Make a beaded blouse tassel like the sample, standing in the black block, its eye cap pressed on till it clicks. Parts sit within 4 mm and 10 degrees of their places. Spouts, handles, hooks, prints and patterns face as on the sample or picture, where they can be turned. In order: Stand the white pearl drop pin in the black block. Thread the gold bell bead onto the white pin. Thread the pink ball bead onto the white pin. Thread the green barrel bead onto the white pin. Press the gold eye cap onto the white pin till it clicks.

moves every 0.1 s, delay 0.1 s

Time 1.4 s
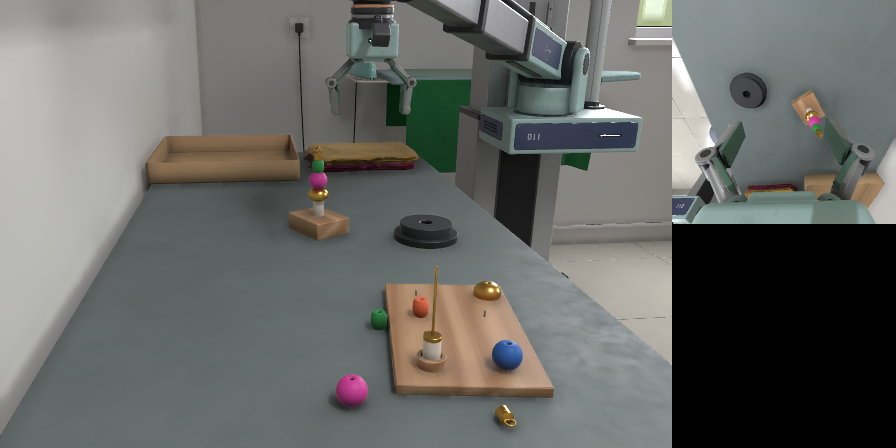C518 R515536497500600500401500487096e529485517

hold
B503500500
B511500500
B522500500
B533500500
B543500500
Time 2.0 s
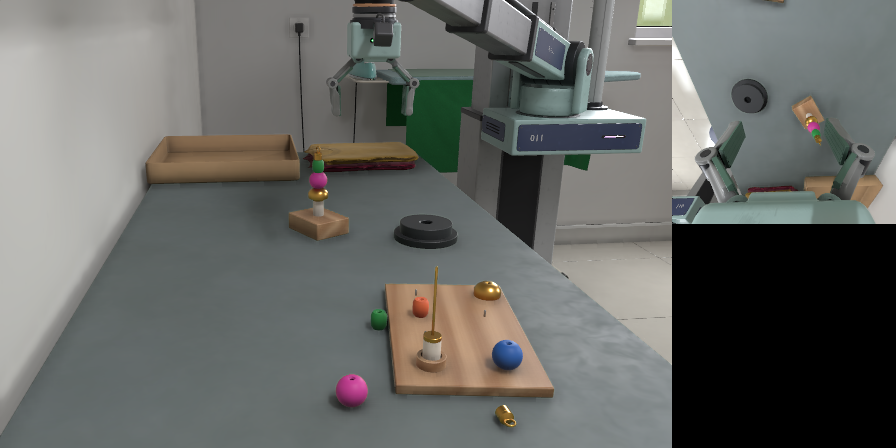C518 R516536487500600500401500487096e530485509

B551500500
B558501499
B563501499
B566500500
B566500500
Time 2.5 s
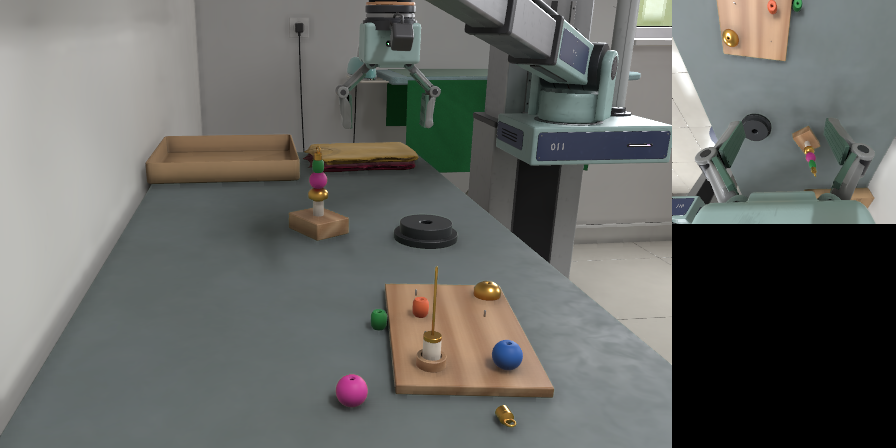C518 R520536457500600500401500487096e534485478

B566500500
B563501500
B559501500
B552500499
B544500499
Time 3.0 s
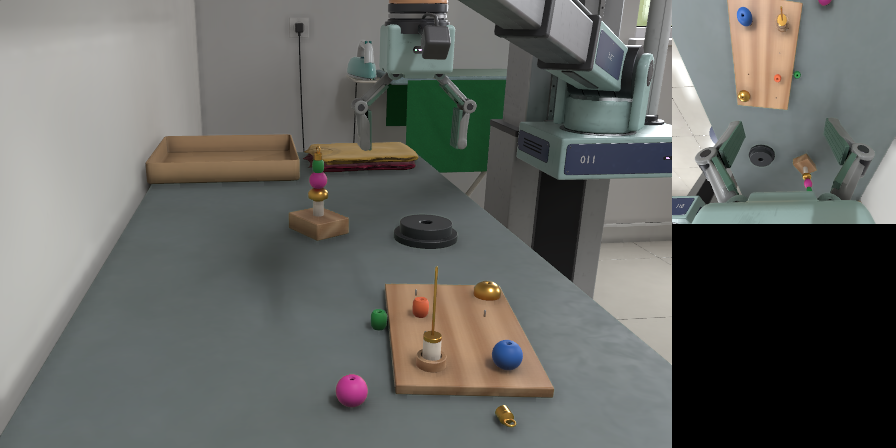C518 R524536422500600500401500488096e538485445

B535500500
B526500500
B515500500
hold
hold
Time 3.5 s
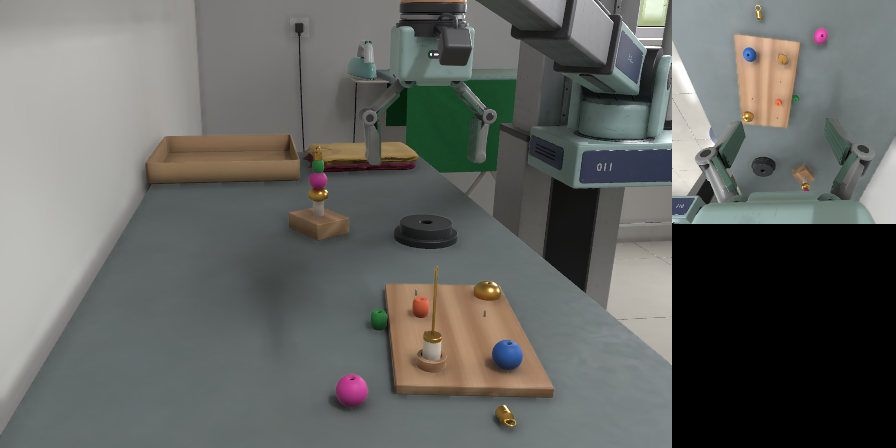C518 R526536412500600500401500488096e540485433

hold
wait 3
R500499500
R500494500e500494500
R500486500e500486500
R500477500e500477500
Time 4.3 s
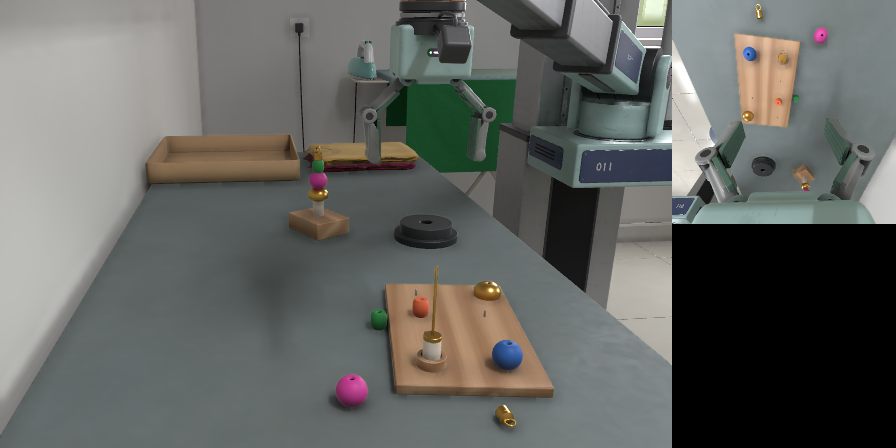C518 R526534413500600500401500488096e539483433

R500469500e499470500
R500467500e500467500
R500468500e500468500
R500469500e500469500
R500470500e500470500
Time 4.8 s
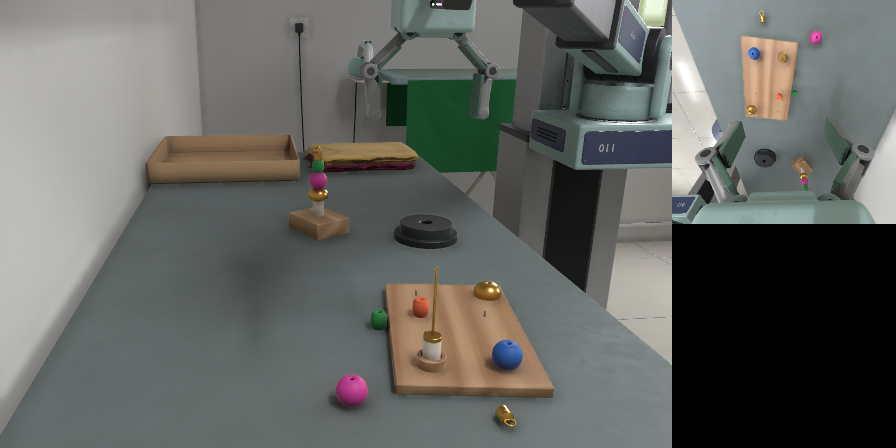C518 R526521413500600500401500488096e539470433

R500471500e500471500
R500474500e500474500
R500480500e500479500
hold
R500495500
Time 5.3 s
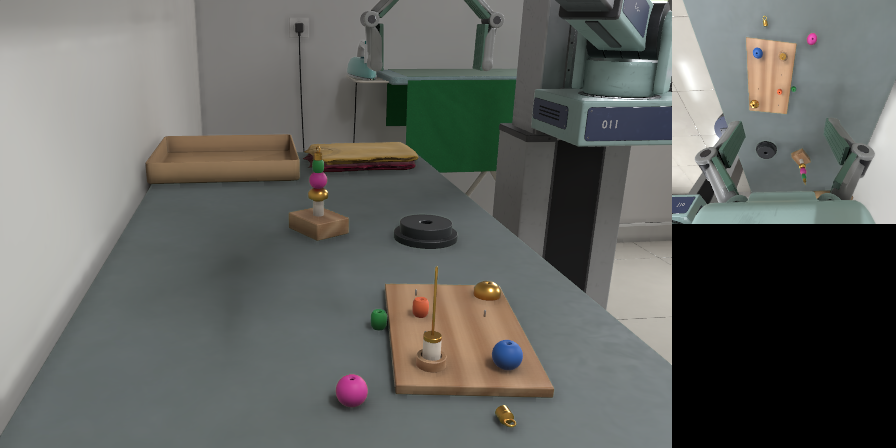C518 R526512413500600500401500488096e539460433

hold
hold
R500505500500500500460
R500513499500500500460
R501528497500500500460
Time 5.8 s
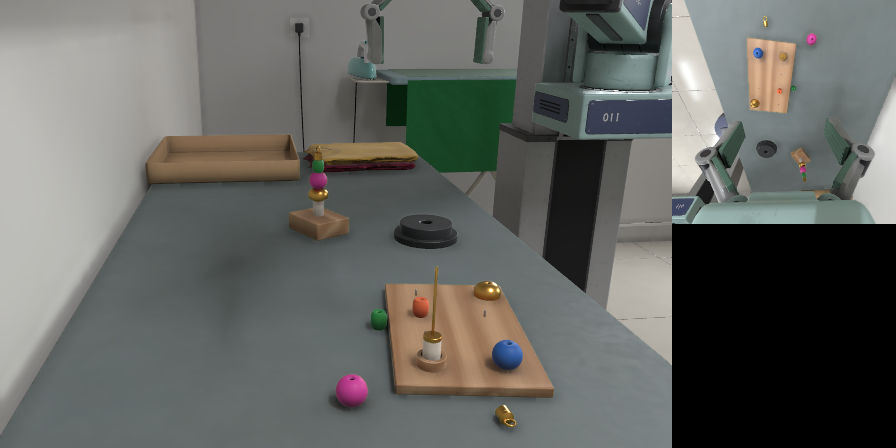C518 R525514413500600500401500488089e539461433

R501542496
R501554495500500500460
R501562495500500500477
R501565494
R502566494
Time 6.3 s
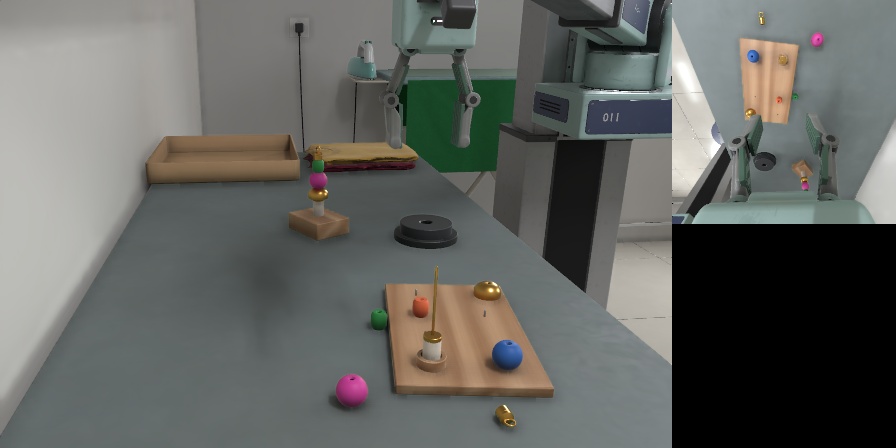C518 R526534411500600500401500488045e540480431

R502566494
R501566495
R501562495
R501557495
R501544496
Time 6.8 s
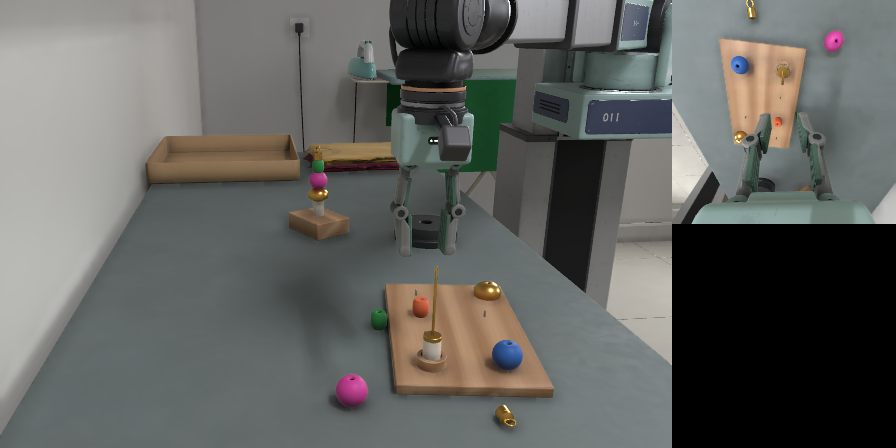C518 R526563408500600500401500488033e540504429

R501531498
R500517499
hold
hold
hold
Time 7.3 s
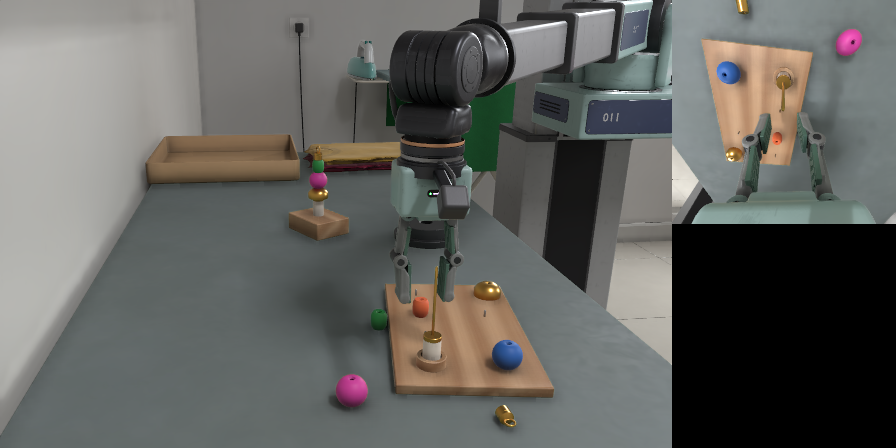C518 R527569408500600500401500488033e540511429

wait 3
R501502494
R501504488
R502507480
R502508475
R503508476
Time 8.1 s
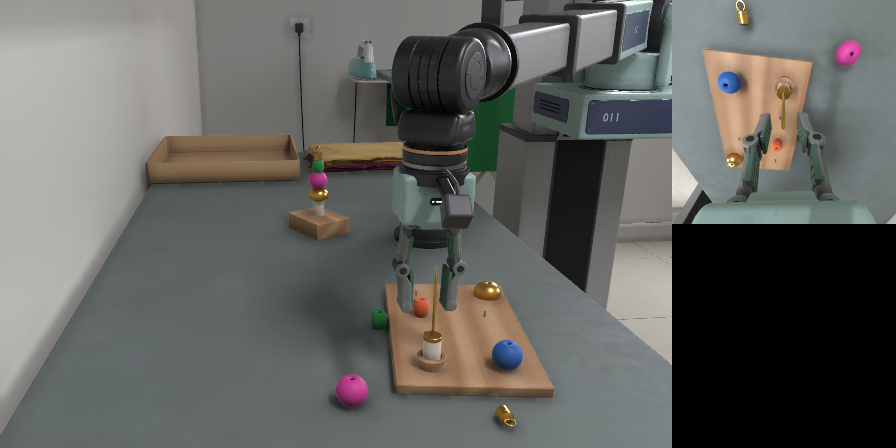C518 R527571402500600500401500487033e541513424

R503506479
R502504487
R501502493
hold
R500500500500500500466
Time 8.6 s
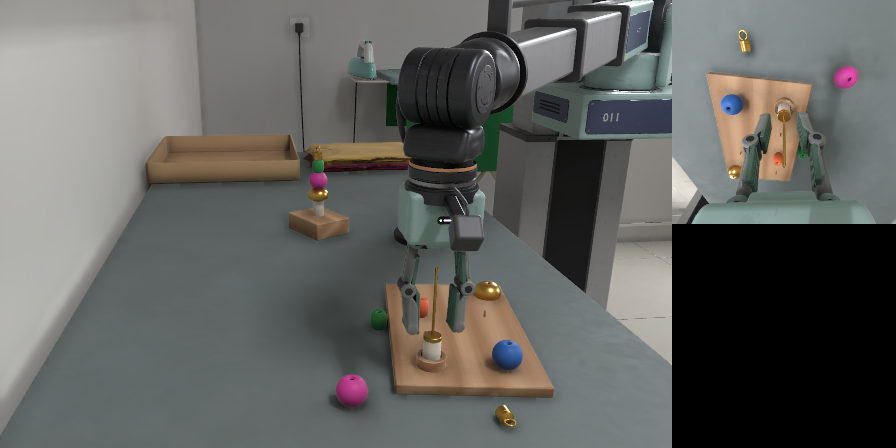C518 R528573397500600500401500488033e541514418

R500500500
hold
hold
hold
hold
hold
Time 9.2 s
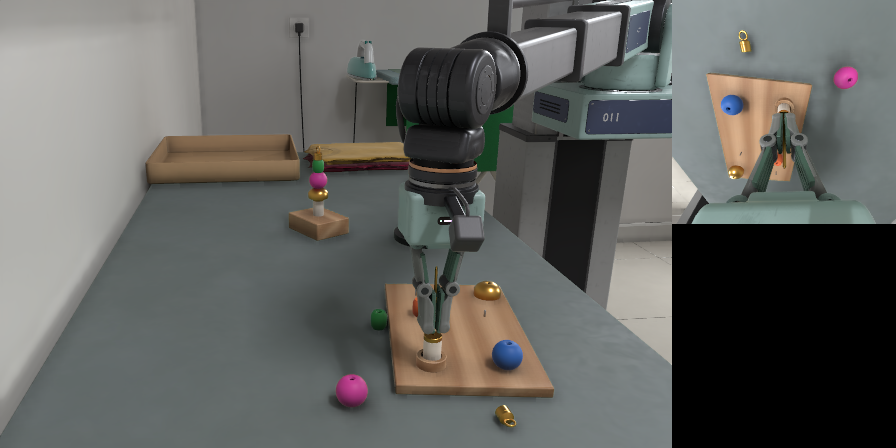C518 R528573397500600500401500488001e541514418

hold
R500493500
R500485501
R501474505
R501467512
R503471528
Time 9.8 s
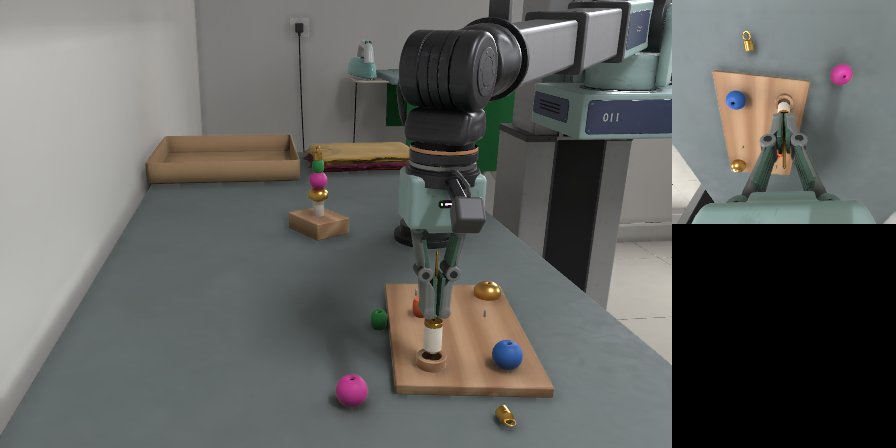C518 R528564399500600500401500488001e541508420

R505481544
R507490558
R508495566
R509497569
R509497570
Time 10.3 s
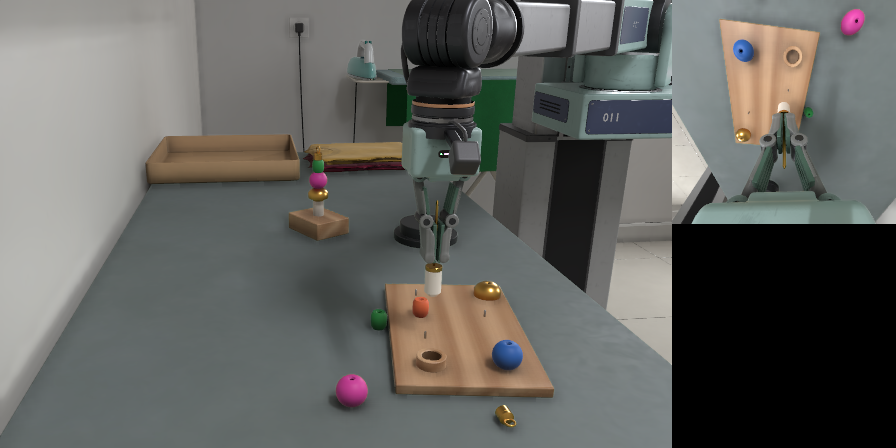C518 R530561421500600500401500488001e545504442

R509497570
R508497571
R508498571
R508498571
R509498570
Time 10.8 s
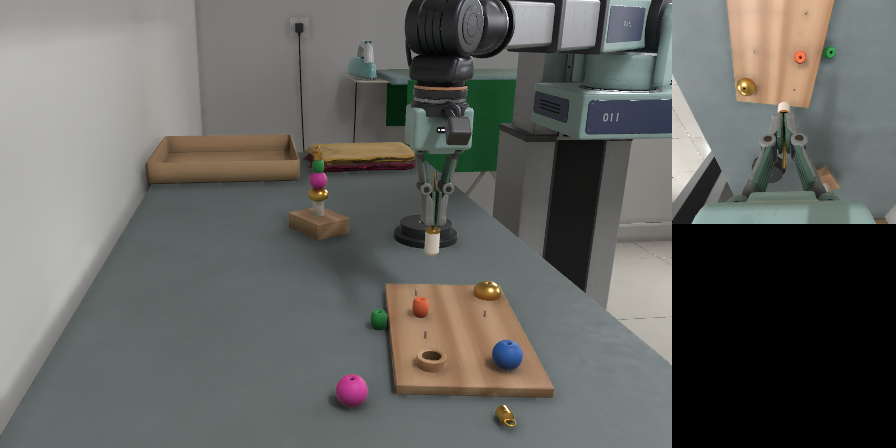C518 R534559453500600500401500488001e550503470

R509498570
R509499570
R508501570
R508504570
R508507569
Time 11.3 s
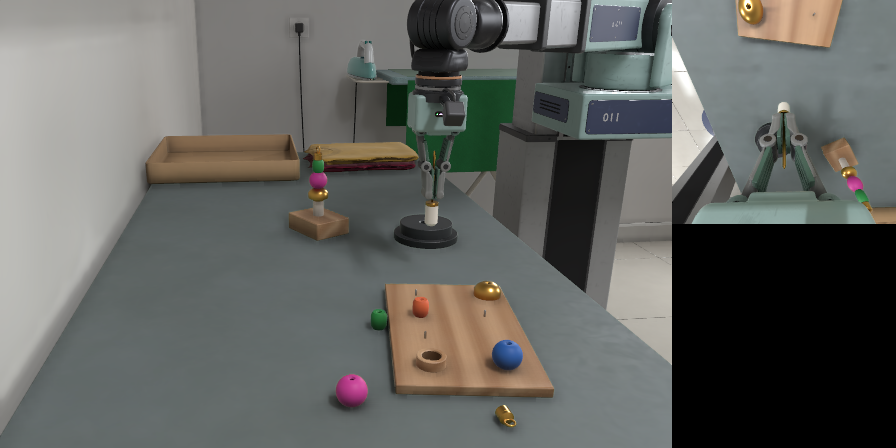C518 R538559479500600500401500488001e555503497

R508510566
R508512561
R506511547
R504508533
R502505518
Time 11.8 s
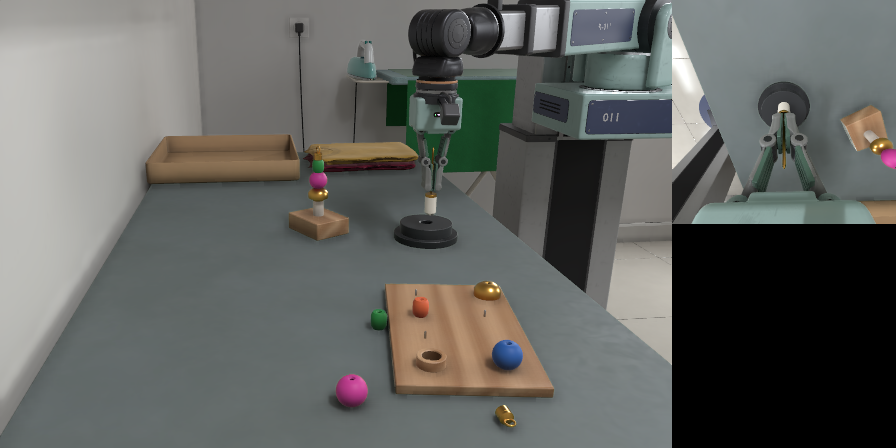C518 R541564503500600500401500488001e560506518

hold
hold
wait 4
R498503503
R497506506
R497509506
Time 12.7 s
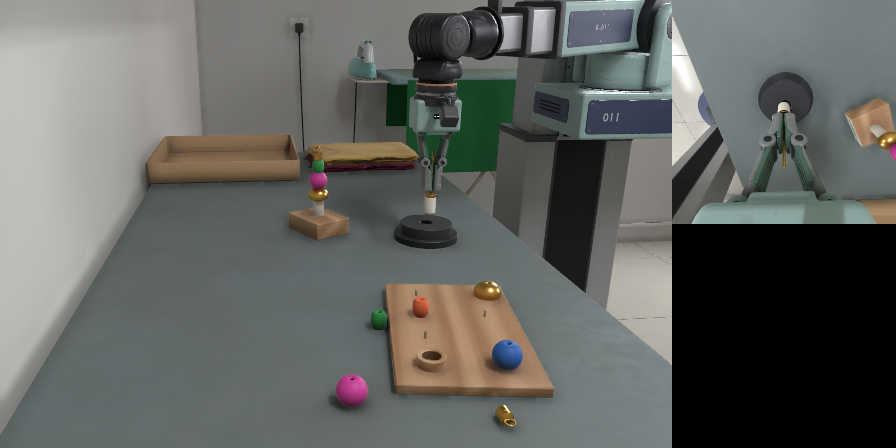C518 R541565505500600500401500488001e560507521

R498511504
R499512502
R499513501
R500513501
R500513500
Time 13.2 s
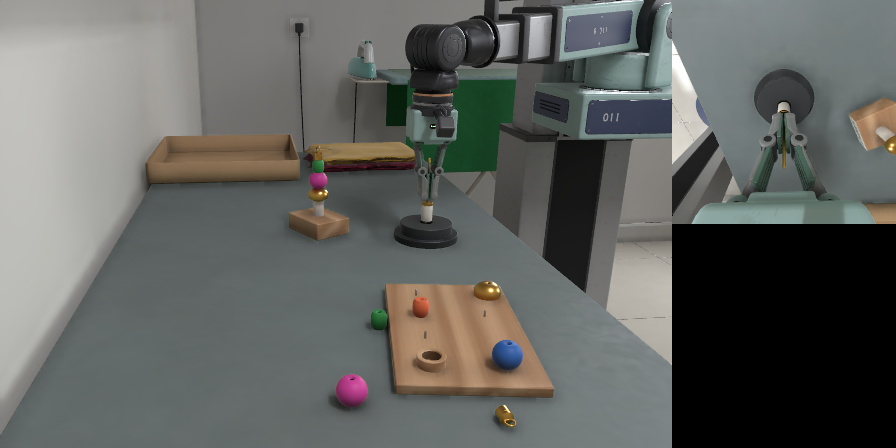C518 R540570506500600500401500488001e560511521

R500509500
R500505500
hold
hold
hold
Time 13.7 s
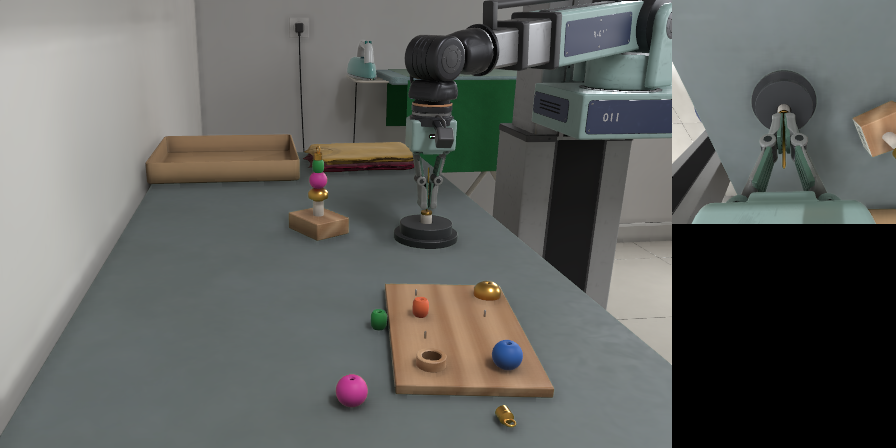C518 R540573506500600500401500488001e560513521

R500500500500500500529
hold
hold
hold
hold
hold
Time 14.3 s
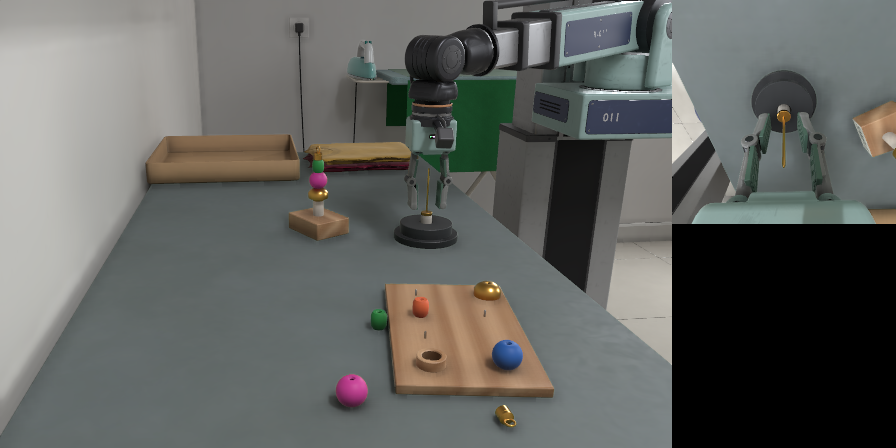C518 R540572506500600500401500488035e560513521

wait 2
R501500493500504500517
R503500484500509500500
R506501467500518500500
R509501452500527500500
R512501439500534500500
R514501432500538500500
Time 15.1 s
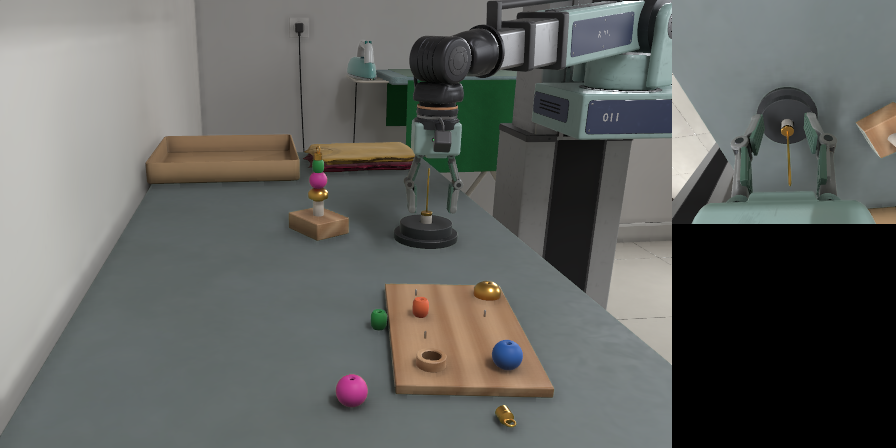C518 R542573492500600500401500515052e561514509

R514502429500540500500
R514502428499541500500
R514502427499541500500
R514501428499541500500
R514501430500539500500
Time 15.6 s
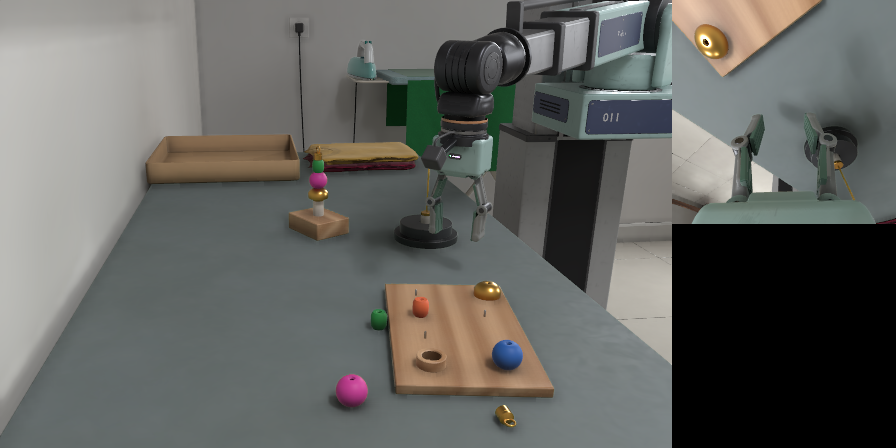C518 R548573463500600500425500566052e564515482

R513501436500537500500
R510501449500529500500
R507500464499521500500
R504500480499512500500
R502500491
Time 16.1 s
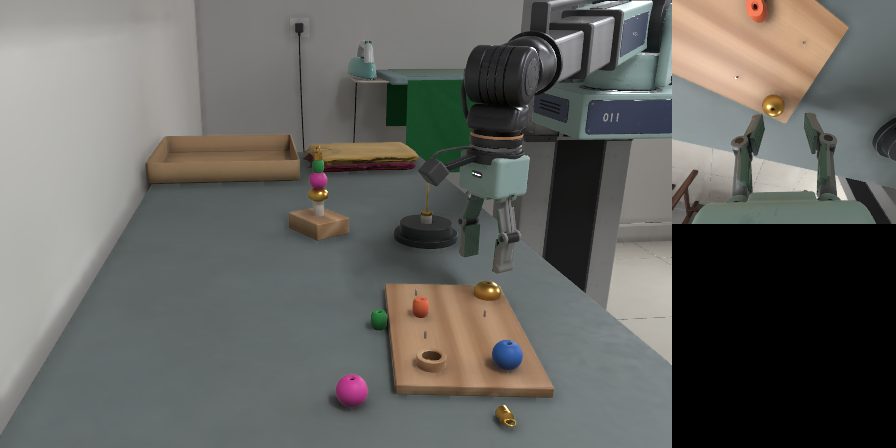C518 R552574443500600501455499589052e566515463

hold
hold
hold
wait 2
R500504500
R500508499
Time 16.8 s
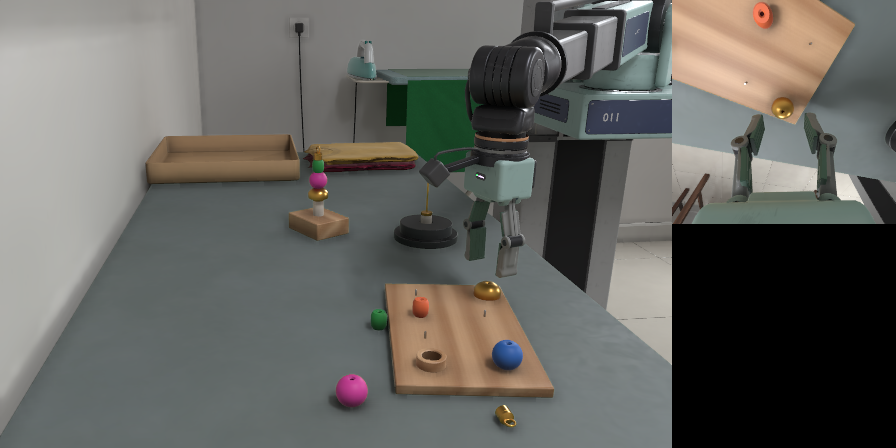C518 R552574442500600500457500591052e566515463

R501514499
R501518498
R501518499
R500516499
hold
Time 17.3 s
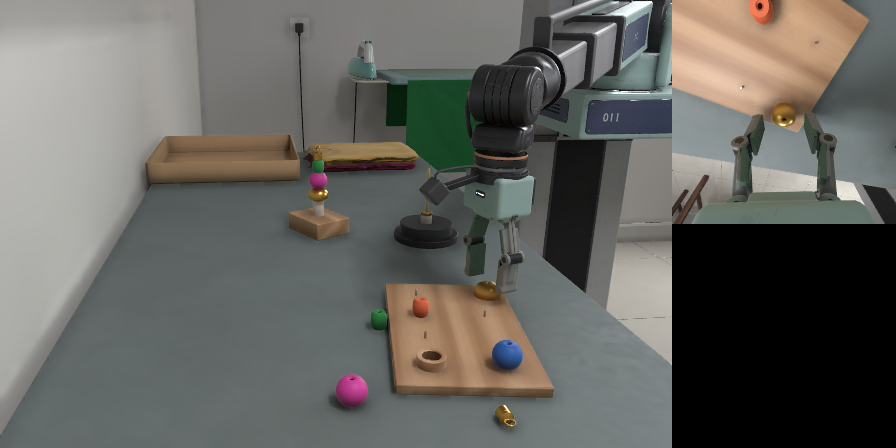C518 R552581441500600500457500591052e566521462

hold
hold
R500501500500500500460
R500501500500500500460
R500500500500500500460
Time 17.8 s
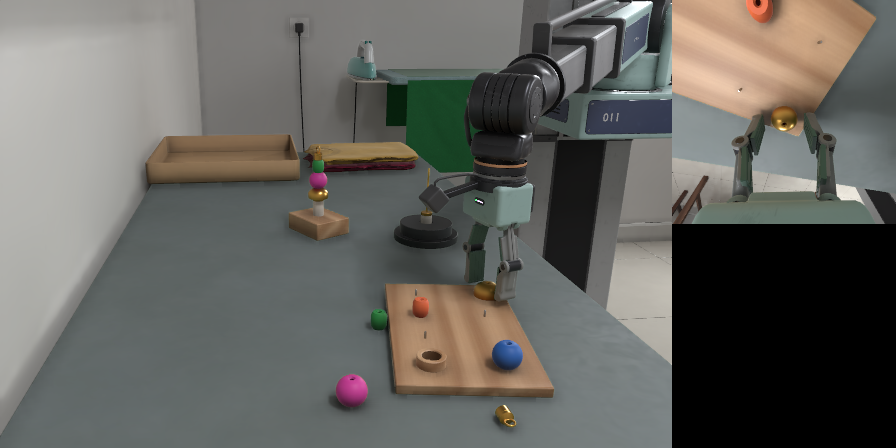C518 R552582441500600500457500590034e566522462

R500500500500500500465
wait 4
R500493500
R500485502
R497474511
R494466524
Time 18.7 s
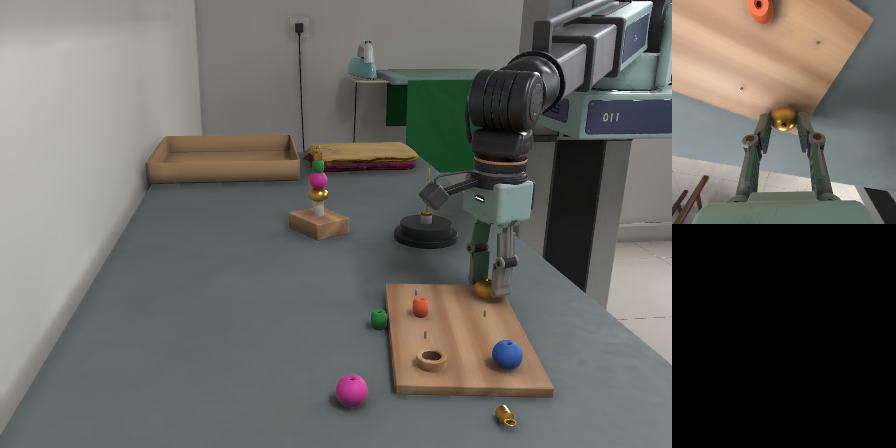C518 R552578442500600500457500590033e566518463

R490464540
R487465552
R486466560
R485467563
R485469564
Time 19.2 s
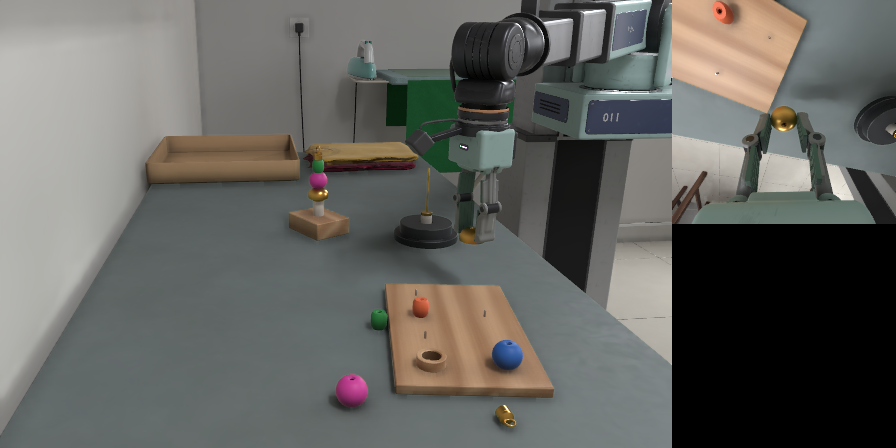C518 R547563463500600500457500590033e563506482

R484471564
R484474566
R484477567
R484482566
R485488561
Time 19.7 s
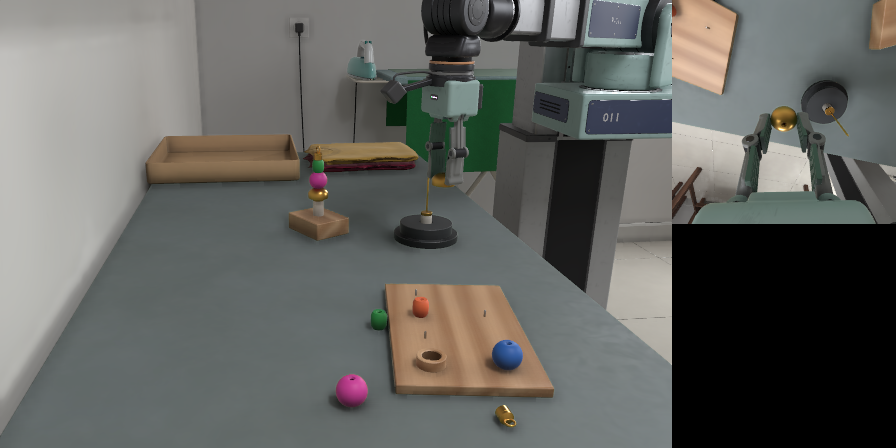C518 R541553487500600500457500590033e559497507

R488493549
R492496535
R495499520
hold
hold
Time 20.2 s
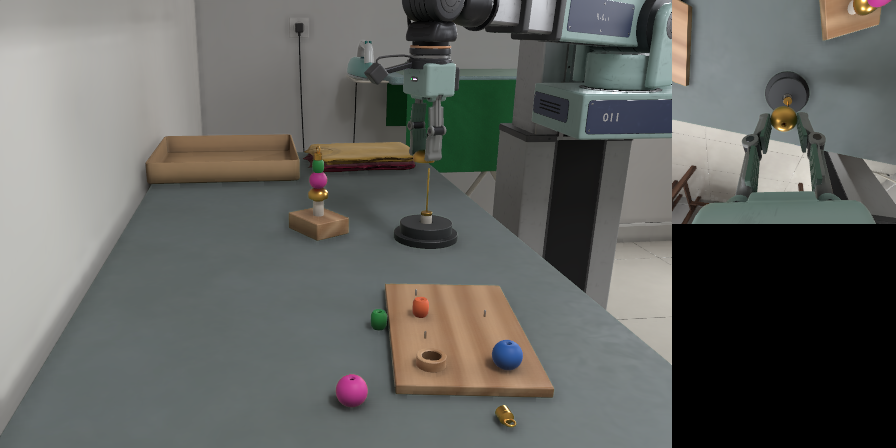C518 R537550504500600500457500590033e557495519

hold
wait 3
R505502502
R509504505
R510507506
R508511505
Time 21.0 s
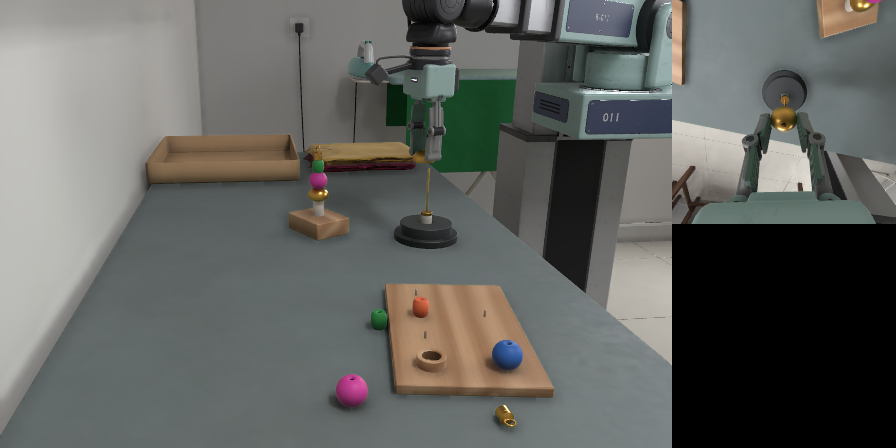C518 R539552505500600500457500590033e559496521

R505514503
R502518501
R501525500
R500533500
R500538500
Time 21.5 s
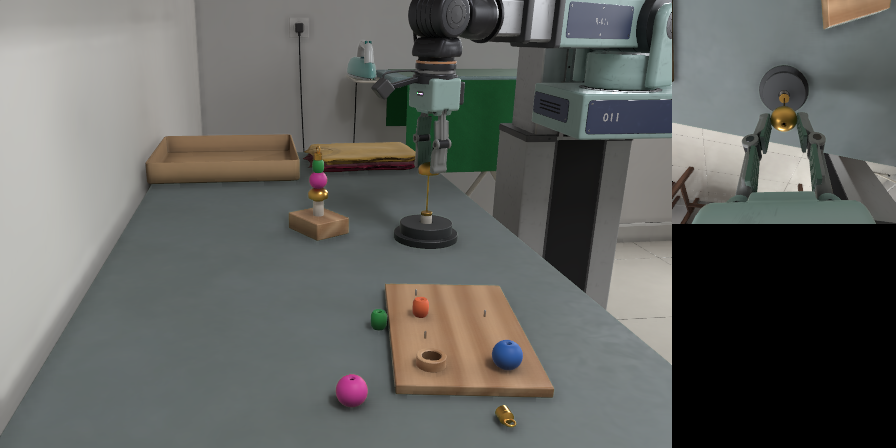C518 R541560506500600500457500590033e560503521

R500538500
R500531500
R500522500
R500512500
R500505500
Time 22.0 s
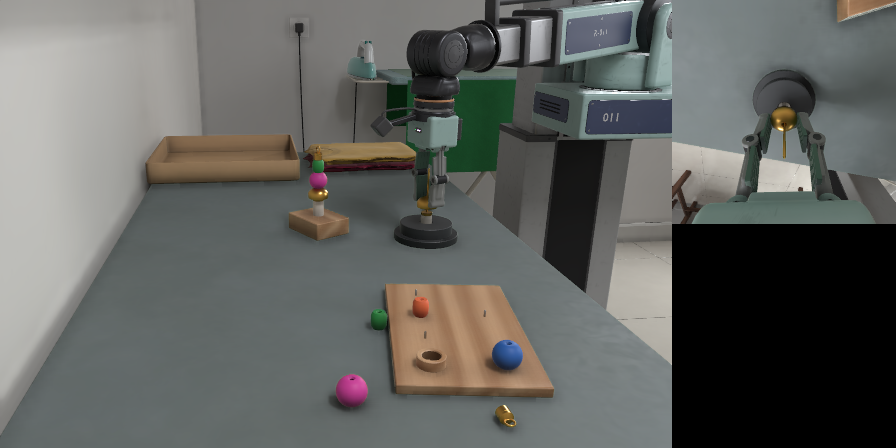C518 R541572506500600500457500591033e560513521

hold
hold
hold
R500500500500500500519
hold
hold
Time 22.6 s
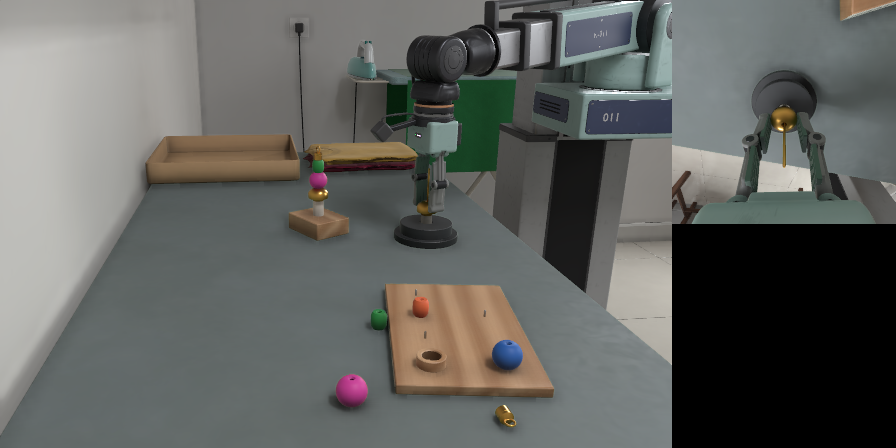C518 R541573506500600500457500591047e560513521

hold
hold
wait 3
R495497498
R490493493500500500494
R480488482
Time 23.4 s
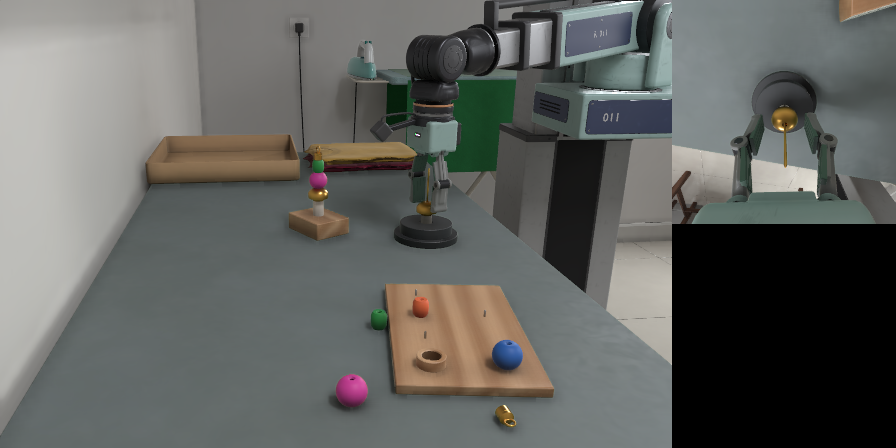C518 R539572505500600500457500591053e559513521

R473485469
R470486455
R472489445
R477495437
R482499434
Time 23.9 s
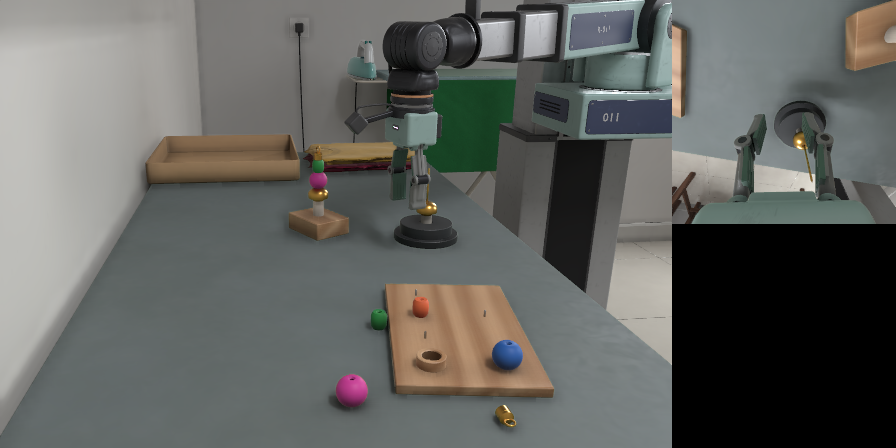C518 R528567485500600500457500591047e547509504

R485502433
R487504432
R487505432
R487505432
R487505432
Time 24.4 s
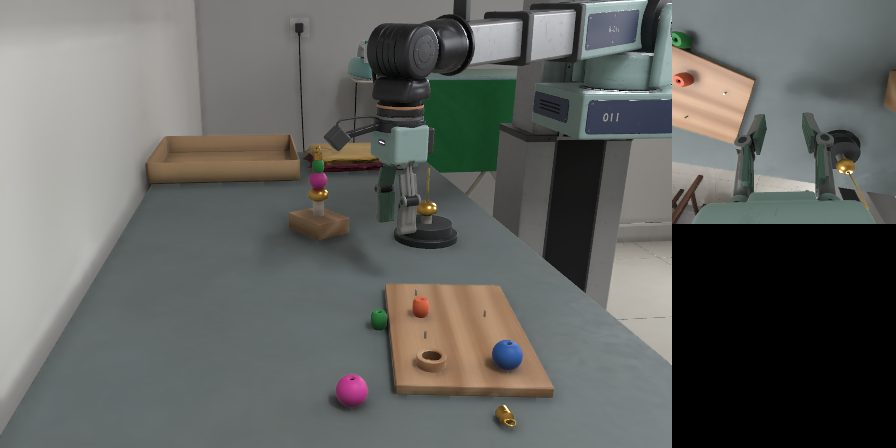C518 R522568459500600501457499590047e540510477

R488505432
R488505432
R488505432
R487505432
R487505432
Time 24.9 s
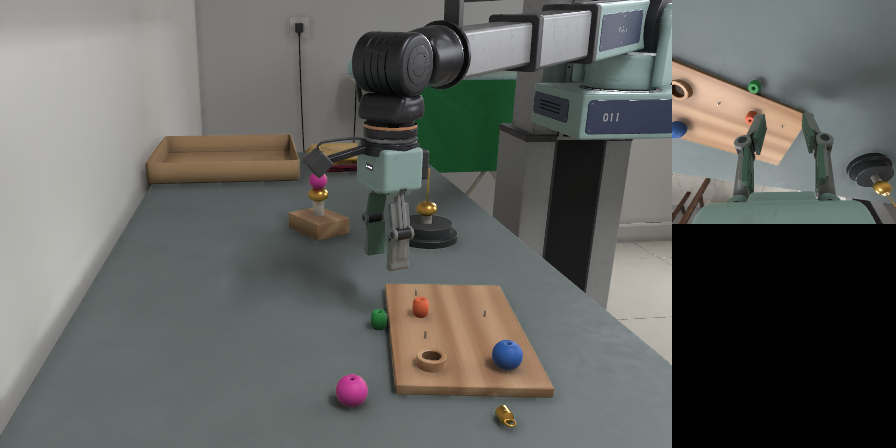C518 R516571428500600500458499591047e533512450

R487505432
R487505432
R488505432
R488505432
R488505435
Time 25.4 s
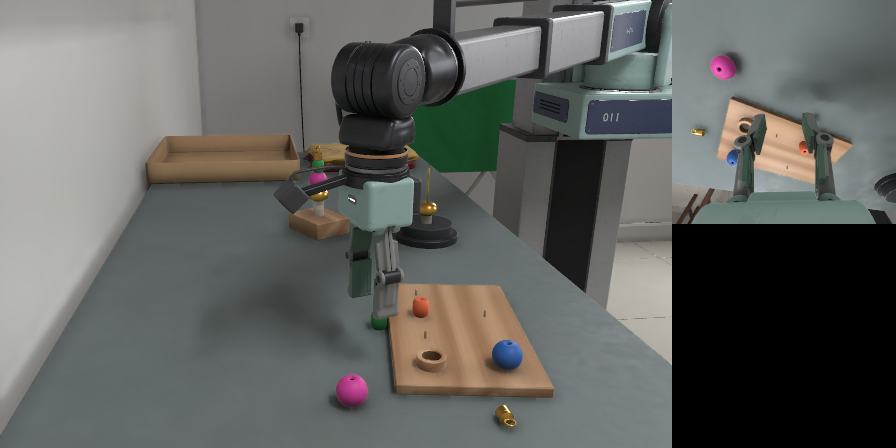C518 R511573400500600500458499591047e526514423

R489505440
R492504454
R494503468
R497501482
hold
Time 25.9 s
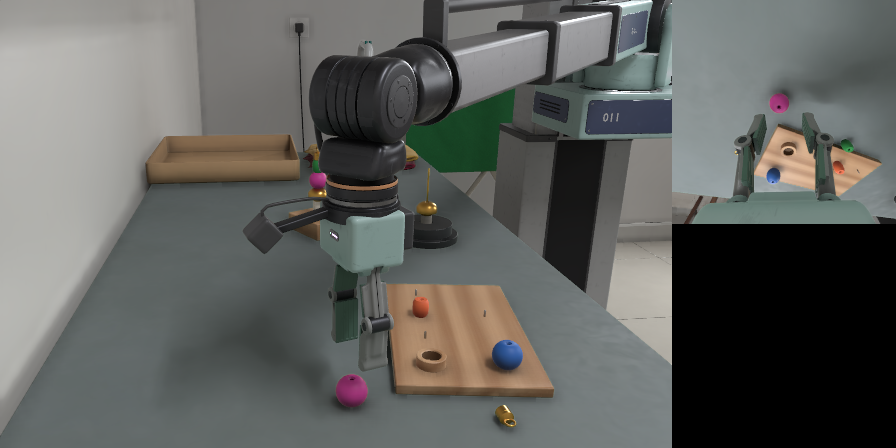C518 R508574384500600500458500591047e522516405

hold
hold
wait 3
R499505500
R499511500
R498518500
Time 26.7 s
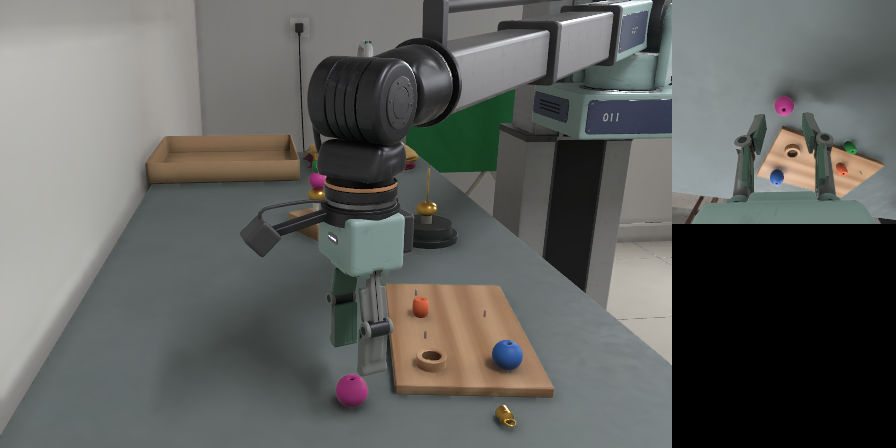C518 R508575384500600500457500591047e522517405

R498522499
R498521500
R499518500
R500511500
hold
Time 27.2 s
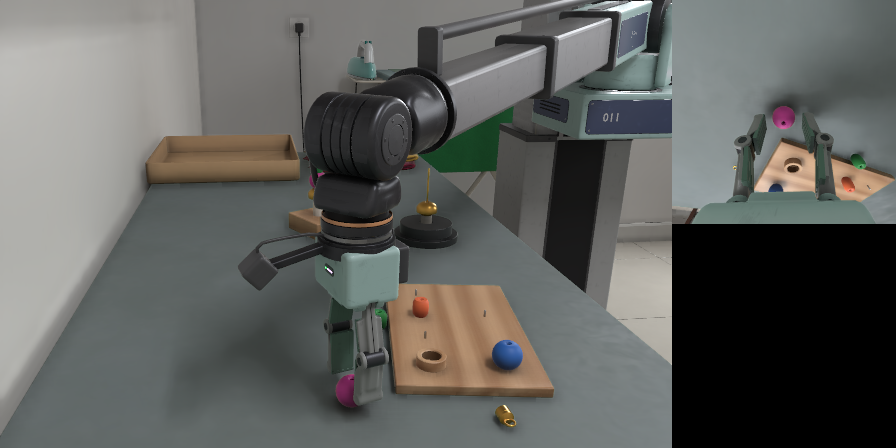C518 R507582384500600500457500590047e521524405

hold
R500501500500500499460
R500500500500500499460
R500500500500500500460
hold
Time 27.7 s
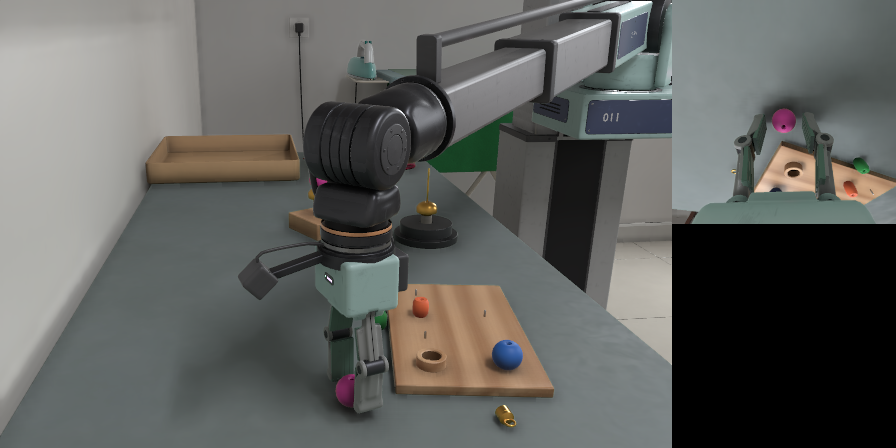C518 R507583384500600500457500590043e521524405

R500500500500500500464
hold
hold
hold
hold
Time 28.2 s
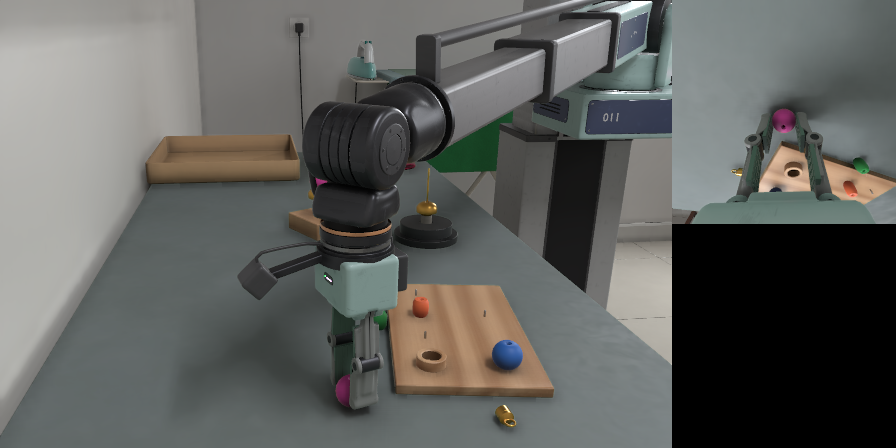C518 R507583384500600500457500590029e521524405

hold
R500493500
R500486502
R502477510
R505474522
R510475539
R514479554
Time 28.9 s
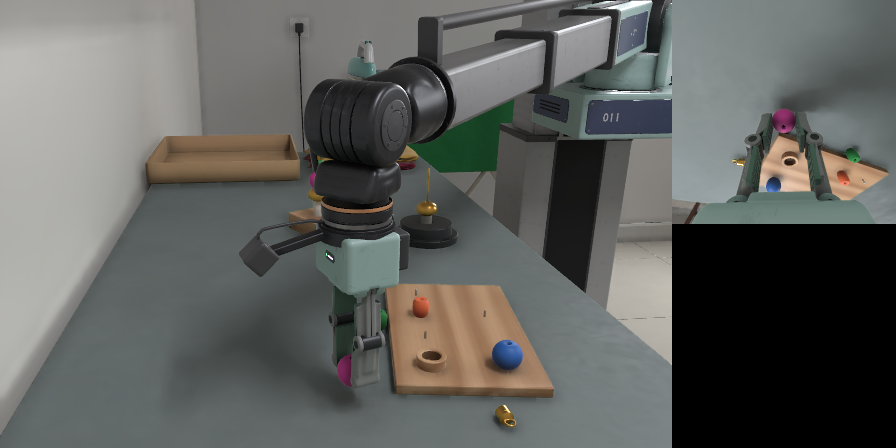C518 R509575390500600500457500590029e523517410

R516483563
R516485567
R516485568
R517485568
R517485569
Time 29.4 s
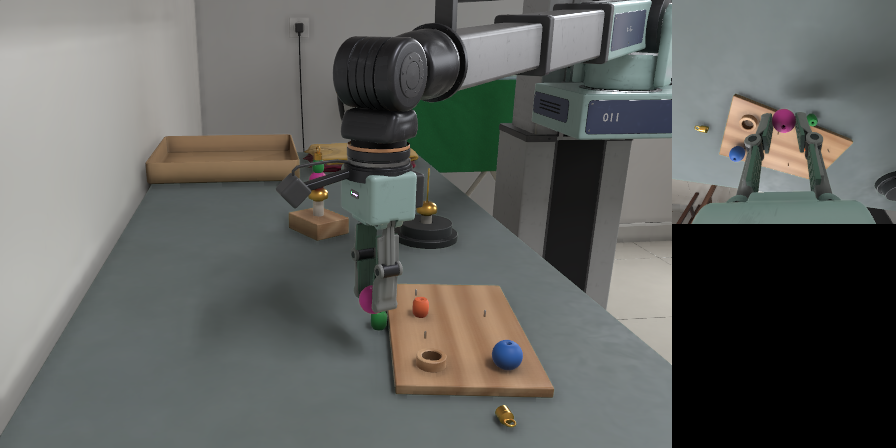C518 R515569417500600500457500591029e531511437

R517485569
R517485568
R516485568
R516485568
R517485568
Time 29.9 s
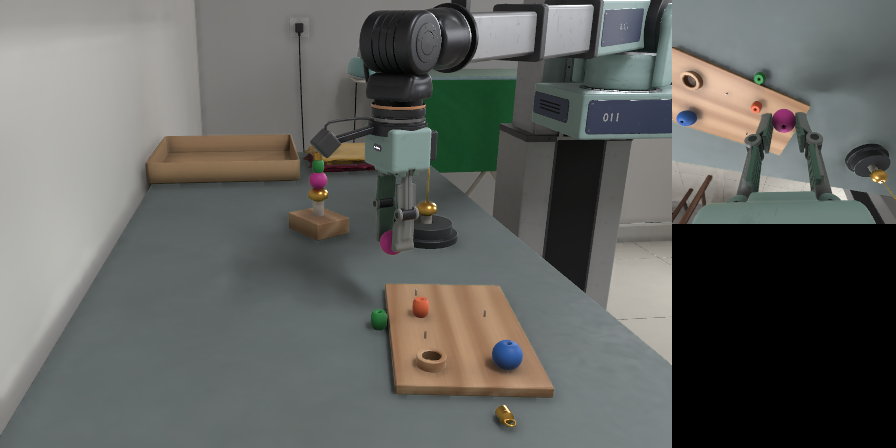C518 R522563442500600500457500590029e539505464

R517485568
R517485568
R517486569
R517485568
R517485568
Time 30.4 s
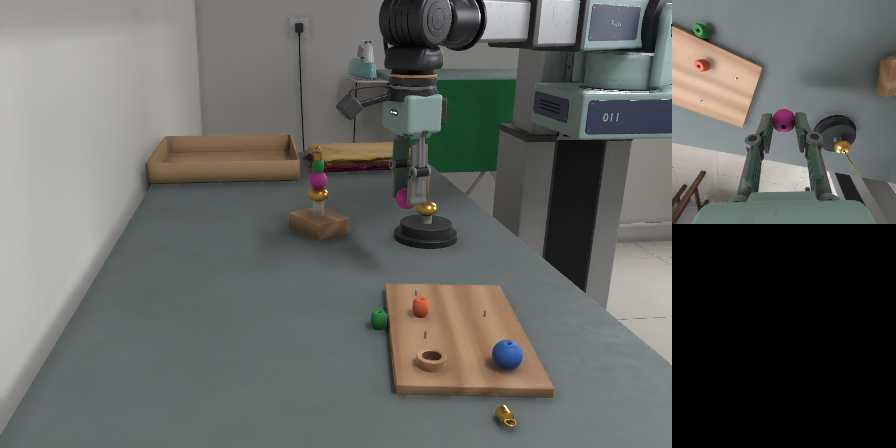C518 R529557471500600500457500590029e547500491

R517485567
R516486566
R515487560
R512490548
R508493534
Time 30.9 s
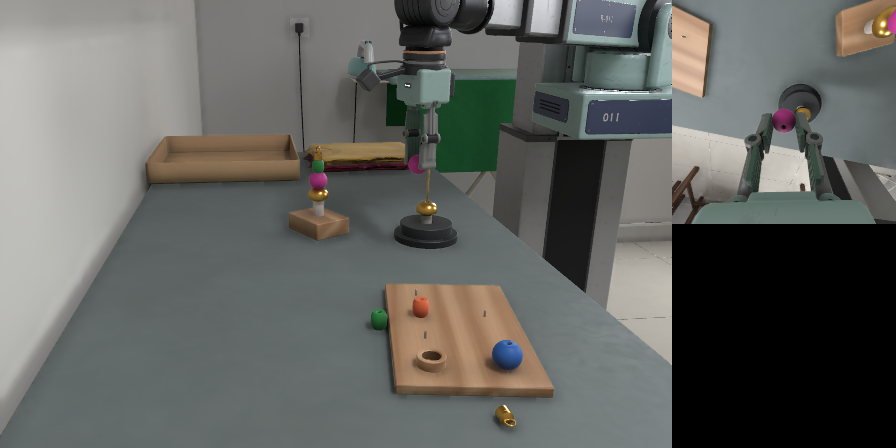C518 R536550499500600500457501590029e555495515

R505497518
R502498508
hold
hold
hold
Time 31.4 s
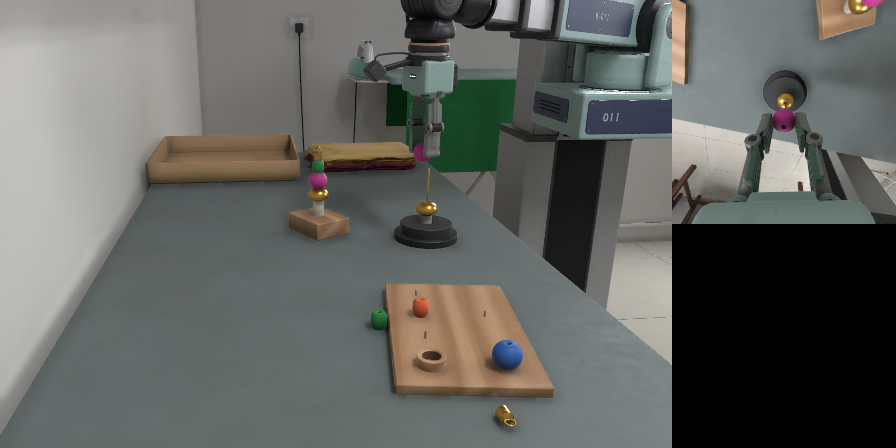C518 R537549504500600500457500590029e557494519

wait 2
R505503503
R509505506500500501500
R510509507
R507513505
R504518503
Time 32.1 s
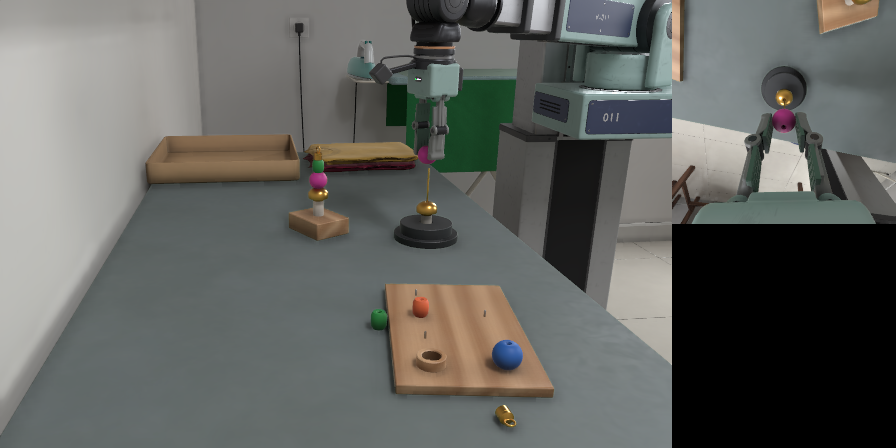C518 R540552506499600500457500590029e560496521

R501524501
R500530500
R500535500
R500532500
R500524500
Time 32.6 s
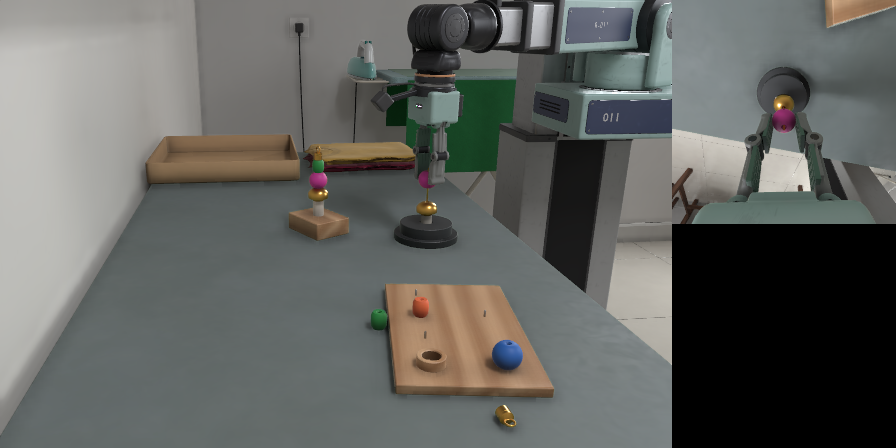C518 R540565506500600500457500590029e560506521

R500514500
hold
hold
hold
R500500500500500500518
hold
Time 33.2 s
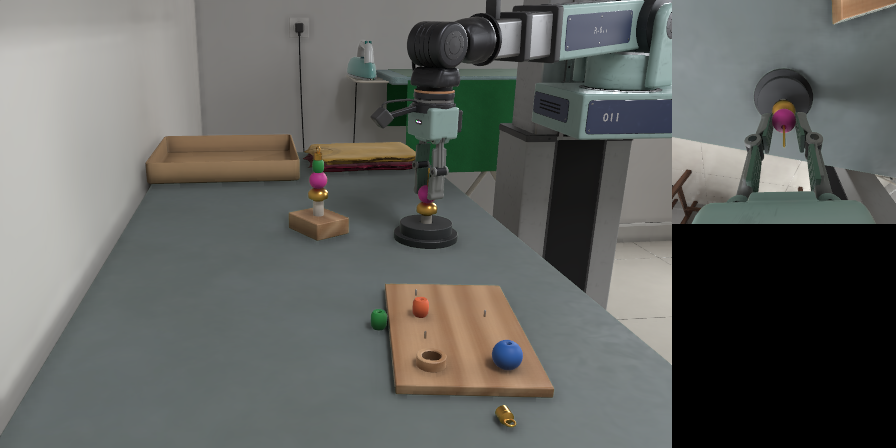C518 R540567506499600500457500590029e560509522

hold
hold
hold
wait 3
R495498497
R488495493500501500500
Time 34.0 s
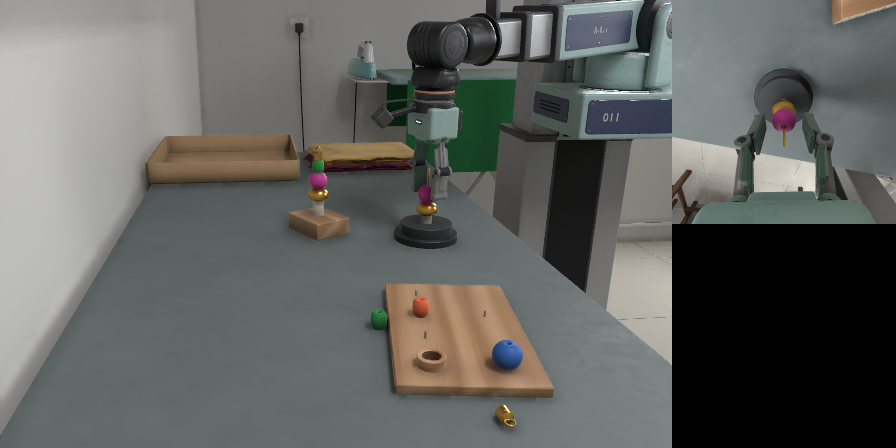C518 R540567506499600500457500590047e560509521

R477491484500502500500
R468488475500504500483
R464489462500506500500
R465492452500507500500
R470498443500508500500
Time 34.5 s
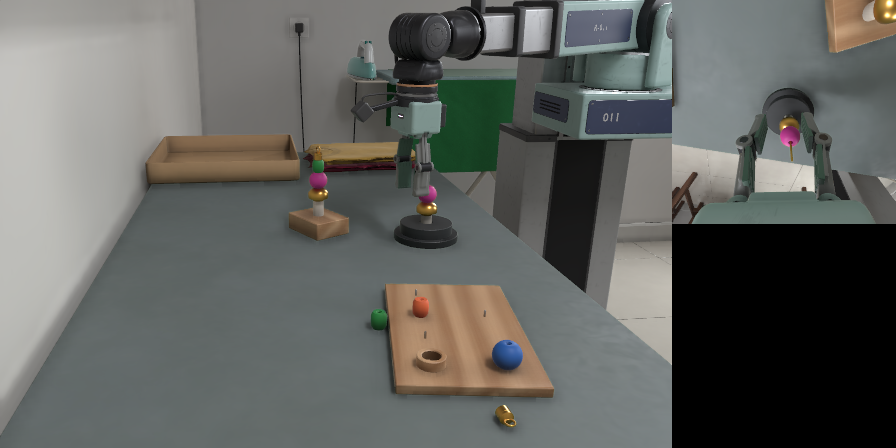C518 R530564497500600500462500592030e548506510

R476503438500509500500
R483508435500510500500
R488511435499511500500
R491513434499511500500
R492514435499511500500
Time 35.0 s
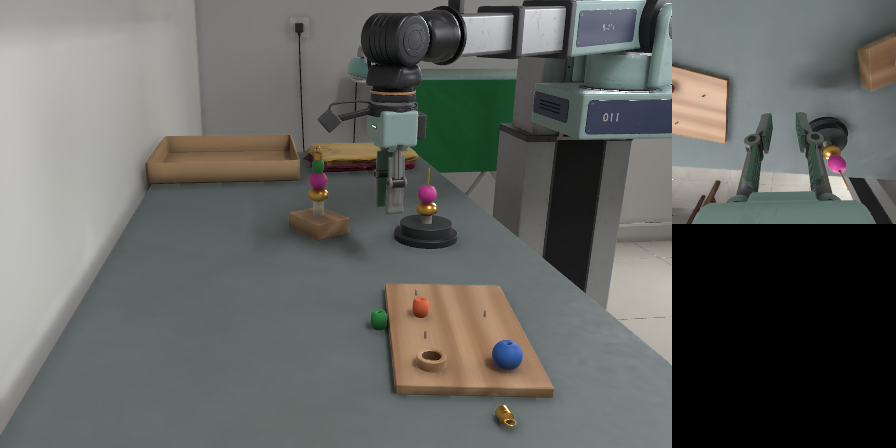C518 R521566471500600500475500597030e539508486

R492514434500511500500
R492514434500511500500
R492514434500511500500
R492514435499510500500
R492513438499510500500
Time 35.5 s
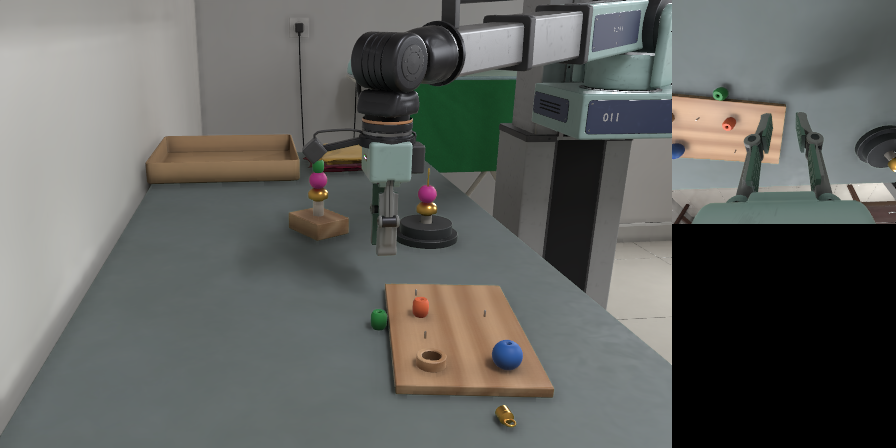C518 R517571444500600501491499600030e534514460

R494512443499509500500
R495509456500507500500
R497506469500505500500
R498503483
hold
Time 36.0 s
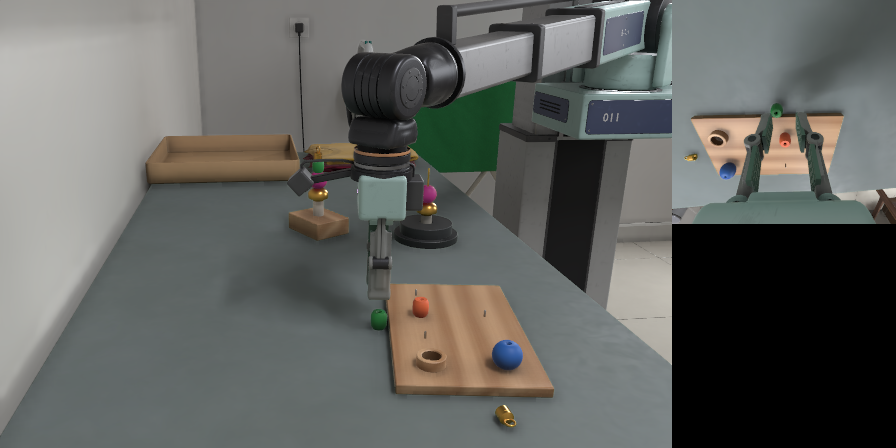C518 R515576424500600500501500600030e531517443

hold
hold
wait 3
R500504500
R500509500
R500516500
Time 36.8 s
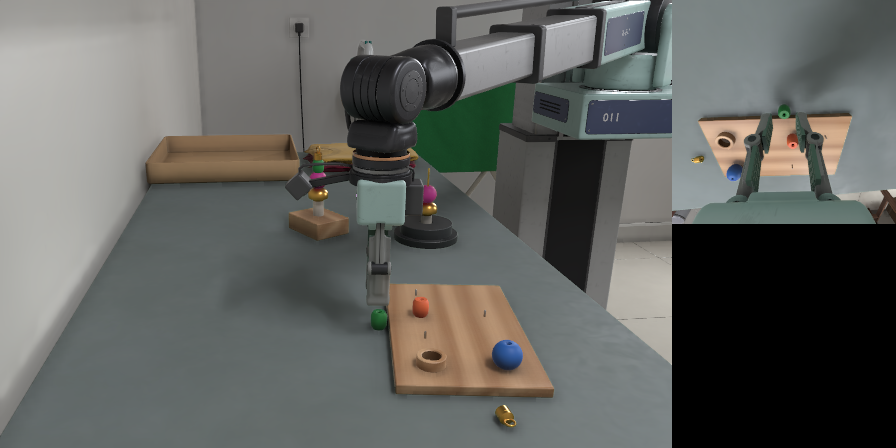C518 R515577423500600500502500600030e531518443

R500519500
R500519500
R500516500
hold
hold
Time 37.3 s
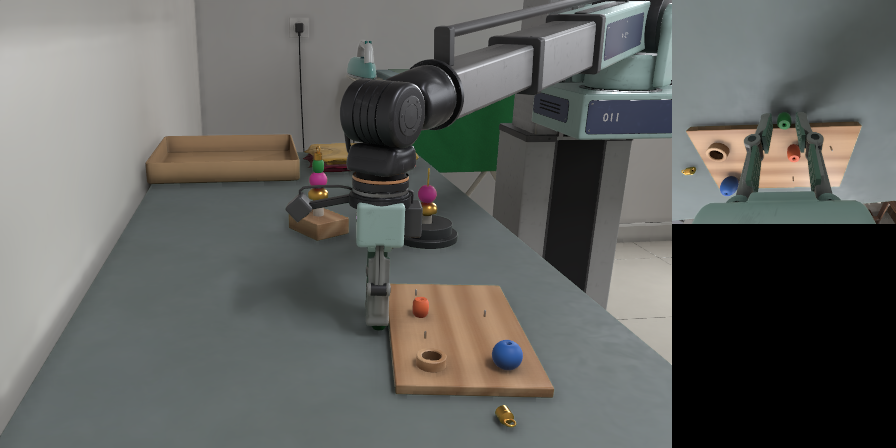C518 R515584423500600500502500600030e530524443

R500501500
R500501500500500500470
hold
R500500500
hold
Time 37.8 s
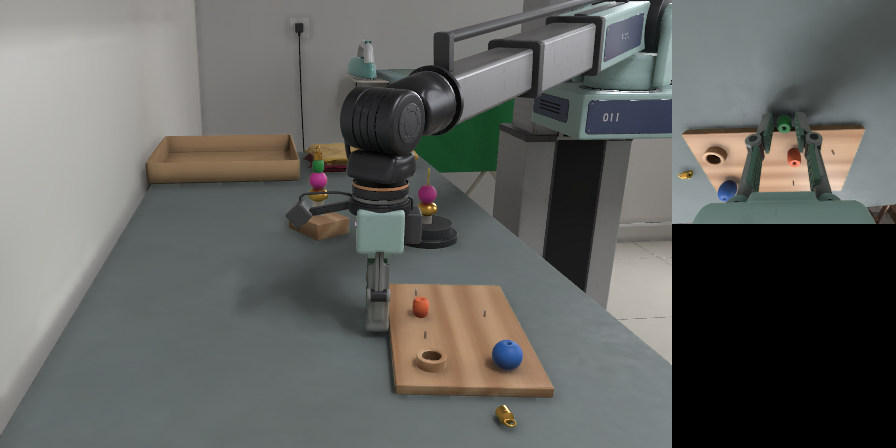C518 R515584423500600500502500600019e530524443

hold
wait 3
R500493500
R501486502
R503476510
R506470521
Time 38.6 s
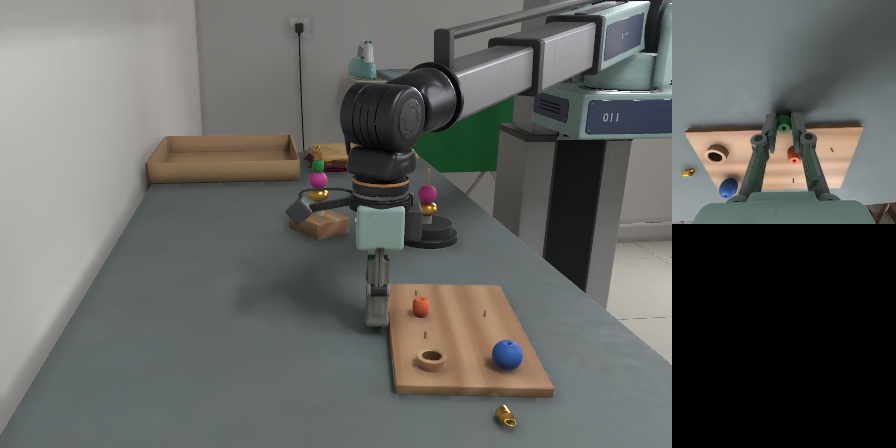C518 R515581423500600500502500600018e531521443

R509469537
R512471551
R515473560
R516475563
R516475564
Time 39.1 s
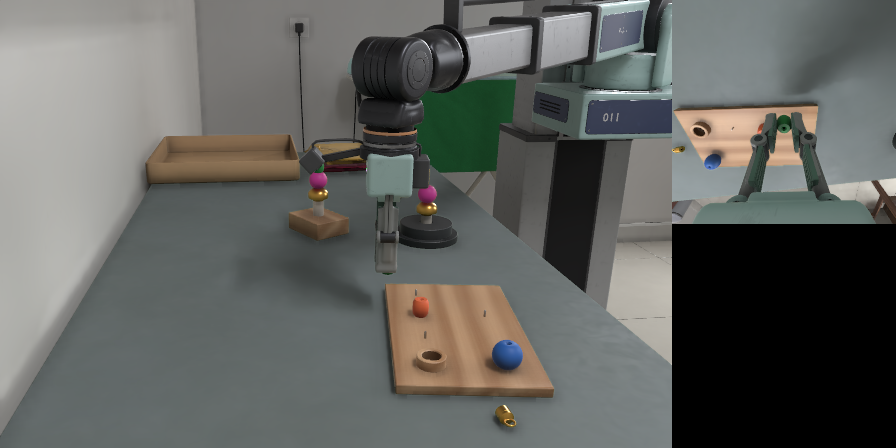C518 R520569441500600500502500600018e537510463

R516475564
R516475564
R516475564
R516475564
R516477565
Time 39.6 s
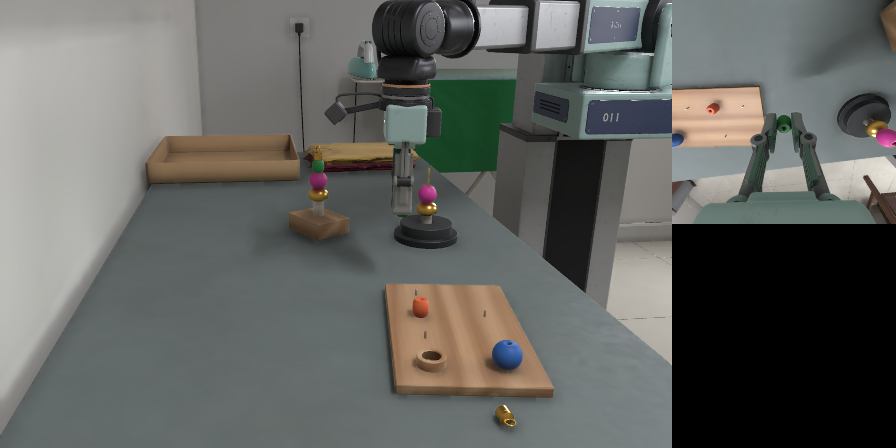C518 R527558470500600500502500600018e545501488

R516480565
R516483566
R516488564
R515491560
R512495547
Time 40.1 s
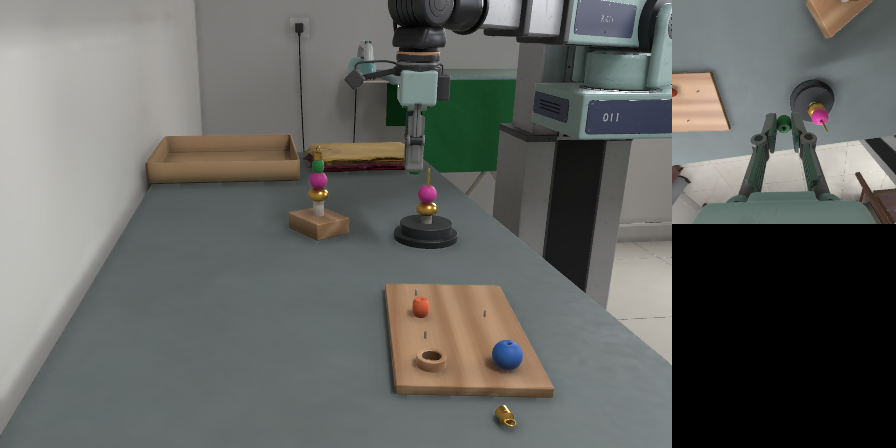C518 R533551497500600500502500600018e553495513

R509498533
R504499518
R502500508
hold
hold
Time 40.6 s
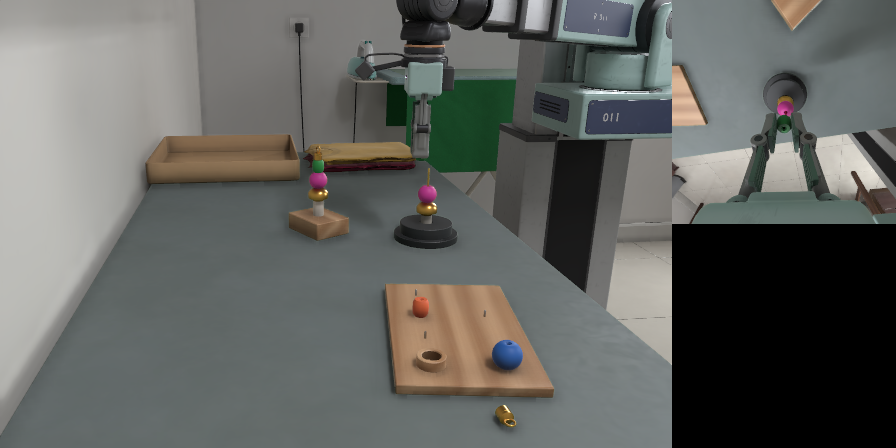C518 R536550506500600500502500600018e556495521

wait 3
R504502500
R508504501
R510507501
R509509501
R506512500
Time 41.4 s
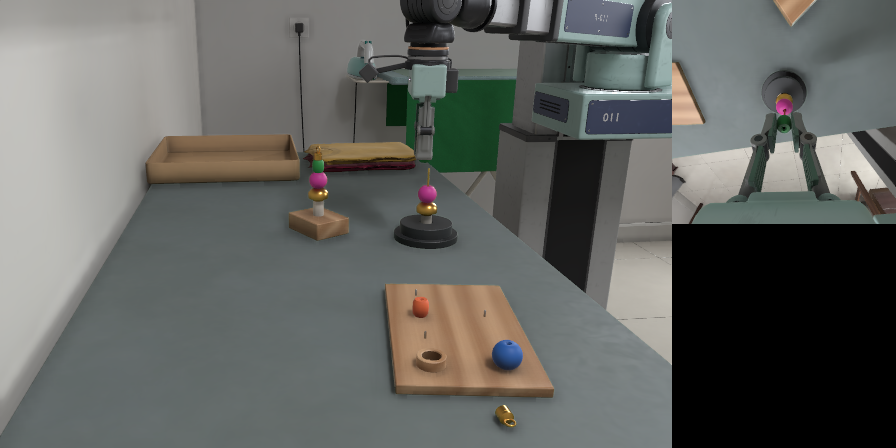C518 R538552506500600500502500600018e558497521

R503514500
R501517500
R500519500
R500518500
R500514500
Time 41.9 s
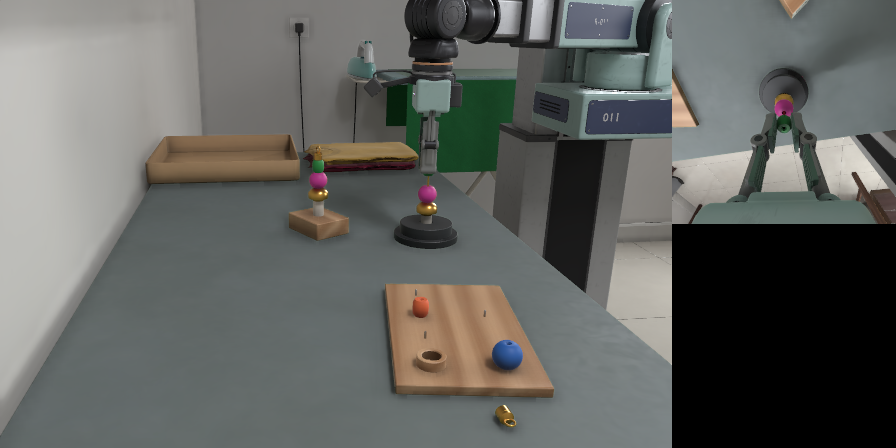C518 R539558506500600500502500600018e559502521

R500509500
hold
hold
hold
R500501500500500500518
hold
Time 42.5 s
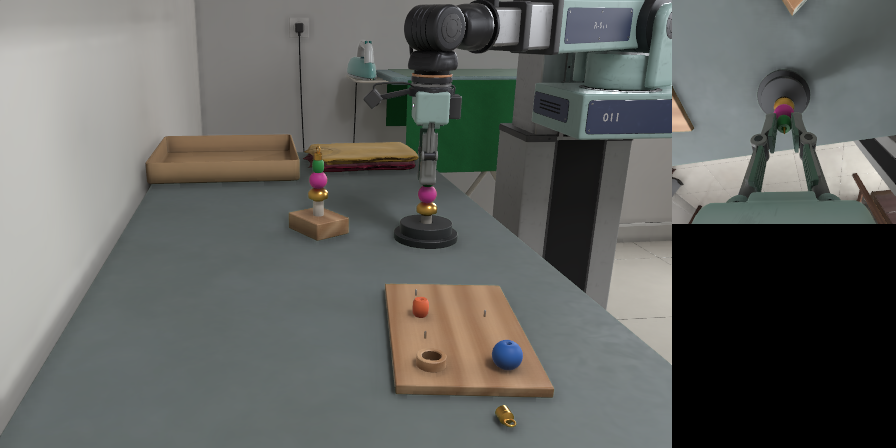C518 R539561506500600500502500600018e559504521

hold
hold
hold
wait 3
R493499500500501500500
R485500498500502500492
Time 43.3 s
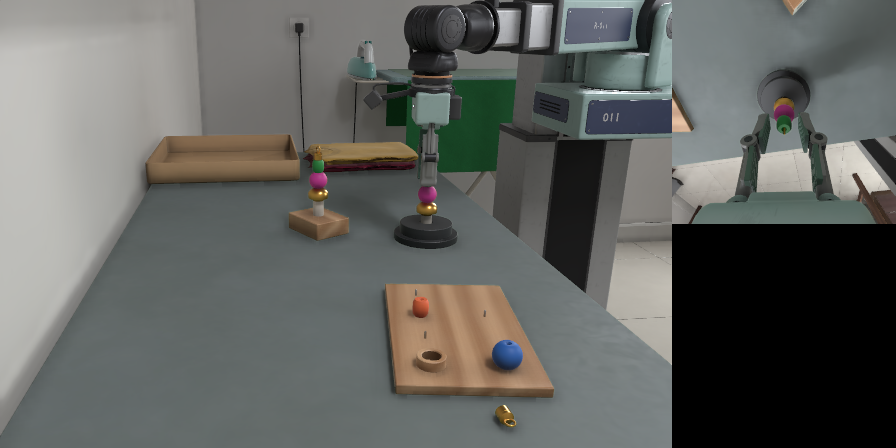C518 R539561506500600500502500600036e559504521

R472500490500506500500
R463500480500510500500
R465501463500515500500
R474501448500518500500
R489501437500520501500
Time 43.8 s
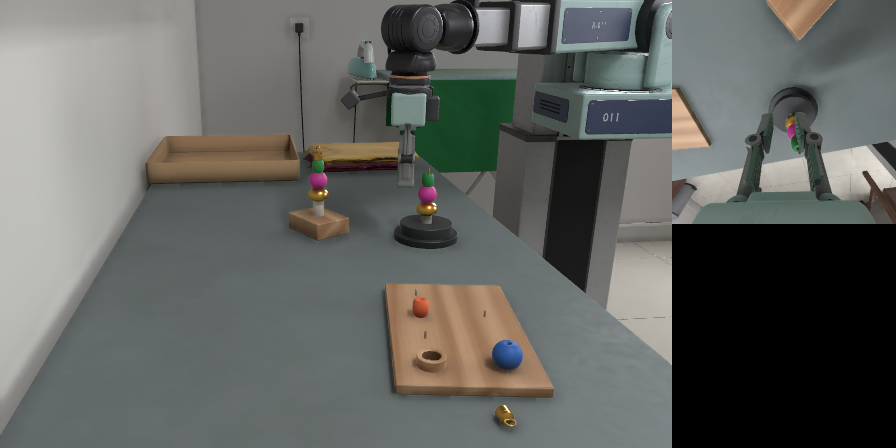C518 R527561498500600500515500599028e546504511

R501501432500521501500
R508501430499521500500
R512501430499521500500
R513501430499521500500
R513501430500521500500
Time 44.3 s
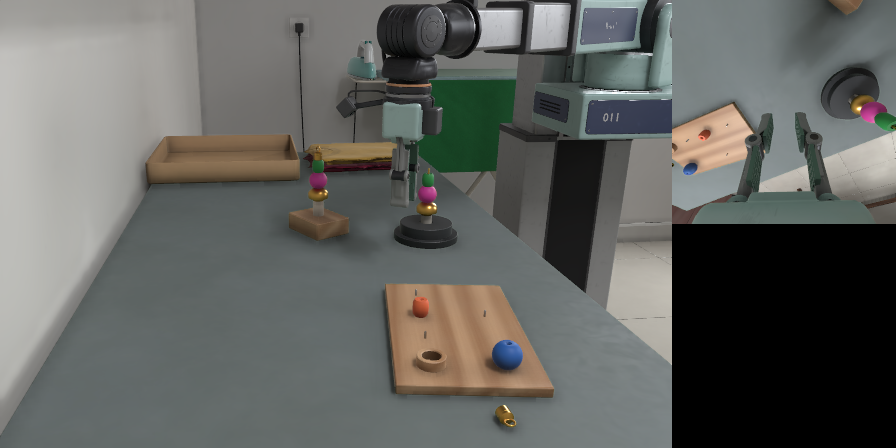C518 R529562467500600500546500589028e546505485

R513502430500521500500
R513502430500520500500
R513502430499520500500
R513501430499520500500
R513501430499521500500
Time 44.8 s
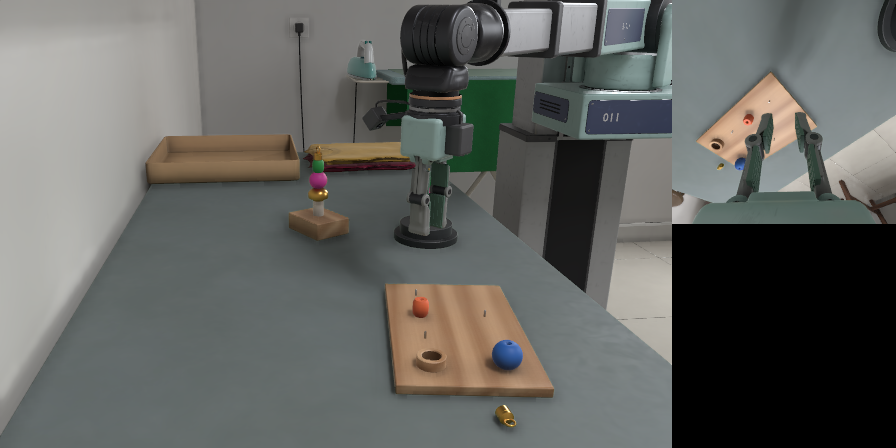C518 R533563441499600500567500574028e549505458

R513501430499521500500
R513502430499521500500
R513503431500521500500
R512505431500521500500
R512509431500521500500
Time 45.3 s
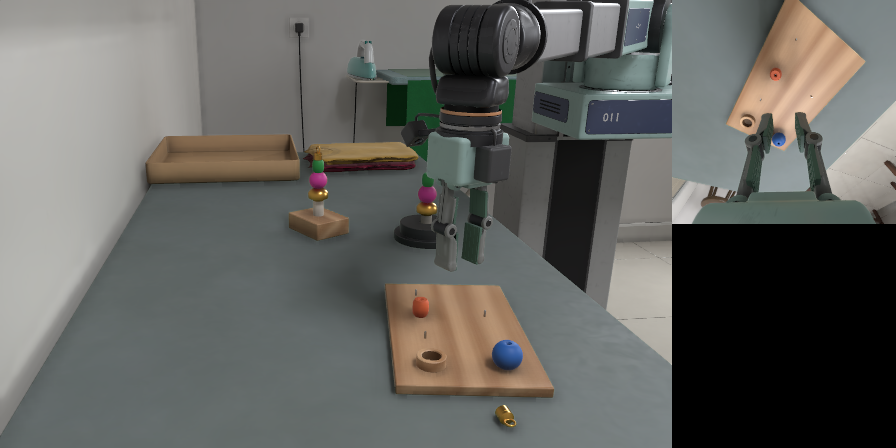C518 R539564409499600500588500548028e552506430

R510514432499521500500
R509519433499521500500
R506524437499520500500
R505526443500519500500
R503523457500515500500
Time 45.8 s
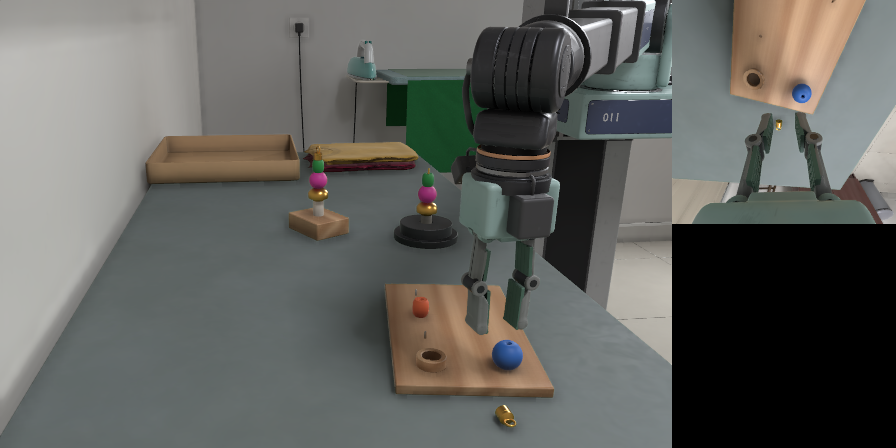C518 R542571382500600500598500520028e554513405

R502517470499511500500
R501510484499506500500
hold
hold
hold
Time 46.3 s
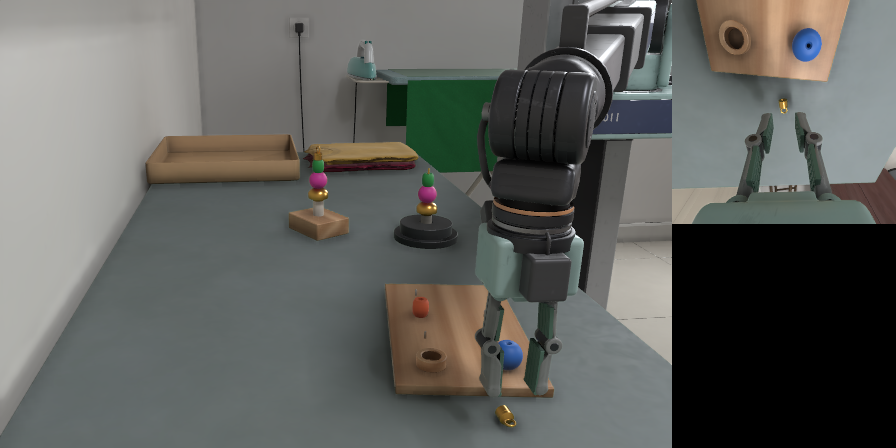C518 R543576374500600500599500510028e554517397

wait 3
R500504500500498500500
R500509500501497500500
R500516499501496500500
R500520499500495500500
R499519499
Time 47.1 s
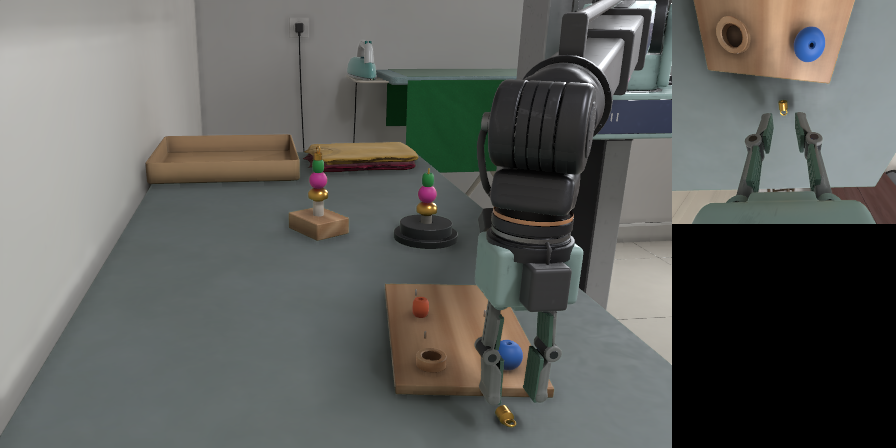C518 R543579374500600500599500514028e554521397

R499516500
R500510500500499500500
hold
hold
R500500500500500500471
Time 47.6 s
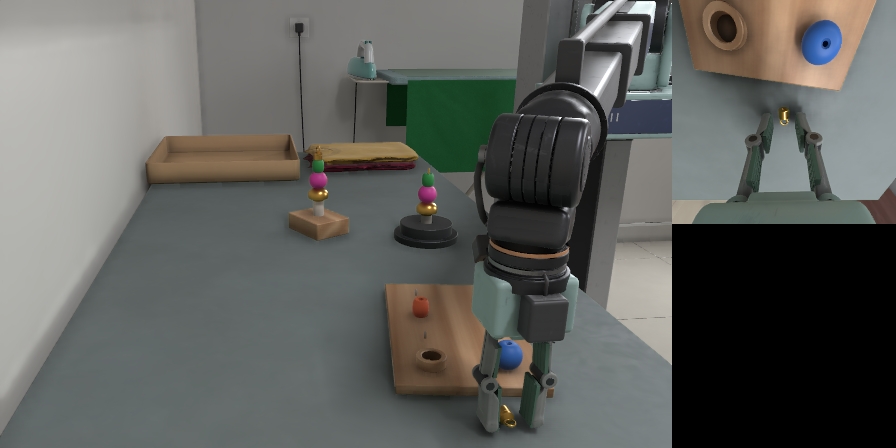C518 R543584374500600500599500517028e554525397

hold
hold
hold
hold
hold
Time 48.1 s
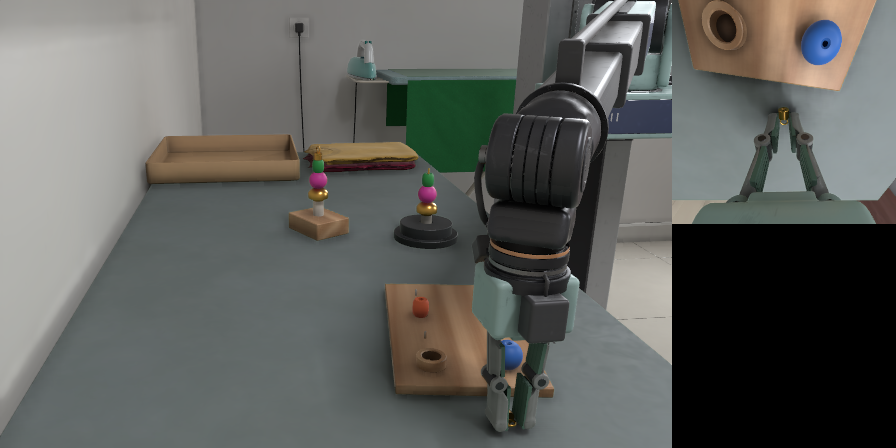C518 R543584374500600500599500517012e554525397

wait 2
R500493500
R500485501500499500500
R500473503499493499500
R500466506498486499500
R501470511497474499500
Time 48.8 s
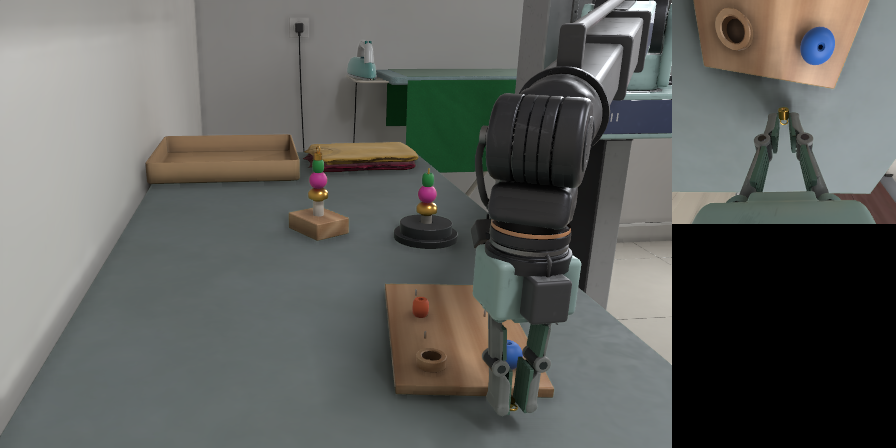C518 R543577375500600499597500523012e553519398

R502479516496463498500
R503489520495455497500
R503493522495450495500
R503494523495448494500
R503494523496447494500
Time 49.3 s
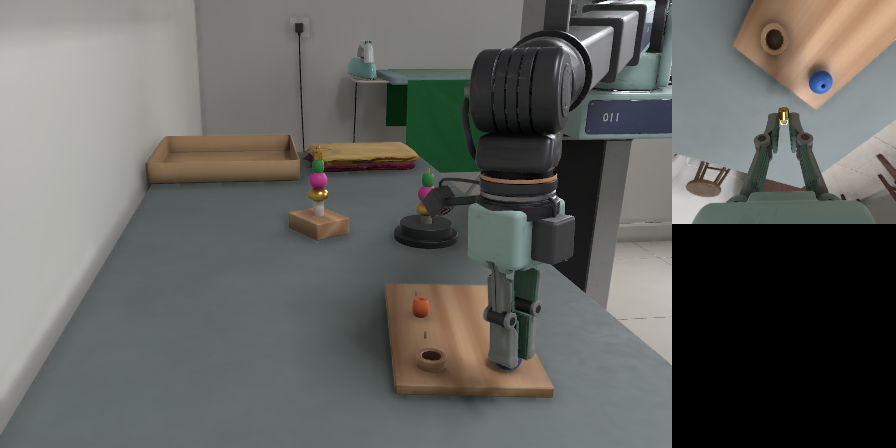C518 R544571384508600495560499580012e551513408

R502495523496447493500
R503495523497447493500
R503495524498447493500
R503495524500447493500
R503494524501447492500
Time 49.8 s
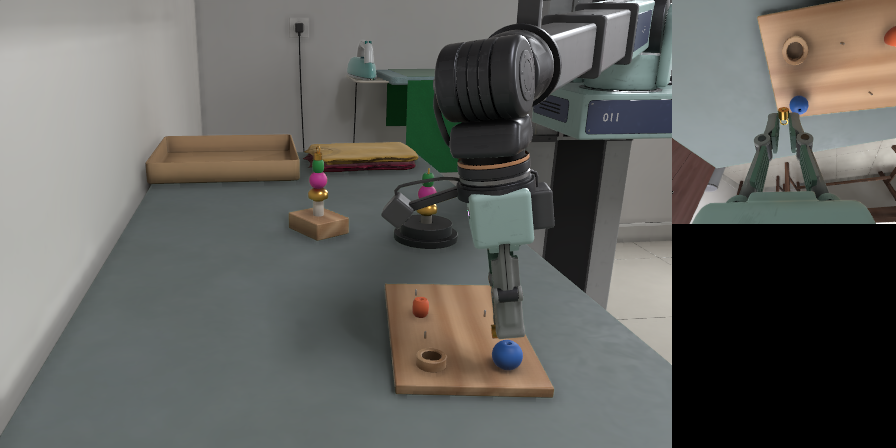C518 R545569393519598501497500600012e547512414

R502495524502446492500
R502495525503446493500
R502495525504447494500
R502494525505447495500
R502494524506447495500
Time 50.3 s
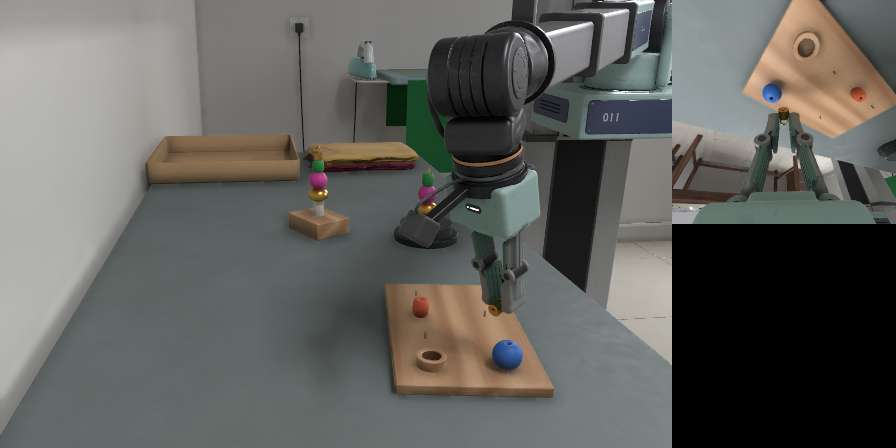C518 R546567403520596521429500570012e547512413

R501494524507447496500
R501495524507447497500
R501495525508447498500
R501494526509447499500
R500494527511447501500
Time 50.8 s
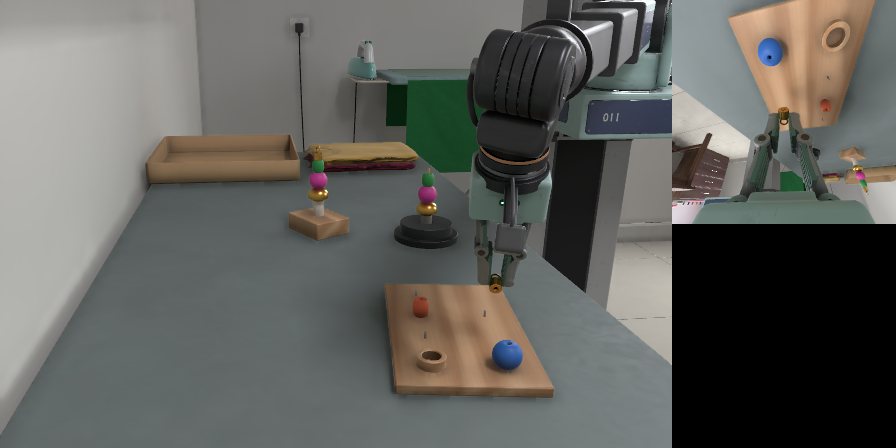C518 R546565413500592539400500502012e557511413

R500493529513448503500
R500492532516449506500
R500491535518451509500
R501490537520452514500
R501489539520454519500
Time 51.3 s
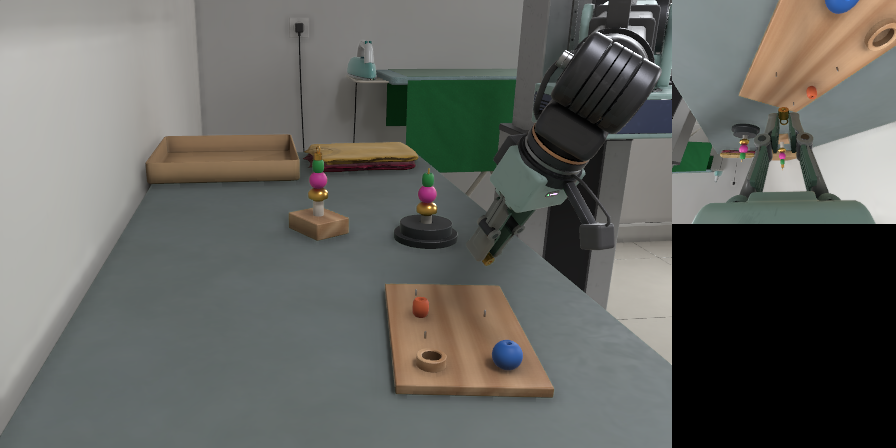C518 R546562427461580545424499435012e578514424

R501489541518455523500
R501488542516456526500
R501487542513457529500
R502487541510457531500
R503486541505457532500
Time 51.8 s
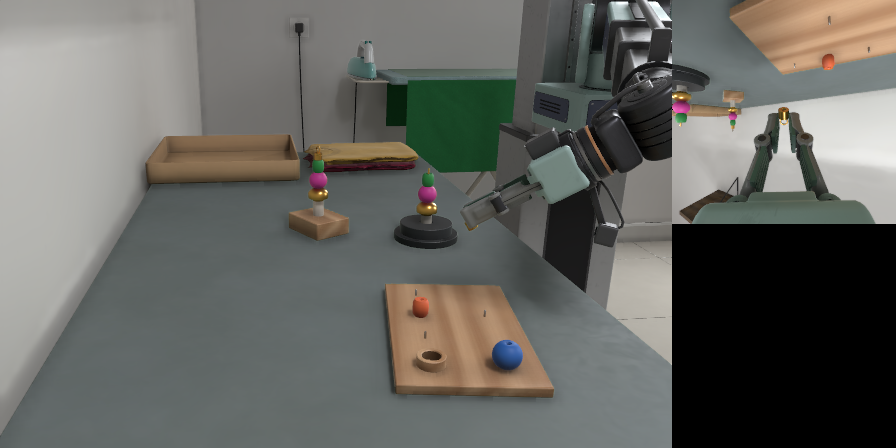C518 R547556445411543515483500401012e603526456

R503486540502457532500
R504487538498459530500
R505489535495462527500
R506492528495469521500
R505495520496477515500
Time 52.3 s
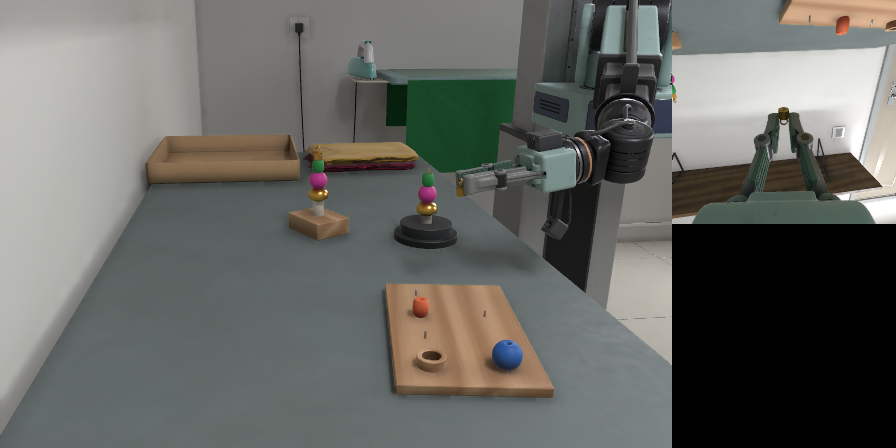C518 R548551460407505464536500407012e611539499

R504498511497487508500
hold
R501500501499498501500
R500499500500499501500
hold
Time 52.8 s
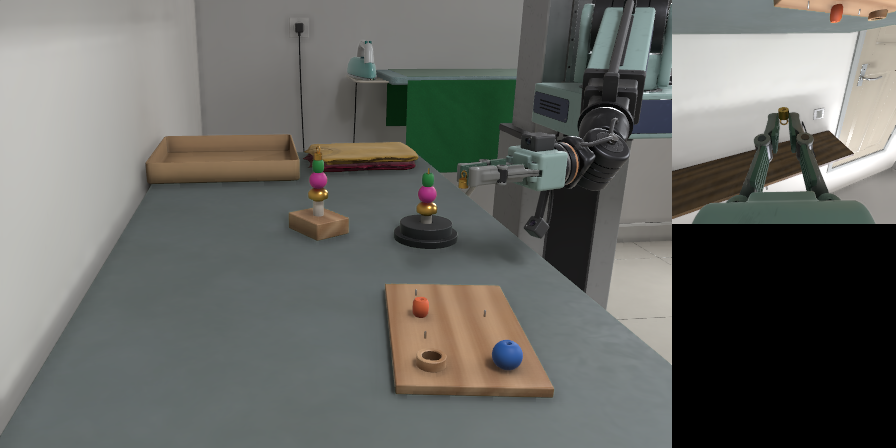C518 R549551462410500457543500410012e610542507

hold
hold
B496500500
B487500500
B472500500
B458500500
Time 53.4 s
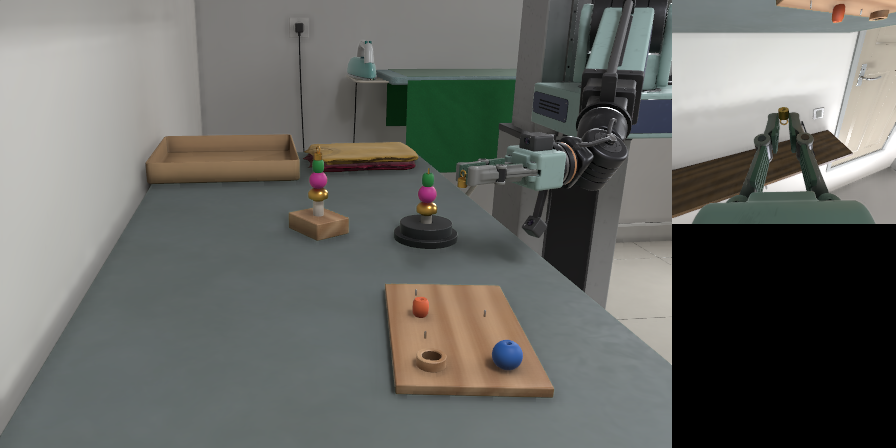C518 R548551467410500457543500410012e609542513

B448500500
B443499500
B442499500
B446500500
B455500500
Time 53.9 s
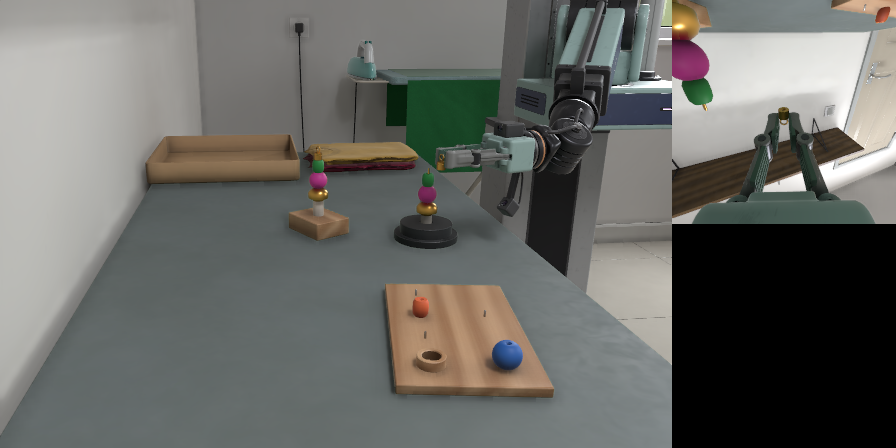C518 R544551494410500456544500410012e605542542

B468500500
B483500500
hold
hold
hold
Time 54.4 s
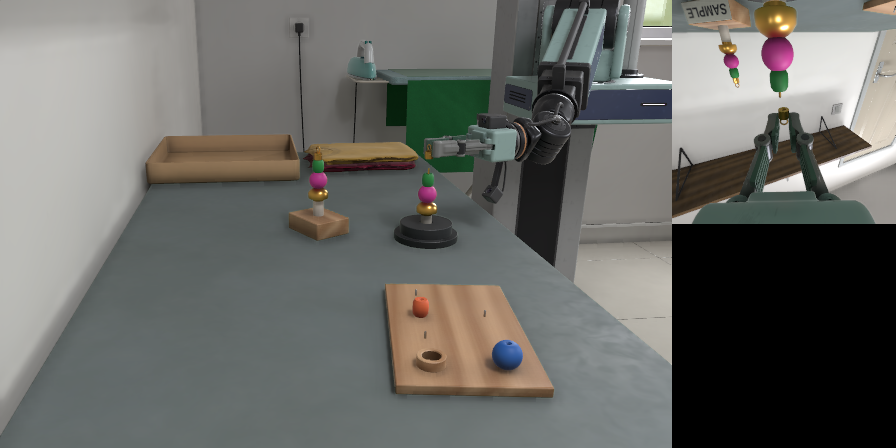C518 R543551506410500456544500410012e604542551

hold
hold
hold
R500501502500496500500
R500503504500493500500
R500506506500488500500
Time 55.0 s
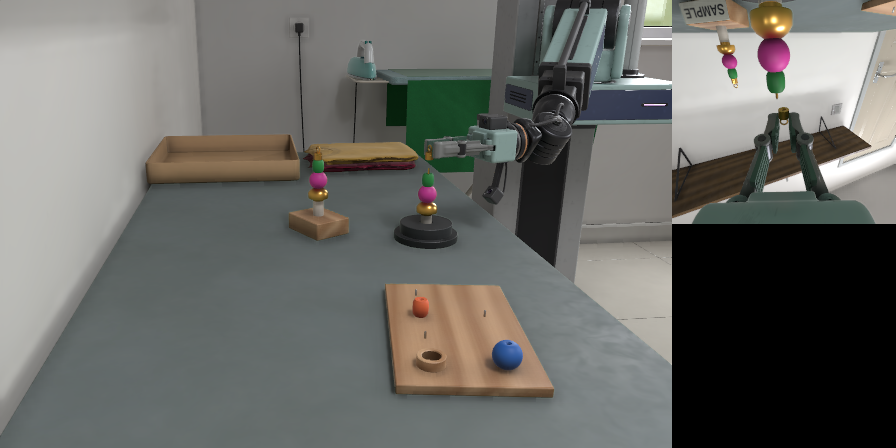C518 R543551506411500454546500411012e604542553

R500508507500486500500
R501511506500488500500
R501512504
R501511501
R500509500
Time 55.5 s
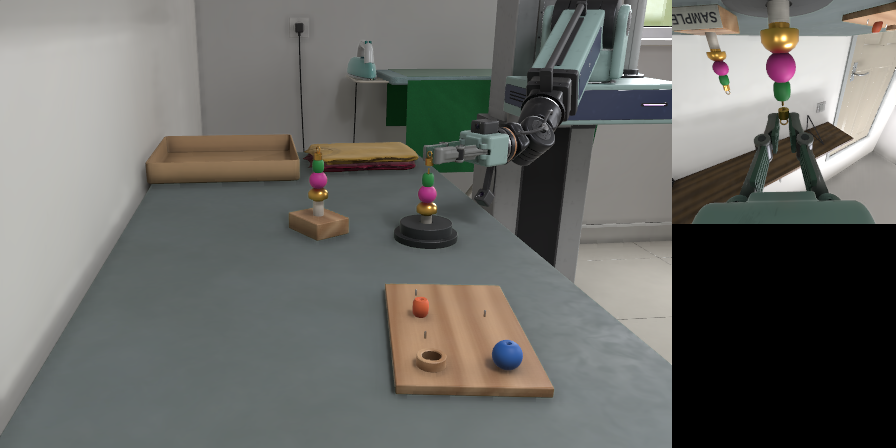C518 R543555508419500442558500419012e601545561

R499506500
hold
hold
hold
R500503500
R500505500
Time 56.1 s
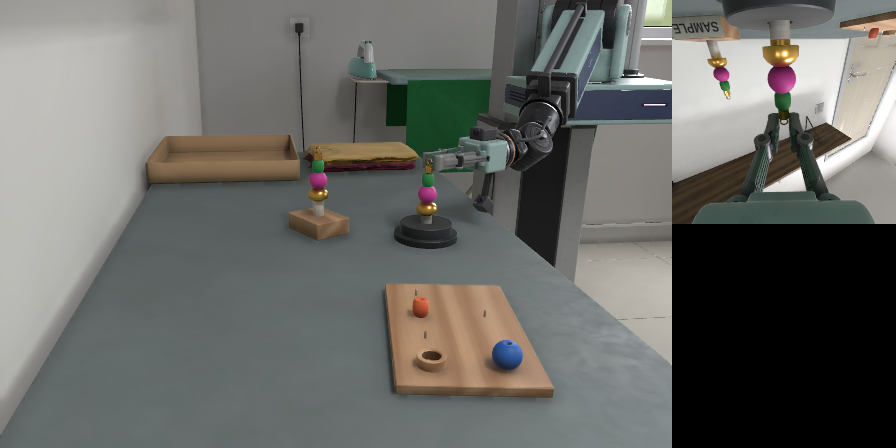C518 R543557508419500442558500419012e601546561

R499509499
R499512499
R499514498
R499516498
hold
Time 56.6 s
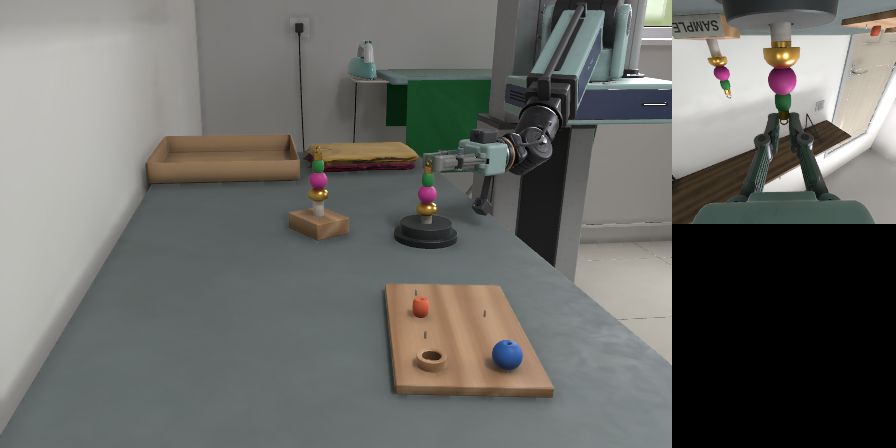C518 R543558508418496442558500418012e600549560

hold
R500497500
R500493501
R500495500
hold
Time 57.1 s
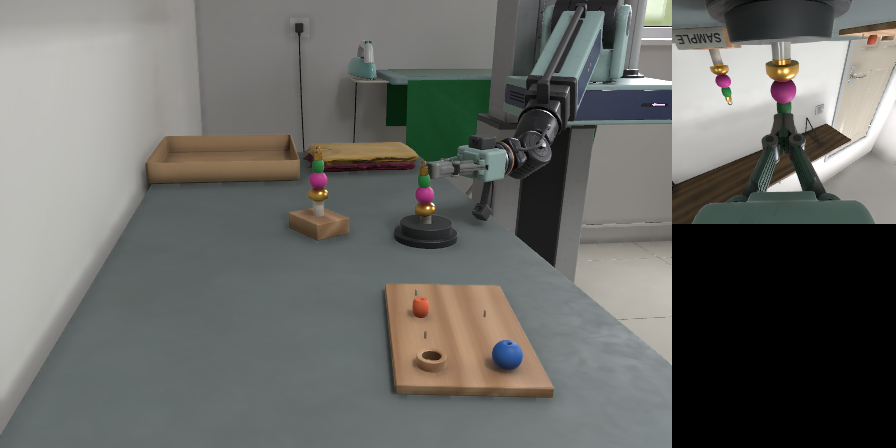C518 R543560508419500442558500419000e600548560

hold
R500500500500500500528
hold
R500498500
R500495500
R500493500
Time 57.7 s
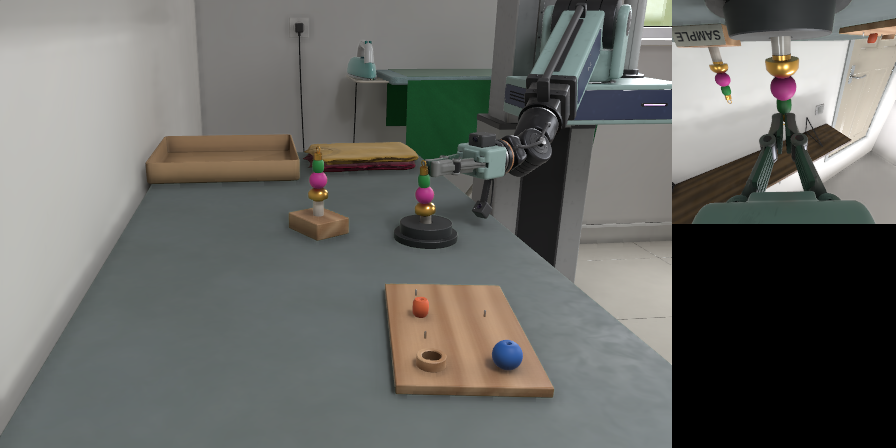C518 R543559508419500442558500419028e600548560

R500493500
R500495500
hold
hold
hold
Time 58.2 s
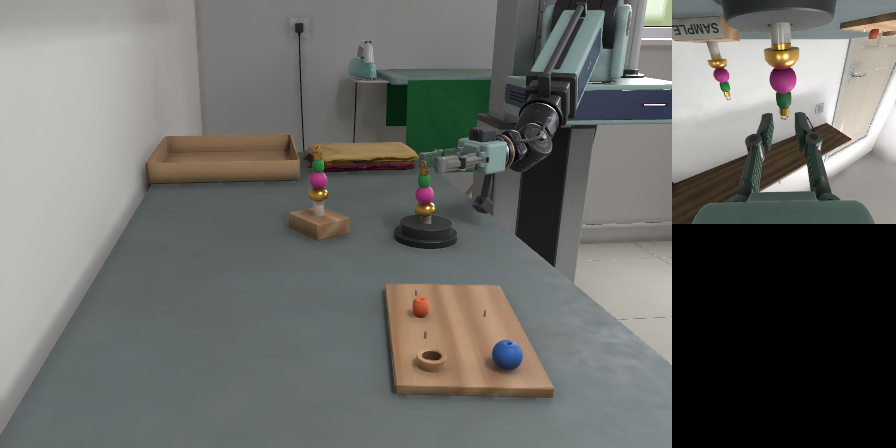C518 R543557508419500442558500419028e600546560

R496500497501502498500
R492501494503504495500
R489501491504505494500
R489501491505505493500
R492501493
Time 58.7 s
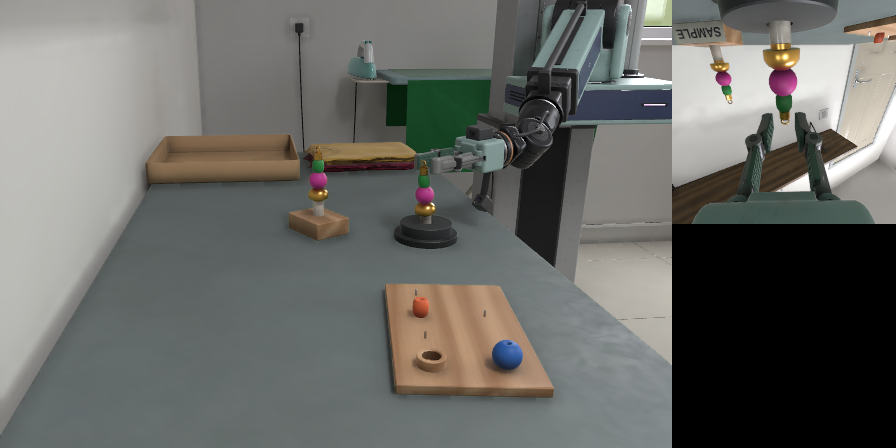C518 R540557506416507446554500416028e599544556

R496500496502502497500
hold
R500500500500501500472
R500500500500500500500
hold
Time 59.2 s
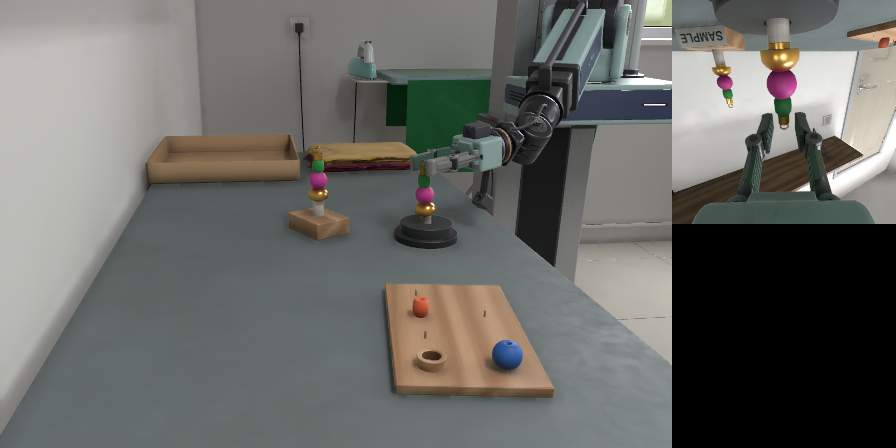C518 R539557505415510448552500415028e598542554

hold
hold
hold
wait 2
R502500501499498501500
R503500503498496503500
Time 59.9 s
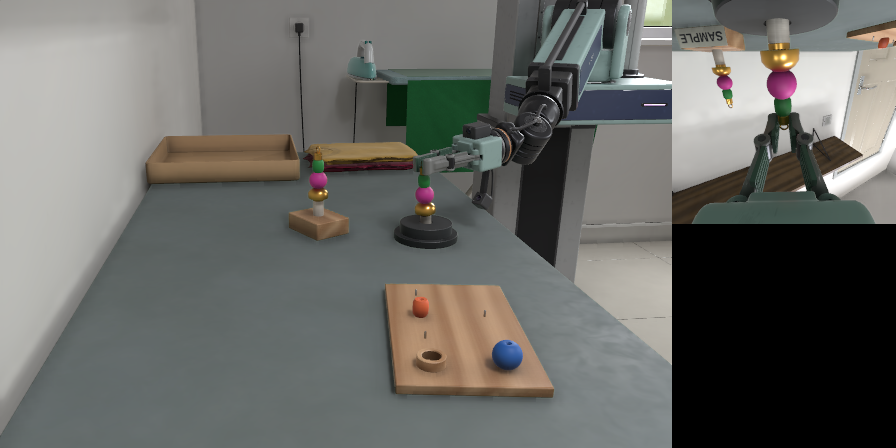C518 R539557505416509447553500415012e598542555

R504499504497494504500
R505500505496493505500
R506500505497492505500
R506500505497493504500
hold
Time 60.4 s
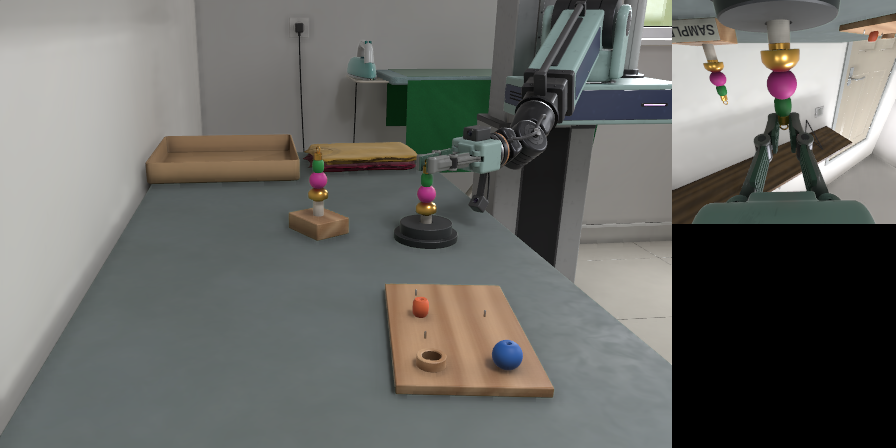C518 R541557506421501439561500421012e598546560

hold
R500500501500499500500
R500500500
hold
hold
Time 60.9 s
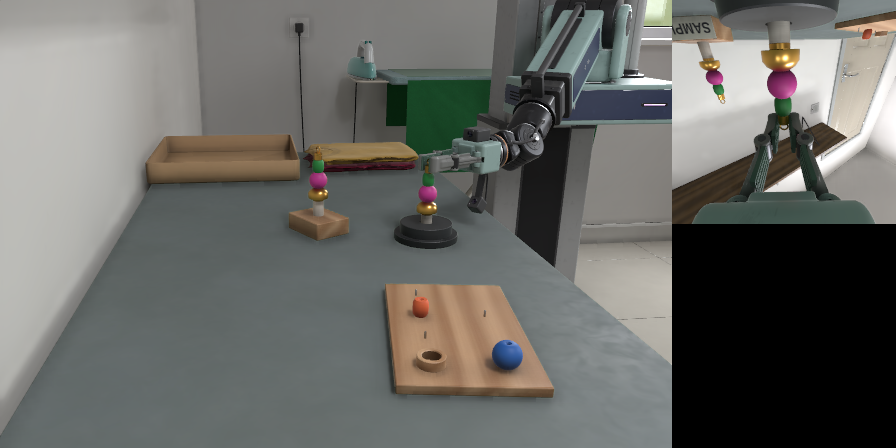C518 R541557507422500437563500422012e598546561

R500497500
R500495500
R500495500
hold
hold
hold
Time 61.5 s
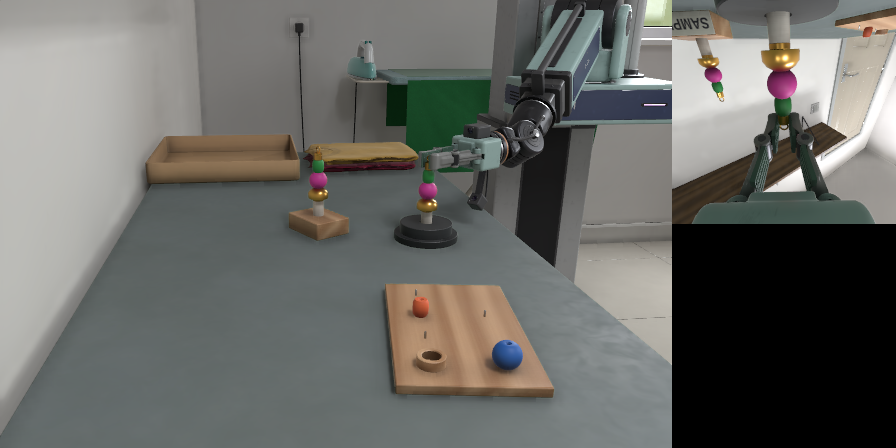C518 R541556507422500437563500422012e598545561

R501503501
R501506501500500500528
hold
R500503500
R500501500
hold
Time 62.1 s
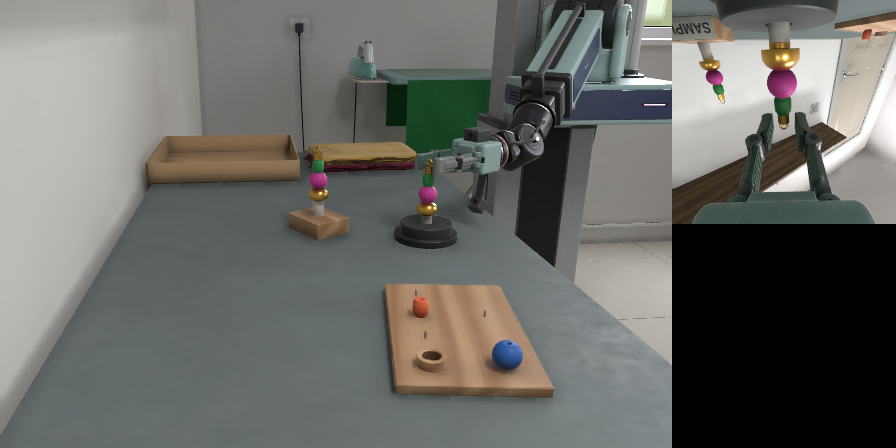C518 R541557507422500437563500422040e598547561

hold
hold
R499496499501500499500
R497490498503500497500
R496480498506500493500
R495474497508501490520
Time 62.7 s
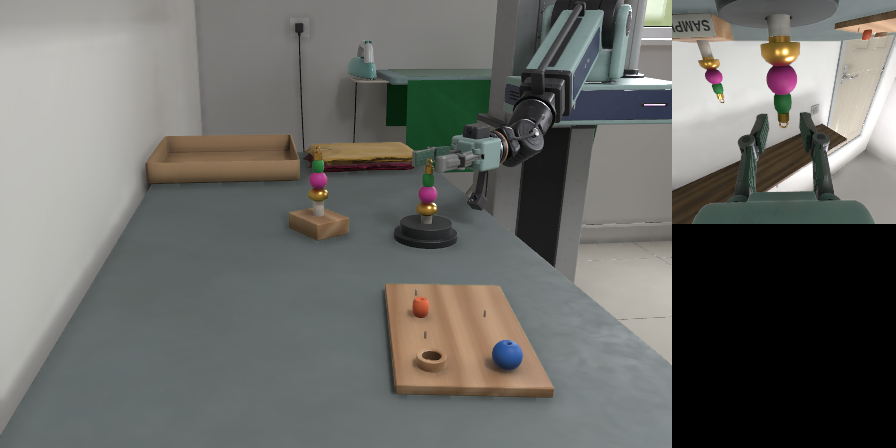C518 R541555506422504438562500422040e597542561

R496471497509500489500
R497473496508500490500
R498475497507499491500
R498476497507499491500
R498476498507500491500
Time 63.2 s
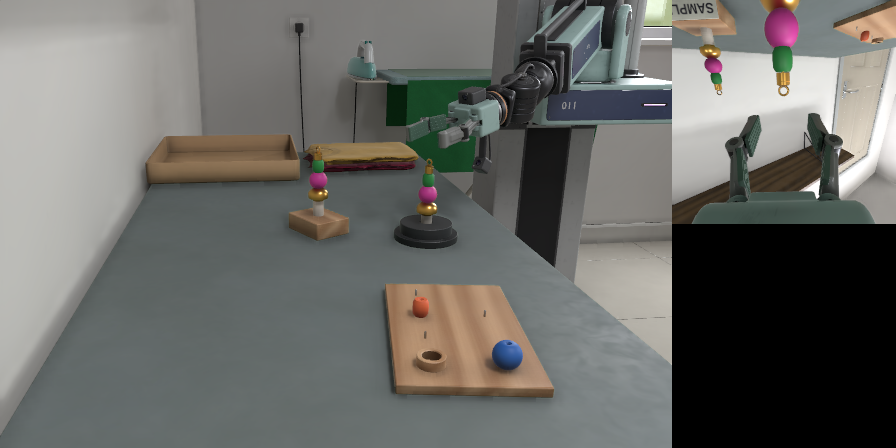C518 R539544505424523440562500422060e596525560

R498475497507500491500
R499476497508500491500
R499477498508499491500
R499480498507499492500
R500485498505499493500
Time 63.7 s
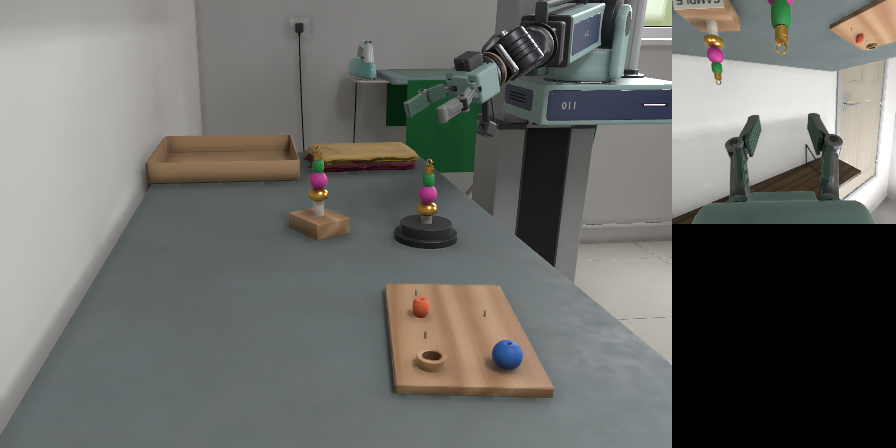C518 R538534504427538443562500422060e593510558

R500491499
hold
R500499500
hold
hold
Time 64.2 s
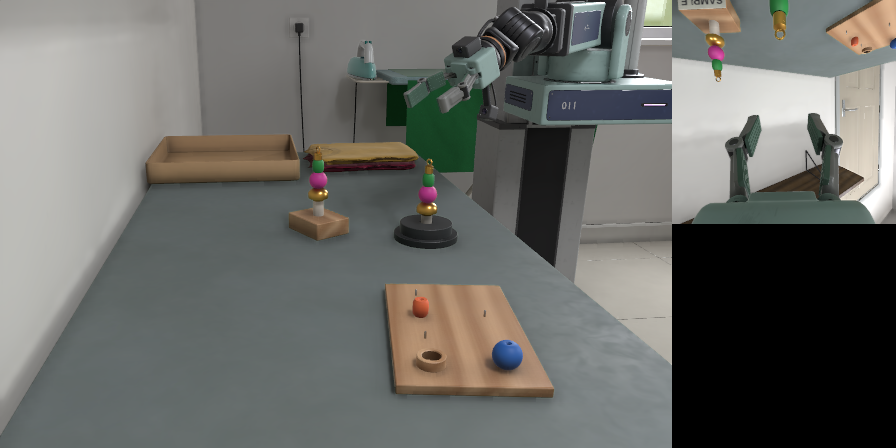C518 R538531504429542443562500422060e592506557

hold
hold
hold
hold
hold
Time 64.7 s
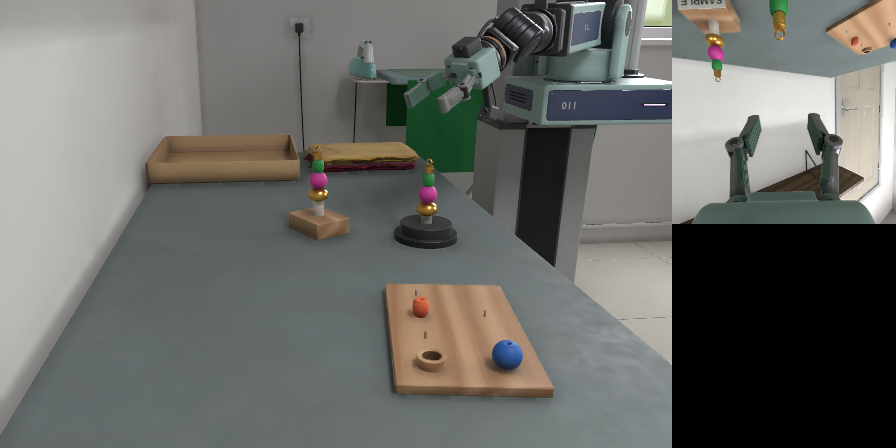C518 R538532504429542443562500422060e592507557

hold
hold
hold
hold
hold
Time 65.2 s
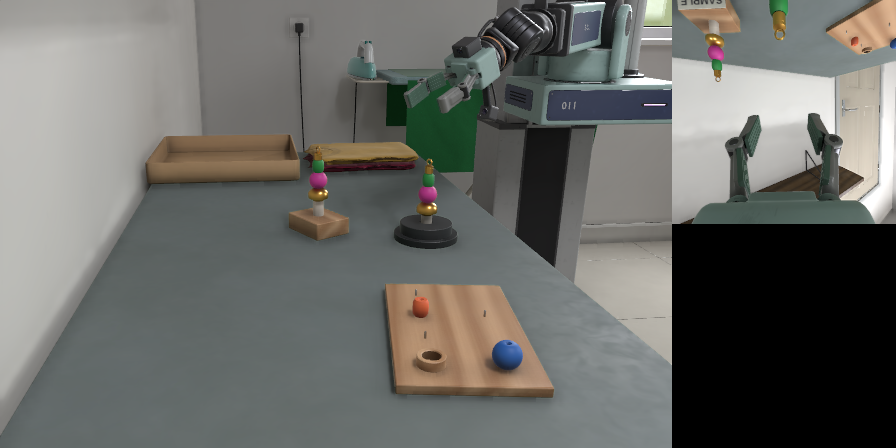C518 R538532504429542443562500422060e592507557

done
